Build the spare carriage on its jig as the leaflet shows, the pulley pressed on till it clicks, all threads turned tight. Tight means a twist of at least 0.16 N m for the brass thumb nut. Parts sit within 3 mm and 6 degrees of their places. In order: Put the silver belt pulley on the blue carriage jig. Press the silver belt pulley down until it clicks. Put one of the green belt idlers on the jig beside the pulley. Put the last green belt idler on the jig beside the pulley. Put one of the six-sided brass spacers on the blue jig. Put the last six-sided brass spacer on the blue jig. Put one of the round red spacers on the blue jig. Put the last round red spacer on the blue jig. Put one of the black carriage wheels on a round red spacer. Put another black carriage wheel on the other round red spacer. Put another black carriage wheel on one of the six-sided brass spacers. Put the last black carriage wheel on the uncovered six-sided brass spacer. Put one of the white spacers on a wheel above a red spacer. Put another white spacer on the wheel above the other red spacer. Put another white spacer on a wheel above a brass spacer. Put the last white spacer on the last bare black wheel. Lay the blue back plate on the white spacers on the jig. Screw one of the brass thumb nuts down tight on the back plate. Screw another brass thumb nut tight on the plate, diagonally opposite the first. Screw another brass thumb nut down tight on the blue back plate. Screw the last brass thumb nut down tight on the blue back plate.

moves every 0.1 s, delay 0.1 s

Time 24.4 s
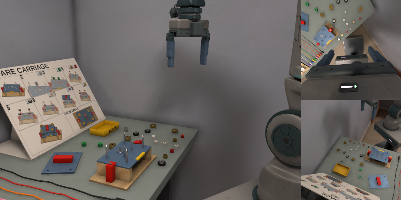C515 R528528452500600501586500552110e579458380

hold
R496504503
R491509508499500500500
R483517516499498500500
R477524522500496500460
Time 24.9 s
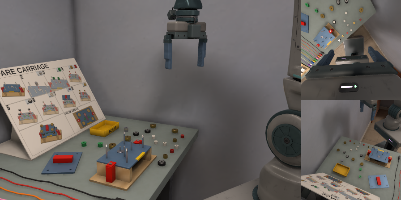C515 R525531454500600500585500552110e577458382

R472529526500493500460
R468531529500491500460
R467533530500489500462
R467533530500487500500
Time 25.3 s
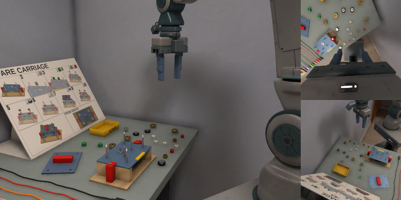C515 R513543465500600500579500561041e567460396

R468533530501485501500
R468533531501484501500
R468533531501484500500
R467533531500484500500
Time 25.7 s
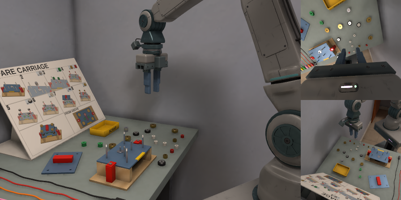C515 R500556477500600500565500576032e555467412

R468534530500485500500
R469535529501486501500
R469536528501487501500
R470537527500489500500
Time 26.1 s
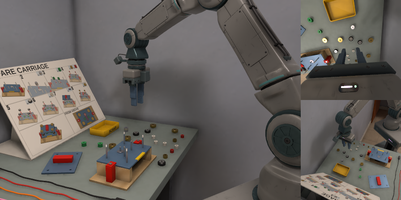C515 R487571489500600500547500588032e544478427

R474539524500493500500
R480540518501496501500
R488536511501498501500
R495532505
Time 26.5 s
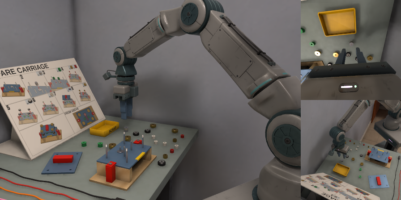C515 R477587498500600500539500592032e534493438

R499525502
R501518500
R501510500
R500506500
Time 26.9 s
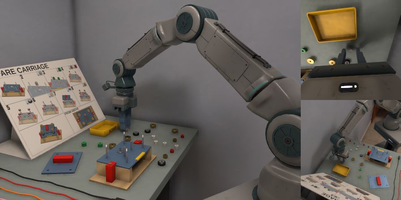C515 R476597499500600500539500592032e531499442

R500502500
R500501500
hold
hold
R500498500
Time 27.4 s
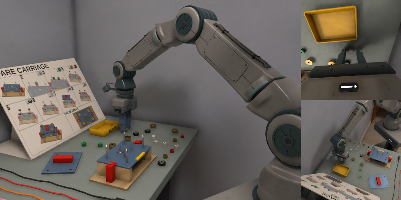C515 R476598499500600500539500592032e531499442

R500491500
R500482500
R500471500
R500464499
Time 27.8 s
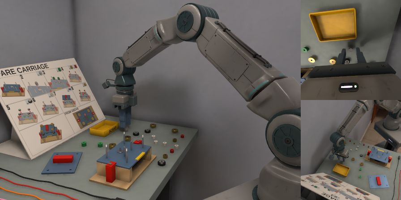C515 R476593499500600500539500592032e532498441

R500466500
R500475500
R500487500
hold
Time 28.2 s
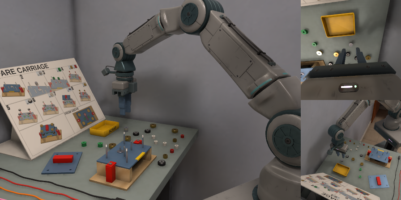C515 R476581499500600500539500592032e534493438

hold
hold
R501507500
R502515500500500500496
R502523500
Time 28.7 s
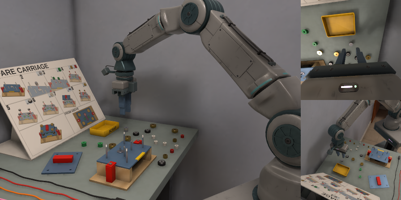C515 R476582499500600500539500592032e534493438

R502526500
R501522500
R500516500
R500509500
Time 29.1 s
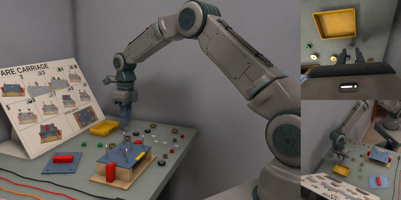C515 R477591499500600500539500592028e533496440

R500505500
hold
hold
R500500500
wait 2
R500502500
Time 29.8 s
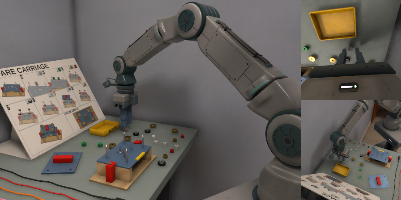C515 R477593499500600500539500592028e532497441

R500505499
R500510499
R500512500
R500511501
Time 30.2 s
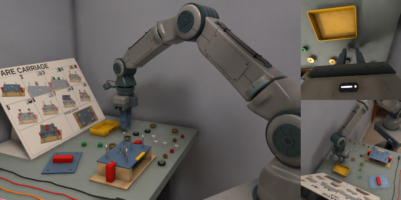C515 R477596498500600500539500592028e532498441

R500507500
R500503500
hold
R500500500500500500472
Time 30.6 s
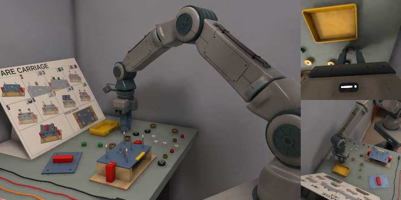C515 R477599499500600500539500592028e531499442

hold
hold
hold
R500498499
R501491495
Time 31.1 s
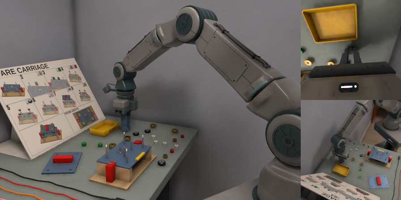C515 R477599499500600500539500592014e531499442

R501483488
R501477475
R501473463
R502472454
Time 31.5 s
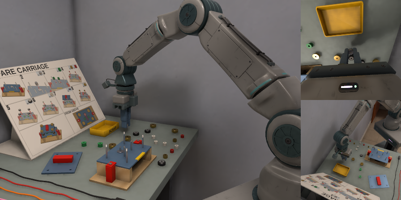C515 R477592492500600500539500592014e533494438

R502473450
R502476448
R502477447
R502479446
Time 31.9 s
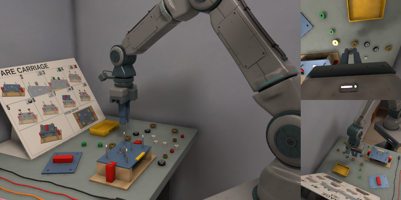C515 R478581471500600500539500592014e538480424

R502481446
R502484444
R502488444
R502495446
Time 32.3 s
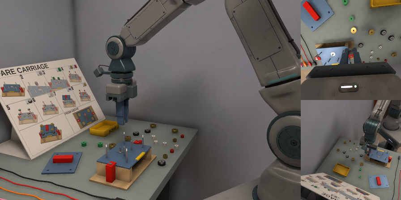C515 R479573448500600500539500592014e543470411

R502502452
R501511463
R501517475
R501519487
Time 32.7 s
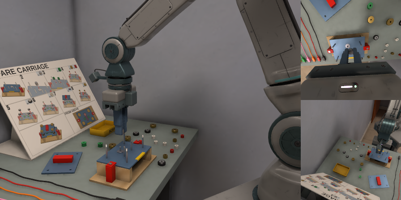C515 R479575430500600500538500592014e547466402

R500515495
R500509499
R500505501
hold
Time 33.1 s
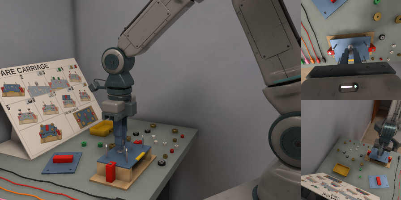C515 R479581428500600500538500592014e544467402

hold
R500500500
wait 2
R499501500
hold
R498502500
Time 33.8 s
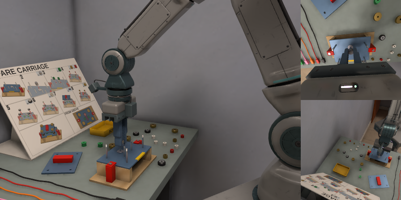C515 R479581428500600500538500592014e544468403

R499503500
R500503500
R501503500
R500502500
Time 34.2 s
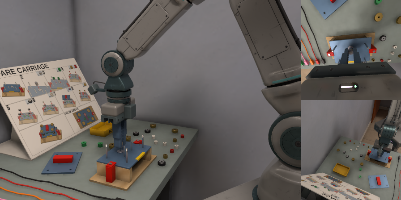C515 R479583428500600500538500592014e543468403

R500503500
R500504500
R500505500
R500506500
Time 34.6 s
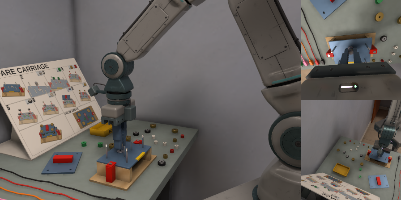C515 R479584428500600500538500592014e542468403

R500506500500500500514
hold
hold
hold
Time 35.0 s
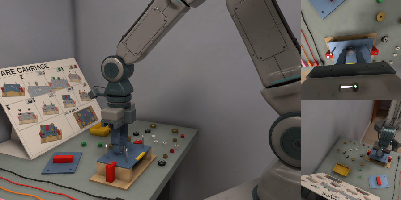C515 R479586428500600500538500592028e541469404

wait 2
R501492500
R501485500
R500485500
R500492500
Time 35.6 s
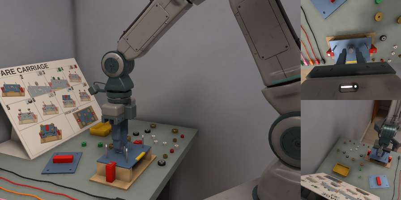C515 R479582428500600500538500592028e543468403

hold
hold
R500500500500500500472
hold
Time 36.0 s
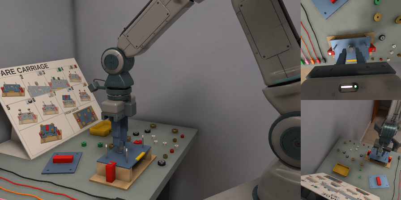C515 R479581428500600500538500592028e544468402

hold
hold
hold
R500503500
R500506500
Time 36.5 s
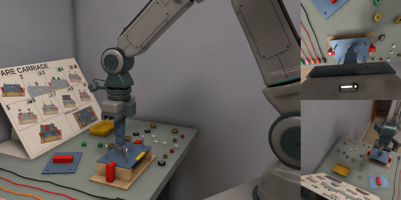C515 R479581428500600500538500592000e544468402

R500507500
R500507500
R500508500
R500510500
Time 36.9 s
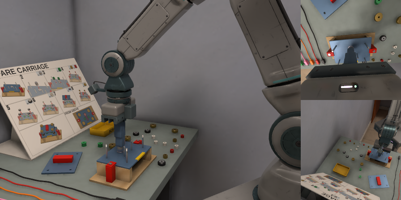C515 R479582428499600500538500592000e543468403

R500511500500500499500
R500513500
hold
hold
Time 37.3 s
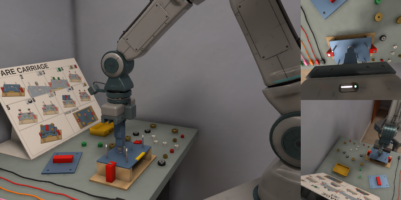C515 R479583427500600500538500592000e542468403

R500505500
R500497500
R500487501
R498478504
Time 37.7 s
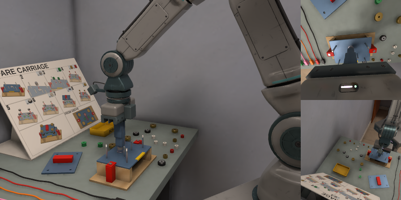C515 R479582427500600500538500592000e543468403

R492477515
R483482527500500500530
R477496538
R474511544
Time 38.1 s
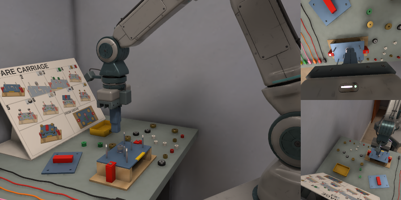C515 R474574435500600500538500592015e544468404

R473523545
R474529543
R477531539
R480532534
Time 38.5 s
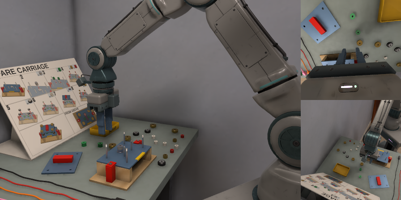C515 R463583453501600500539500592030e532478416

R484531525
R490528516
R495522508
R499516502
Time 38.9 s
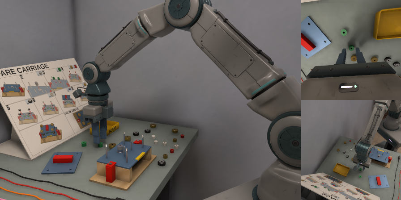C515 R458595462501600500539500592030e524490424

R500509500
R500505500
hold
hold
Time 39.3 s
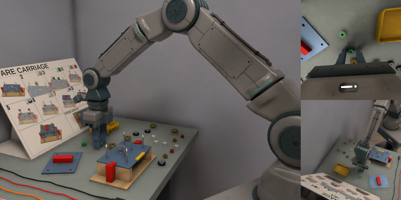C515 R458599463500600500539500592030e522492426

hold
R500500500500500500470
hold
hold
hold
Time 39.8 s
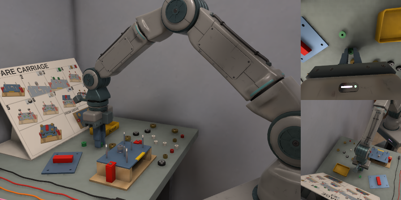C515 R458599463500600500539500592015e522492426

R502495498
R504487494
R509479485
R515475474
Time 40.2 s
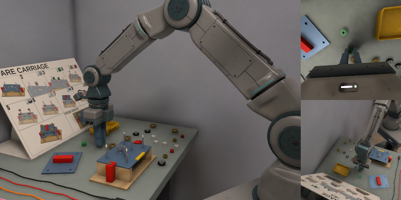C515 R459596461500600500539500592014e523491425

R520473465
R524473459
R526475456
R527476455
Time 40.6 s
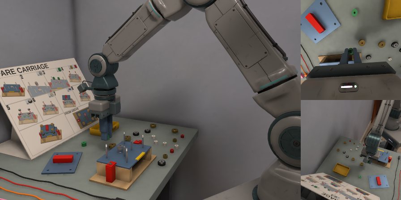C515 R467585446500600501538500592014e532479415

R526479456
R525483458
R522488463
R518492469
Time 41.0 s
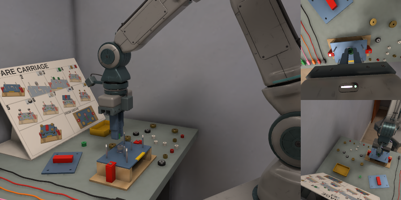C515 R478577429500600501538500592014e543468403

R513499478
R508505487
R503507494
R501505498
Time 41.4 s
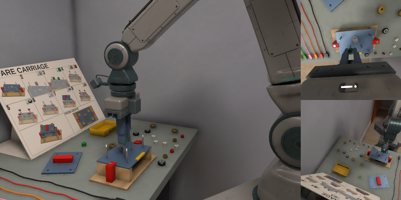C515 R483577421500600500538500592014e549464397

R500503500
hold
R500501500
hold
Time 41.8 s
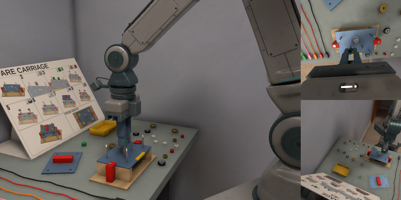C515 R483578420500600500538500592014e548465398

R500500500
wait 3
R500501500
R500503500
R500505500
R500505500
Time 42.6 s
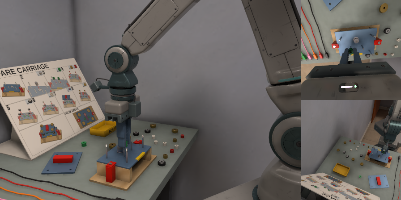C515 R483579420500600500538500592014e548465398

R500506500
R500506500
R500506500
R500505500
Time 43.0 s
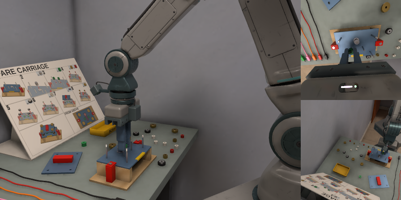C515 R482581420500600500538500592014e546466399

R501506500
R501506500
R500506500
R500506500
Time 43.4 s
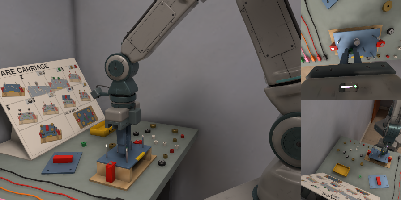C515 R483584420500600500538500592014e545466399

R500506501
R500506501
R500505500500500500515
R500503500
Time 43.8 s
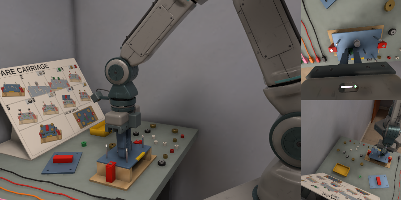C515 R482586420500600500538500592014e544467400

hold
hold
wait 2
R500490500
R500479500
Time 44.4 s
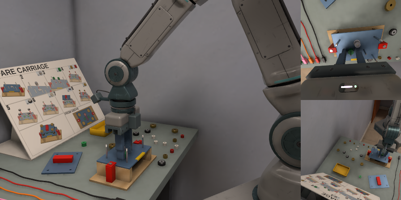C515 R482587420500600500538500592029e543467401

R498470503
R493469508
R482477520
R472489531
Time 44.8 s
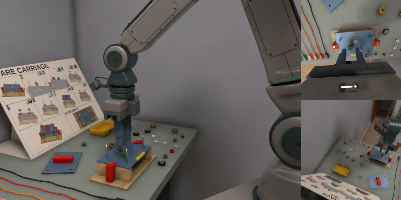C515 R481576422500600500538500592029e548465398

R465502539
R463510541
R464516541
R464519541
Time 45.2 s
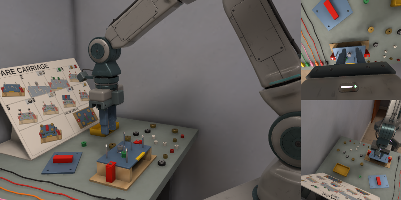C515 R468575436501600500539500592029e538472407

R465522539
R466524538
R469526535
R472527532
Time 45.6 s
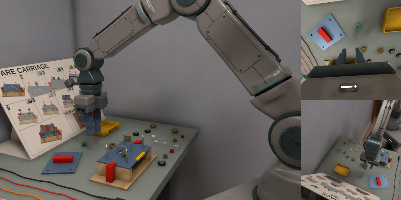C515 R454584452501600500539500592029e524485418

R479526524
R485524517
R492519509
R496514504
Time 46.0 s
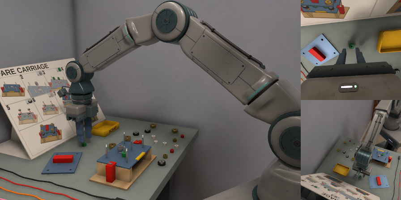C515 R445595463501600500539500592029e515499425

R499508500
R500504500
R500502500
hold
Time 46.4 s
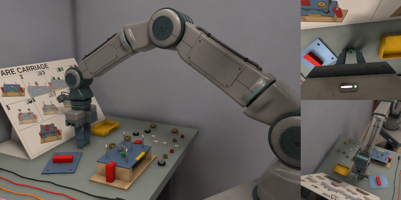C515 R443599464500600500539500592029e514502426

hold
hold
R500500500500500500471
hold
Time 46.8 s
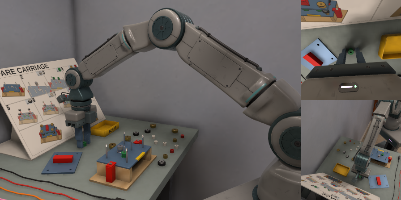C515 R443599464500600500539500592027e514502426

hold
hold
R502495498
R505487496
R512479490
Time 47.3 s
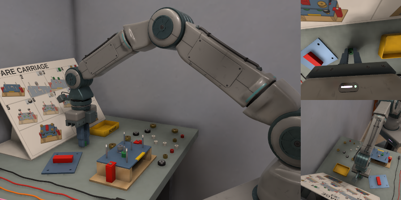C515 R444598464500600500539500592015e514502426

R522474483
R530471477
R535470473
R537472471
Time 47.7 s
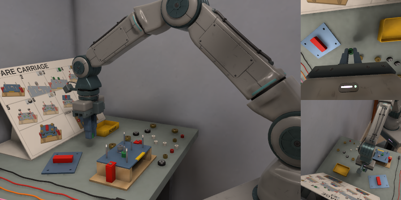C515 R453587456500600500539500592015e521490421

R538473470
R540475469
R540478469
R539483469
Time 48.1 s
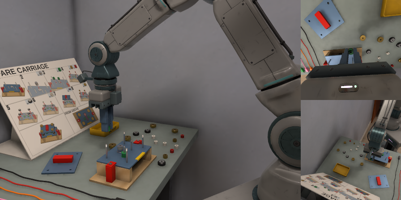C515 R469577444500600501539500592015e536474412

R538488470
R533496475
R525506481
R515512488
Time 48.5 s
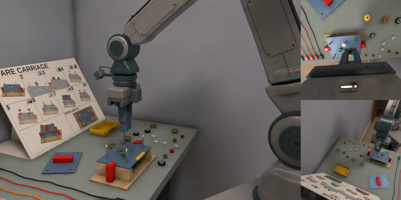C515 R484573432500600501538499592015e549465401

R508513494
R503510498
R500507500
hold
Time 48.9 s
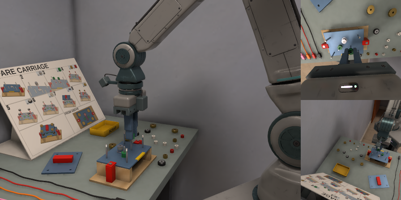C515 R487578430500600500538500592015e550465400

R500501500
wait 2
R500501500
hold
R500503500
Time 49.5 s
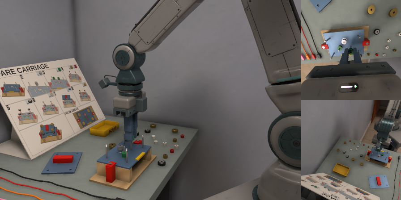C515 R487578430500600500538500592015e549465401

R500504500
R500506500
R500506500
R500506500
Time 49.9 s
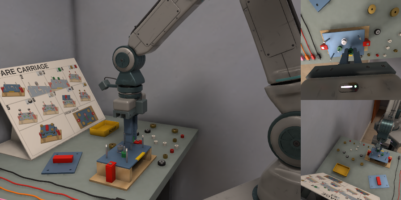C515 R487580430501600500538500592015e549465401

R500505500
R500506500
R500506501
R500506501
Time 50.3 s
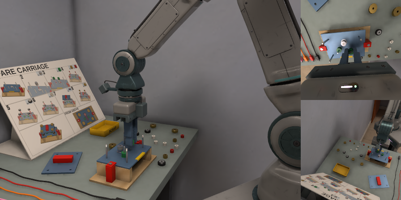C515 R486582430500600500538500592015e547466402

R500506500
R500506500
R500506500
R501505500
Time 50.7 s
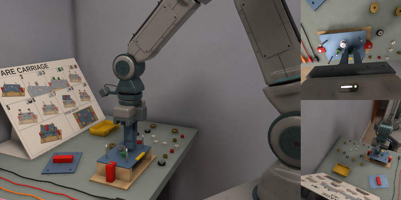C515 R486585430500600500538500592015e546467403

R501505500500500500515
R500503500
hold
R500500500
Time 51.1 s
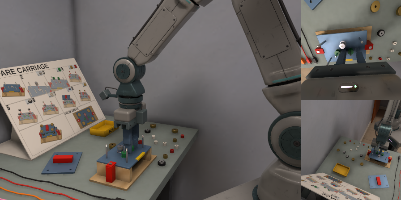C515 R487587430500600500538500592030e545468404

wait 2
R500498500
R500490500
R500481500
R501470500500500501500
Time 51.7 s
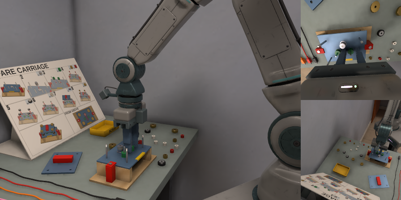C515 R487586430501600500538500592030e546467404

R503465501
R514468507500498500500
R527478513500496500495
R539493519499493500500
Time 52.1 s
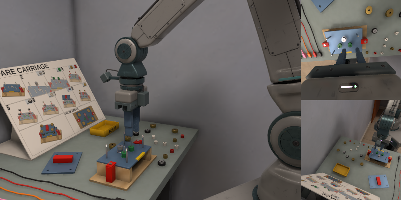C515 R489573431500600500537500593030e553463399

R544508521499491500500
R541524521500490500500
R535534517500490500500
R524540512500492499500
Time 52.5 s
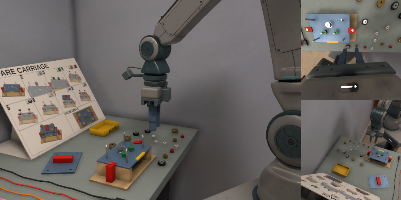C515 R505575439499600500526500596025e561461398

R514542507500495499500
R505538503
R502531501
R500522500501500500500
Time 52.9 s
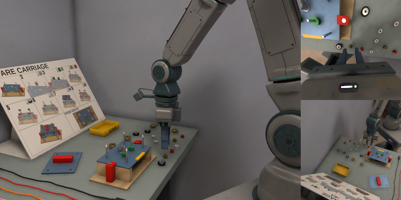C515 R512591443500600499518501598025e556465407

R500515500
R500508500
R500504500
hold
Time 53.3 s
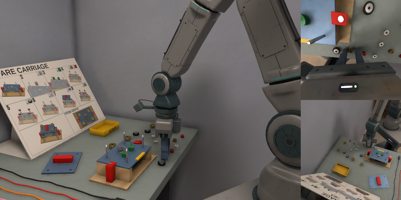C515 R512599443500600500518500598025e551467411

R500501500
hold
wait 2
R500500500500500500475
hold
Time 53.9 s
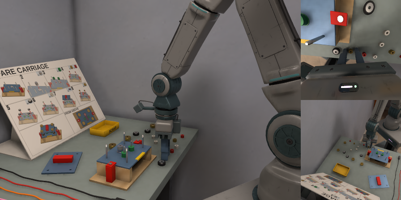C515 R512599443500600500518500598025e551468411

hold
hold
R499495499
R498487497
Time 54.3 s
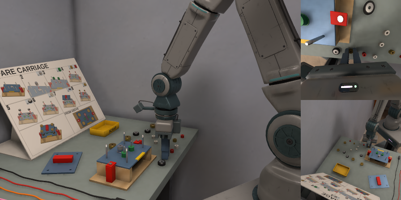C515 R512599443500600500518500598012e551468411

R493477492500501500500
R486471484500503500500
R479468476500505500500
R475469470500507500500
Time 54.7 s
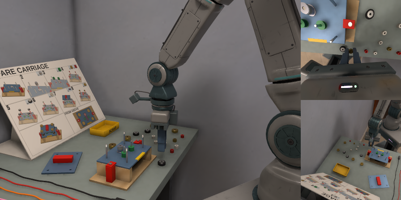C515 R508589438500600500521500598012e555465405

R472471467500508500500
R470473465500509500500
R470477466499508500500
R471481467499507500500
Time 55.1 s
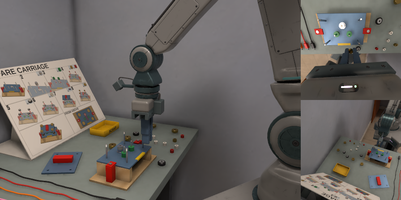C515 R496577424500600501532499595012e557462396

R475487471500505500500
R479493475500503500500
R485500483
R491505491
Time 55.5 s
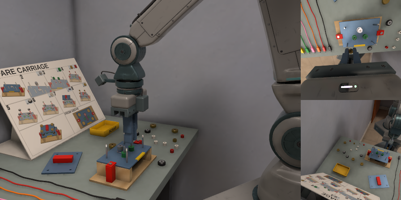C515 R487573413500600500538500592012e555462392

R497507496
R499506499
hold
R500501501
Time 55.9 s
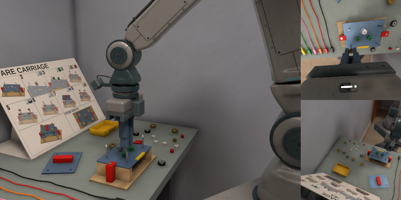C515 R485575411500600500538500592012e553463393

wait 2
R500501500
hold
R500503500
R500504500
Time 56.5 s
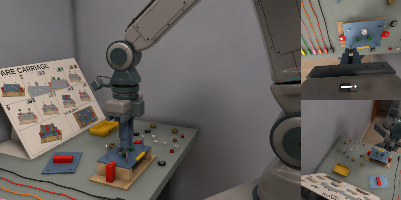C515 R485576411500600500538500592012e552463393

R500506500
R500506500
R500506500
R500506500
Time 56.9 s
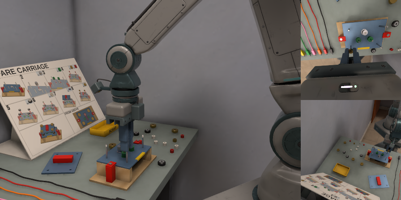C515 R485578411500600500538500592012e551463394

R501506500
R501506500
R500506500
R500506500
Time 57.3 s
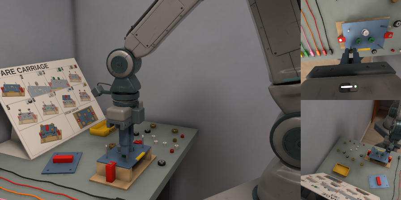C515 R485580411500600500538500592012e550464395

R500506500500501500500
R500505500
R500505500
R500506500
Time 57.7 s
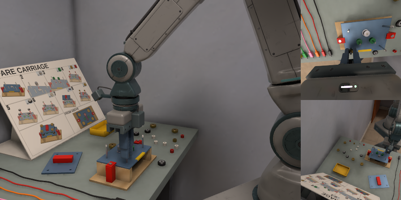C515 R485583411500600500539500592012e548464396

R500506500
R500506500
R500506500
R500506501
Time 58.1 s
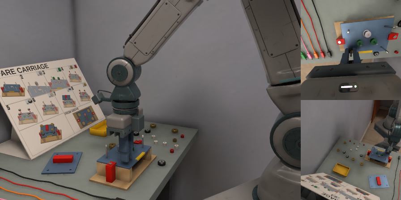C515 R485585411500600500539500592012e547465396

R500504501500500500513
R501502500
hold
hold
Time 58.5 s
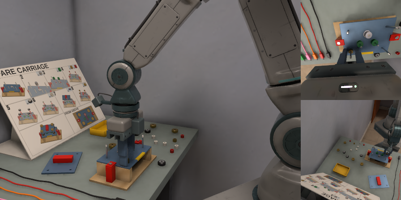C515 R485587411500600500539500592025e545466397

hold
hold
R500490500
R500480500
R500468501
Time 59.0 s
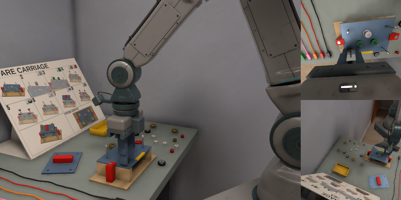C515 R485585411500600500539500592025e546465396

R502463503500499500500
R508466513
R515475524500497500500
R521488536500495500500
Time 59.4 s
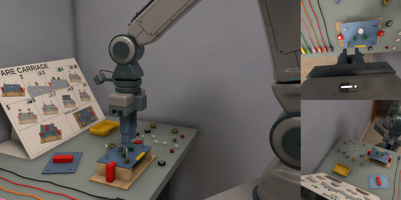C515 R487571415500600500538500593025e555462393

R525499543500493500500
R528509546500492500500
R527514546500490500500
R526517545500489500500
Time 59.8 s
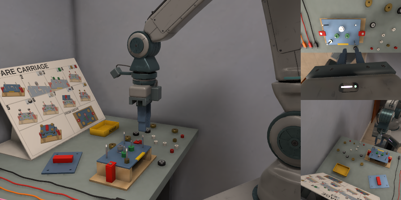C515 R497571432500600500528500596025e559461395

R526519544500488500500
R526521544500489500500
R526522543500489500500
R525524542500489500500
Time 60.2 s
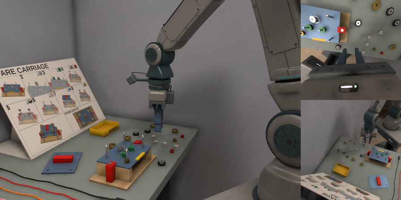C515 R508579451500600500512500599025e558463404

R525524541501490500500
R523525538501493500500
R520524534500495500500
R516522527500497500500
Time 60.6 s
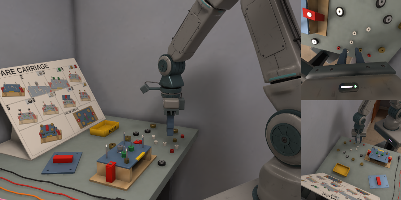C515 R518590467500600500500500600025e557468416

R512520520
R507516511501499500500
R503512505
R501507501
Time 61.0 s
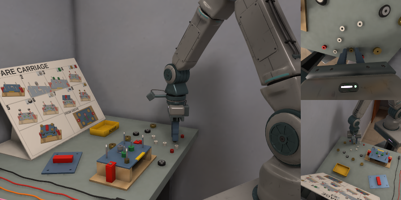C515 R522597474500600500497500600025e556473425

R500504500
hold
R500501500
hold
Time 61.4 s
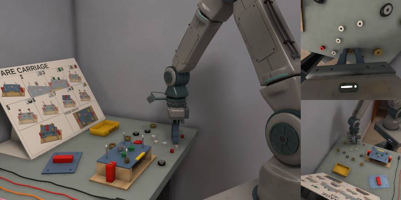C515 R522599475500600500497500600025e555474427

hold
hold
R500500500500500500475
hold
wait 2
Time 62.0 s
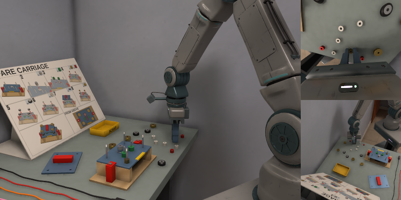C515 R522599475500600500497500600012e555474427

R498495498
R496487494500501500500
R491479486500503500500
R484473476500506500500
R477471467500509500500
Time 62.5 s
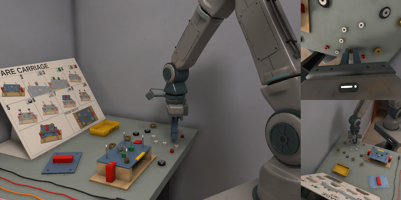C515 R521595472500600500499500600012e556471423

R474470462500513500500
R473472459500516500500
R471473458499518500500
R471477459499517500500
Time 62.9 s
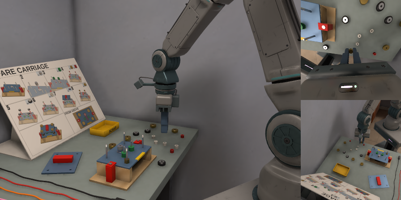C515 R511582457500600501516499599012e556465409

R473480461500514500500
R476485465500510500500
R480490470500506500500
R485497479499504500500
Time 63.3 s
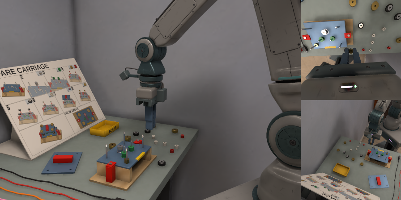C515 R499574441500600501536499593012e557462399

R491504488
R496507495
R499506498
R500503500
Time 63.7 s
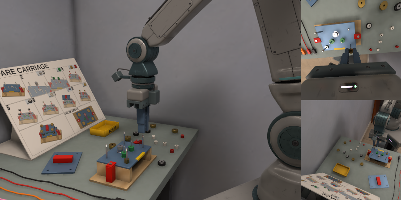C515 R495575435500600500539500592012e555463398

hold
hold
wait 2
R500501500
R500502500
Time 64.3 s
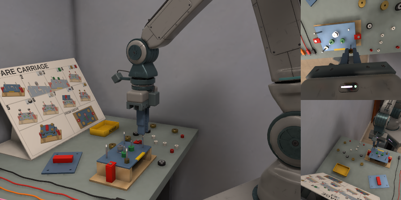C515 R495575435500600500539500592012e555463399

R500504500
R500505500
R500506500
R500506500
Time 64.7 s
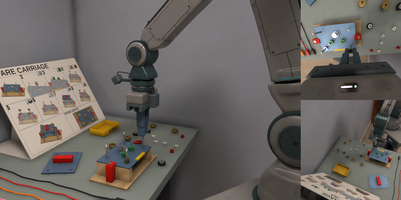C515 R495577435500600500539500592012e554463399

R500506500
R500505500
R500505500
R500506500
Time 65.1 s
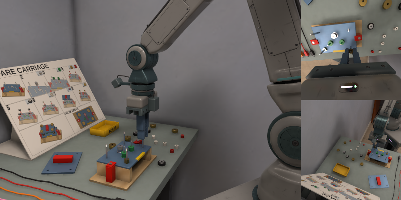C515 R495579434500600500539500592012e553464400

R500506500
R500506500
R501506500
R501506500
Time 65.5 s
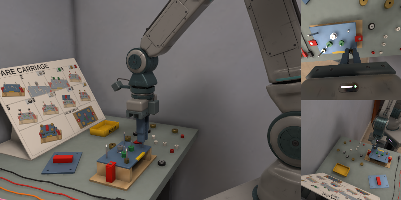C515 R495582434500600500539500592012e552464401

R500506500
R500506500
R500506500
R500506500
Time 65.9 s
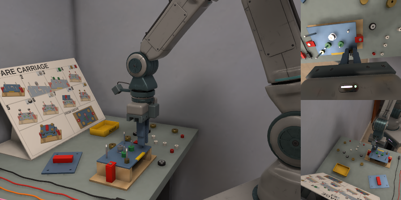C515 R495584434500600500539500592012e550465402

R500506500
R500505500501500500513
R500503500
R500501500500500500500
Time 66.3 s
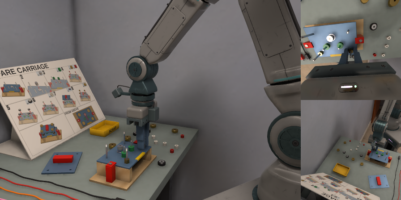C515 R495587435500600500539500592025e549466403

hold
hold
hold
R500491500
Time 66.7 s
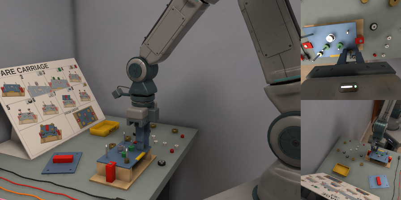C515 R495587435500600500539500592025e549466403

R500481500
R500471500
R502468501
R508474506
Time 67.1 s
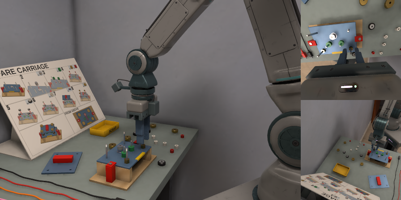C515 R495580434500600500539500592025e552464400

R516484512
R526500520
R532513525
R534525526
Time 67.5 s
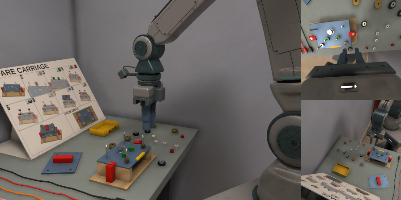C515 R501573439500600500539500592025e558462398

R533531525
R527534521
R521534517
R514532510
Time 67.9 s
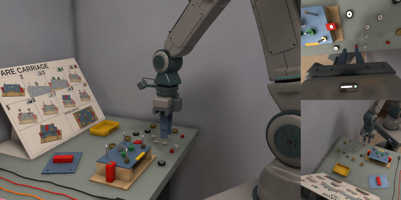C515 R514585449500600500539500592025e558464405

R509527506
R504520503
R501514501
R500508500
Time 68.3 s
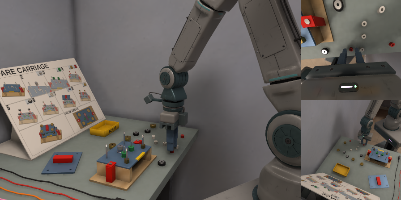C515 R518597453500600500539500592025e554467413

R500504500
hold
hold
R500500500
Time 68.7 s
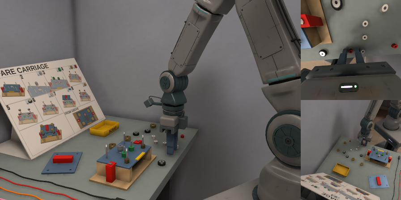C515 R518599453500600500539500592025e552468414

hold
hold
R500500500500500500475
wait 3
R500495500
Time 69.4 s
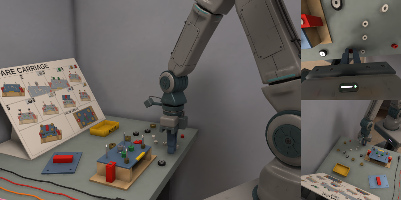C515 R518599453500600500539500592012e552468414

R499486500
R496475497
R491466493
R484461487
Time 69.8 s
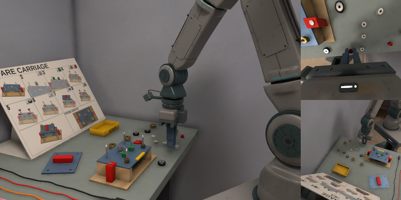C515 R517592452500600500539500592012e555466411

R476461482
R468466477
R463473473
R461479471
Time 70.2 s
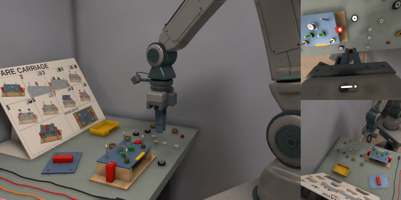C515 R506577444500600500539499592012e559462401

R459484470
R458489470
R458493469
R459497470
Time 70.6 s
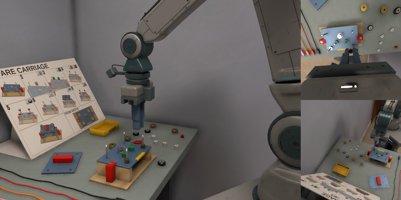C515 R489571431500600500539500592012e555463397

R462501472
R467504476
R474506481
R482508487
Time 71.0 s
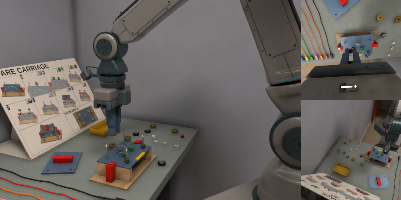C515 R475571420500600500539500592012e547465397

R490510493
R497509497
R500506500
hold
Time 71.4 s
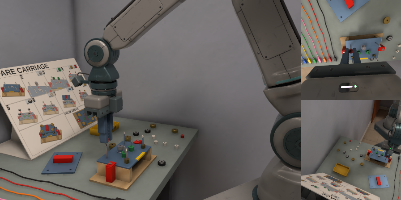C515 R471575417500600500539500592012e542467398

R500501500
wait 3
R500501500
hold
R500503500
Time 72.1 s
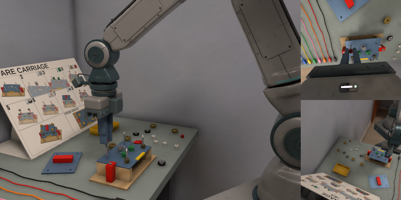C515 R471575417500600500539500592012e542467398

R501504500
R501506500
R500506500
R500506500
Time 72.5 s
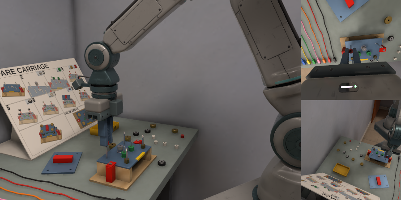C515 R471577417500600500539500592012e541468399

R500505501
R500505501
R500506500
R500506500
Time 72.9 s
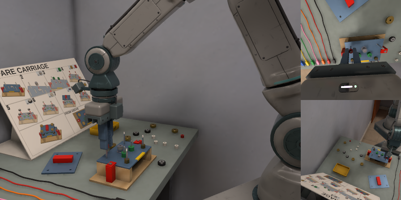C515 R471579417500600500539500592012e540469399

R500506500
R500506500
R500506500
R500506500
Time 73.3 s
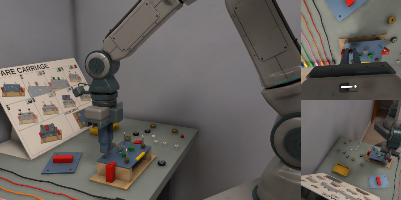C515 R471582417500600500539500592012e538469400

R501506500
R501506500
R500505500
R500506500
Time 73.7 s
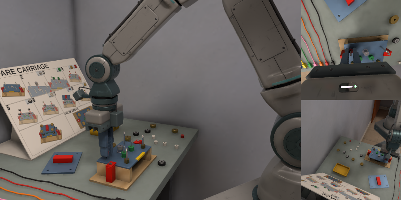C515 R471585417500600500539500592012e537470400

R500506500
R500505500500500500513
R500502500
hold
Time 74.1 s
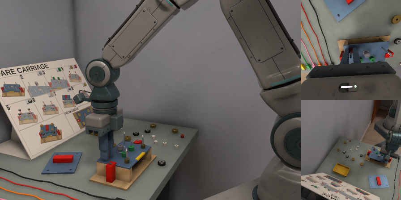C515 R471587417500600500539500592023e536471401

hold
hold
hold
R500489500
R500478500
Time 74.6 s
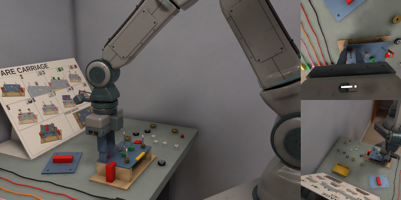C515 R471587417500600500539500592025e536471401

R500465500
R502458502
R509460510
R518468519
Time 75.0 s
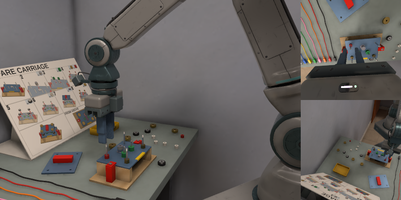C515 R471572418500600500539500592025e542467398

R527482531
R535494539
R539504542
R538509542
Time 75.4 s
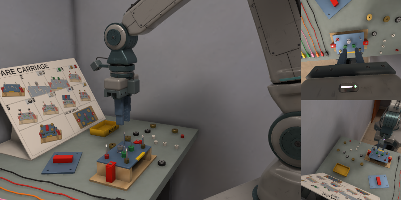C515 R483566431500600500539500592025e552464398

R538513542
R538516542
R537518542
R536519541
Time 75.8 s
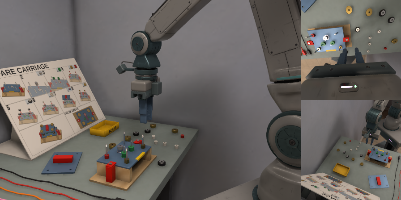C515 R499571449500600500539500592025e556463402

R537521541
R536522540
R535523539
R534524538
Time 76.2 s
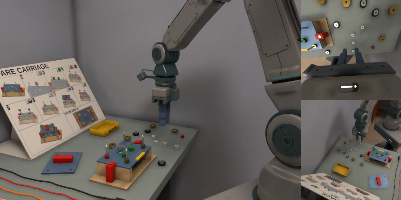C515 R514580466500600500539500592025e557466410

R532526536
R530527533
R524525526
R517522519
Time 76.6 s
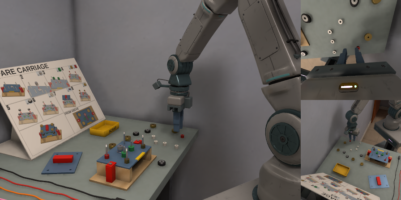C515 R527591480500600500539500592025e557471422

R509519511
R504515504
R501509501
R500504500
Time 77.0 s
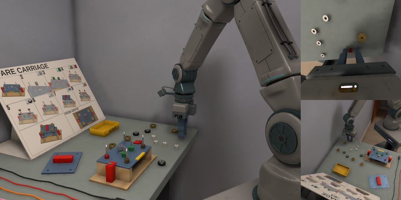C515 R530598484500600500539500592025e557475429

hold
hold
hold
R500500500500500500475
hold
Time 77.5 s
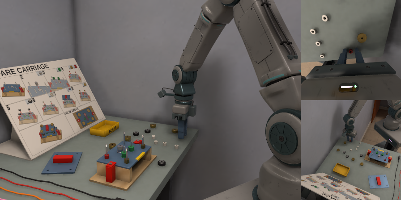C515 R530599484500600500539500592025e557475430

hold
hold
R499496498
R497488496
R490480491
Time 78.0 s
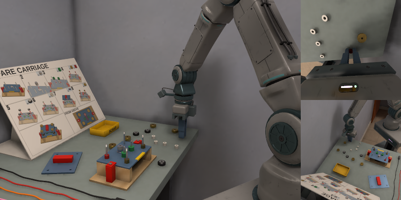C515 R530599484500600500539500592011e557475430

R481475484
R472474476
R467475471
R464477469
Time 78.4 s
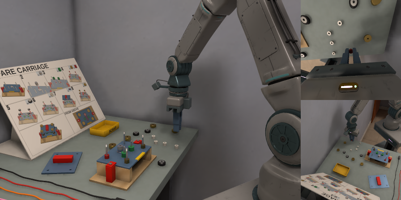C515 R523589478500600500539499592011e556471422

R463479468
R462481468
R462482467
R462484467
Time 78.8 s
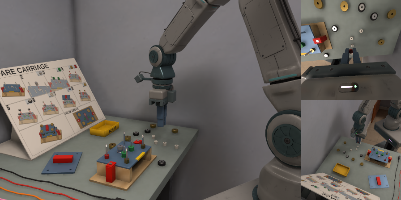C515 R508580465500600500539499592011e554467412

R462485466
R463488468
R465490470
R470494474
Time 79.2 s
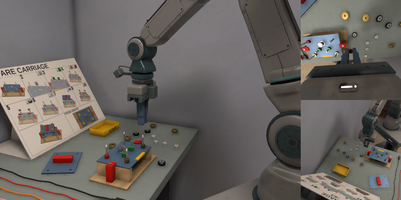C515 R492574451500600500539499592011e551466406

R475498479
R482502485
R490506491
R496507496e494502498
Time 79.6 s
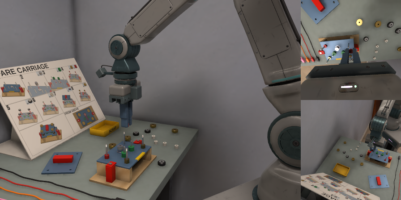C515 R482573442500600500539500592011e546467404

R499506499
R500503500
hold
hold
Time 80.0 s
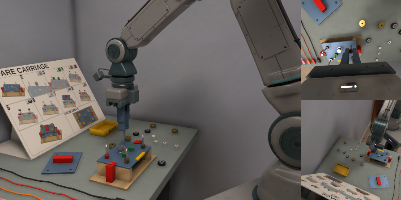C515 R480575440500600500539500592011e545468404

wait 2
R500501500
R500502500
R500504500
R500505501
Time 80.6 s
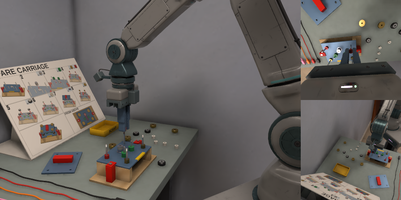C515 R481576440500600500539500592011e545468404

R500505500
R500505500
R500506500
R500506500
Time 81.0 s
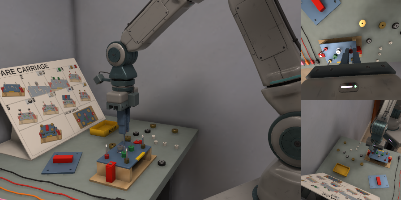C515 R480578440500600500539500592011e544468405

R500506500
R501506500
R501506500
R500506500
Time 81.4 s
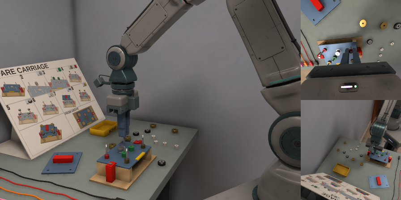C515 R480580441500600500539500592011e542469406

R500506500
R500506500
R500506500
R500506500
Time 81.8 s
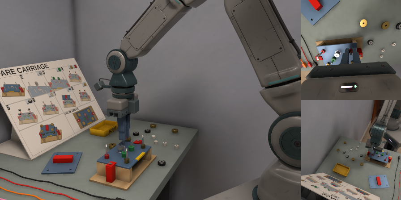C515 R480583441500600500539500592011e541470406

R500506500
R500506500
R500506500
R500505500500500500514
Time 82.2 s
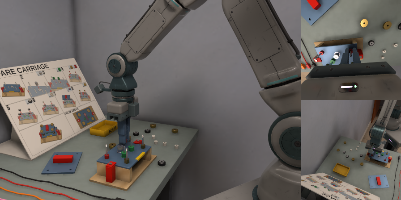C515 R480586441500600500539500592011e540471407

R500503500
hold
hold
hold
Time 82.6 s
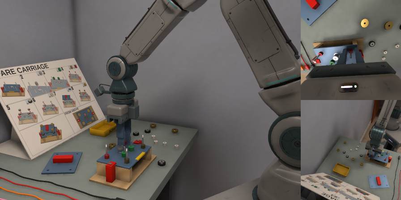C515 R480587441500600500539500592025e539471408

hold
R501490500
R504479499
R516470495
R529469491500500500511
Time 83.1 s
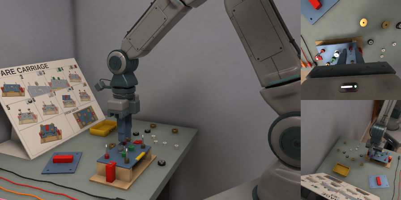C515 R482582440500600500539500592025e542470406

R542475486
R549487484
R548506485
R542523487
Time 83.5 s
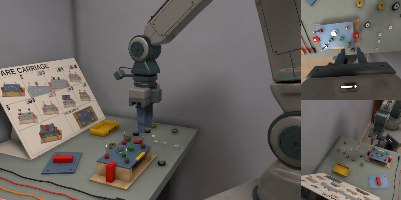C515 R499573435500600500539500592036e557462397

R527538491
R513544496
R504542499
R501534500
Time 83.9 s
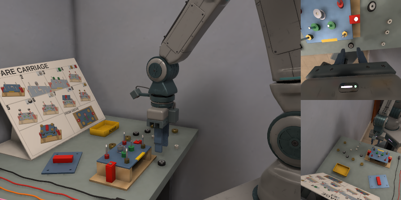C515 R509589432500600500539500592036e557462398

R501524500
R500517500
R500509500
R500504500
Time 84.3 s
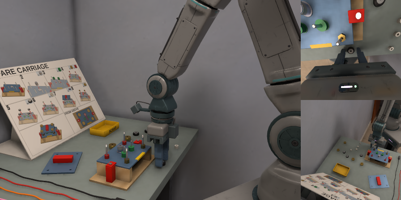C515 R509598432500600500539500592036e550466404

hold
R500501500
hold
hold
hold
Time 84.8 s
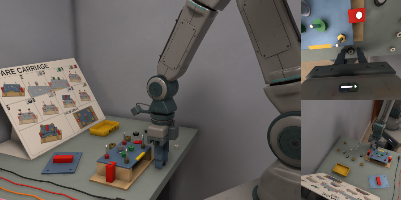C515 R509599432500600500539500592036e549466405

R500500500500500500464
hold
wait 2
R500494500
R500484500
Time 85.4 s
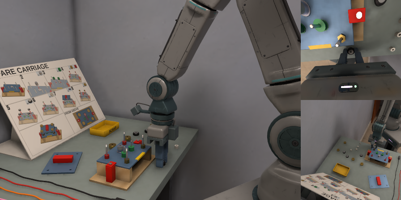C515 R509599432500600500539500592023e549466405

R497471499
R492459497
R483453494
R472454489
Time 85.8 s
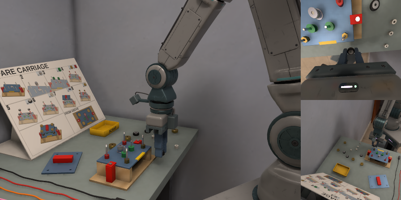C515 R507588431500600500539500592023e556463399

R461462486
R453471483
R450482482
R451492482
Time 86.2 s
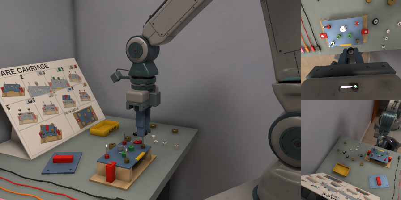C515 R493572426500600500539500592023e557462394

R456501484
R463507487
R475510491
R487512495
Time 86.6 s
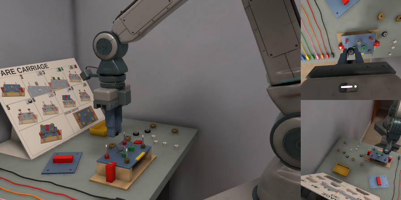C515 R475571419500600500539500592023e546465397

R495510498
R499507499
hold
hold
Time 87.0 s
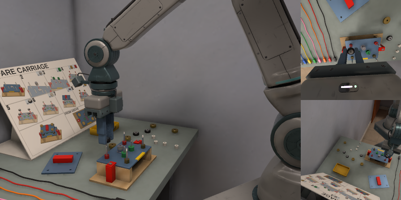C515 R471575417500600500539500592023e542467398

R500500500
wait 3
R500501500
R500503500
R500505500
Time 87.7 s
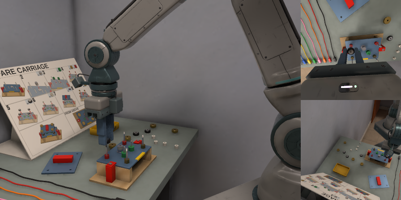C515 R471576417500600500539500592023e542467398

R501506500
R501506500
R500505501
R500505501
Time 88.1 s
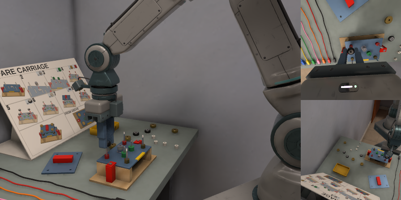C515 R471578417500600500539500592023e541468398

R500506500
R500506500
R500506500
R500506500
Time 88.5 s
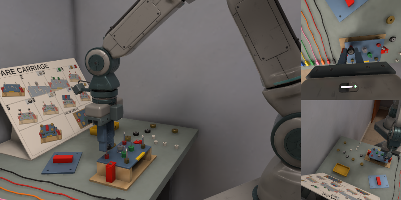C515 R471580417500600500539500592023e539469399

R500506500
R500506500
R501506500
R501505500
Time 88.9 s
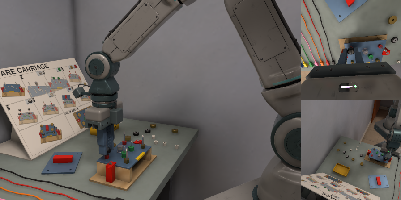C515 R471583417500600500539500592023e538470399

R500504500500500500513
hold
hold
hold
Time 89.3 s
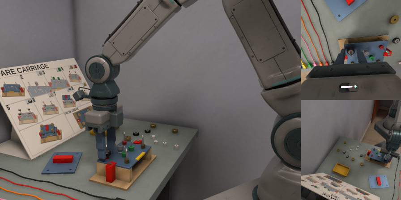C515 R471585417500600500539500592036e537470400

hold
hold
R500490500
R501480501
R502468504
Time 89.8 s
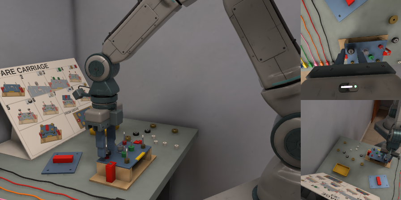C515 R471582417500600500539500592036e538470400

R504464510
R510467523
R517477537
R520490547
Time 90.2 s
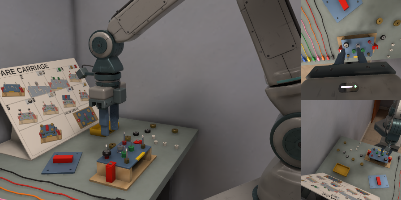C515 R474569424500600500539500592036e545466398

R521501550
R521512549
R520520547
R518530542
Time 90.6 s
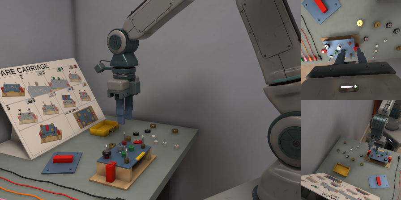C515 R482570444500600500539500592036e548466404

R516536537
R513540528
R509541519
R505537510
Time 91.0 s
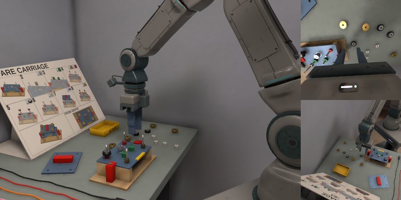C515 R488585458500600500539500592036e544472414

R502531505
R501522502
R500516500
R500509499
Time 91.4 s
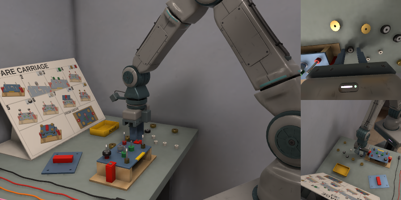C515 R489597460500600500539500592036e539477420

hold
R500501500
hold
hold
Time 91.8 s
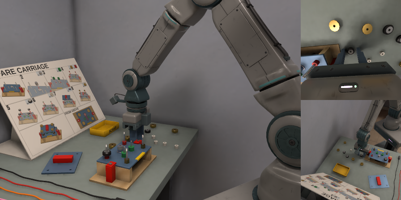C515 R489599460500600500539500592036e538478421

hold
R500500500500500500464
hold
hold
hold
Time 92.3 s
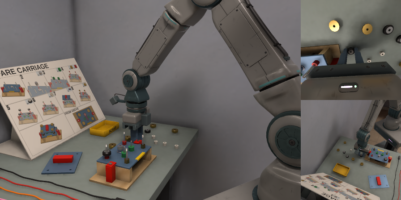C515 R489599460500600500539500592022e538478421

R500495500
R500487499
R499476497
R497467494
R494461488
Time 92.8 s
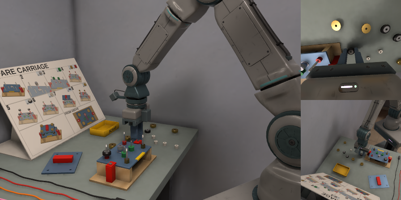C515 R489594459500600500539500592022e540476419

R491459480
R489463473
R488470470
R488481472
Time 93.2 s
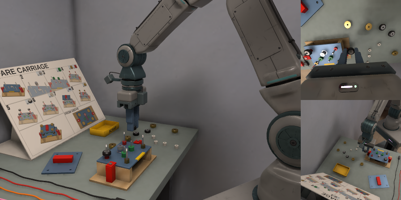C515 R486578452500600500539500592022e545469410

R489491475
R491499481
R495505489
R498507496
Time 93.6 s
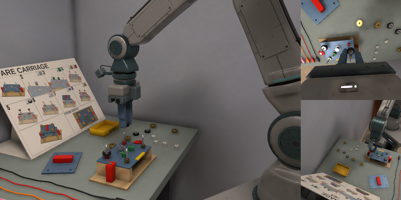C515 R481573442500600500539500592022e546467405

R500506499
R500503500
hold
R500501501
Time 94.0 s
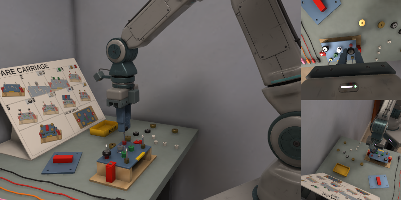C515 R481575440500600500539500592022e545468405

hold
hold
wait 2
R500500500
R500502500
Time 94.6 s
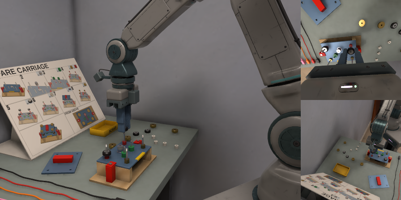C515 R481576441500600500539500592022e545468405

R500504500
R500506500
R500506500
R500506500
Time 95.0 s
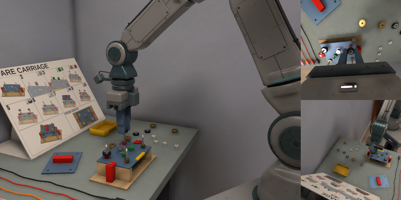C515 R481578441500600500539500592022e544468406

R500506500
R500506500
R501506500
R501506500
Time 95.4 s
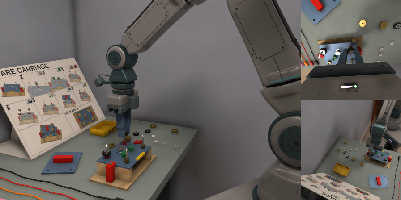C515 R480580441500600500539500592022e543469406

R500506500
R500506500
R500506500
R500505500
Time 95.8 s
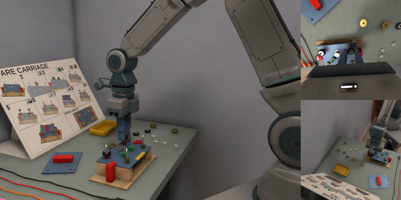C515 R481583440500600500539500592022e542470407

R500505500
R500505500500500500514
hold
hold
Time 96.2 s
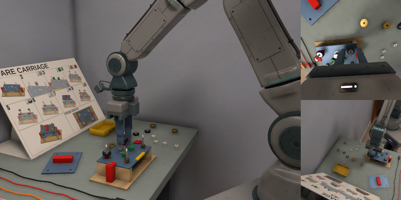C515 R481585440500600500539500592036e541470408

hold
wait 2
R500490500
R500481501
R501474502
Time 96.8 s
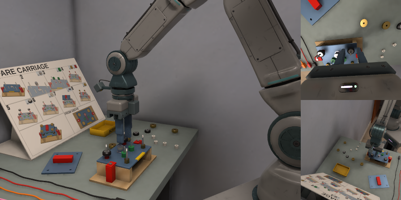C515 R480582441500600500539500592036e542470408

R502474507
R503481519
R504490533
R506501544
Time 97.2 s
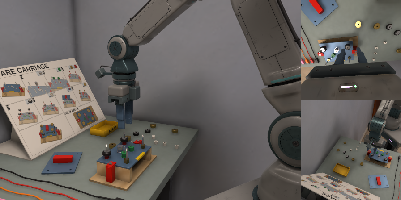C515 R481573446500600500539500592036e546468406

R506508550
R507515551
R507519550
R507522548
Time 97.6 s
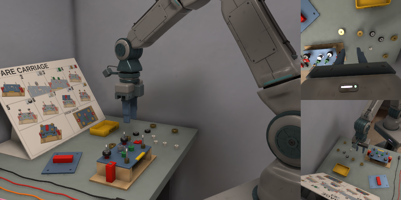C515 R484577466500600500539500592036e543473416

R506525545
R505528539
R504529532
R503528523
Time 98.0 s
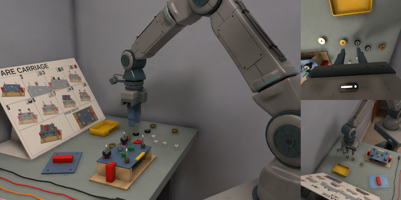C515 R486588484500600500539500592036e539482428

R502525514e491515512
R501519507
R500513502
R500508500
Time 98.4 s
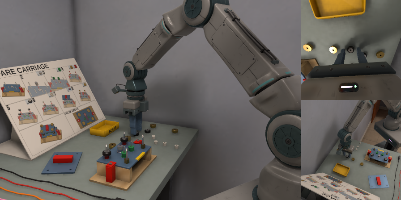C515 R487597489500600500539500592036e536488434

R500505499
hold
R500501500
hold
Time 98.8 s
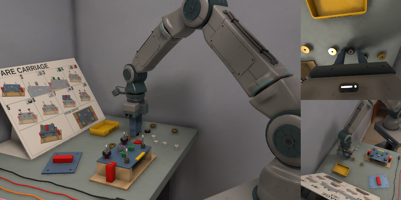C515 R487599489500600500539500592036e535490435

hold
hold
R500499500500500500464
hold
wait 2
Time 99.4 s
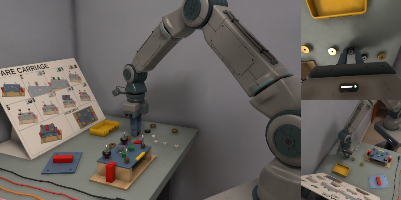C515 R487599489500600500539500592022e535489435

R500495499
R500487496
R500478488
R499472476
R499470464
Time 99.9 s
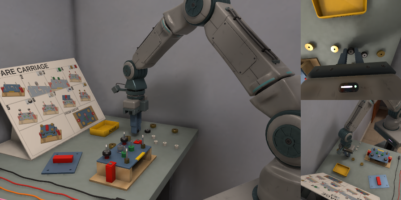C515 R487595487500600500539500592022e536486433

R499472456
R499475452
R499478450
R499480449
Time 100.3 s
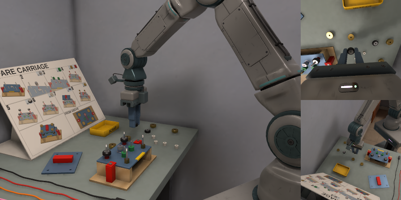C515 R486583470500600501539500592022e541476420

R499482448
R499485448
R499486448
R499488447
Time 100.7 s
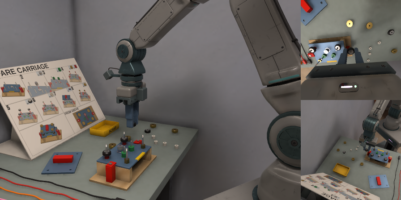C515 R486575449500600501539499592022e547468407

R499490447
R499493448
R499495452
R499499459
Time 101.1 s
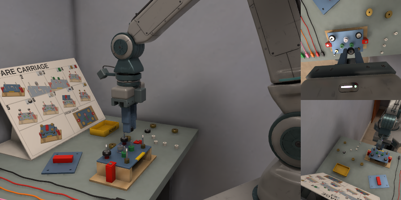C515 R485571427500600500539500592022e552463396

R499504466
R499508477
R500511488
R500510496
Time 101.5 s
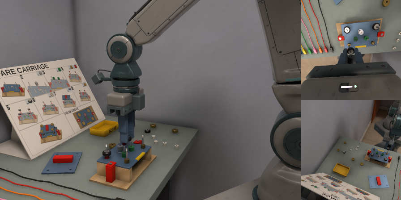C515 R485572412500600500539500592022e554462392

R500507499
hold
hold
hold
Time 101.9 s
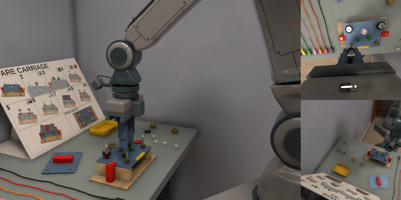C515 R485575411500600500539500592022e552463392

R500500500
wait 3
R500501501
R500503501
R500505500
R500505500
R500506500
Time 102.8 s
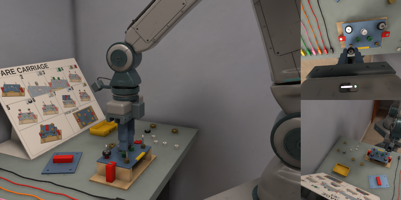C515 R485577411500600500539500592022e552463393

R500506500
R500506500
R500506500
R500506500
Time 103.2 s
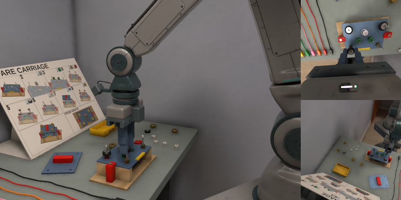C515 R485579411500600500539500592022e550463393

R500506500
R501506500
R501506500
R500506500
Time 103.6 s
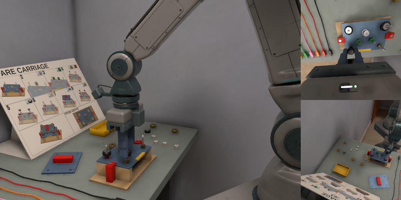C515 R485582411500600500539500592022e549464394

R500506500
R500506500
R500504500500500500514
hold
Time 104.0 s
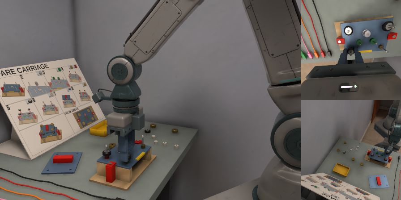C515 R485584411500600500539500592022e547465395

hold
hold
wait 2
R500490500
R500480501
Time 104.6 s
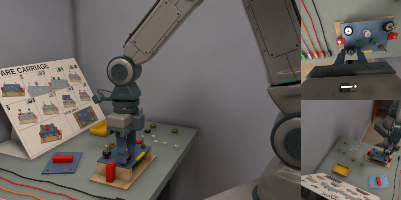C515 R485584411500600500539500592036e547465395

R501472504
R502470509
R504474524
R506481539
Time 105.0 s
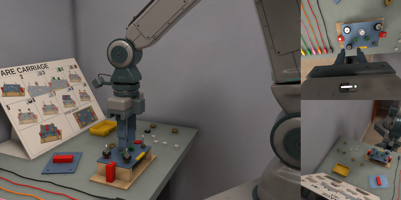C515 R485573414500600500539500592036e553462393

R507490550500500500500
R508496553
R509500554
R509503554
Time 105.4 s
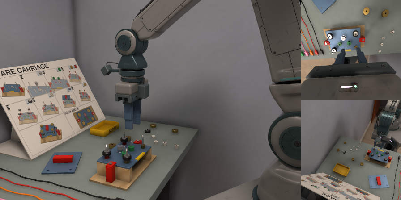C515 R488569434500600500539500592036e554463397

R508506554
R508509554
R508511554
R508513553
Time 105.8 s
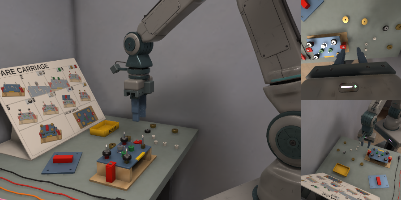C515 R492572457500600500539500592036e550467407

R508515552
R508517551
R508521550
R507524548
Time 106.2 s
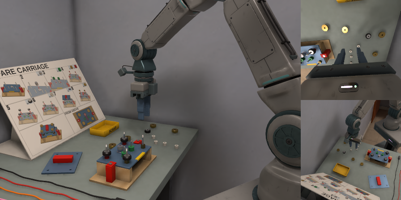C515 R495578478500600500539500592036e546473420

R506528542
R505530534
R504530521
R502527511
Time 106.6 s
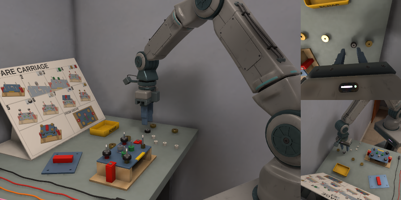C515 R498590494500600500539500592036e542483433

R501521504
R500515502
R500509500
R500504500
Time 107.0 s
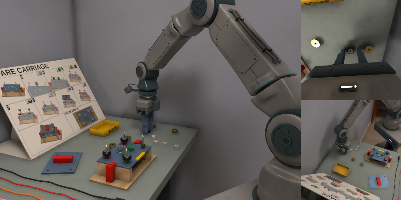C515 R498599496500600500539500592036e540488438

hold
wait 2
R500500499500500500464
hold
R500500500
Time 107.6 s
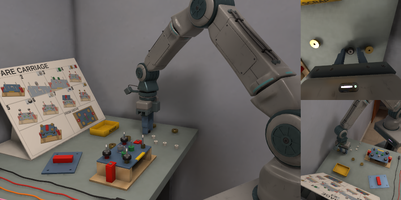C515 R498599496500600500539500592036e540489438

hold
R500496498
R500488493
R499480482
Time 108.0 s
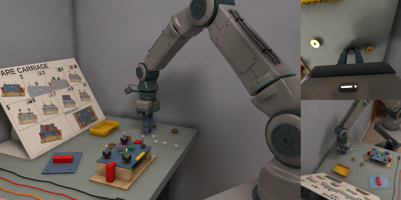C515 R498598496500600500539500592023e540488438

R498475469
R498474458
R498474451
R498475448
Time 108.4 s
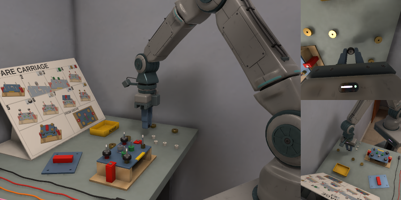C515 R497588482500600501539499592023e543480428

R497477447
R497479447
R497480447
R498482448
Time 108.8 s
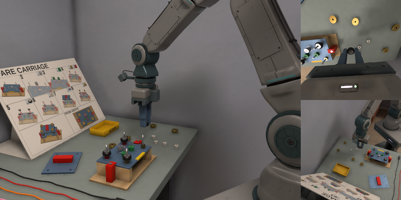C515 R496579460500600501539499592023e548469413

R498484450
R498489456
R498493463
R498499474
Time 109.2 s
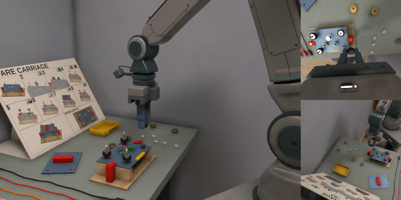C515 R495573440500600501539499592023e554464401

R499505485
R500507493
R500505498
R500503499
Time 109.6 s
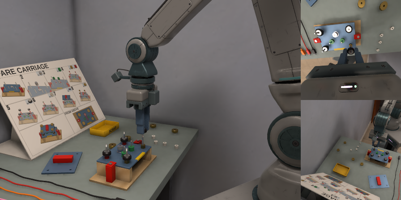C515 R495575435500600500539500592023e555463398

R500502500
hold
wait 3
R500501500
R500504500
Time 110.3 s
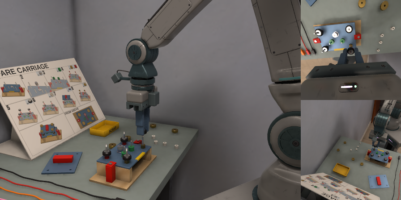C515 R495575435500600500539500592023e555463398

R501506500
R501506500
R500505500
R500506500
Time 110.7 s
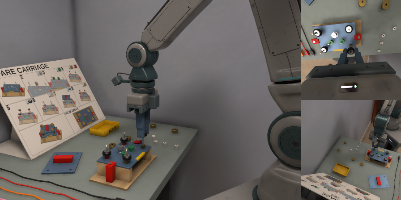C515 R495578435500600500539500592023e554463399

R500506500
R500506500
R500505500
R500506500
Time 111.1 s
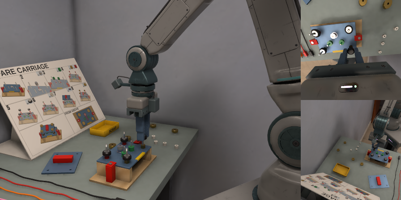C515 R495580434500600500539500592023e553464400

R500506500
R500506500
R500506500
R500506500
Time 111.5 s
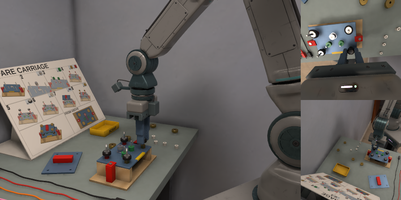C515 R495583434500600500539500592023e551464401

R500505500500500500513
R500503500
hold
hold
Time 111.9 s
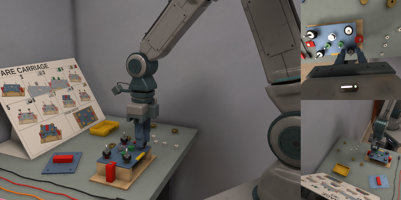C515 R495584435500600500539500592036e550465402

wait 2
R500491500
R501481500
R501473502500500501500
R502473507
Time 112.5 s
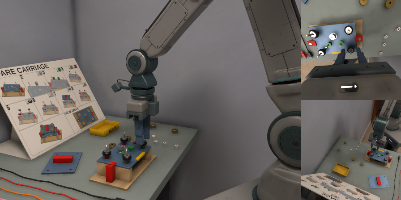C515 R495581435500600500539500592036e552464400

R505481519
R510493532500500500489
R512507542
R514517546
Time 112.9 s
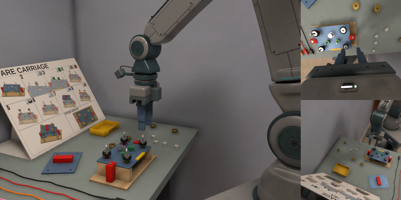C515 R497573442499600500539500592034e556463400

R513524545
R513528543
R511532536
R509533529
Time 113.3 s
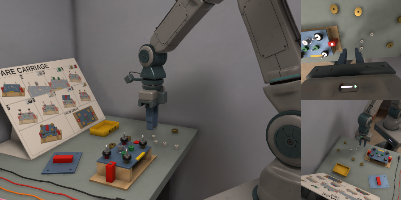C515 R502582460500600500539500592025e551468411

R506531519
R504526512
R501520506
R500514502
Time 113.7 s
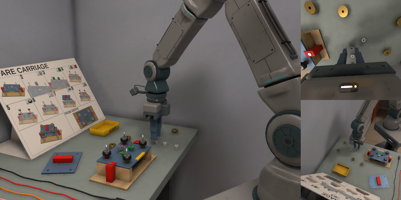C515 R505595469500600500539500592025e547474422

R500508500
R501504499
R501502500
R500501500
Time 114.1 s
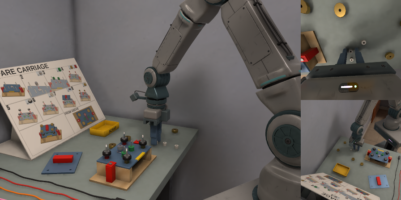C515 R505599470499600500539500592025e545476424

hold
hold
hold
R500499500500500500475
hold
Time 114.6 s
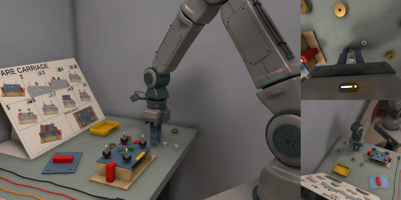C515 R505599470499600500539500592025e545476424

R500500500
hold
R500496499
R499487498
R495477492
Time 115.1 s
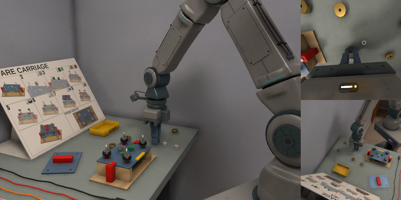C515 R505599469499600500539500592012e545476423

R489471483
R482469473
R477470466
R475473463
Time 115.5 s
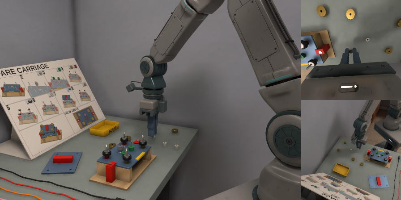C515 R501588463499600500539500592012e548471416

R474476461
R473479459
R473481458
R472483458
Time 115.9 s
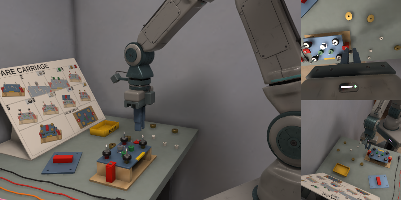C515 R490577447500600500539500592012e549467406

R472486458
R472489459
R474493461
R478499467
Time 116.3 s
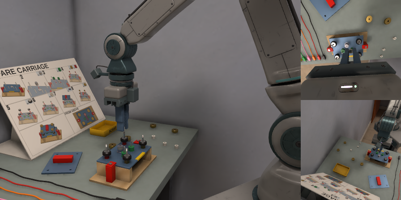C515 R479571430500600500539500592012e547465399

R483505474
R488509482
R494510491
R498509497
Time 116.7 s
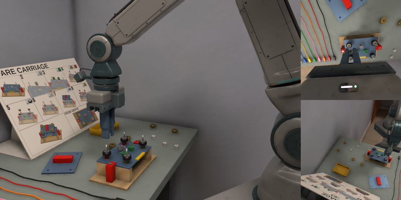C515 R471573418499600500539500592012e543467397

R500506500500500500500
hold
R500501501
hold
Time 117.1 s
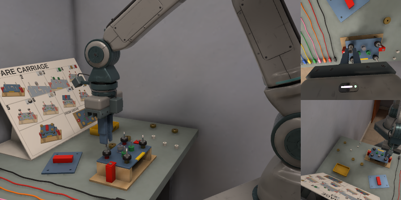C515 R471575417499600500539500592012e542467397

hold
R501500500
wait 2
R500500500
R500501500
R500503500
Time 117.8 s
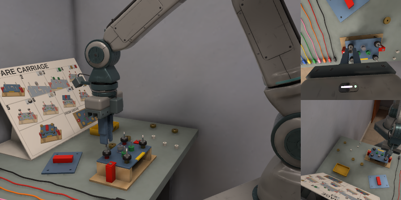C515 R471575417500600500539500592012e542467397

R500505500
R500506500
R500506500
R500506500
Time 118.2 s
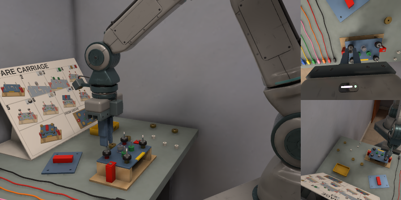C515 R471577417500600500539500592012e541468398

R500505500
R500505500
R500506500
R500506500
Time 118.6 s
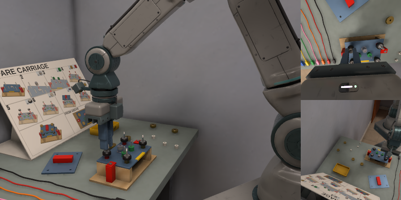C515 R471580417500600500539500592012e540468398

R500506500500500500513
hold
hold
hold
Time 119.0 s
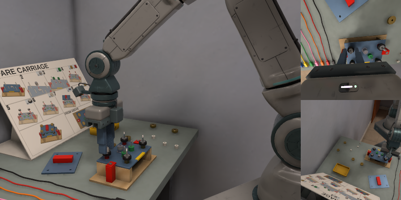C515 R471582417500600500539500592025e539469399

hold
hold
R500490500
R500480501
R502469503
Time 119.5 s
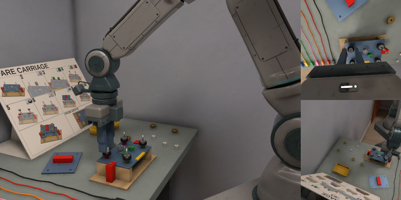C515 R471579417500600500539500592025e539469398

R506465507
R516472518
R526484529
R533498537
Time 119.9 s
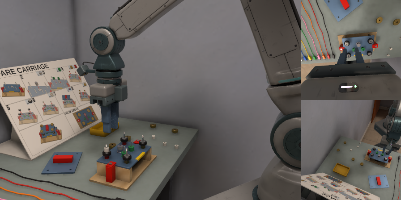C515 R475567422499600500539500592025e547465396

R535508539
R535515540
R534519540
R533523538
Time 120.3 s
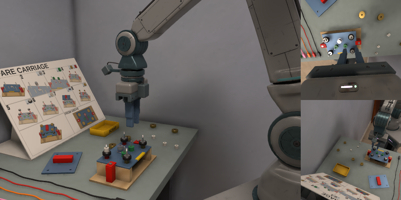C515 R489571439500600500539500592025e552464399

R532525537
R532527537
R531529536e494508521
R528530532
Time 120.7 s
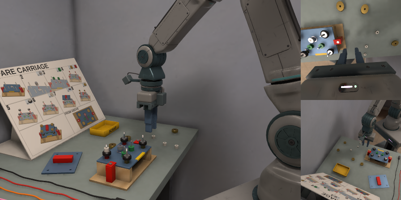C515 R503582454500600500539500592025e553466407

R524529527
R519527522
R513524516
R507519508
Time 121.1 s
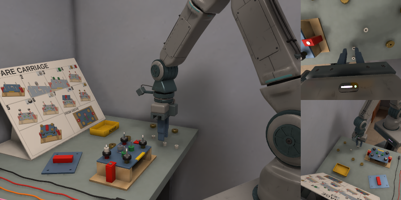C515 R512594465500600500539500592025e550470416

R503514503
R501508501
R500504500
R500501500
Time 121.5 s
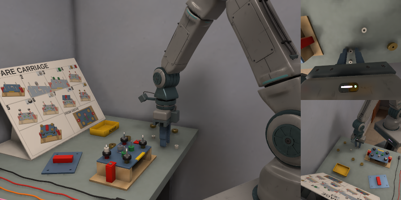C515 R513599466500600500539500592025e548473421

hold
hold
R500500500500500500475
hold
hold
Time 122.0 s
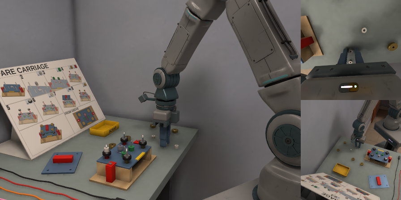C515 R513599466500600500539500592011e548473421

hold
R498496499
R496488497
R490479492
R482473485
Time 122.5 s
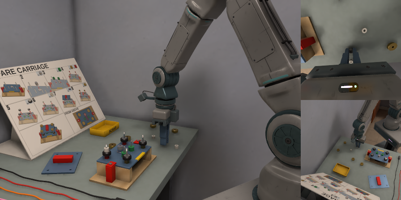C515 R512597466500600500539500592011e549472419

R473471479
R468470475
R466471473
R465473472
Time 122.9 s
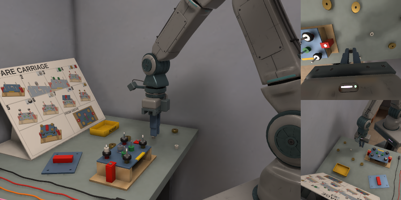C515 R502585458500600500539500592011e549468411

R466476473
R468479475
R472485478
R476491481
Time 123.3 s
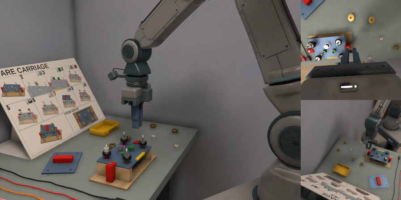C515 R489575447500600501539499592011e548466404

R482498486
R490504492
R496507497
R499506499
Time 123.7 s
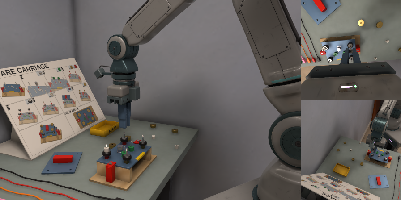C515 R481573441500600500539500592011e545467403

R500503500
hold
hold
hold
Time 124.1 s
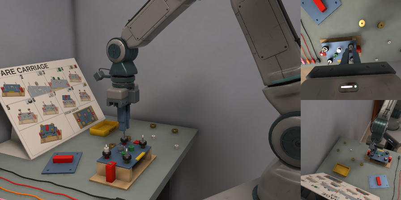C515 R481575440500600500539500592011e544467403

R500501500
hold
R501502500
R501503500
R501505500
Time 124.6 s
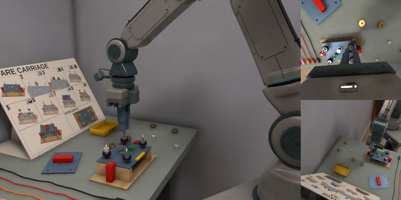C515 R481576440500600500539500592011e544468403

R500506500
R500506500
R500506500
R500506500
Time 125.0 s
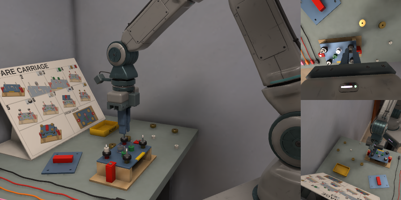C515 R481578440500600500539500592011e543468404

R500506500
R500506500
R500506500
R500505500500500500514
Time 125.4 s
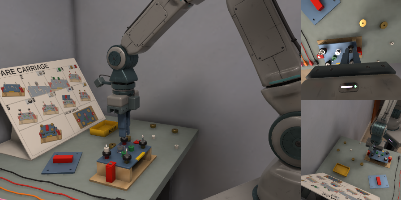C515 R481580440500600500539500592011e542469405

hold
hold
hold
hold
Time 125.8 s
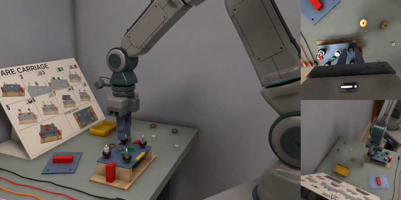C515 R481582440500600500539500592025e542469405

hold
hold
hold
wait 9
R500490500
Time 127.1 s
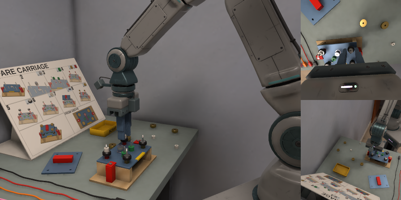C515 R481582440500600500539500592025e542469405

R501479500
R504473502
R509476504
R521488510
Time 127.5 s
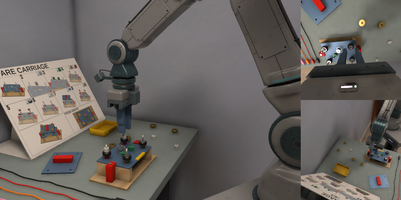C515 R481575441500600500539500592025e545467403

R534502516
R544515521
R546522523
R547527523
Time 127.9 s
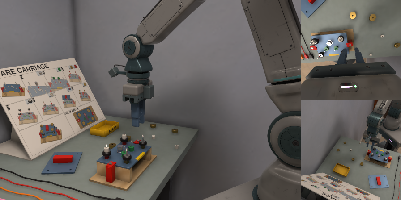C515 R493574447500600500539500592025e552465403

R546529522
R543530520
R538531518
R531528515
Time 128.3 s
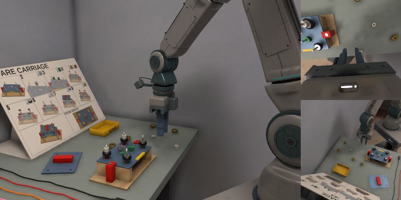C515 R512586456500600500539500592025e555465408

R523525511
R513519506
R506515503
R502509501
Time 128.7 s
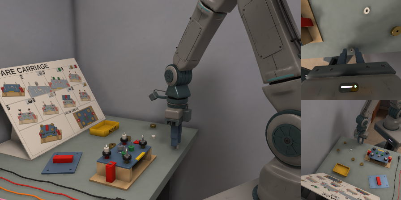C515 R522596461500600500539500592025e554468416

R501505500
hold
hold
R499500500
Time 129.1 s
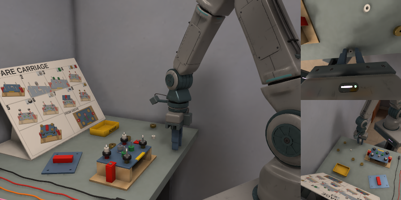C515 R523599461500600500539500592025e553469417

hold
R500500500
hold
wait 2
R500500500500500500475
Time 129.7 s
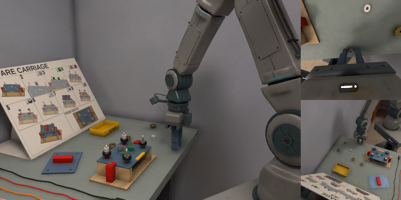C515 R523599461500600500539500592025e553469417

hold
hold
hold
R499495498
R497486496
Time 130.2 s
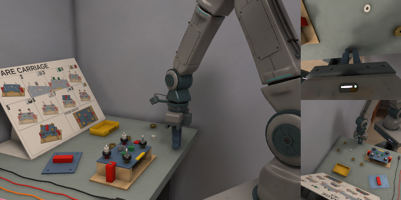C515 R523599461500600500539500592011e553469417

R491478488
R482473477
R475472467
R471472461
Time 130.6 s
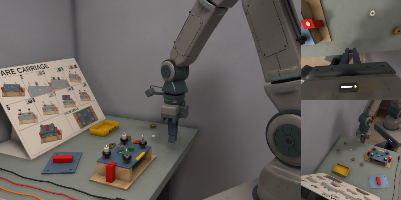C515 R517590454500600501539499592011e555466410

R469475459499500500500
R467478458
R467480457
R467481456
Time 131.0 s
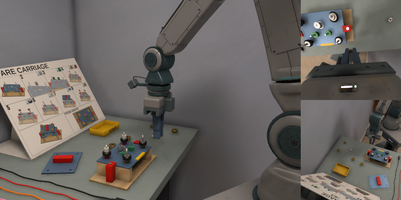C515 R504580437500600500539500592011e557462399

R468484457
R468487459
R472491464
R477495470500500500500
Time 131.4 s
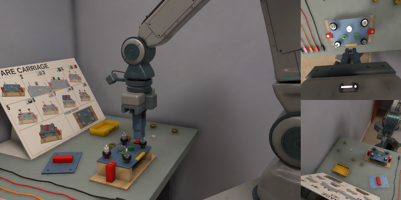C515 R491573419500600500539500592011e557461393

R483501478
R490506487
R496508495
R499506499
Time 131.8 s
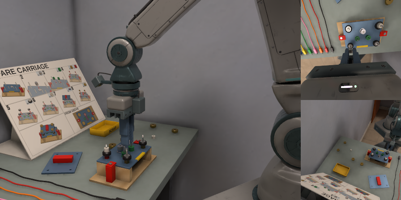C515 R485574411500600500539500592011e553462392

hold
R500501500
hold
hold
hold
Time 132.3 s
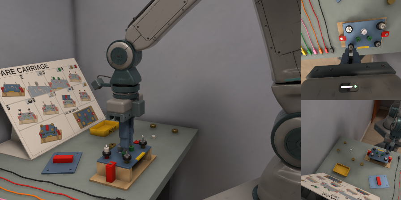C515 R485575411500600500539500592011e552462392

hold
R500501500
R500502500
R500504500
R500506500
R500506500
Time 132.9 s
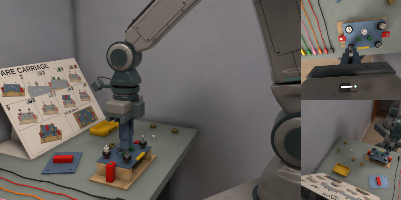C515 R485576411500600500539500592011e552463392

R500506500
R501506500
R501506500
R500506500
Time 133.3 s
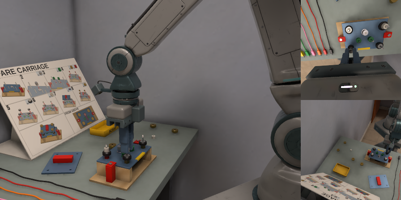C515 R485579411500600500539500592011e550463393

R500506500
R500506500500500500514
hold
hold
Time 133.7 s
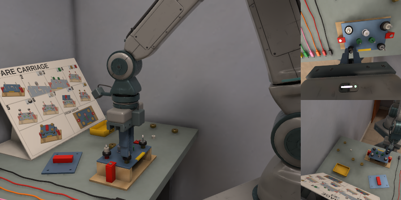C515 R485582411500600500539500592025e549464394

hold
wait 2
R500490500
R500479501
R501473504
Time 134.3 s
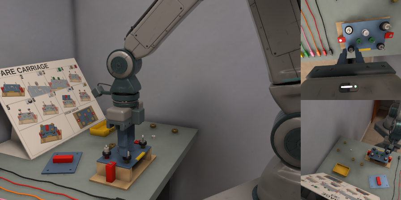C515 R485579411500600500539500592025e549464393

R503475510
R507483525
R511493540
R513502551
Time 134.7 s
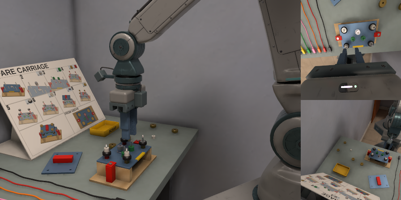C515 R487570418500600500539500592025e555462392

R514507555
R515511556
R515513556
R515516555
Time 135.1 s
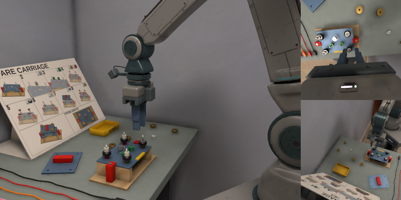C515 R493574441500600500539500592025e553463399

R514518555
R514521554
R514524552
R513526548
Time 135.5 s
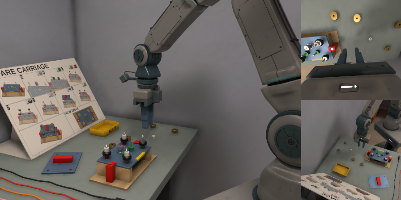C515 R499582463500600500539500592025e549469412

R511528543e488520530
R508528532
R505526522
R503521511
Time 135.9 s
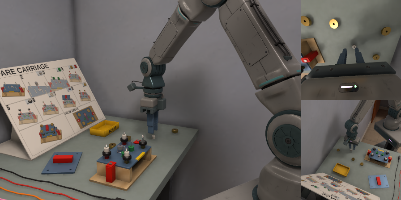C515 R503593479500600500539500592025e544477425

R502516505
R500509500
R500504500
hold
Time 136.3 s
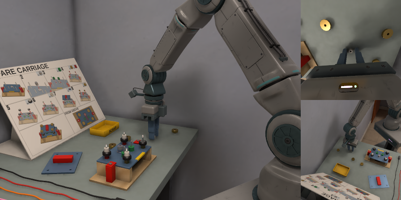C515 R503599481500600500539500592025e542480429

R500501500
hold
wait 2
R500500500500500500475
hold
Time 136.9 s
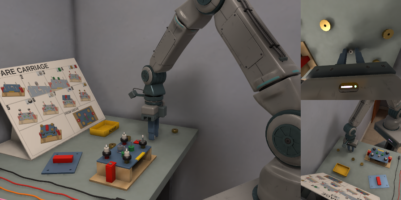C515 R503599481500600500539500592025e542481429

hold
hold
R500495498
R499487494
R497478484
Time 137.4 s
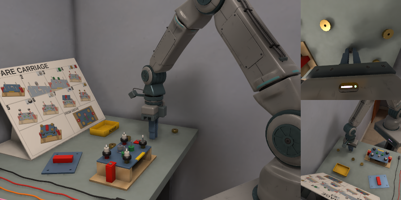C515 R503599481500600500539500592011e542480429

R495473472
R494471461
R492470455
R491472452
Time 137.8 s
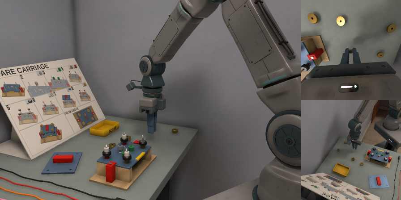C515 R501589471500600501539500592011e546473419

R491474451
R492477452
R492479453
R493484458
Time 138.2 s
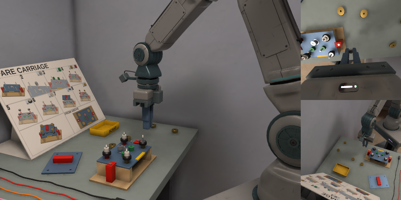C515 R498578451500600501539499592011e551465405

R493490465
R495498475
R497505485
R499507494
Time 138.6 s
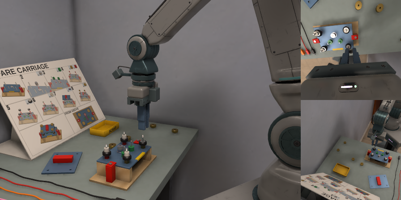C515 R495573436500600501539499592011e555462397

R500505499
R500503500
hold
hold
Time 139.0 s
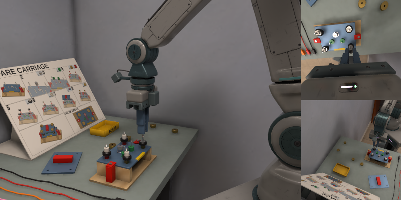C515 R495575435500600500539500592011e554463397

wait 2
R500501500
R500503500
R500505500
R500506500
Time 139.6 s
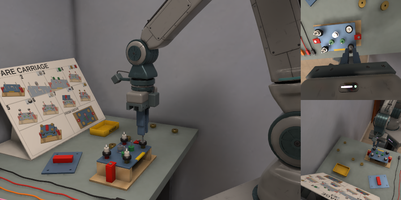C515 R495576435500600500539500592011e554463398

R500506500
R500506500
R500505500
R500505500
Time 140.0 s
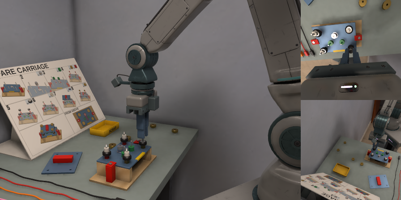C515 R495579434500600500539500592011e553463399

R500506500
R500506500
R500506500500500500514
hold
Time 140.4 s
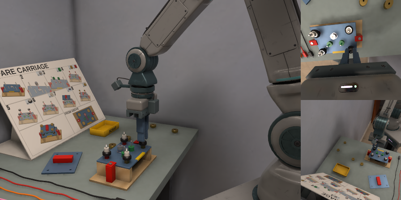C515 R495581434500600500539500592011e552464399

hold
hold
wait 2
R500491500
R500481500
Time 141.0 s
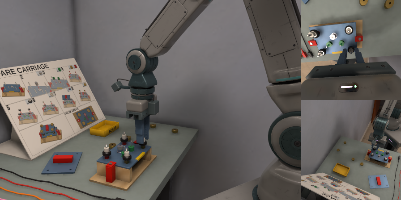C515 R495582434500600500539500592025e551464400

R498472500
R492470500500499500500
R478476500500497500500
R463486499500495500509
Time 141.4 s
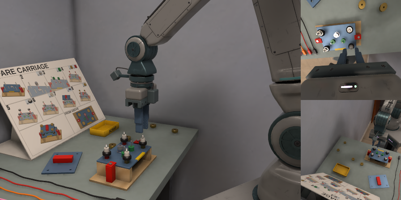C515 R493572434500600500539500592025e555462397

R452498499500492500500
R448506499500489500500
R448512500500486500500
R448515499500485500500
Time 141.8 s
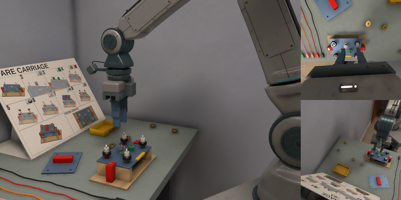C515 R476569434500600500528500596034e545467401

R449518499500485500500
R450520499500485501500
R452523499500486501500
R454526499500488500500
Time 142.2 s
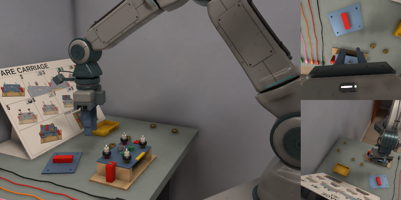C515 R455576434500600500507500600034e529477408

R459528499500491500500
R467529499500494501500
R481528499
R492526500
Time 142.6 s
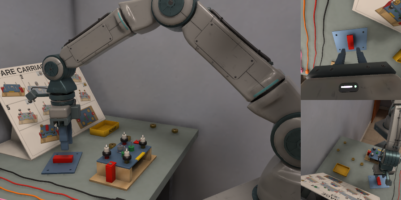C515 R438588433501600500494500600034e514491411

R498520501
R499514500
R500508500
R501505500
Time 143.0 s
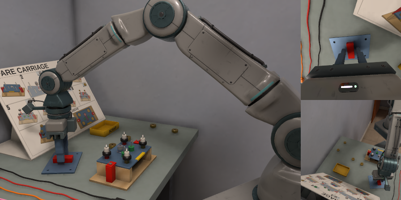C515 R435596433500600500493500600034e510496412

hold
hold
R500500500
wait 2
R500500500500500500466
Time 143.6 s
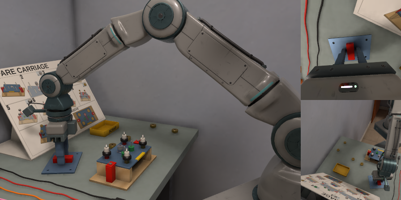C515 R435598433500600500493500600034e510496413

hold
hold
hold
R501495500
R501487500
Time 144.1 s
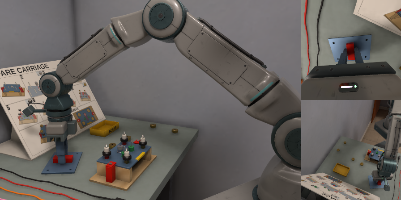C515 R435598433500600500493500600022e510496413

R506475499500502500500
R513466498500504500500
R524462496500508500500
R533463495500511500500
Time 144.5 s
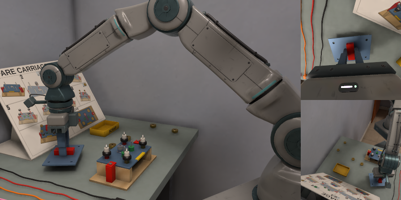C515 R438589433500600500496500600022e514491411

R541468494500514500500
R545473494500516499500
R548478493500517499500
R549482493500517500500
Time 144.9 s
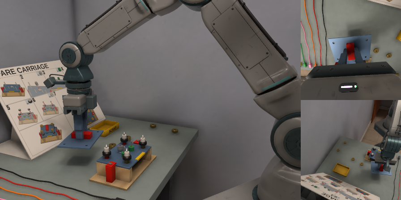C515 R453576430500600500515500599022e528477406

R548487492500515500500
R545492493500511499500
R538497494500508499500
R531501495
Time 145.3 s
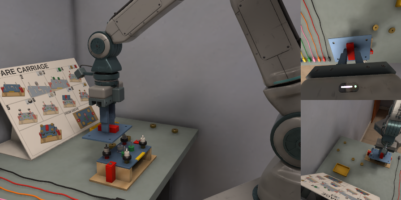C515 R473571427500600500535500594022e544467399

R522505497499502500500
R513508499
R505507500
R501505500
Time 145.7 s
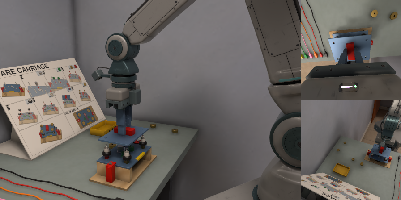C515 R483572426500600500539500592022e550464397

hold
R500501500
hold
hold
hold
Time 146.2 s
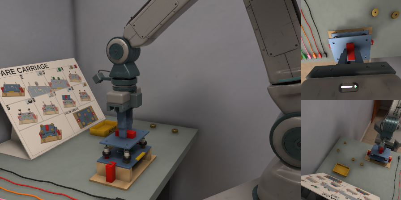C515 R483574426500600500539500592022e549464397

R500500500
R499501500
R499503501
R499504501
R500505500
R501505500
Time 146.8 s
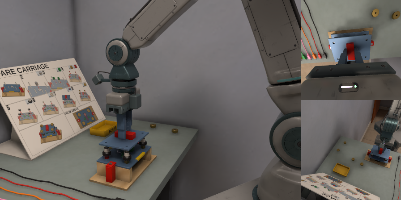C515 R482575426500600500539500592022e548465398

R500506500
R500505500
R500504500
hold
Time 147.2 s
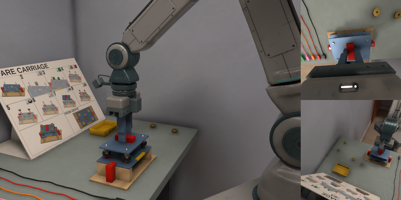C515 R483578426500600499539501592022e547465398

hold
R500499500
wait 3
R500500500500500500513
hold
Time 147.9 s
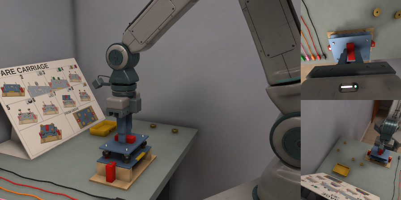C515 R482578426500600499539500592024e547465398

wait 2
R500498500
R501490500
R500480502501496500500
R496470510500482500500
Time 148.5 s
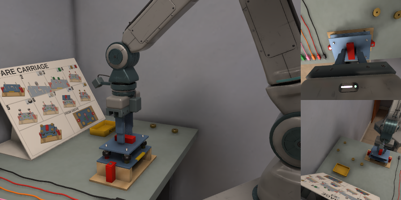C515 R482576426500600499539500592035e548465398

R491468520500466500500
R485477535500455500500
R482492545500450500503
R480510550499449500500
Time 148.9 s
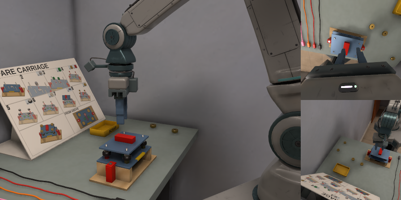C515 R479565434500600500498500600035e549465400

R481523547499448500500
R483535540500448500500
R486543532500449501500
R491547523500452501500
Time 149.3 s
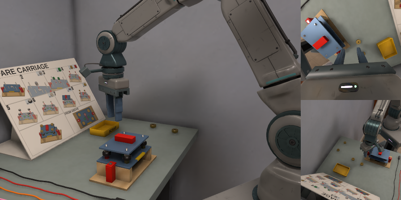C515 R471573453501600499432501573038e541474416

R495546514500457501500
R497540506501468500500
R499533502501480500500
R500523500500491501500
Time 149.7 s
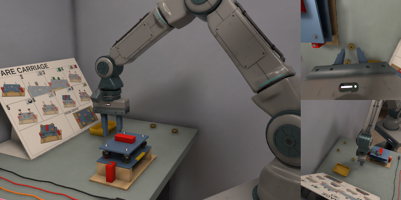C515 R469591460500600500403500522038e535484429

R501516500
R500508500
R500504500
R500501500
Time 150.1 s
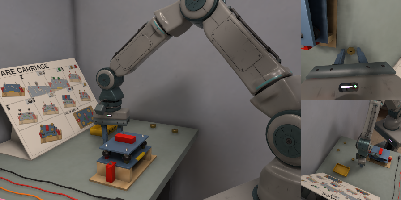C515 R469599460500600500401500514038e534487431

hold
hold
R500500499500500500463
hold
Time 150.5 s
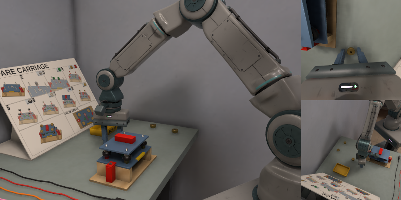C515 R469599460500600500401500515037e533487431

R500500500
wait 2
R500494499500496500500
R500484498500490500500
R501471492500481500500
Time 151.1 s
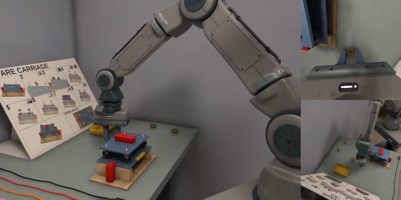C515 R468598460500600500401500513025e534487431

R501461484500472500500
R502457473500464500500
R502459462500460499500
R502465455499459499500
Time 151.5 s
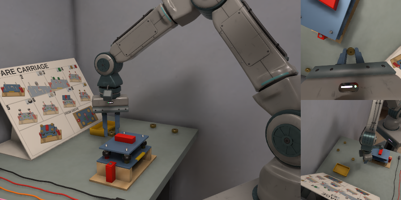C515 R469584453499600500403500476025e540480427

R502471450499459500500
R503479449499460500500
R503485449500462500500
R502495456499467500500
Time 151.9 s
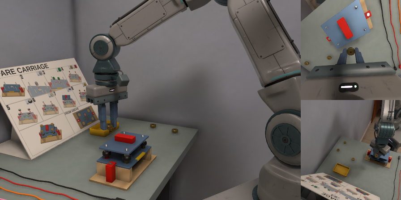C515 R470571434500600500432500426025e547473420

R502504465499473500500
R502510477499481499500
R501512488500488500500
R500511496500493500500
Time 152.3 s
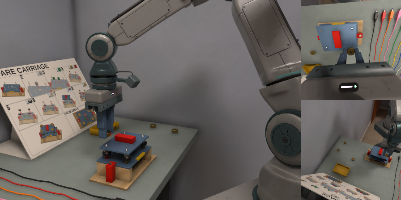C515 R471572418500600500466500406025e548471417

R500507500
hold
R500501500
hold
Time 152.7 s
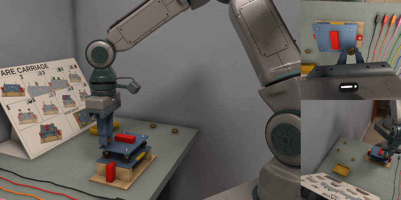C515 R471575417500600500472500404025e547472418

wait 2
R500500500
R500501500
R500503500
R500504500
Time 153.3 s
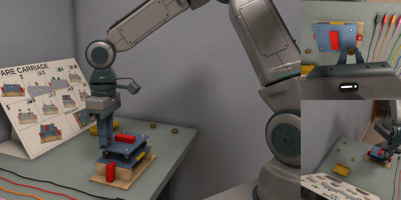C515 R471575417500600500472500404025e546472418

R500504500
R501502500500504500500
R501501500500525500500
R501501500501548500500
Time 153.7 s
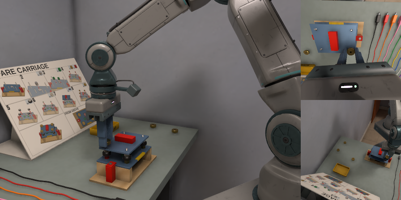C515 R470577417500600500471500404025e546472418

R500501500501561500500
R500501500501563500500
R500501500501563500500
R500501500501563500500
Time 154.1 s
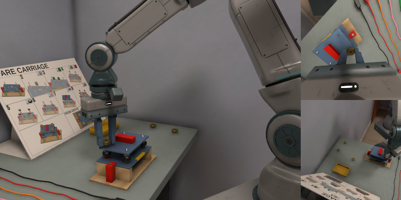C515 R471577417500600500413500451025e544470412

R500501500501564500500
R500500500500564500500
R500500500500563500500
R500500500501563500500
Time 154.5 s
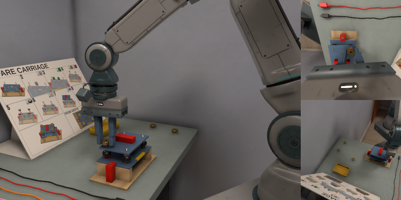C515 R471577417500600500408500538025e543469406

R500500500501563500500
R500500500500563500500
R499500500500563500500
R499500500500563500500
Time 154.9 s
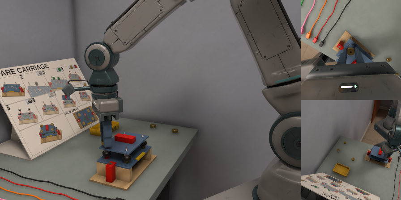C515 R471577417500600500472500596025e542468401

R499500500500563500500
R499500500501563500500
R499500500501563500500e495499485
R499500500501564500500
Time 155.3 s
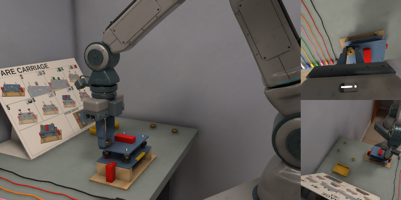C515 R471577417500600500558500582025e540468396

R499499500500564500500
R499499500500563500500
R499498500501563500500
R499498500501563500500
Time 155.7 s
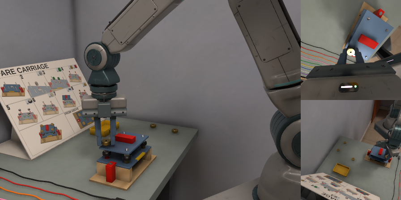C515 R471577417500600499600500505025e538468391

R499497500500563500500
R499497500500563500500
R499496500500563500500
R499496500500559500500
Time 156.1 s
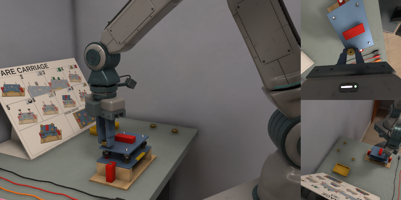C515 R471577417500600500567500425025e537468387

R499496500500538500500
R500495500501515500500
hold
hold
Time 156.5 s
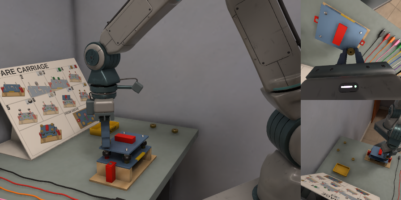C515 R471577417500600500516500401024e536468384

R500497500499475500510
R500498500499450500500
R501501500500438500500
R500502500500437501500
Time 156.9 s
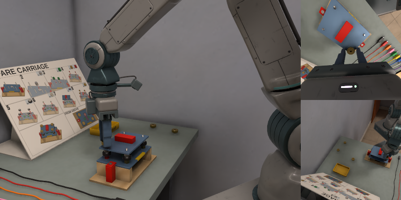C515 R471576417500600500548500412034e536468385

R501501500500437500500
R501500500499437500500
R500500500499437500500
R500500500499437500500
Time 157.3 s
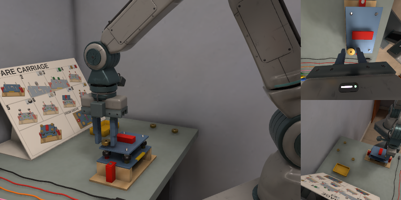C515 R471577417500600500598500482034e538468390

R501500500500437500500
R500500500500437500500
R500500500500437500500
R500501500499436500500
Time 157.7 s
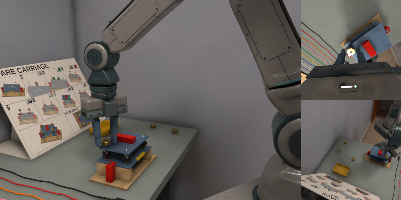C515 R471577417500600500575500566034e540467395

R501501500499436500500
R501500500500437500500
R500499500500437500500
R500500500500437500500
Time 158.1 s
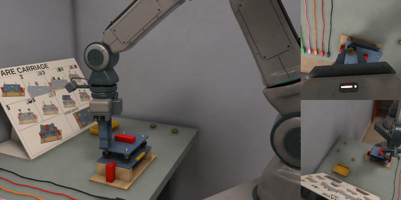C515 R471577417500600500495500600034e541468399

R500500501499437500500
R501500500499437500500
R500500500499437500500
R500501500500437500500
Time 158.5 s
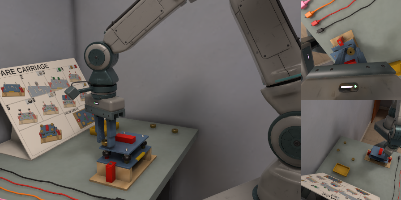C515 R471577417500600500419500558034e543468404

R500500501500437500500e503502510
R501500500499437500500
R500500500499437500500
R500500501499445500466
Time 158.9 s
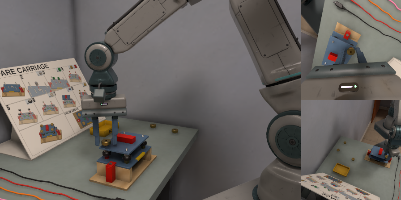C515 R471577417500600500404500473034e544470409

R500500500500487500500
R501500500501533500500
R500500500501558500500
R500499499500563500500
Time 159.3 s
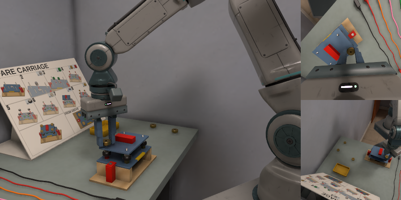C515 R471577417500600500412500452024e544470411

R500499499500563500500
R500499499501563500500
R500499499501563500500
R500499500501563500500
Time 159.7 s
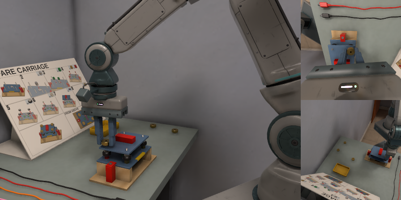C515 R471577417500600500408500538024e543469405

R499499500500563500500
R499499500501563500500
R499499500501563500500
R499499500501564500500
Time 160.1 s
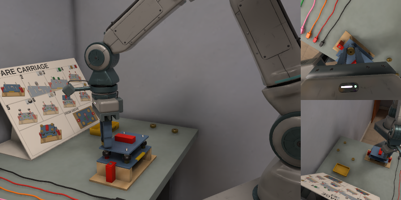C515 R471577417500600500472500596024e541468400

R499499500501564500500
R499499500501563500500
R499499500501563500500
R499499500501563500500
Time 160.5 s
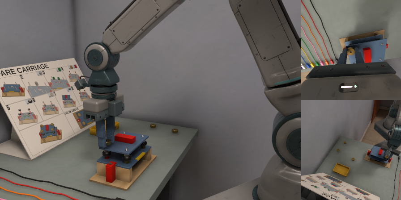C515 R471577417500600499558500582024e540468396

R499499500501563500500
R499499500501563500500
R499499501501563500500
R499499501501563500500
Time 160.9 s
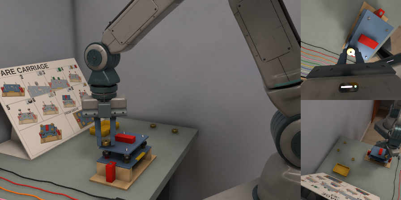C515 R471577417500600500600500506024e538468391

R499499500500563499500
R500499500500563499500e495501485
R500499500500563500500
R500499500501559500500
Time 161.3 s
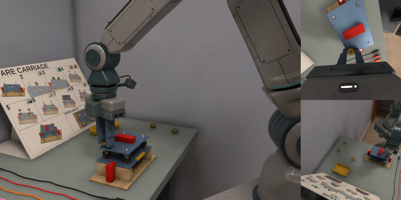C515 R471577417500600500567500426024e537468387

R500499500500539499500
hold
hold
R500498500500500500500
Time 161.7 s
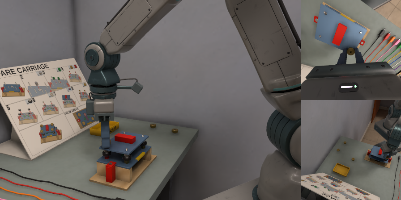C515 R471577417500600500516500401024e535468383

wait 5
R500497500
hold
hold
R500497500500475500510
R500497500500450500500
R501498500500438500500
R501500500500437500500
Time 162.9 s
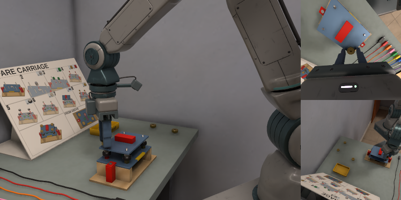C515 R470576417500600500548500412034e536468385

R501500500499437500500
R501500500499437500500
R500500500499437500500
R500500500500437500500
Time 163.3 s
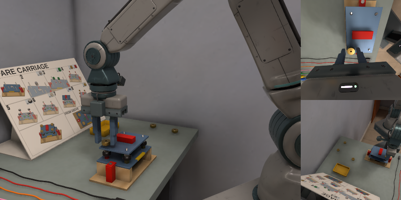C515 R471576417500600500598500482034e538468390

R500500500500437500500
R501501500499437500500
R501500500499437500500
R500500500499437500500
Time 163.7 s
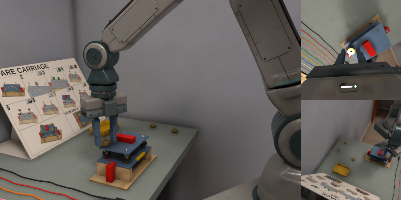C515 R471576417500600500575500566034e540467394

R500500500500437500500
R500501500500437500500
R501500500499437500500
R500500500499437500500
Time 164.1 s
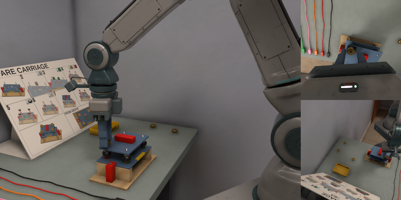C515 R471576417500600500495500600034e541468399

R500500501499437500500
R500500500500436500500
R500500500500436500500
R500500500499437500500
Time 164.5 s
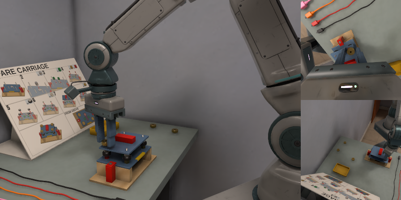C515 R471576417500600500419500558034e542468404

R500500501499437500500
R501500501499437500500
R501500500499437500500
R500500500499445500466
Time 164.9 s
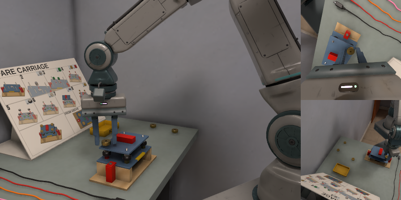C515 R471576417500600500404500473034e544470410

R500500500500487500500
R500500499501533501500
R500500500501558500500
R500500499500563500500
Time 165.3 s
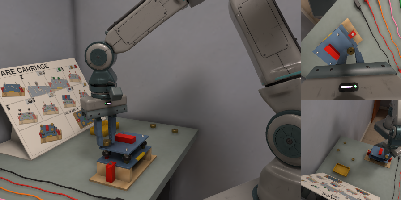C515 R471576417500600500413500451024e545470411

R500500499500564500500
R500500499501564500500
R500500499501563500500
R500500500501563500500
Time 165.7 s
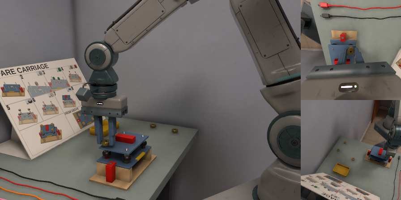C515 R471576417500600500408500538024e543469405

R500499500500563500500
R499499500500563500500
R499499500501563500500
R499499500501563500500
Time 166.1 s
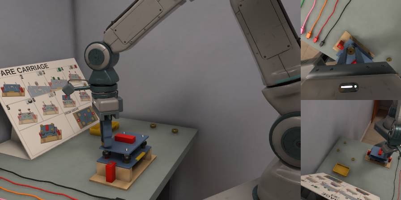C515 R471577417500600500472501596024e541468400

R499499500501564500500
R499499500501564500500e496499485
R499499500501563500500
R499499500501563500500
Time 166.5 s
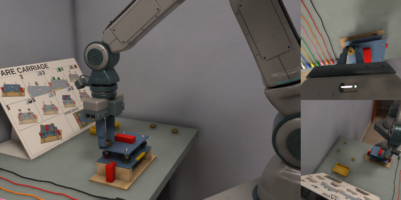C515 R471577417500600499558500581024e540468395

R499499500501563500500
R499499500501563500500
R499499500501563500500
R499499500501563500500
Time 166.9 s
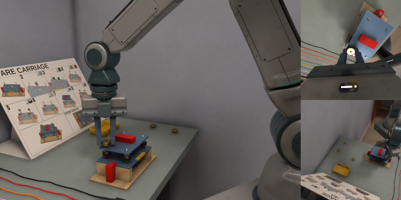C515 R471577417500600500600500506024e539468391

R500499500500563499500
R500499500500563500500
R500499500500563500500
R500499500500559500500
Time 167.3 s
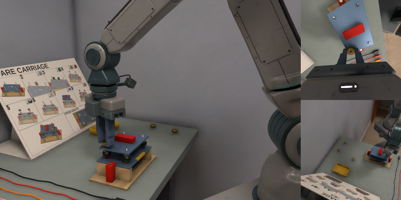C515 R471577417500600500567500426024e537468386

R500499500500539500500
hold
hold
R500499500500500500500
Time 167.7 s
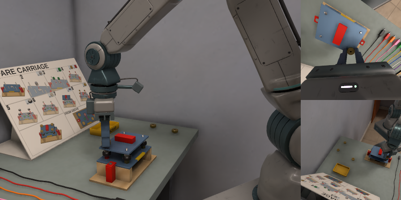C515 R471577417500600500516500401024e536468384

hold
R500499500500496500510
R500499500500475500500
R500499500500452500500
R501500500500440500500
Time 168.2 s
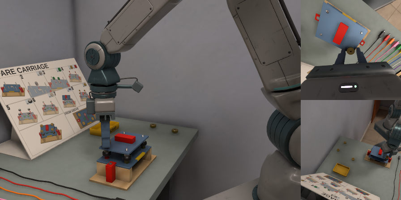C515 R470577417500600500529500404034e536468384

R500500500500437500500
R500500500500437500500
R500500500500437500500
R501500500499437500500
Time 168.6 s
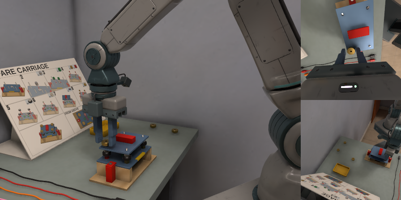C515 R470577417500600500592500461034e538468389

R501500500499437500500
R500500501500437500500
R500500500500437500500
R500500500500437500500
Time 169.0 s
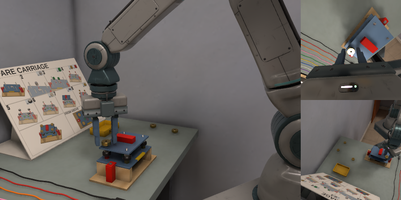C515 R471577417500600500588500547034e539468393

R501500500499437500500
R501500500499437500500
R500500500500437500500
R500501500500436500500
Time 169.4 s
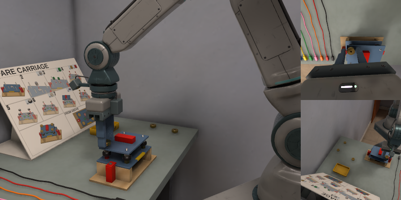C515 R471576417500600500518500598034e541468398

R500500500500436500500
R501500501499437500500
R500500500499437500500
R500500500500437500500e502501509
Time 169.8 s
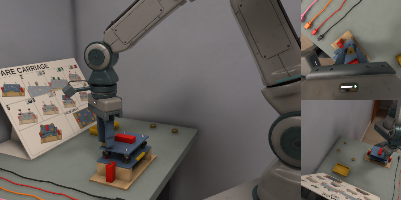C515 R471577417500600500434500575034e542468403

R500500500500437500500
R500500500499437500500
R500501501499437500500
R500500500499437500500
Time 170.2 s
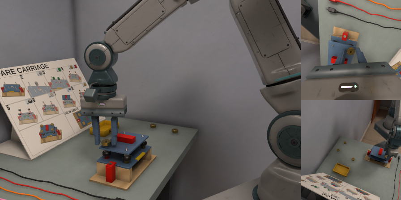C515 R471577417500600500400500495034e543469408

R501500499500445500466
R500500500500487500500
R500500500500533500500
R500500500501558500500
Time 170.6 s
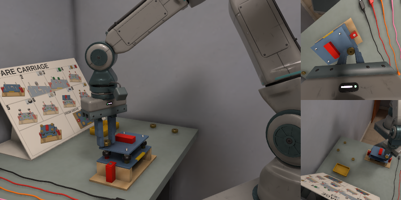C515 R471577417500600500423500437024e544470412

R500500500501563500500
R500500500501563500500
R500500500501563500500
R500500500501563500500
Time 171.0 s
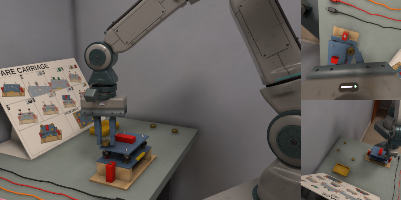C515 R471577417500600500401500516024e543469406

R500500500501563500500
R500499500501563500500
R500499500501564500500
R500499500501564500500
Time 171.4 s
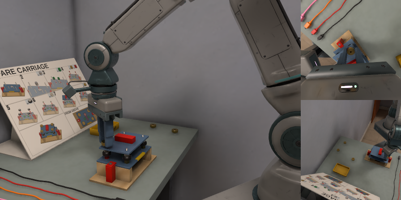C515 R471577417500600500451500587024e541468401

R500499500501563500500
R500499500501563500500
R500499500501563500500
R500499500501563500500
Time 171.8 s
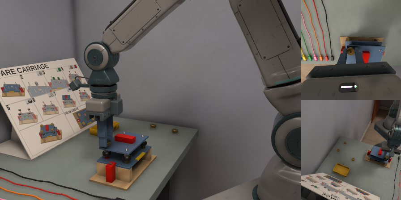C515 R471577417500600500538500592024e540468397

R500499500501563500500
R500499500501563500500
R500499500500563500500
R500499500500563499500
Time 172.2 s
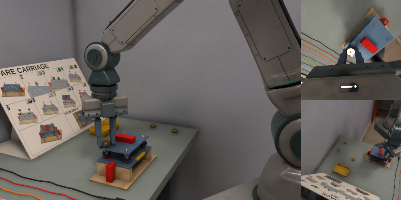C515 R471577417500600500596500528024e539467392

R499499499500563499500e494502486
R499499499500563500500
R499499499500563500500
R499499499500564500500
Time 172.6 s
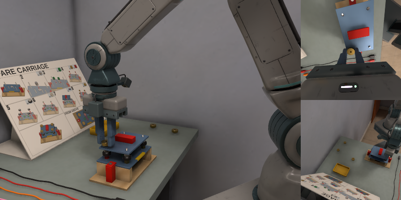C515 R471577417500600500582500442024e537468387

R499499500500559500500
R499499500500538500500
R499499500500515500500
R499499500500503500500
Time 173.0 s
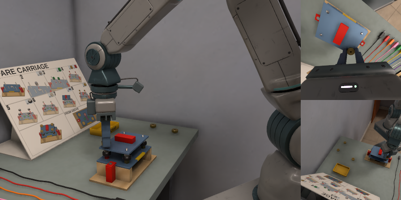C515 R471577417500600500519500402024e536468383

hold
hold
R500500500500500500500
hold
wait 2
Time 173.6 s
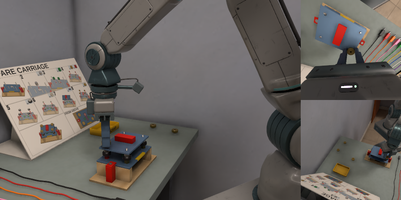C515 R471577417500600500515500401024e536468383

R500499500500475500510
R499499499500450500500
R500499500500439500500
R500500500500439500500
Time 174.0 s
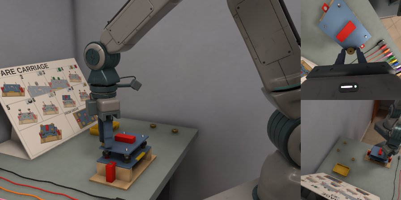C515 R471577417500600500556500417034e536468385

R500500500500439500500
R500500500500439500500
R501500500499439500500
R501500500499438500500
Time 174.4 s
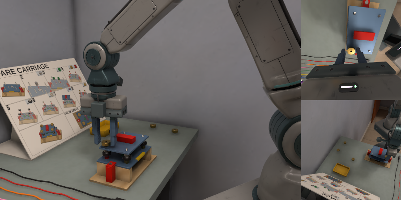C515 R470577417500600500599500489034e538468389

R500500501499438500500
R500500500500439500500
R500500500500439500500
R500500500500439500500
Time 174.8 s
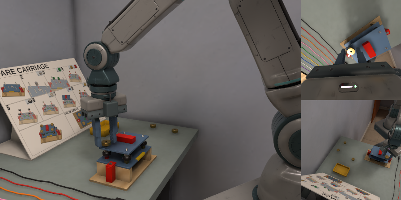C515 R471577417500600500572500569034e539468394

R500500501499439500500
R501500500499439500500
R501500500499439500500
R501500500500439500500
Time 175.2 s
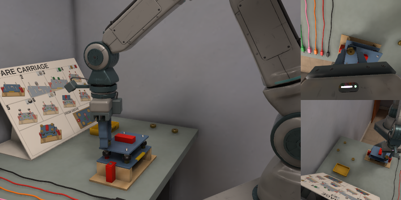C515 R471577417500600500493500600034e541468398

R500500500500439500500
R500500500500439500500
R500500500499439500500
R500501500499439500500
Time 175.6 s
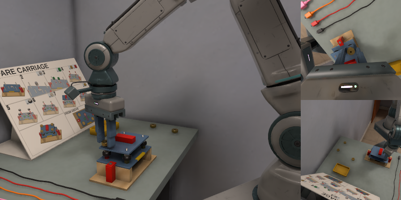C515 R471577417500600500419500559034e542468403

R500501500499438500500
R500500500500446500466
R500499501500488500500
R500499500500533500500
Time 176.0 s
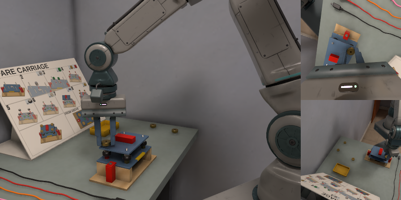C515 R471577417500600500401500486025e544470409

R500499500501558500500
R500499500501564500500
R500499500501564500500
R500499500501563500500
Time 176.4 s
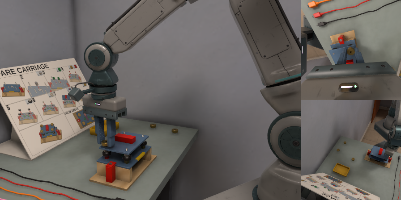C515 R471577417500600500421500561025e542469405

R500499500501563500500
R500499500501563500500
R500499500501563500500
R500499500501563500500
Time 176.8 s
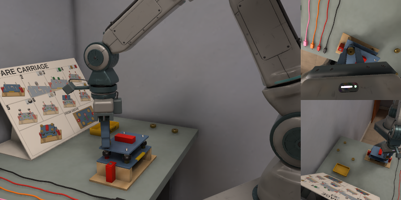C515 R471577417500600499498501600025e541468400

R500499500501563500500
R500499500501563500500
R500499500501563500500
R500499500501564500500
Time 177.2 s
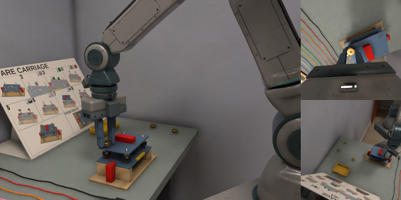C515 R471577417500600500577500564025e540468395

R500499500501564499500e495500485
R500499500500562499500
R499499499500554500500
R499499499500547500500
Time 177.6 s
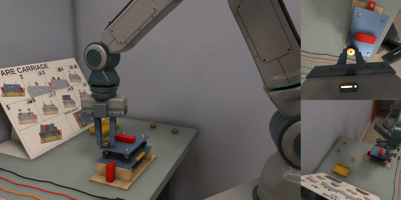C515 R471577417500600500598500481025e538468390

R499499499500543500500
R500500500500500500500
hold
hold
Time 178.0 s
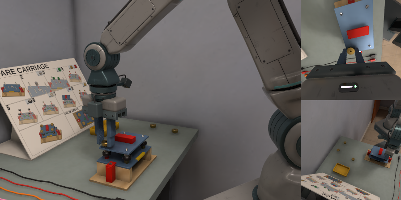C515 R471577417500600500590500457026e537468388

hold
hold
R500500501500501500500
R500500501500510500500
R500500501500521500500
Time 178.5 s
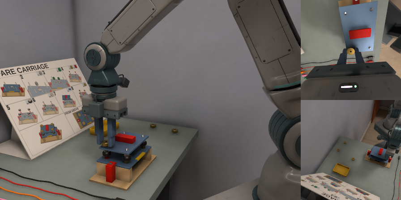C515 R471577417500600500591500458025e537468388

R500500501501527500500
R500500500501526500500
R500500500500517500500
hold
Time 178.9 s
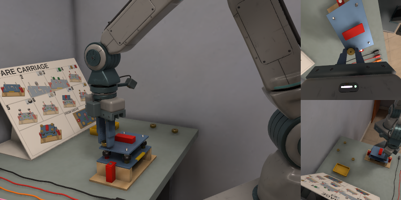C515 R471577417500600500571500430025e537468387

hold
R500500500500515500500
R500500500500527500500
R500500500500522500500
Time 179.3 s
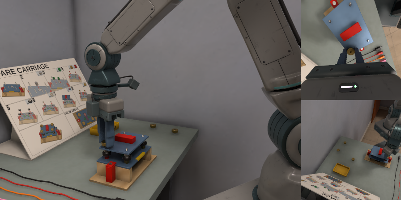C515 R471577417500600500560500420025e537468386

hold
hold
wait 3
R500502501
hold
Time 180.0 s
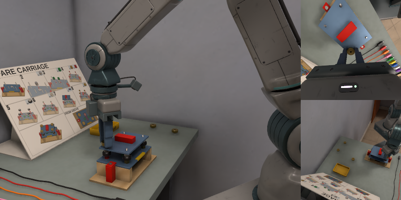C515 R471577417500600500550500413025e536468385

hold
R500500500500500500500
hold
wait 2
R500500500500500500513
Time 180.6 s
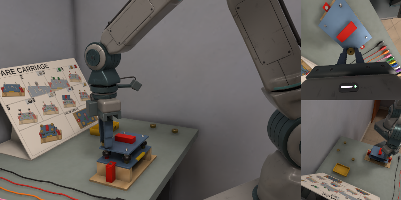C515 R471577417500600500550500413025e536468385

hold
hold
hold
R500497500
R500488501500501500500
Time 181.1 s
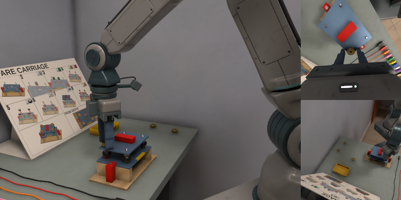C515 R471577417500600500550500413038e536468385

R501481505500496500500
R503479514500483500500
R505484527500467500500
R506492542500454500500
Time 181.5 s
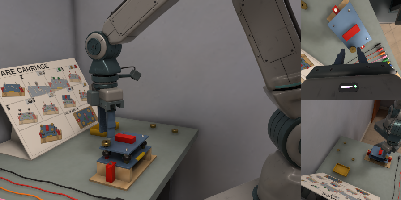C515 R471570421500600500562500422038e539467386

R508501551500446500500
R509509556500443500500
R509513556500442500500
R508517555500441500500
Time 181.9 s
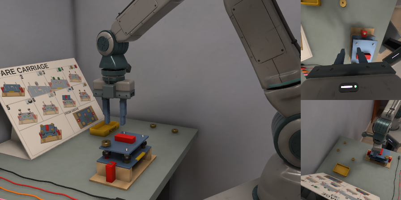C515 R475571442500600500599500486038e539468396

R508521553500440500500
R509526551500441500500
R508529548500442501500
R507533542500445501500
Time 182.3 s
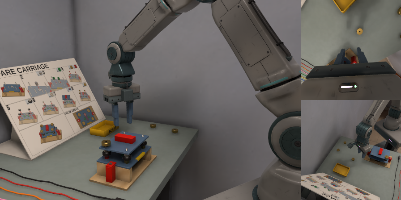C515 R478580464500600500577500564038e536475412

R505534533500450500500
R503533522500458500500
R502528512500468500500
R501521505500481500500
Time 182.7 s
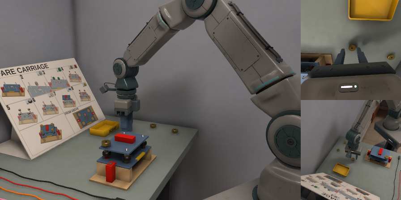C515 R480594476500600500521500598038e535484428

R500514501500490500500
R500507500
R501503500
R500501500
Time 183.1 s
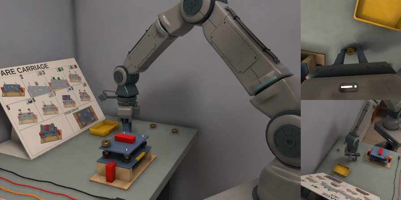C515 R480599477500600499508501600038e534487432

hold
R500500500
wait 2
R500500500
hold
R500499499
R499499499500500500462
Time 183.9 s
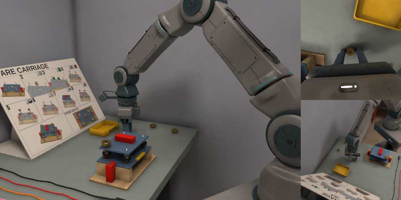C515 R480599477500600500508500600038e534487432

R499499499
hold
hold
R501496499500496500500
R502488497501486500500
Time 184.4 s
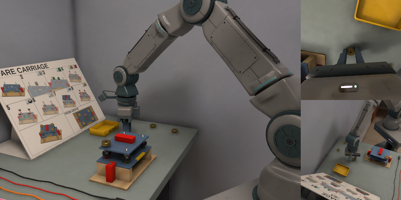C515 R480599477500600500508500600025e534487432

R503479492501473501500
R506473483500458501500
R510472475499449500500
R511474470499444500500
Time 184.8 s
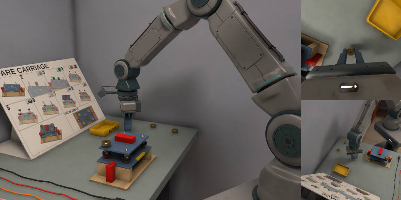C515 R481592473499600501472499596025e539482430

R511476468500443500500
R512478467500443500500
R512480466499444500500
R512482465499444499500
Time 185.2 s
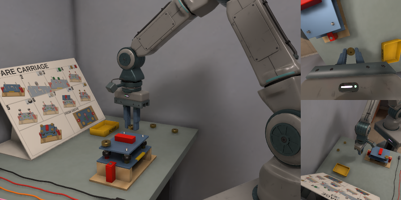C515 R485582460499600501412499547025e550474424

R513484465499443499500
R513485464499443500500
R513488465499446500500
R512492468499451500500
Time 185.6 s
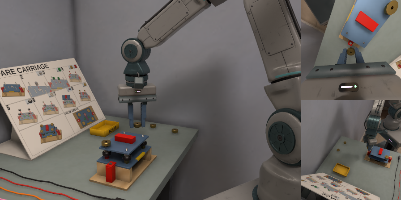C515 R491575446500600500405500468025e559468418

R509497474499460500500
R505503485499473500500
R502507493499485500500
R501507498
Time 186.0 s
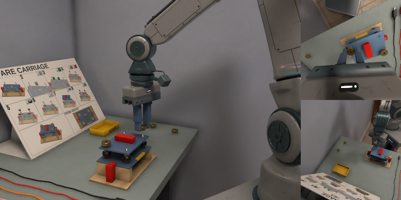C515 R494573435500600500438500422025e564465413

R501504500500499500500
R500501500
hold
R500500500
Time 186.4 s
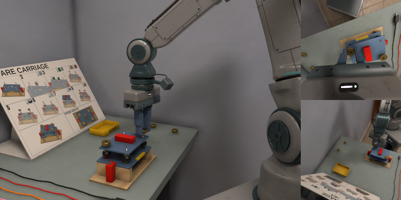C515 R495575434500600499442499419025e564466415

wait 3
R500501500
R500503501
R500505500
R500504500
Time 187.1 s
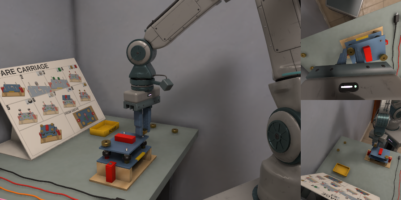C515 R495576435500600499442500419025e564466415

R500502500500504500500
R500500500500525500500
R500500500501548500500
R500500500501560500500
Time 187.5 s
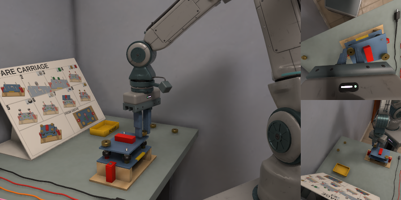C515 R495577434500600499431500427025e563466415

R500500500501562500500
R500500500501563500500
R500500500501563500500
R500500500501563499500
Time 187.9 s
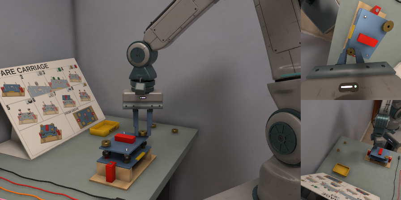C515 R495577434499600500400499506025e560464409

R500500500501563499500
R500500500501563500500
R500500501500563500500
R500500501500563500500
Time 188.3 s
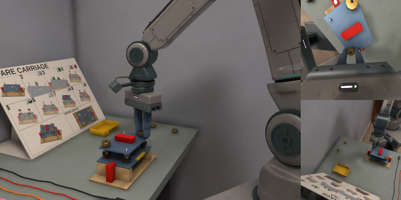C515 R495577434500600501442499581025e558464405

R500500501501563500500
R500500500501563500500
R500500500501564500500
R500500500501564500500
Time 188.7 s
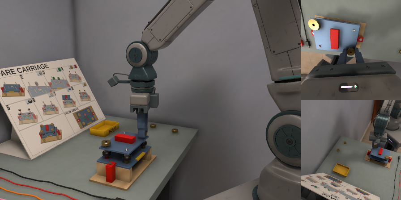C515 R495577434500600500527500596025e556463402

R500499500501563500500
R500499500501563500500
R500499500501563499500
R500499500501563499500
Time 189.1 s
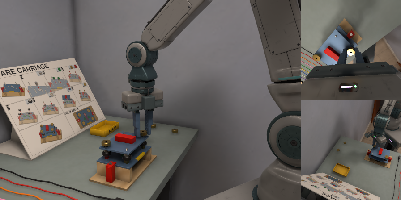C515 R495577435500600500592500538025e555463399

R500498500501563500500
R500498500501563500500
R500497500500563500500
R500497500500563500500
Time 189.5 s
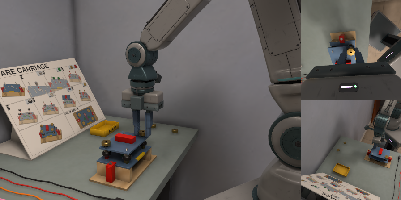C515 R495577435501600500588500452025e553463397

R500496500500561500500
R500496500500547500500
R500496500501532500500
R500496500501523500500
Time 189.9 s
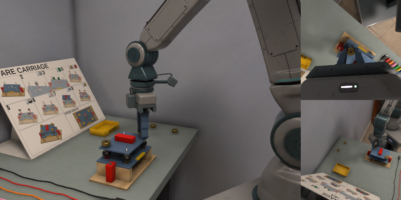C515 R495577435500600500525500403025e552463395

R500496500500521500500
R499496500500520500500
R499495500500519500500
R499495500500512500500
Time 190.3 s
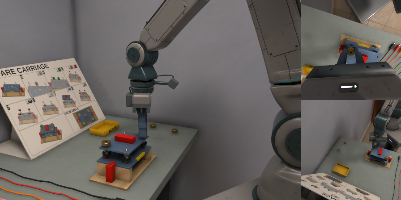C515 R495577435500600500494500400025e551463394

R500495500500505500500
hold
hold
R500497500500475501510
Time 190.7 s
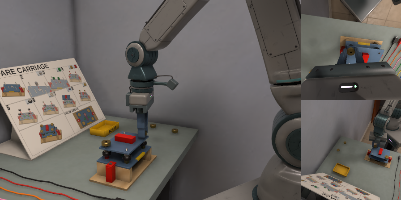C515 R495577435501600500483500402025e551463394

R500498500500450501509
R501500500499438500500
R500502500499437500500
R500501500499437500500
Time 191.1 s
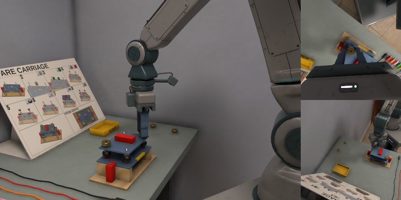C515 R495576435500600500537500407034e552463395

R501500499500437500500
R501500500500437500500
R500501500500436500500
R500500500499437500500
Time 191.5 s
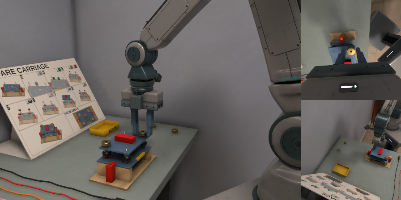C515 R495577435501600500596500471034e553463398

R500500500499437500500
R501500501500437500500
R501500500500437500500
R500500500499437500500
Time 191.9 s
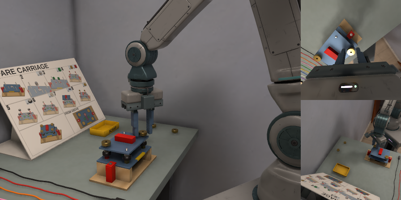C515 R495577435500600501582499557034e555463400

R500500500499437500500
R500500500499437500500
R500500500500436501500
R500500500500437501500
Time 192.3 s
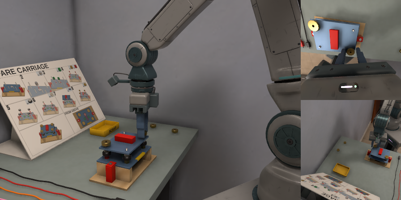C515 R495577435500600500507500600034e556463402

R501500500500437500500
R500500500500437500500
R500500500499437500500
R500500500499437500500
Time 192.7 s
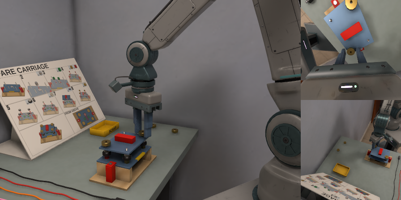C515 R495577435499600500426499567034e558464405

R500500500499437500500
R500500500500436500500
R501500500500445500466
R501500500500487500500
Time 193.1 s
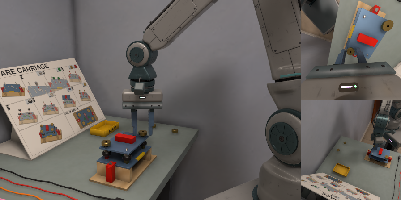C515 R495577435500600500401500484034e560464409

R500500500500532500500
R500500500500558500500
R500500500501564500500
R500500500501564500500
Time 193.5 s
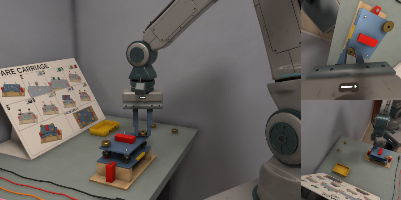C515 R495577435500600499400500505025e560464408

R500500500501563500500
R500500500500563500500
R500500500501563500500
R500500500501563500500
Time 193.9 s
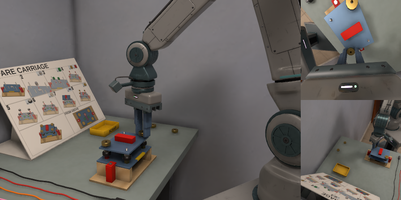C515 R495577435500600500442500581025e558464404

R500500500501563500500
R500499501500564500500
R500499501501564500500
R500499501501563500500
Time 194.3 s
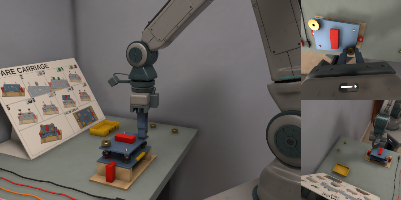C515 R495577434500600500528500596025e556463401

R500499500501563500500
R500499500501563500500
R500499500501563500500
R500499500500563499500
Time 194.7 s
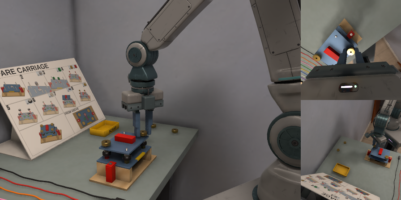C515 R495577434500600500592500538025e554463399

R500499500500563499500
R500499500500563499500
R500499500501563499500
R500499500500564499500
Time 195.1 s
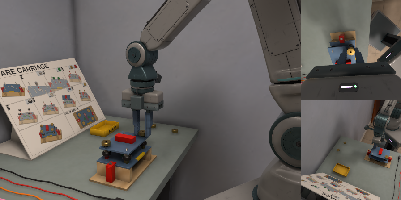C515 R495577434500600500588500452025e553463397

R500499500500564500500
R500499500500563500500
R500499500500559499500
R500499500500538500500
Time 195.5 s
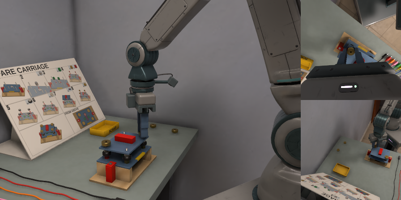C515 R495577435500600499516499401025e551463395

R500499500500515500500
hold
hold
R500499500500475500510
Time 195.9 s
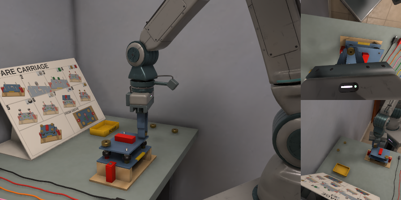C515 R495577435500600499483499402025e551463394

R500499500500450500509
R500500500500438500500
R500500500500437500500
R500500500499437500500
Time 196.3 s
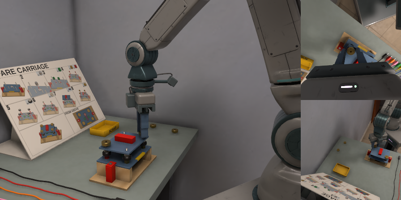C515 R495577435501600500537500407034e551463395

R501500500499437500500
R501500500499437500500
R500500500500437501500
R500500500500437501500
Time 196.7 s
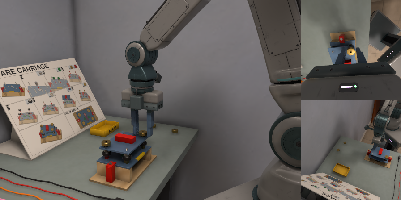C515 R495577435501600500596499471034e553463397

R500500500500437500500
R500500500500437500500
R500500500499437500500
R500500500499437500500
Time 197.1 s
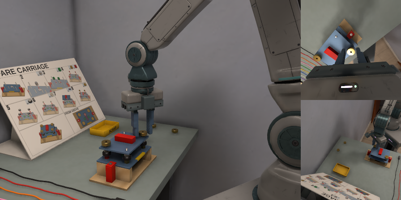C515 R495577435500600501582499557034e555463399

R500500501500436500500
R500500500500436500500
R500500500500437500500
R500500500499437500500
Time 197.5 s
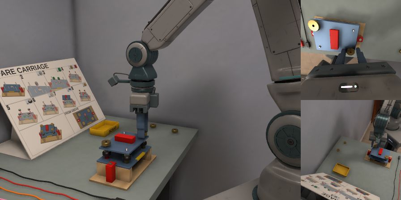C515 R495577435500600501506499600034e556463402

R500500500499437500500
R500500500500437500500e506501511
R501500500500437500500
R501501500499437500500
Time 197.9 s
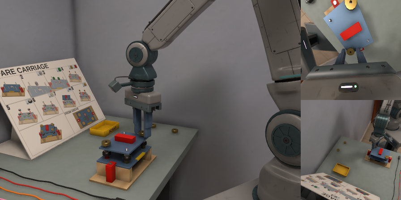C515 R494577435500600500426500567034e558464405

R500501500499437500500
R500500500499437500500
R500500500500445500466
R500500500500487501500
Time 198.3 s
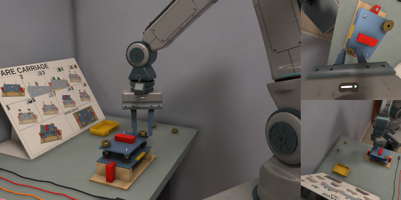C515 R495577435500600500401500484034e560465410

R500500500500532500500
R500500500500558500500
R500500500501563500500
R500500500501563500500
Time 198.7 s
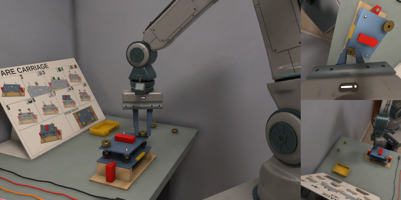C515 R495577435500600499400500505024e560464409

R500500500501563500500
R500499500501563500500
R499499500501564500500
R499499500500563500500
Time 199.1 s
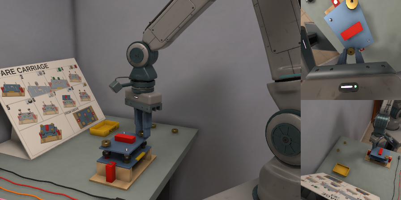C515 R495577435500600500442500581024e558463405

R499499500500563500500
R499499500501563500500
R499499501501564500500
R499499501501563500500
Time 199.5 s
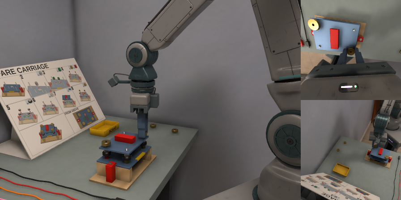C515 R495577434500600500528500596024e556463402

R499499501501563500500
R499499501501563500500
R499499501501563500500
R500499501501563499500
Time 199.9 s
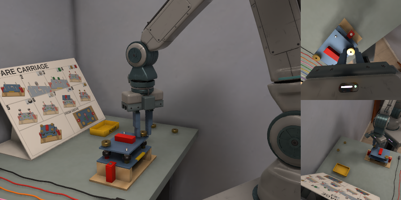C515 R495577434500600500592500538024e554463399

R500499501501564499500
R500499501501564499500
R500499501501563499500
R500499500500563499500
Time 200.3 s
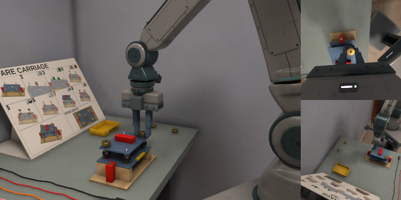C515 R495577434500600500587500451024e552463397

R500499500500563500500
R500499500500563500500
R500499500500559499500
R500499500500538499500
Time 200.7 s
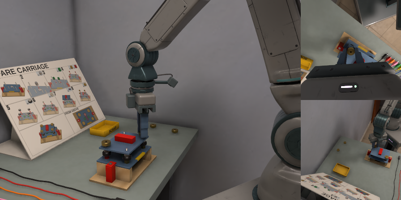C515 R495577435500600499517499401024e551463395

R500499500500516500500
hold
hold
hold
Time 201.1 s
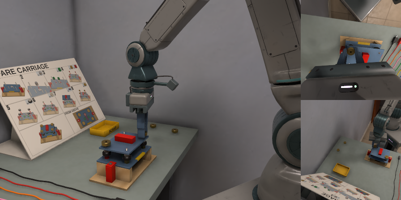C515 R495577435500600499482499402024e550463394

hold
hold
R500498500
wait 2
R500498500500475500510
R500498500500450500500
R500498500500438500500
R500500499500437500500
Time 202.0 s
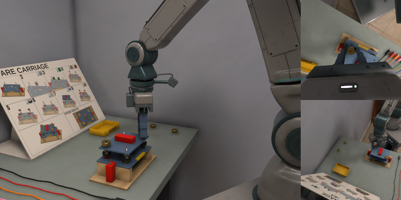C515 R495577435500600500526500404034e551463395

R500500499499436500500
R501500500499436500500
R501500501499437500500
R500501500500437501500
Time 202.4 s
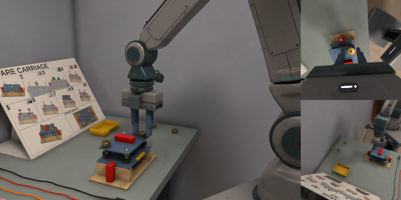C515 R495577434501600500592499461034e552463397

R500500500500437501500
R500500500500437500500
R500500500500437500500
R500501500499437500500
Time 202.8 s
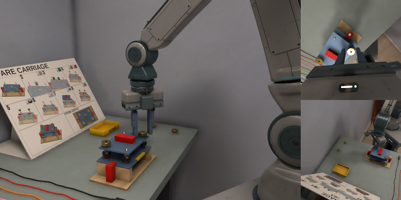C515 R495577434500600501588499548034e554463399

R500500500499437500500
R500500500500437500500
R500500500500437500500
R501500500500437500500
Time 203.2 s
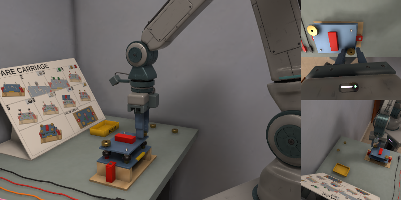C515 R494577434500600501518500598034e556463401

R500500500499437500500
R500500500499437500500
R500500500500436500500
R500500500500437500500
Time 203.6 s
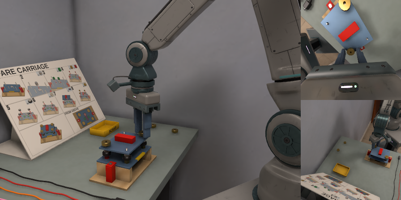C515 R494577435500600500434500575034e557463404

R500500500500437500500
R500500500499437500500
R501500500499437500500
R501500500499445500466e508503512
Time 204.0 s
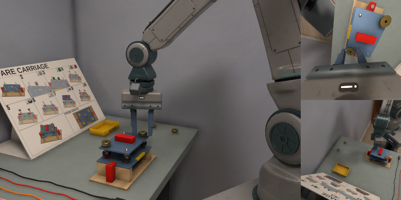C515 R494577434500600500400500495034e559464408

R500500500500486500500
R500500500500532500500
R499500500501558500500
R499500500501564500500
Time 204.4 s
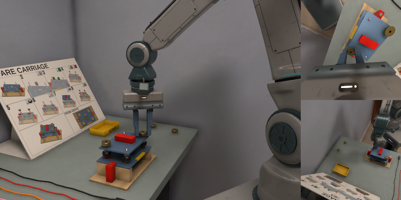C515 R495577434500600499400500494024e560465410

R500500501501564500500
R500500501501564500500
R500499501501563500500
R500499500501563500500
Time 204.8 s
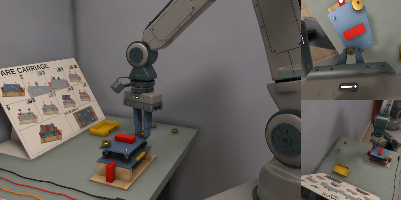C515 R495577434500600500434500575024e558464405

R500499500501563500500
R500499500501563500500
R500499500501563500500
R500499500501563499500
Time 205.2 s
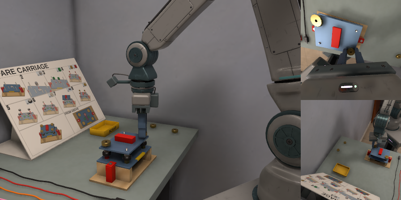C515 R495577435500600500517500599024e556463402

R500499500501563499500
R500499500501564500500
R500499500501564500500
R500499499500563500500
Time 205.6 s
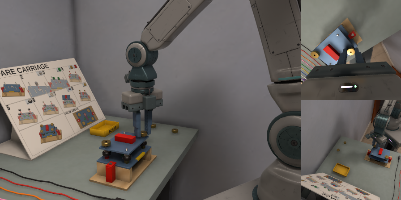C515 R495577435500600501588500548024e555463400

R500499499500563500500
R500499499500563499500
R499499499500563499500
R499499499500560500500
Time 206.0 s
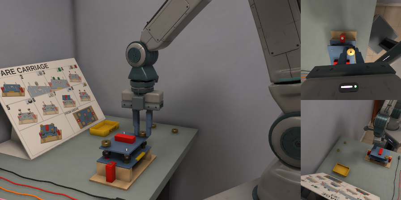C515 R495577435500600500592500462024e553463397

R499499499500547500500
R499499499500532500500
R499499499500523500500
R499499499500521500500
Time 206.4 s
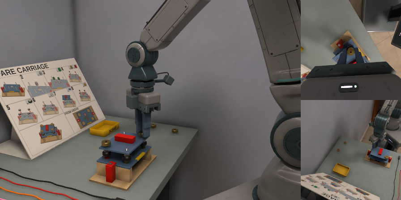C515 R495577435501600500554500416024e552463396

R499499499500521500500
R499499499500523500500
R499499499500537500500
R499499499500548500500
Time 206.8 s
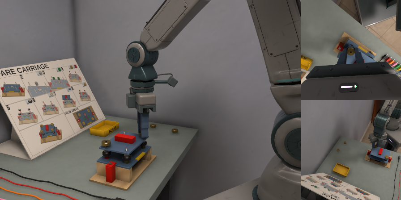C515 R495577435500600500523500403024e551463395

R499499500500536500500
R499499500500515500500
hold
R499499500500500500500
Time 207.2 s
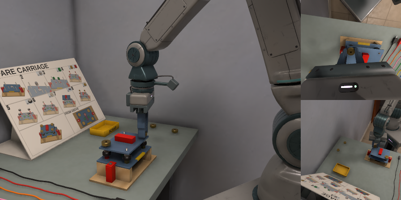C515 R495577435500600499482499402024e551463394

hold
R499499500500496500510
R499499500500475500500
R499499500500453500500
R500500500500441500500
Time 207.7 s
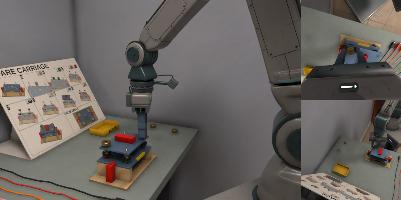C515 R495577434500600500504500400034e551463394

R500500500500438500500
R500500500499438500500
R501500500499439500500
R501500500499439501500
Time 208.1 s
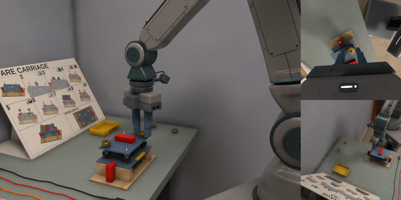C515 R494577434501600500579499439034e552463396

R500500500500439501500
R500500500500439500500
R500500500500439500500
R500500500499439500500
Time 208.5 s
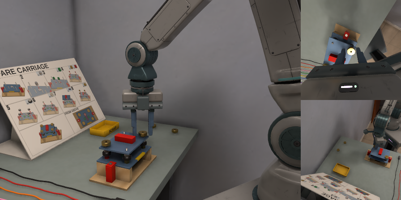C515 R495577434500600501598499521034e554463398

R500500500500439500500
R500500500500438500500
R500500500500438500500
R501500500499439500500
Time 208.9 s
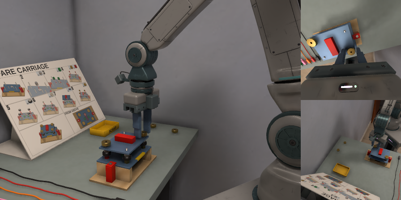C515 R495577434500600501547499588034e555463400

R500500500499439500500
R500500500500439500500
R500500500500439500500
R500500500499439500500
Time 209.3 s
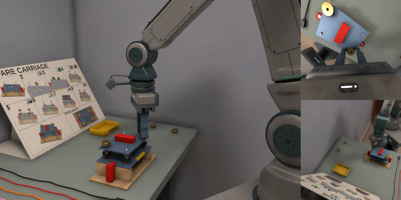C515 R494577434500600501463499593034e557463403

R500500501499439500500
R500501500499438500500
R501500500500446500466
R500500500500488500500
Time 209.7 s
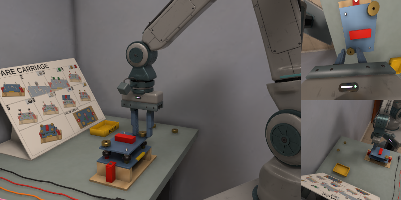C515 R494577434500600500405500532034e558464406

R500500500500533500500
R499500500501558500500
R499500500501563500500
R499500500501564500500
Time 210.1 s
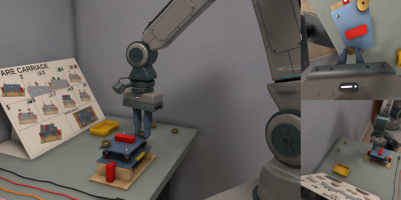C515 R495577435500600500427500569024e558464405

R499500500501564501500
R499500500501564500500
R499500500501564500500
R499500500501564500500
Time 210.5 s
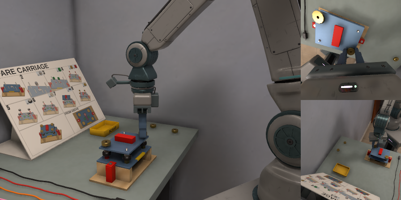C515 R495577434500600500509500600024e556463402

R499500500501563500500
R499499500501563500500
R499499500501563500500
R499499500501563500500
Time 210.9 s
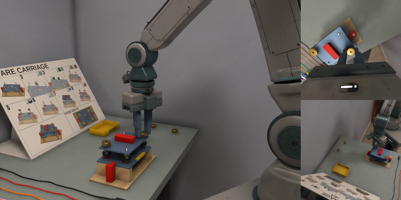C515 R495577434500600500583500555024e554463400

R499499500501563500500
R499499500501564500500
R499499500500562500500
R499499500500555500500
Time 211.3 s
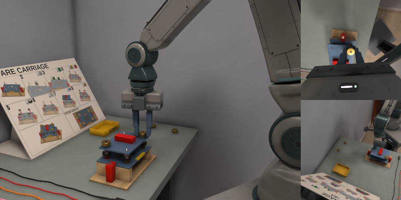C515 R495577435500600500595500469024e553463397

R499499500500548500500
R499499500500544500500
R500500500500500500500
hold
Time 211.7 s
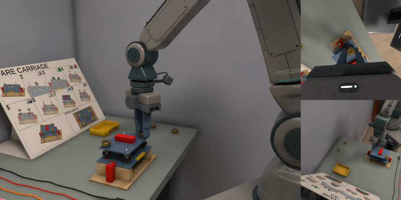C515 R495577434500600500558500419025e552463396

hold
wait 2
R501500501500501500500
R501500501500511500500
R501500501500523499500
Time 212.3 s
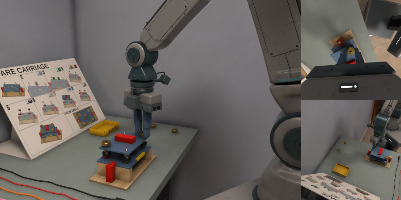C515 R495577434500600500572500430024e552463396

R501500501500530499500
R500500500500530500500
R500500500501520500500
R500500501
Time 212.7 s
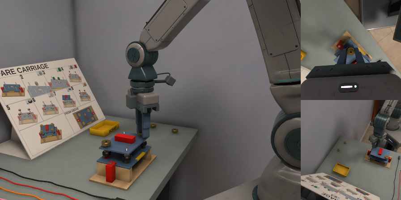C515 R495577435501600499543499410025e551463395

hold
hold
R500500501500515500500
R500500501500527500500
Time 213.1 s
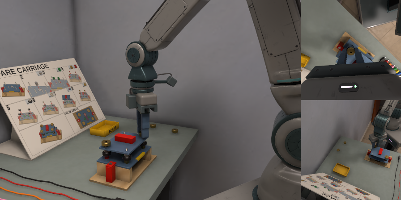C515 R495577435501600500537500407025e551463395

R499500500500522500500
hold
hold
hold
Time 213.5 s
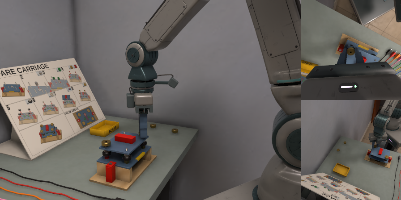C515 R495577435501600500512500401025e551463394

R500500501500501501513
hold
hold
hold
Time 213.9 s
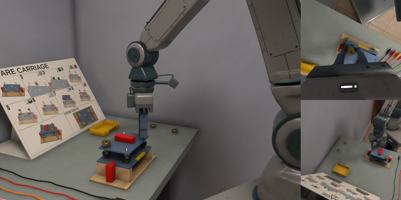C515 R495577435500600500511500401038e551463394

R500495500
R500486500
R502478504500492500500
R506475512500478500500
R512480525500464500500
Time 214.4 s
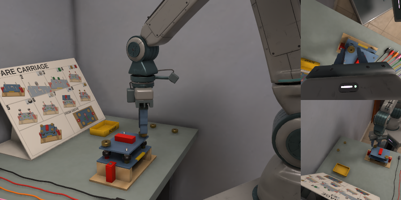C515 R495572435500600500515500401038e554462393

R518491537500454500500
R522501545500448500500
R523508548500444500500
R523513548500443501500
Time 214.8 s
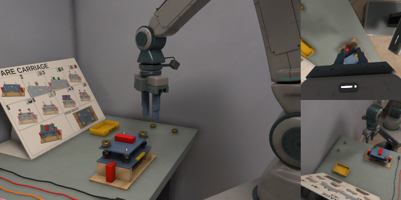C515 R502568449500600500569500427038e556462397

R523516548500444501500
R523519547500444500500
R523521546500443500500
R522524544500443500500
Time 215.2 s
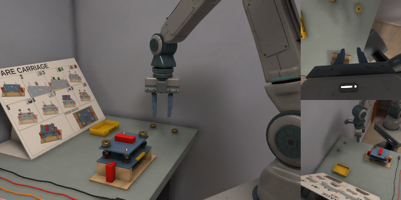C515 R511574469500600500600500498038e555466409

R521525544500444500500
R519527540500446500500
R518529536500449501500
R514529528500455501500
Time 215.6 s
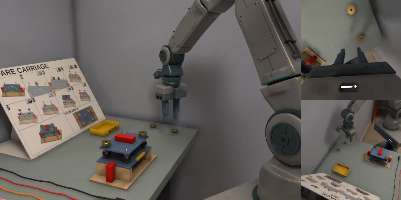C515 R520584487500600499572500570038e556473426

R510527520501463500500
R505523511501473500500
R503517505501484500500
R501511502500493500500
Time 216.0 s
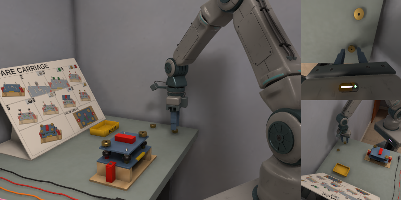C515 R524595496500600500526500597038e559480437

R500506500
R500503500
hold
hold
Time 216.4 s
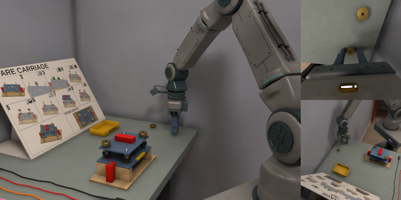C515 R525599496500600500519500598038e559482439

hold
R500500500500500500462
hold
hold
hold
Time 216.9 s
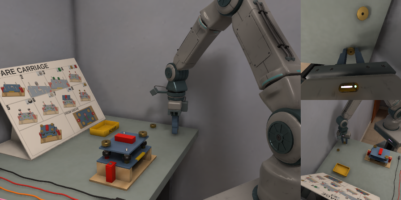C515 R525599496500600500519500598025e559482439

R499495498500495500500
R496487495500488500500
R491479488500475500500
R482475478500461500500
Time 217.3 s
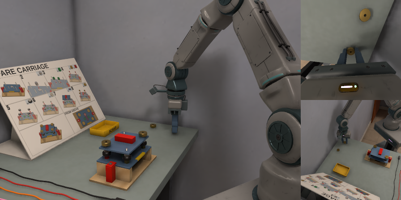C515 R524597495500600500512500599025e559481438

R475474469500451500500
R471475463500446501500
R470478460499444500500
R468480460499444500500
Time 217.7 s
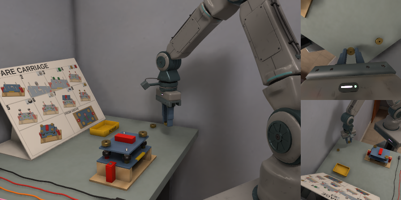C515 R515586484500600501450499587025e562475431

R467481460499443500500
R467483459499443500500
R468484459499443500500
R467486459499444500500
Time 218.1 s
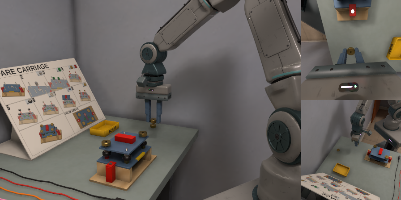C515 R501578467500600500403500523025e562471426

R467487460499445501500
R469490461499448501500
R472493466499454500500
R477497472499461500500
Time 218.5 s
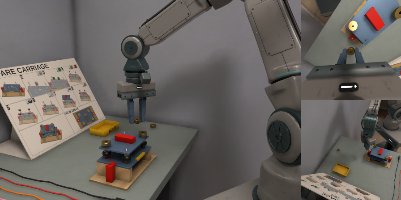C515 R488573450500600500415500448025e561471425

R483502479499471500500e494508510
R491506488500482500500e496507509
R496507495500491500500
R499505498
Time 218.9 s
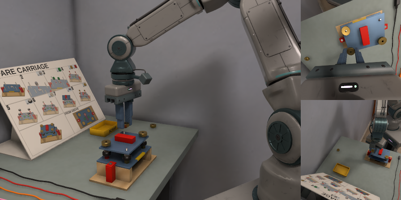C515 R481573441500600500445500416025e557474428

R500503499
hold
R500501501
hold
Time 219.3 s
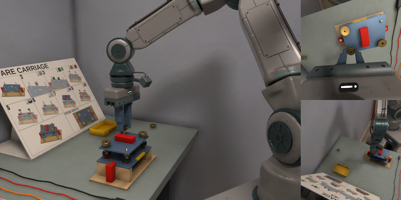C515 R480575440500600500447500415025e557475429

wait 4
R501500500
hold
hold
R500500500
hold
hold
R500501500
hold
R500503500
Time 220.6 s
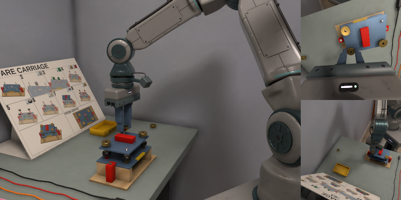C515 R480575441500600500447500415025e557475429

R500504500
R500504500
R500502500500504501500
R500501500500525501500
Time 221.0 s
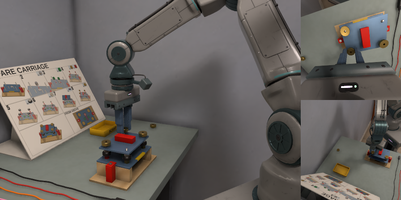C515 R480576440501600500447500415025e556475430

R500501500501548500500
R500501501501561500500
R500501501501563500500
R500501501501563500500
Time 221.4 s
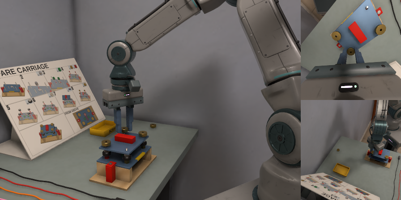C515 R480576440500600500410500456025e554473424

R500501501501563500500
R500501500501564500500
R500501500501563499500
R500501500500563499500
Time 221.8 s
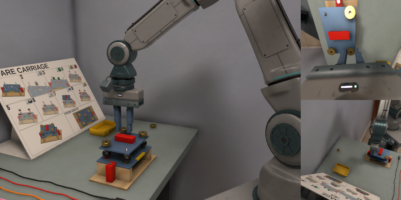C515 R480577441499600500409499542025e551470417

R500500500500563500500
R500500500500563500500
R500500500501563500500
R500500500501563500500
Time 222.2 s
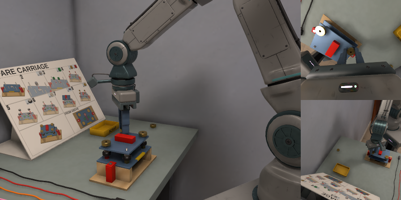C515 R480577441500600500477500597025e548469412

R500500500501564500500
R500500500501563500500
R500500500501563500500
R500500500500563500500
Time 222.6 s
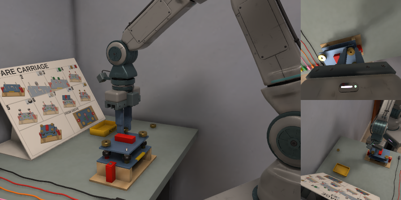C515 R480577441500600500562500579025e546468407

R500500500500563500500
R500499500501563499500
R500499500501563499500
R499498500500563500500
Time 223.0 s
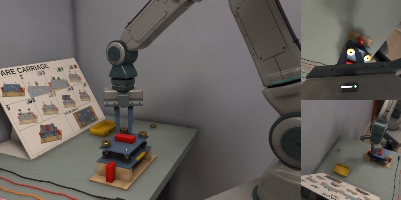C515 R480577441500600500600500501025e543468403

R499498500500563500500
R499497500500563500500
R499497500501563500500
R499496500501564500500
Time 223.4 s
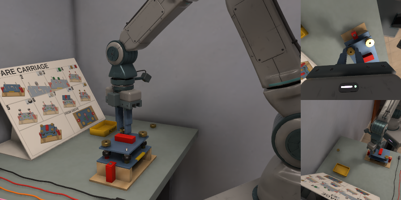C515 R481577441501600500563499423025e540468399

R499496500501559500500
R499496500500538500500
R499496500500515501500
R499496500500503501500
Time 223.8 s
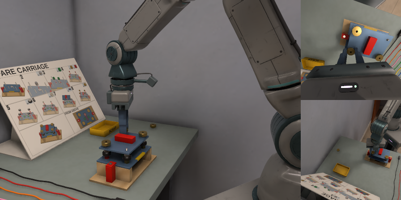C515 R481577441501600500492500400025e538469395

hold
R499496500500496500510
R499497500500475501500
R500499500500452501500
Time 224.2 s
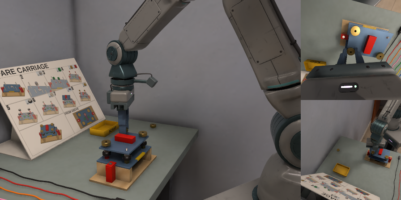C515 R480577441501600500490500400029e538469395

R502502500500439500500
R501502500500437500500
R501500500500437500500
R501500500499437500500
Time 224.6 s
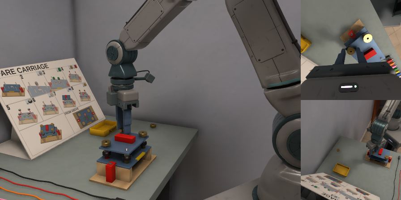C515 R480577440500600500562500422034e541468399

R500500500499436500500
R500501500500437500500
R500500500500437500500
R500500500500437500500
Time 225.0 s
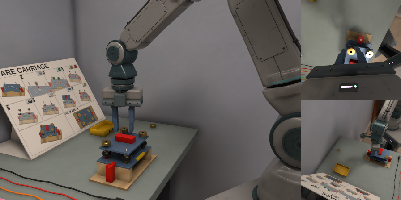C515 R480577441500600500600500500034e543468403

R500500501499437500500
R501500500499437500500
R501500500499437500500
R500500500500437500500
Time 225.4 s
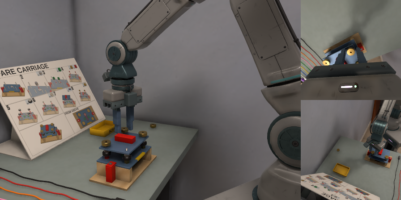C515 R480577441500600500562500578034e545468407

R500500500500437500500
R500500500500437500500
R500500500499437500500
R500500500499437500500
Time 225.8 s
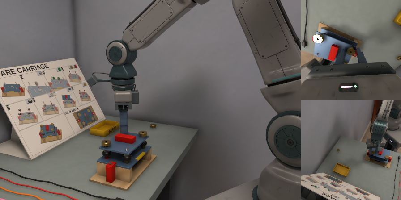C515 R480577441500600501478500598034e548469411

R500500500499437500500
R501500500500436500500
R500501500500436500500e509505518
R500501500499437500500
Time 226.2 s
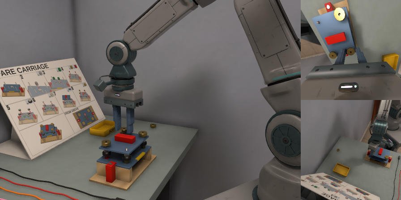C515 R480577441500600500410500543034e551470416

R500500501499438500500
R500500500499445500466
R500500499500487500500
R500500500500533500500
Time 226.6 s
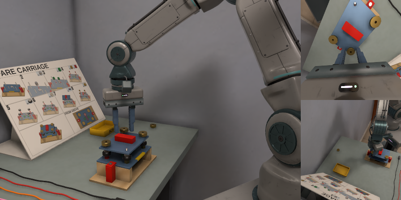C515 R480577441500600500408500460034e554473424

R500500500501558500500
R500500500501563500500
R500500500501563500500
R500499500501563500500
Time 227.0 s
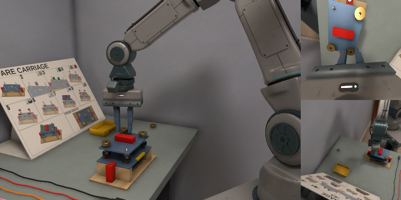C515 R480577440500600500402500521025e552471419

R500499500501564500500
R500499500501564500500
R500499500501563500500
R500499500501563500500
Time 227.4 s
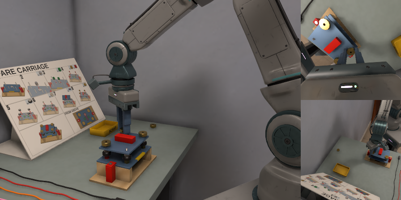C515 R480577440500600500456500590025e549469413

R500499500501563500500
R500499500501563500500
R500499500501563500500
R500499500501563500500
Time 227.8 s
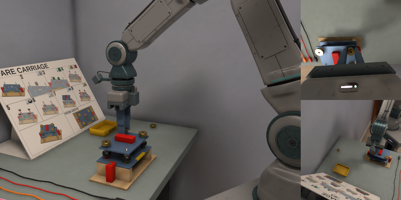C515 R480577441500600500543500590025e546469408

R500499500501563500500
R500499500501563500500
R500499500501563500500
R500499500500563500500
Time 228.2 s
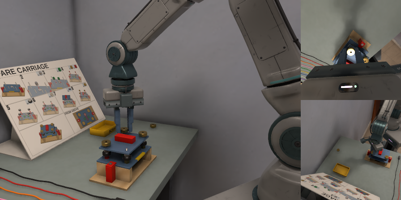C515 R480577441500600500597500523025e544468404

R500499500500563500500
R500499500500563499500
R500499500500564499500
R500499500500564499500
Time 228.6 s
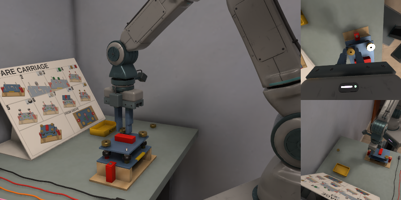C515 R481577441500600500579500439025e541468400

R500499500501563500500
R499499500501559500500
R499499500500538500500
R499499500500515500500
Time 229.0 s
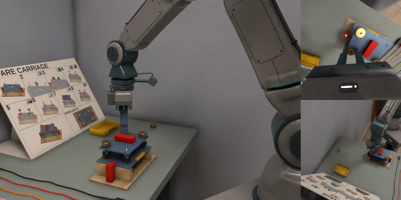C515 R481577441500600500503500400025e538469396

hold
hold
R500499500500475500510
R500499500500450500500
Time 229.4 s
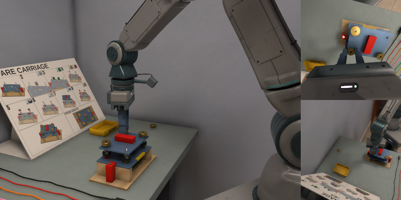C515 R481577441500600500489500401024e538469395

R500499500500437501500
R500499500499436501500
R500499500499436500500
R500500500500437500500
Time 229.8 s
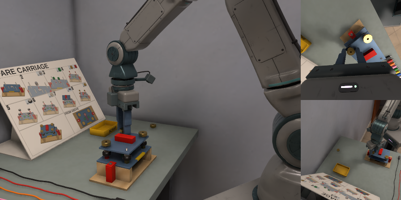C515 R480577440500600500562500422035e540468399

R500500500500437500500
R501500500500437500500
R500500501499437500500
R500500500499437500500
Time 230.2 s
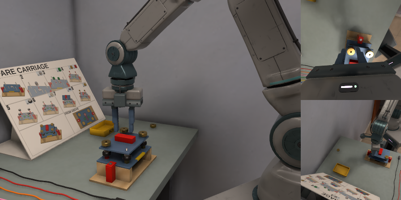C515 R480577441500600500600500500034e543468403

R500500500500437500500
R501500500500437500500
R501500500499437500500
R500500500499437500500
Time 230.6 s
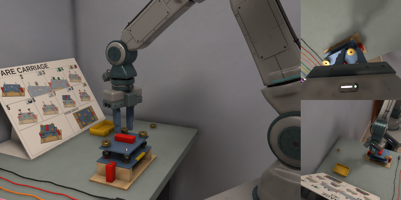C515 R480577440500600501562499578034e545468407

R500500500499437500500
R500500500500437500500
R500501500500437500500
R500501500499437500500
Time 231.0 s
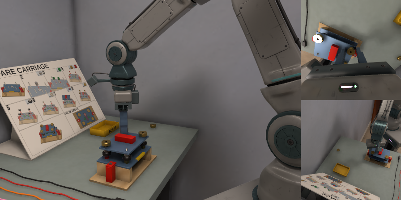C515 R480577441500600500478500598034e548469411

R500500500499437500500
R500500501499437500500
R501500500499436500500
R501500500499437500500
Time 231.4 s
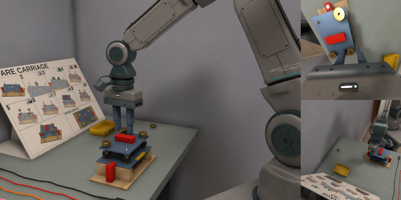C515 R480577441500600500410500544034e550470417

R500500500499437501500e510506519
R500500500500445501466
R500500501500487500500
R500500499500533500500
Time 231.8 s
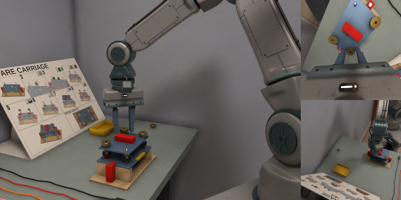C515 R480577441500600500408500460034e554472424

R501500499500558500500
R500500499501563500500
R500500499501564500500
R500500499500564500500
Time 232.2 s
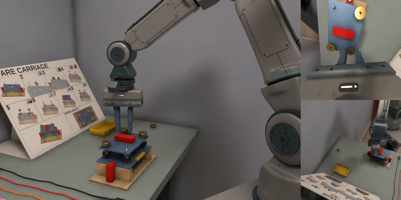C515 R480577441500600500402500521024e552471419

R500500500500564500500
R500499500500563500500
R499499500501563500500
R499499500501563500500
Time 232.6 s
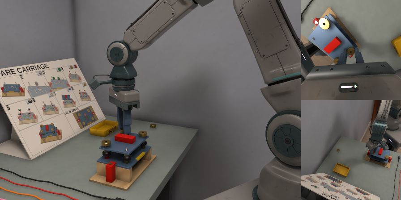C515 R481577441500600500456500590024e549469413

R499499500500563500500
R499499500500563500500
R499499500501563500500
R499499501501563500500
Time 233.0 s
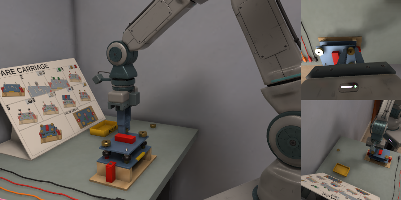C515 R481577440500600500542500591024e546468408

R499499501501563500500
R499499501501564500500
R499499501501564500500
R499499501501563499500
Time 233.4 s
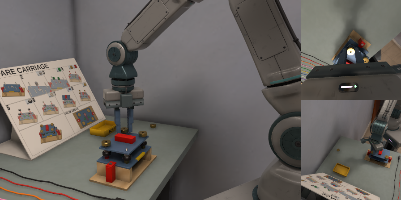C515 R481577440500600500597500523024e543468404

R500499501500563499500
R500499501500563500500
R500499501501563500500
R500499501501563499500
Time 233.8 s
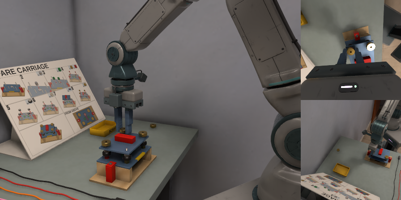C515 R480577440500600500579500438024e541468400

R500499500500563499500
R500499500500559500500
R500499500500538500500
R500499500500516500500
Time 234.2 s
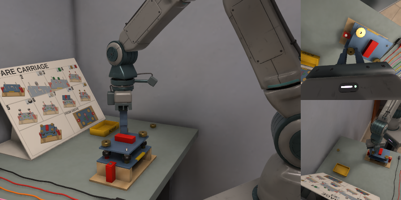C515 R480577441500600500503500400024e538469396

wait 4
R500498500
hold
hold
R500498500500475500510
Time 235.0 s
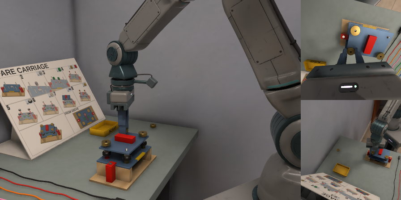C515 R480577441500600500489500401024e538469395

R500498500500450500500
R500498500500437500500
R501500500500437500500
R501500500500437500500
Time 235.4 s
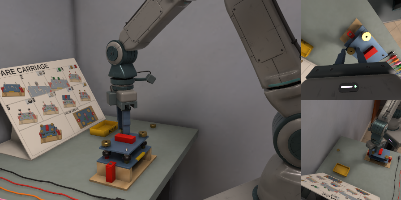C515 R480577441500600500553500415034e539468397

R501500500499437500500
R500500500499437500500
R500500500499437500500
R500500500500437500500
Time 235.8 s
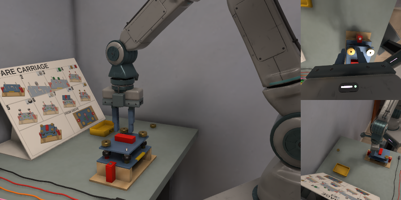C515 R480577441500600500599500489034e542468401

R500500500500437500500
R500500500499437500500
R501500500499437500500
R500500500499437500500
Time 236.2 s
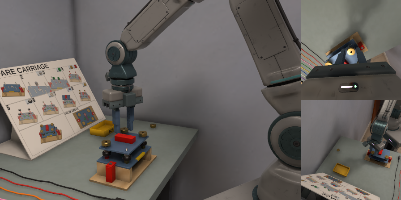C515 R480577441500600500571500571034e544468405

R500500500500437500500
R500500500500437500500
R501500500499437500500
R500501500499436500500
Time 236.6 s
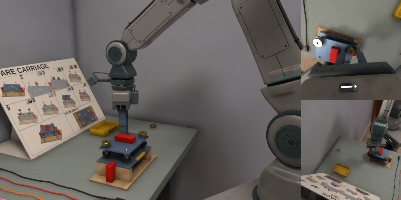C515 R480577440500600500489500599034e547469410

R500501501499437500500
R500500500500437500500
R500499500499437501500
R500500500499437500500e510505518
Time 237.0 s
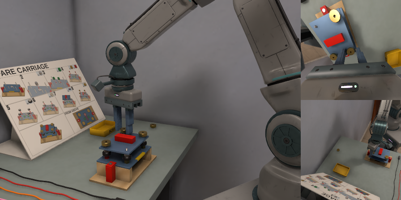C515 R480577441500600500415500553034e549470415

R501501501499437500500
R501501500500437500500
R500500499500445500466
R500500500500487500500
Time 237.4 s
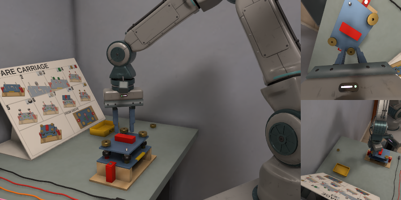C515 R480577440500600500405500468034e553472422

R500500500500532500500
R500500500500558500500
R500500500500564500500
R500500500501564500500
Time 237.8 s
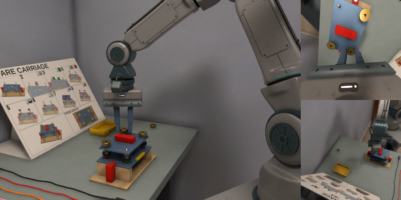C515 R480577440500600499400500510025e552471420

R500500500501563500500
R500499500501563500500
R500499500501564500500
R500499500501564500500
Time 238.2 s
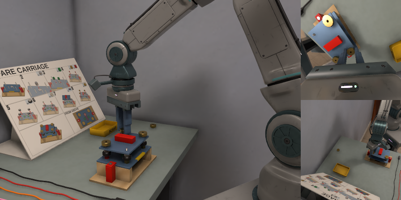C515 R480577440500600500446500584025e549470414

R500499500501563500500
R500499500501563500500
R500499500501563500500
R500499500501563500500
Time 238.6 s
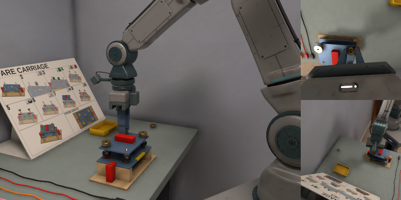C515 R480577441500600500532500595025e547469409

R500499500500563500500
R500499500500563499500
R500499500500563499500
R500499500501563500500
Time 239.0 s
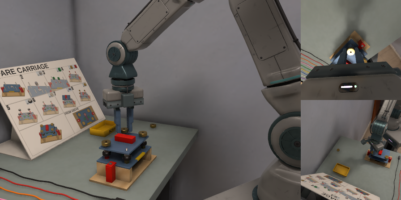C515 R480577441500600500594500534025e544468405

R500499500501561500500
R499499500500547500500
R499499500500531500500
R499499500500522500500
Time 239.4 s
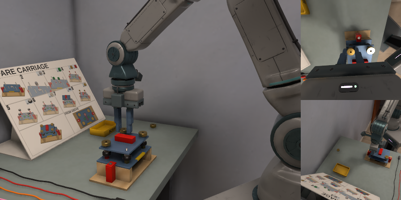C515 R481577441500600500592500461024e542468401

R499499500500521500500
R499499500500521500500
R499499500500523500500
R499499500500537500500
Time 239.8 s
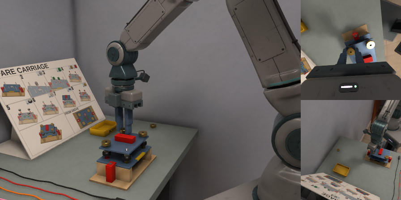C515 R481577441500600500576500435024e541468400

R499499500500553500500
R499499500500561500500
R499499500500559500500
R499499500500538500500
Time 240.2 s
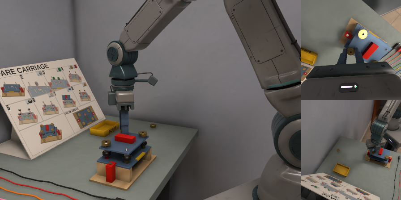C515 R481577441500600500512500401024e539469397

R499499500500515500500
hold
R499499500500500500500
hold
R499499500500496500510
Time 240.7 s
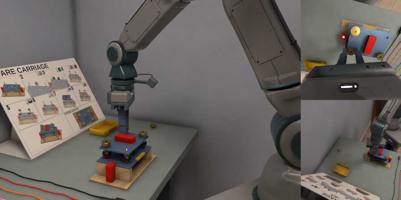C515 R481577441500600500489500401024e538469395

R499499500500475500500
R499499500500453500500
R501500500500441500500
R501500500499439500500
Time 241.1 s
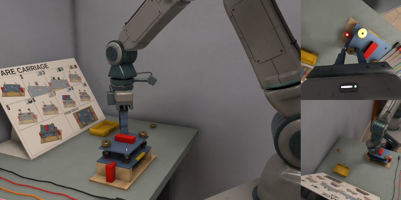C515 R480577441500600500531500405034e539469396

R501500500499439500500
R500500501499438500500
R500500500500438501500
R500500500500439501500
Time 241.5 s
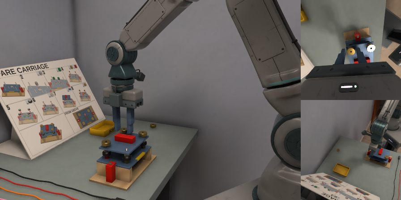C515 R480577441501600500593499464034e541468400

R501500500500439500500
R500500500499439500500
R500500500499439500500
R500500500500439500500
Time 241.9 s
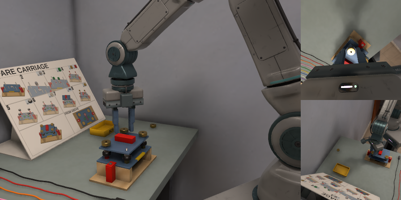C515 R480577440500600500588500547034e544468404

R500500500500439500500
R500500500500439500500
R501500501499439500500
R501500500499438500500
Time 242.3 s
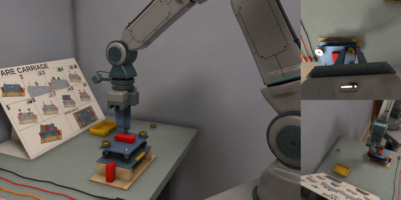C515 R480577441500600500521500598034e546469408

R500500500500439500500
R500500500500439500500
R500501500500439500500
R500501500499439500500
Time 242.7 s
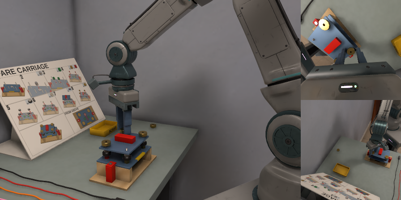C515 R480577440500600500438500579034e549469413

R500500500499439500500
R500500500499447500466
R500500500500487500500
R500500500501533500500
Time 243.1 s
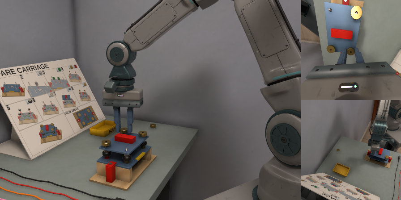C515 R480577441500600500401500514025e551471418

R500500500501558500500
R500500500501563500500
R500499500501563500500
R500499500501563500500
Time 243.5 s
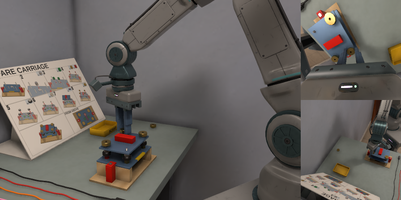C515 R480577441500600500439500580025e549470414

R500499500501563500500
R499499500501564500500
R499499500501564500500
R499499500501563500500
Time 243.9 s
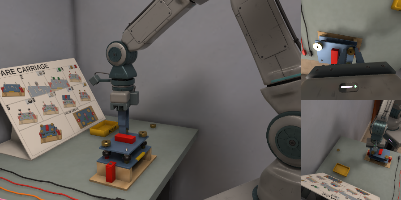C515 R480577440500600499525500597025e546469409

R499499500501563500500
R500499500501563500500
R500499500501563500500
R500499500501563499500
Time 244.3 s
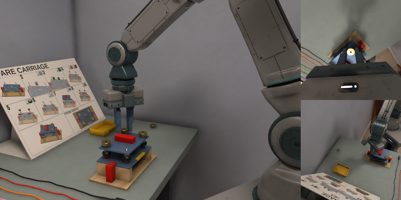C515 R480577440500600500591500541025e544468405

R499499500501563499500
R499499500500562499500
R499499500500555500500
R499499500500547500500
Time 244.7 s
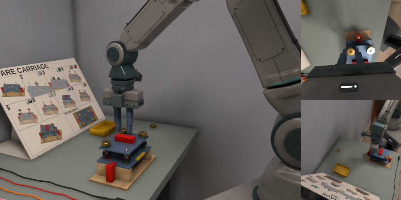C515 R481577441500600500590500456025e541468401

R499499500500543500500
R499499500500542500500
R499499500500542500500
R499499500500542500500
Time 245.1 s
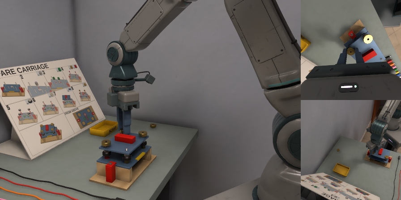C515 R481577441500600500548500412025e539469398

R499499500500543500500
R500500500500497500500
hold
hold
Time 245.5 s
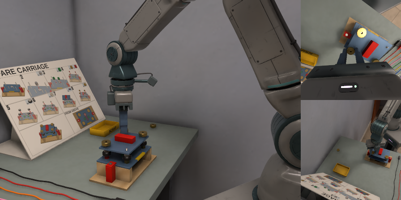C515 R480577440500600500527500404025e538469396

hold
hold
R502500501500510499500
R502499501500521499500
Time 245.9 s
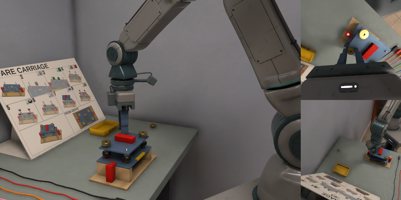C515 R480577440500600500529500404025e539469397

R502499501500528499500
R501499500501527500500
R501499500500518500500
hold
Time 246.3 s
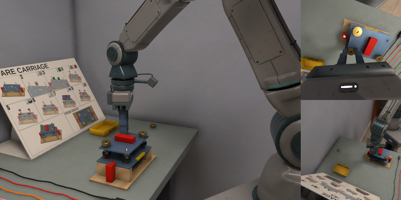C515 R481577441500600500494500400025e538469395

hold
R500499500500501500514
hold
hold
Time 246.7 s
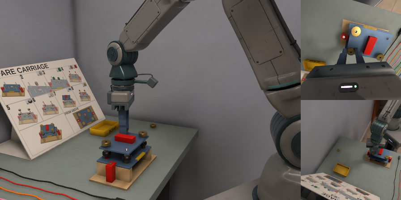C515 R481577441500600500491500400038e538469395

hold
R500498500
R500490500
R501481502500497500500
R504476510500484500500
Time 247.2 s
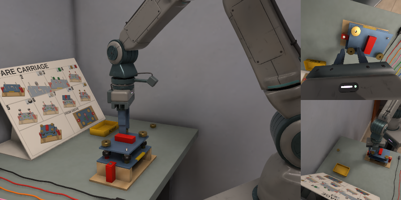C515 R481576441500600500490500400038e538468394

R508477521500470500500
R512486536500456500500
R516496547500448500500
R517506553500444500500
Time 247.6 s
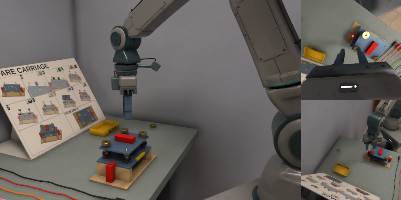C515 R484567449500600500528500404038e542467397

R518511553500443500500
R518515552499442501500
R518517552499442501500
R517520551500442500500
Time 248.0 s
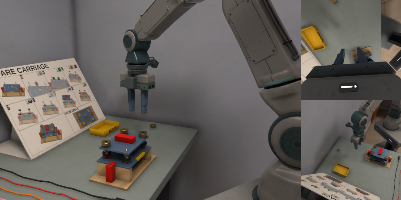C515 R491571470500600500589500454038e542471411

R517522550501442500500
R516524549500442500500
R516526548500443501500
R514529543500446501500
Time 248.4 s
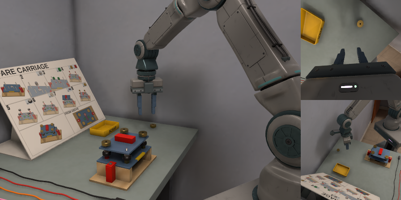C515 R498580491500600500594500533038e543479428

R513530536500450500500
R509529527500458500500
R506526519500466500500
R503520509500478501500
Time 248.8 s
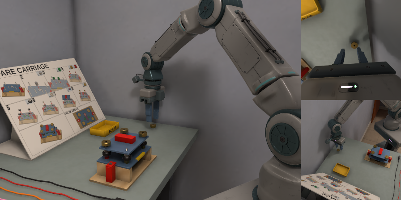C515 R503592507500600500550500586038e547490443

R501515503501488500500
R500509500501495500500
R500505500
hold
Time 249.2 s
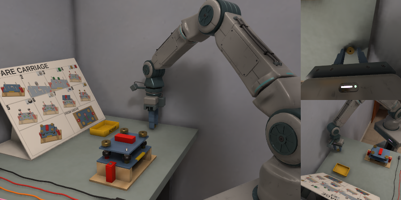C515 R504599509500600500530500595038e548494447

hold
hold
R500500499500500500462
hold
hold
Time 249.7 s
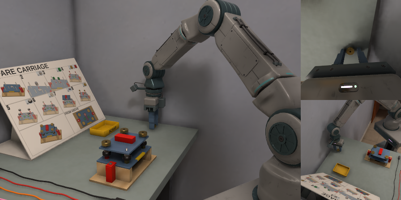C515 R504599509500600500530500595030e548494448

hold
R499498500500499500500
R499491496500493500500
R498482489500485500500
R496476474499472500500
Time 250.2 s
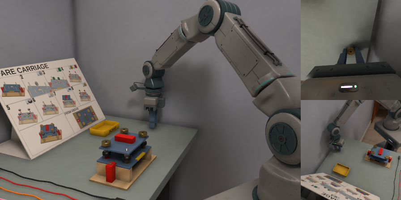C515 R503598509500600500526500597025e548494447

R493474461499462500500
R491474452500455500500
R490475448500452500500
R490478446499451500500
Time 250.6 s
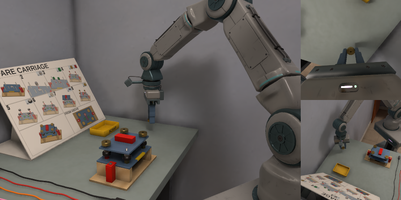C515 R501588495500600500477499597025e553484439

R490480446499451500500
R489481445499451500500
R489482445499451500500
R489484445499451500500
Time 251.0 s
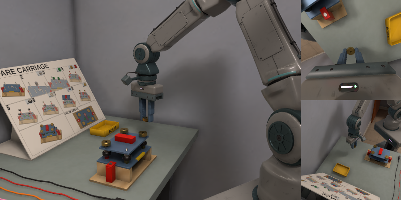C515 R496579472500600500420500559025e558474429

R489485444499451500500
R489486443499451500500
R489487443499451500500
R489489444499451500500e505493487
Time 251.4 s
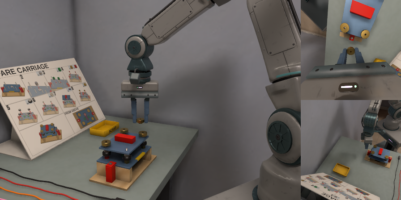C515 R492572449500600500400500493025e561468419

R489492444499451500500
R489495446499453500500
R490499449499456500500
R492505458499463500500
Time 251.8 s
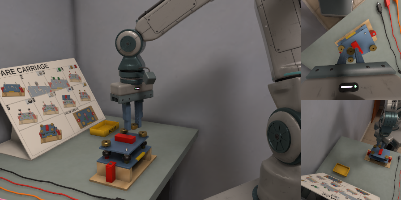C515 R487569426500600500428500431025e563466414

R494510469500471500500
R496512482500480500500
R498512492499488500500
R499509498499495500500
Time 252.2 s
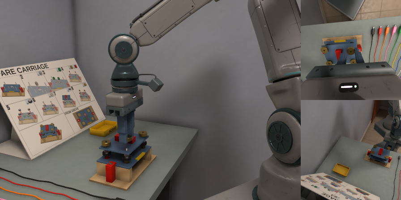C515 R485572412500600501464501407025e559467416

R500505500
hold
hold
hold
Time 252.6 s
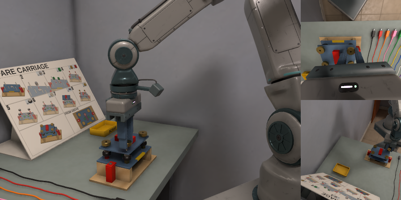C515 R484575411500600500468500405025e558468418

hold
hold
R500501500
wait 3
R500501501
R500502501
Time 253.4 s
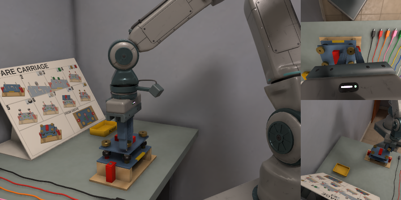C515 R484575411500600500468500405025e558469418

R500503501
R500504500
R500503500
R501502500500504500500
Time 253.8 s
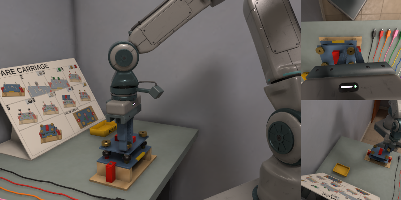C515 R484576411500600500468500405025e557469419

R501501501500524500500
R501501501501547500500
R501501501501561500500
R501500501501564500500
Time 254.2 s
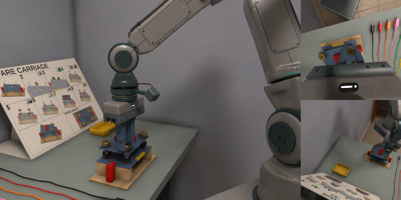C515 R484577412500600500440500420025e556468415

R501500501501564500500
R501500500501563500500
R501500500501563500500
R501500500501563500500
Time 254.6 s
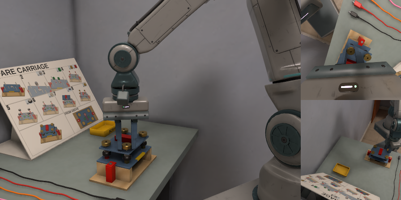C515 R485577412500600499400500498025e555465407

R501500500501563499500
R501500500501563499500
R500500499501563500500
R500500499501563500500
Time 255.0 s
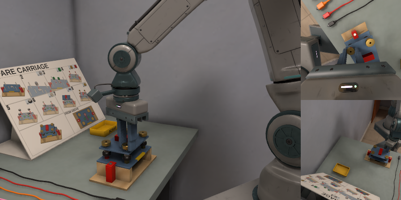C515 R485577412500600500436500577025e554464401

R500500499500563500500
R500500499501563500500
R499500499501563500500
R499500499501564500500
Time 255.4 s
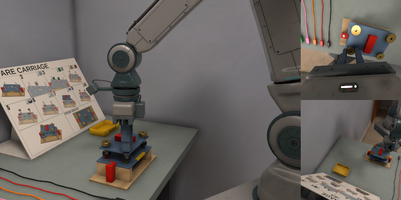C515 R485577411500600500520500598025e553463397

R499500500501563500500
R499499500501563500500
R499499500501563500500
R499498500501563500500
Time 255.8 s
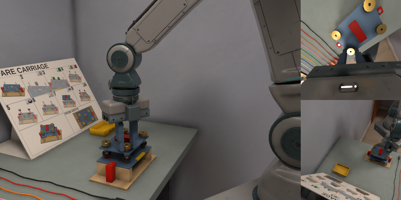C515 R485577411500600500589500546025e552463394

R499498500501563500500
R499497501501564500500
R499497501501564500500
R499496501501563500500
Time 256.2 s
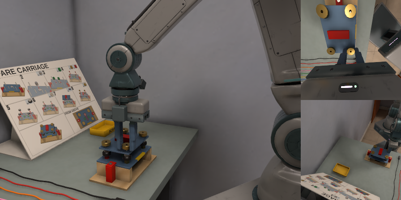C515 R485577411500600500591500459025e551463392

R499496501500563500500
R499495501500559500500
R500495501501538500500
R500495500501515500500
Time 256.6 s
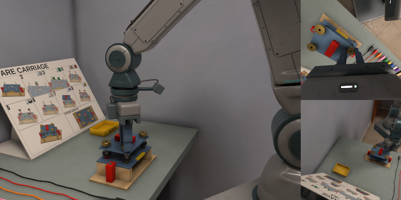C515 R484577411500600500526500404025e550463390

R500495500500503500500
hold
hold
R501497500500475500510
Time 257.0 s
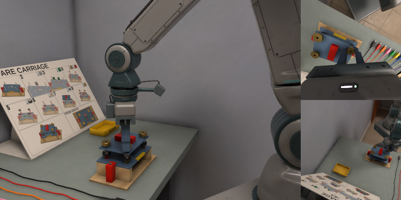C515 R484577411500600500513500401025e550463389

R502498500500450500500
R503500500499438500500
R501502500499437500500
R500501500499437500500
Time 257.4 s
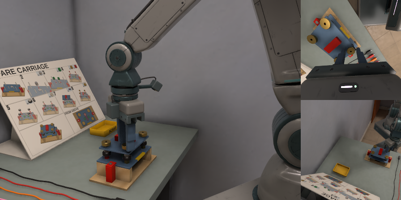C515 R485576411500600500563500422035e551463390

R501501500500437500500
R501500500500437500500
R501500500500436500500
R500500500499436500500
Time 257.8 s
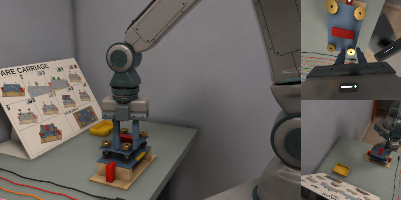C515 R485577411500600500600500501035e552463393

R500501500499437500500
R500500500499437500500
R500500500500437500500
R500500500500437500500
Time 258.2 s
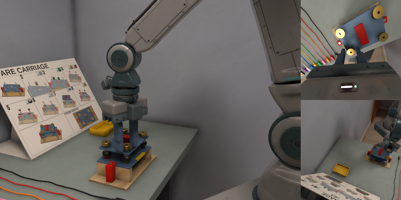C515 R485577411500600500561500579035e552463395

R500500500500437500500
R500500500500437500500
R501500500499437500500e503502512
R501500500499437500500
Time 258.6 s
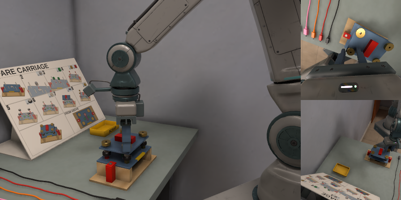C515 R485577411500600500477500597035e553463398

R500500501499437500500
R500500500500437500500
R500500500500437500500
R501500500500437500500
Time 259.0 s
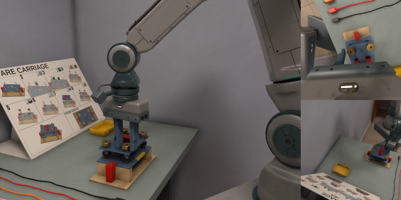C515 R485577411500600500409500542035e554464403

R500500500499437500500
R500500500499437500500e504506520
R500500500499445500465
R500500501500486500500
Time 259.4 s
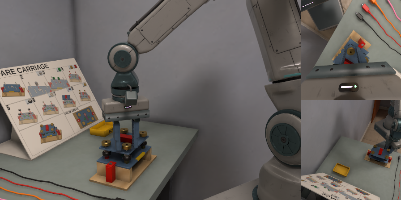C515 R485577411500600500410500456035e556466410

R500500500501532500500
R500500500501558500500
R500500500501564500500
R500500500501564500500
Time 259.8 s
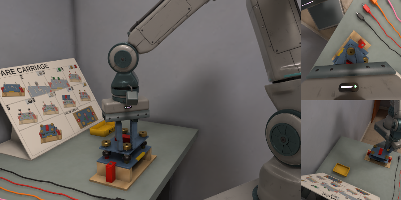C515 R485577411500600500403500475024e555465408

R500500500501563500500
R500500500501563500500
R500500500501563500500
R500499500500563500500
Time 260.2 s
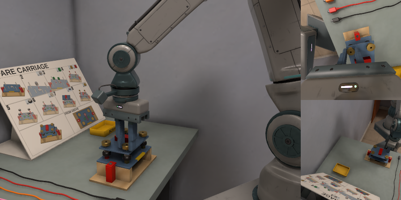C515 R485577411500600500420500560024e554464402

R500499500500563500500
R500499500501564500500
R500499500501564500500
R500499500501563500500
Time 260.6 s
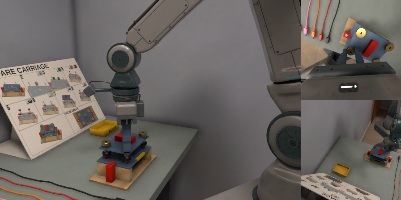C515 R485577411500600500498500600024e553463398

R500499500501563500500
R500499500501563500500
R500499500501563500500
R500499500501563500500
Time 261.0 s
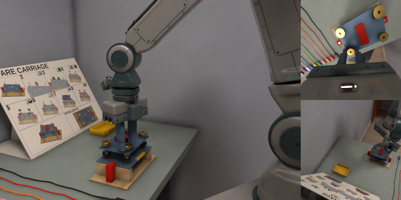C515 R485577411500600500577500564024e552463395

R500499500501563500500
R500499500501563500500
R500499500500563500500
R500499500500564500500
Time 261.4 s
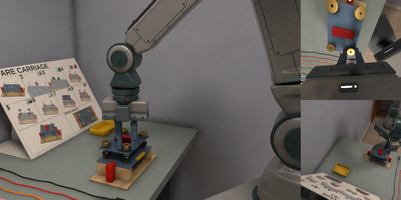C515 R485577411500600500598500480024e551463392

R500499500500564499500
R500499500500563499500
R500499500500559500500
R500499500500538500500
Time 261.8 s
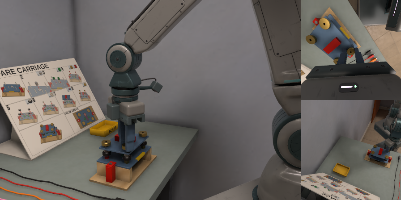C515 R485577411500600500545500411024e550463390

R500499500500516500500
hold
hold
hold
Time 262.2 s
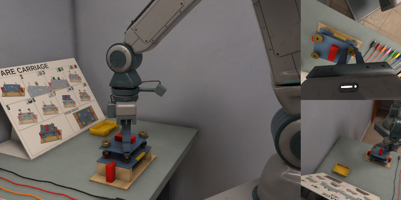C515 R485577411500600500512500401024e550463389

hold
hold
R500498500
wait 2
R500498500500475500510
R500498500500450500500
R500499500500437500500
R500500500500437500500
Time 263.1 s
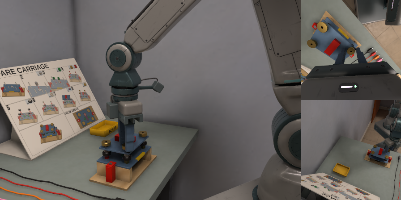C515 R485576411500600500554500416034e551463390

R500500500499437500500
R501500500499437500500
R501501500500436500500
R500501500500436500500
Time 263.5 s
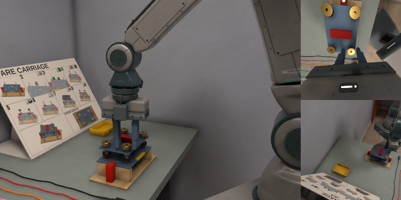C515 R485577411500600500599500490034e551463392

R500500500499437500500
R500500501499437500500
R500500500500437500500
R500500500500437500500
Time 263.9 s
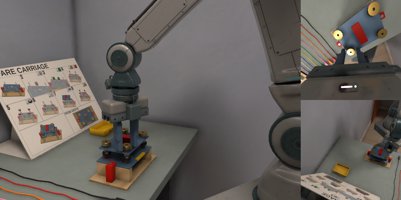C515 R485577411500600500570500572034e552463395

R500500500500437500500
R500500500499437500500
R500500500499437500500
R500500500500437500500
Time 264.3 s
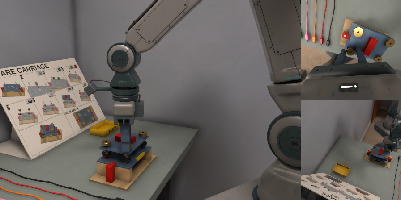C515 R485577411500600500488500599034e553463397

R501500500500437500500e504502512
R501500500500437500500
R501500501499437500500
R500500500499437500500
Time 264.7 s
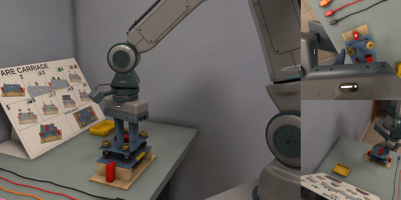C515 R485577411500600500415500552034e554464402

R500500500500437500500
R500500500500437500500
R500500500500436500500
R500500500499445500466
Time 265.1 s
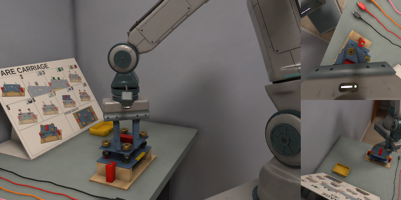C515 R485577411500600500406500466034e555465407

R500500500500487500500
R500500500500533500500
R500500500501558500500
R500500500501563500500
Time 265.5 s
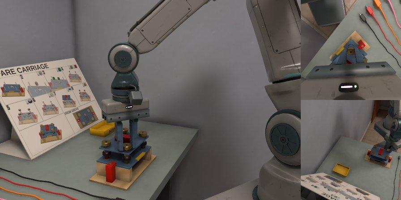C515 R485577411500600500406500465024e556466409

R500500500501563500500
R500499500500563500500
R500499500500563500500
R500499500501563500500
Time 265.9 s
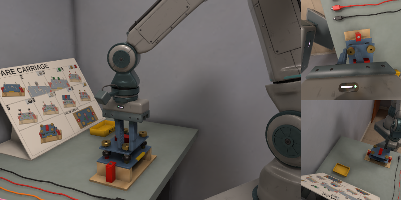C515 R485577411500600500414500551024e554464403

R500499500501564500500
R499499500501564500500
R499499500501563500500
R499499500501563500500
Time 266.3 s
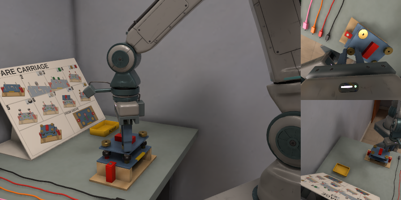C515 R485577411500600500487500599024e553464399

R499499500501563500500
R499499500501563500500
R499499500501563500500
R499499500501563500500
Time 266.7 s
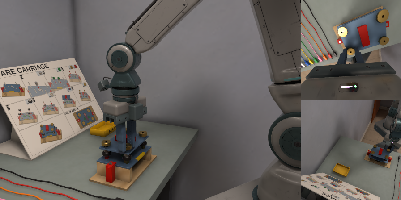C515 R485577411500600499569500572024e552463396

R499499500501563500500
R499499500501561500500
R499499500501547500500
R500499500501531500500
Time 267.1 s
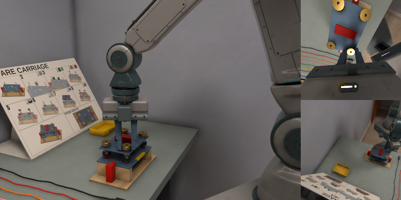C515 R485577411500600500600500494024e551463393

R500499500500522500500
R500499500500521500500
R500499500500521500500
R500499500500524500500
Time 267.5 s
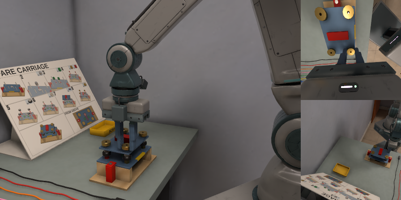C515 R485577411500600500592500461024e551463392

R500499500500537500500
R500499500500552500500
R500499500501561499500
R500499500501559499500
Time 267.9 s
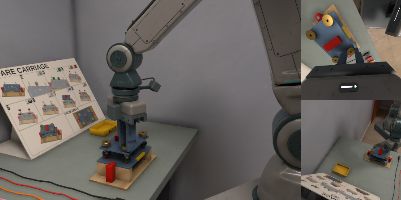C515 R485577411500600500555500417024e551463390

R500499500500538500500
R500499500500516500500
R500499500500503500500
hold
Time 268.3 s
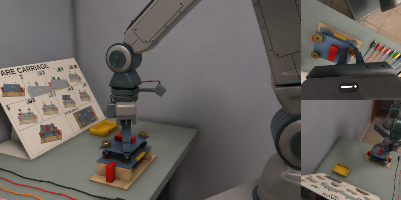C515 R485577411500600500512500401024e550463389

R500499500500495500510
R500499500500475500500
R500499500500452500500
R500500500499440500500
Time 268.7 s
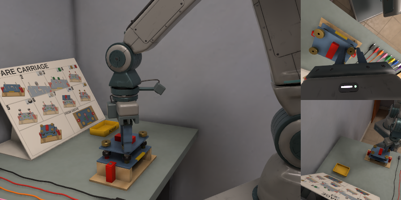C515 R485577411500600500535500406034e550463389

R500500500499437500500
R500500500499437500500
R501500500500437500500
R501500501500437500500
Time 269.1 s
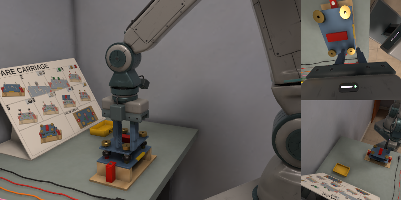C515 R485577411500600500595500468034e551463391

R500500501499437500500
R500500500499437500500
R500500500499436500500
R501500500500436500500
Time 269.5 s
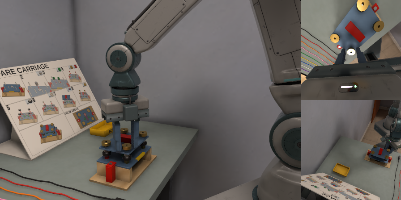C515 R485577411500600500584500554034e552463394

R500500500499437500500
R500500500499437500500
R500500500499437500500
R501500500500437500500
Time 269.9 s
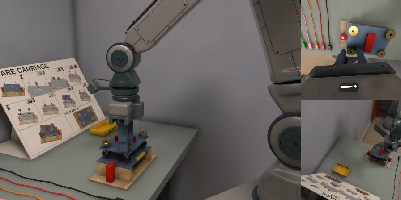C515 R485577411500600500510500600034e552463397

R501500500500437500500e504501512
R500500500499437500500
R500500501499437500500
R500500500499437500500
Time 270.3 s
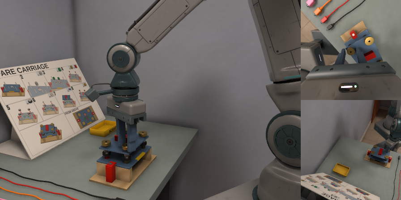C515 R485577411500600500428500570034e554464401

R500500500500437500500
R500500500499437500500
R500501500499437500500
R500500501499437500500
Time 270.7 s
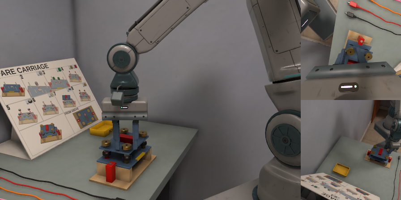C515 R485577411500600500401500487034e555465406

R501500500500445500466
R500500500500487500500
R500500500500532500500
R500500500500558500500
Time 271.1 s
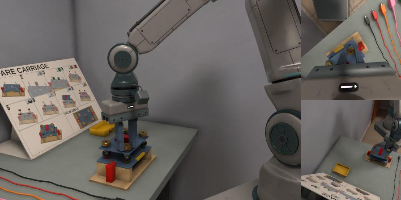C515 R485577411500600500416500446024e556466411

R500500500501564500500
R500500500501564500500
R500500500501563500500
R500500500501563500500
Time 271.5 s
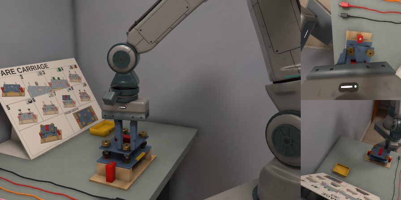C515 R485577411500600499405500531024e554465405

R499500500501563500500
R499500500501563500500
R499500500501563500500
R499500500501563500500
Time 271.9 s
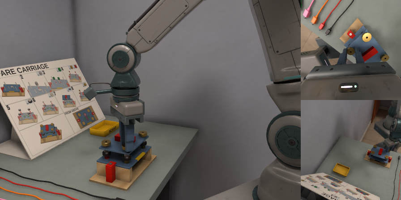C515 R485577411500600499465501594024e553464400

R499499500501563500500
R499499500501563500500
R499499500501563500500
R499499500501564500500
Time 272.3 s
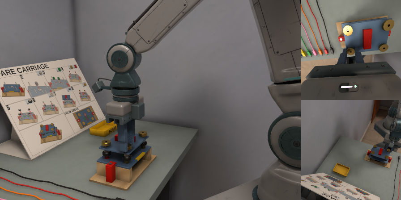C515 R485577411500600499551501586024e552463396

R499499501501563500500
R499499501501563500500
R499499501501563499500
R499499501501564499500
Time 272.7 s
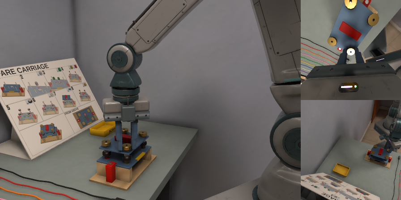C515 R485577411500600499599500513024e552463393

R499499501501563499500
R500499501501563500500
R500499501501563500500
R500499500501563500500
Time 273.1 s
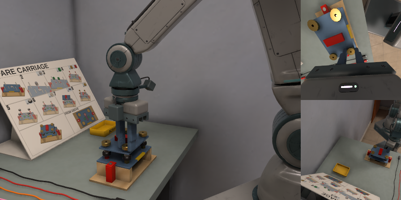C515 R485577411500600500572500431024e551463391

R500499500501559499500
R500499500500539500500
R500499500500516500500
hold
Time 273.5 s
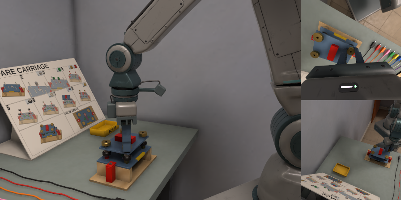C515 R485577411500600500513500401024e550463389

hold
R500499500500475500510
R500499500500451500500
R500499500500440500500
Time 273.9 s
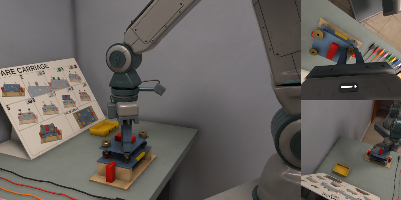C515 R485577411500600500534500406034e550463389

R500500500500439500500
R500500500499439500500
R501501500499439500500
R501500501500439500500
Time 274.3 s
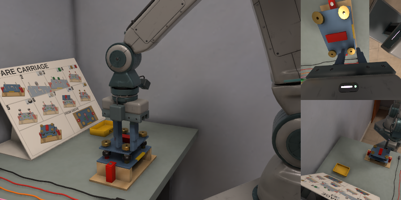C515 R485577411500600500594500465034e551463391

R501500500500438500500
R500500500499438500500
R500500500499439500500
R500500500500439500500
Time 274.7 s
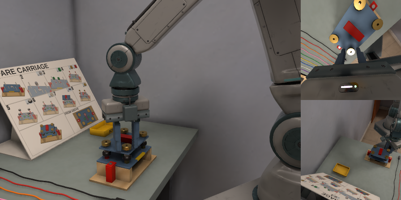C515 R485577411500600500587500549034e552463394

R500500500500439500500
R500500500499439500500
R500500500499439500500
R500500500500439500500
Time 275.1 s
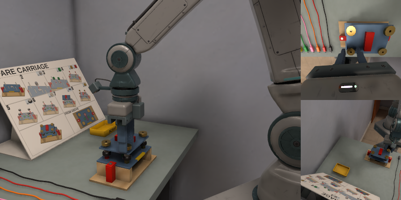C515 R485577411500600500519500598034e552463396

R500500500500438500500
R500500500499438500500e503502512
R501500501499439500500
R501500501500439500500
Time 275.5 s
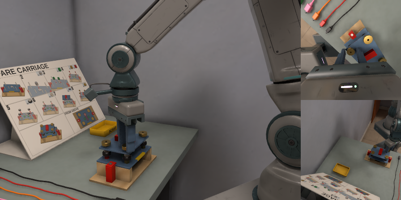C515 R485577411500600500436500577034e553464400

R500500500500439500500
R500500499500439500500
R500500500499447500466
R500500500500488500500
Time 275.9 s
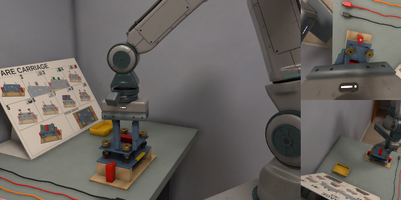C515 R485577411500600500400500502034e554465404

R500500501500533500500
R500500500501558500500
R500500500501563500500
R500500500501564500500
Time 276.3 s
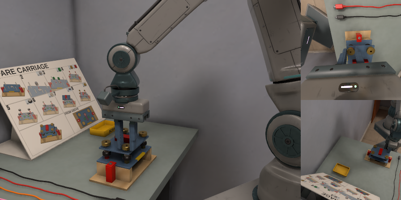C515 R485577411500600500410500544025e554464403

R500500500501564500500
R500500500501563500500
R500500500501563500500
R500500500501563500500
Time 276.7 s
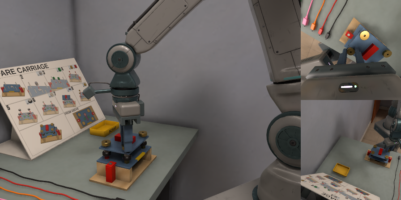C515 R485577411500600500479500598025e553464399

R500500500501563500500
R500500500501563500500
R500499500501563500500
R500499500501563500500
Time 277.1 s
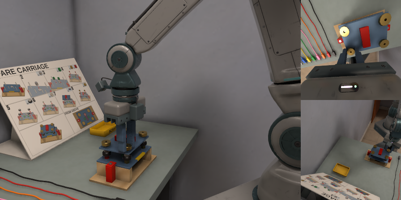C515 R485577411500600500563500577025e552463396

R500499500501564500500
R500499500501564499500
R500499500500562499500
R500499500500555500500
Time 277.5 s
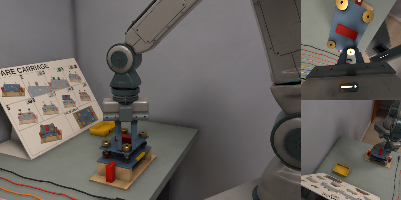C515 R485577411500600500600500499025e551463393

R499499500500547500500
R499499500500543500500
R499499500501541500500
R500500500500497500500
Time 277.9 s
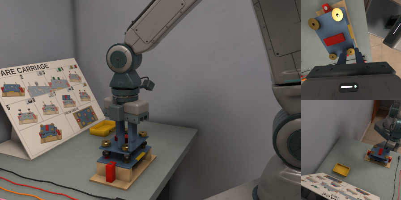C515 R485577411500600500578500437025e551463391

hold
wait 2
R500500500500499500500
R500500500500500500500
R500500501500508500500
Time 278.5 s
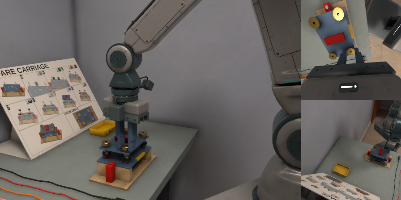C515 R485577411500600500583500445025e551463391

R500500501500519500500
R500500501500525500500
R500500500500527500500
R499500500500519500500
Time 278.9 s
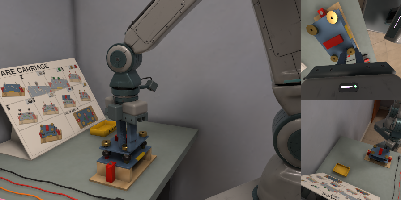C515 R485577411500600500570500429025e550463390

R499500500500509500500
hold
hold
R500500501500501500514
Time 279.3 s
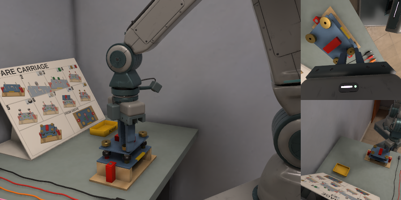C515 R485577411500600500558500418024e550463390

hold
R500500500
hold
R500497500
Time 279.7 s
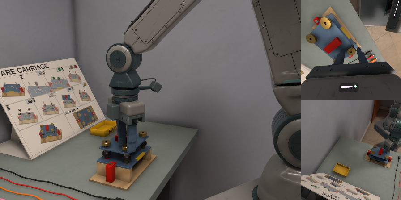C515 R485577411500600500557500418038e550463390

R500490500
R501480500
R505469498
R510461496
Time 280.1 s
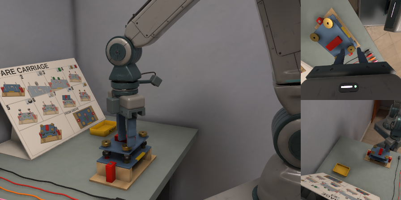C515 R485572411500600500557500418038e553462389

R517456494
R521459493
R522467493
R518478494
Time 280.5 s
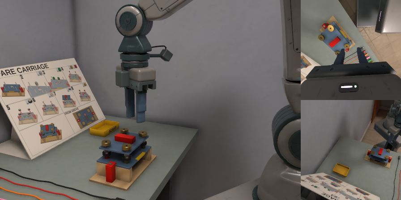C515 R492555409500600500557500418038e566459384

R512487496
R507494497
hold
hold
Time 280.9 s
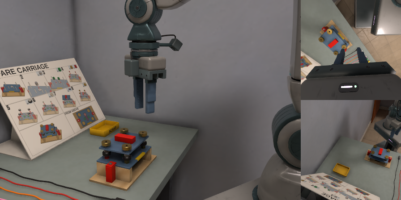C515 R497550407500600500557500418038e574458381

hold
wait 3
R500501501
hold
hold
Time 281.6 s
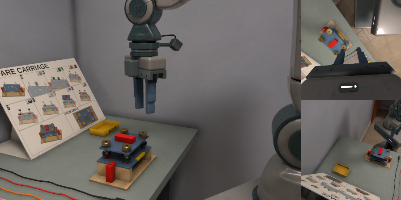C515 R497550407500600500557500418038e574458381

hold
hold
hold
hold
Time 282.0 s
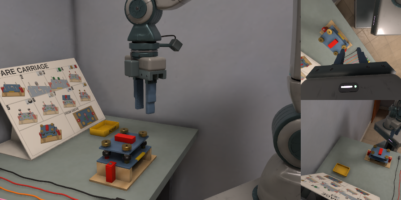C515 R497550408500600500557500418038e574458381

hold
hold
hold
hold
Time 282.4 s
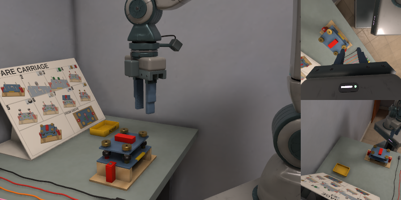C515 R497550408500600500557500418038e574458381

done
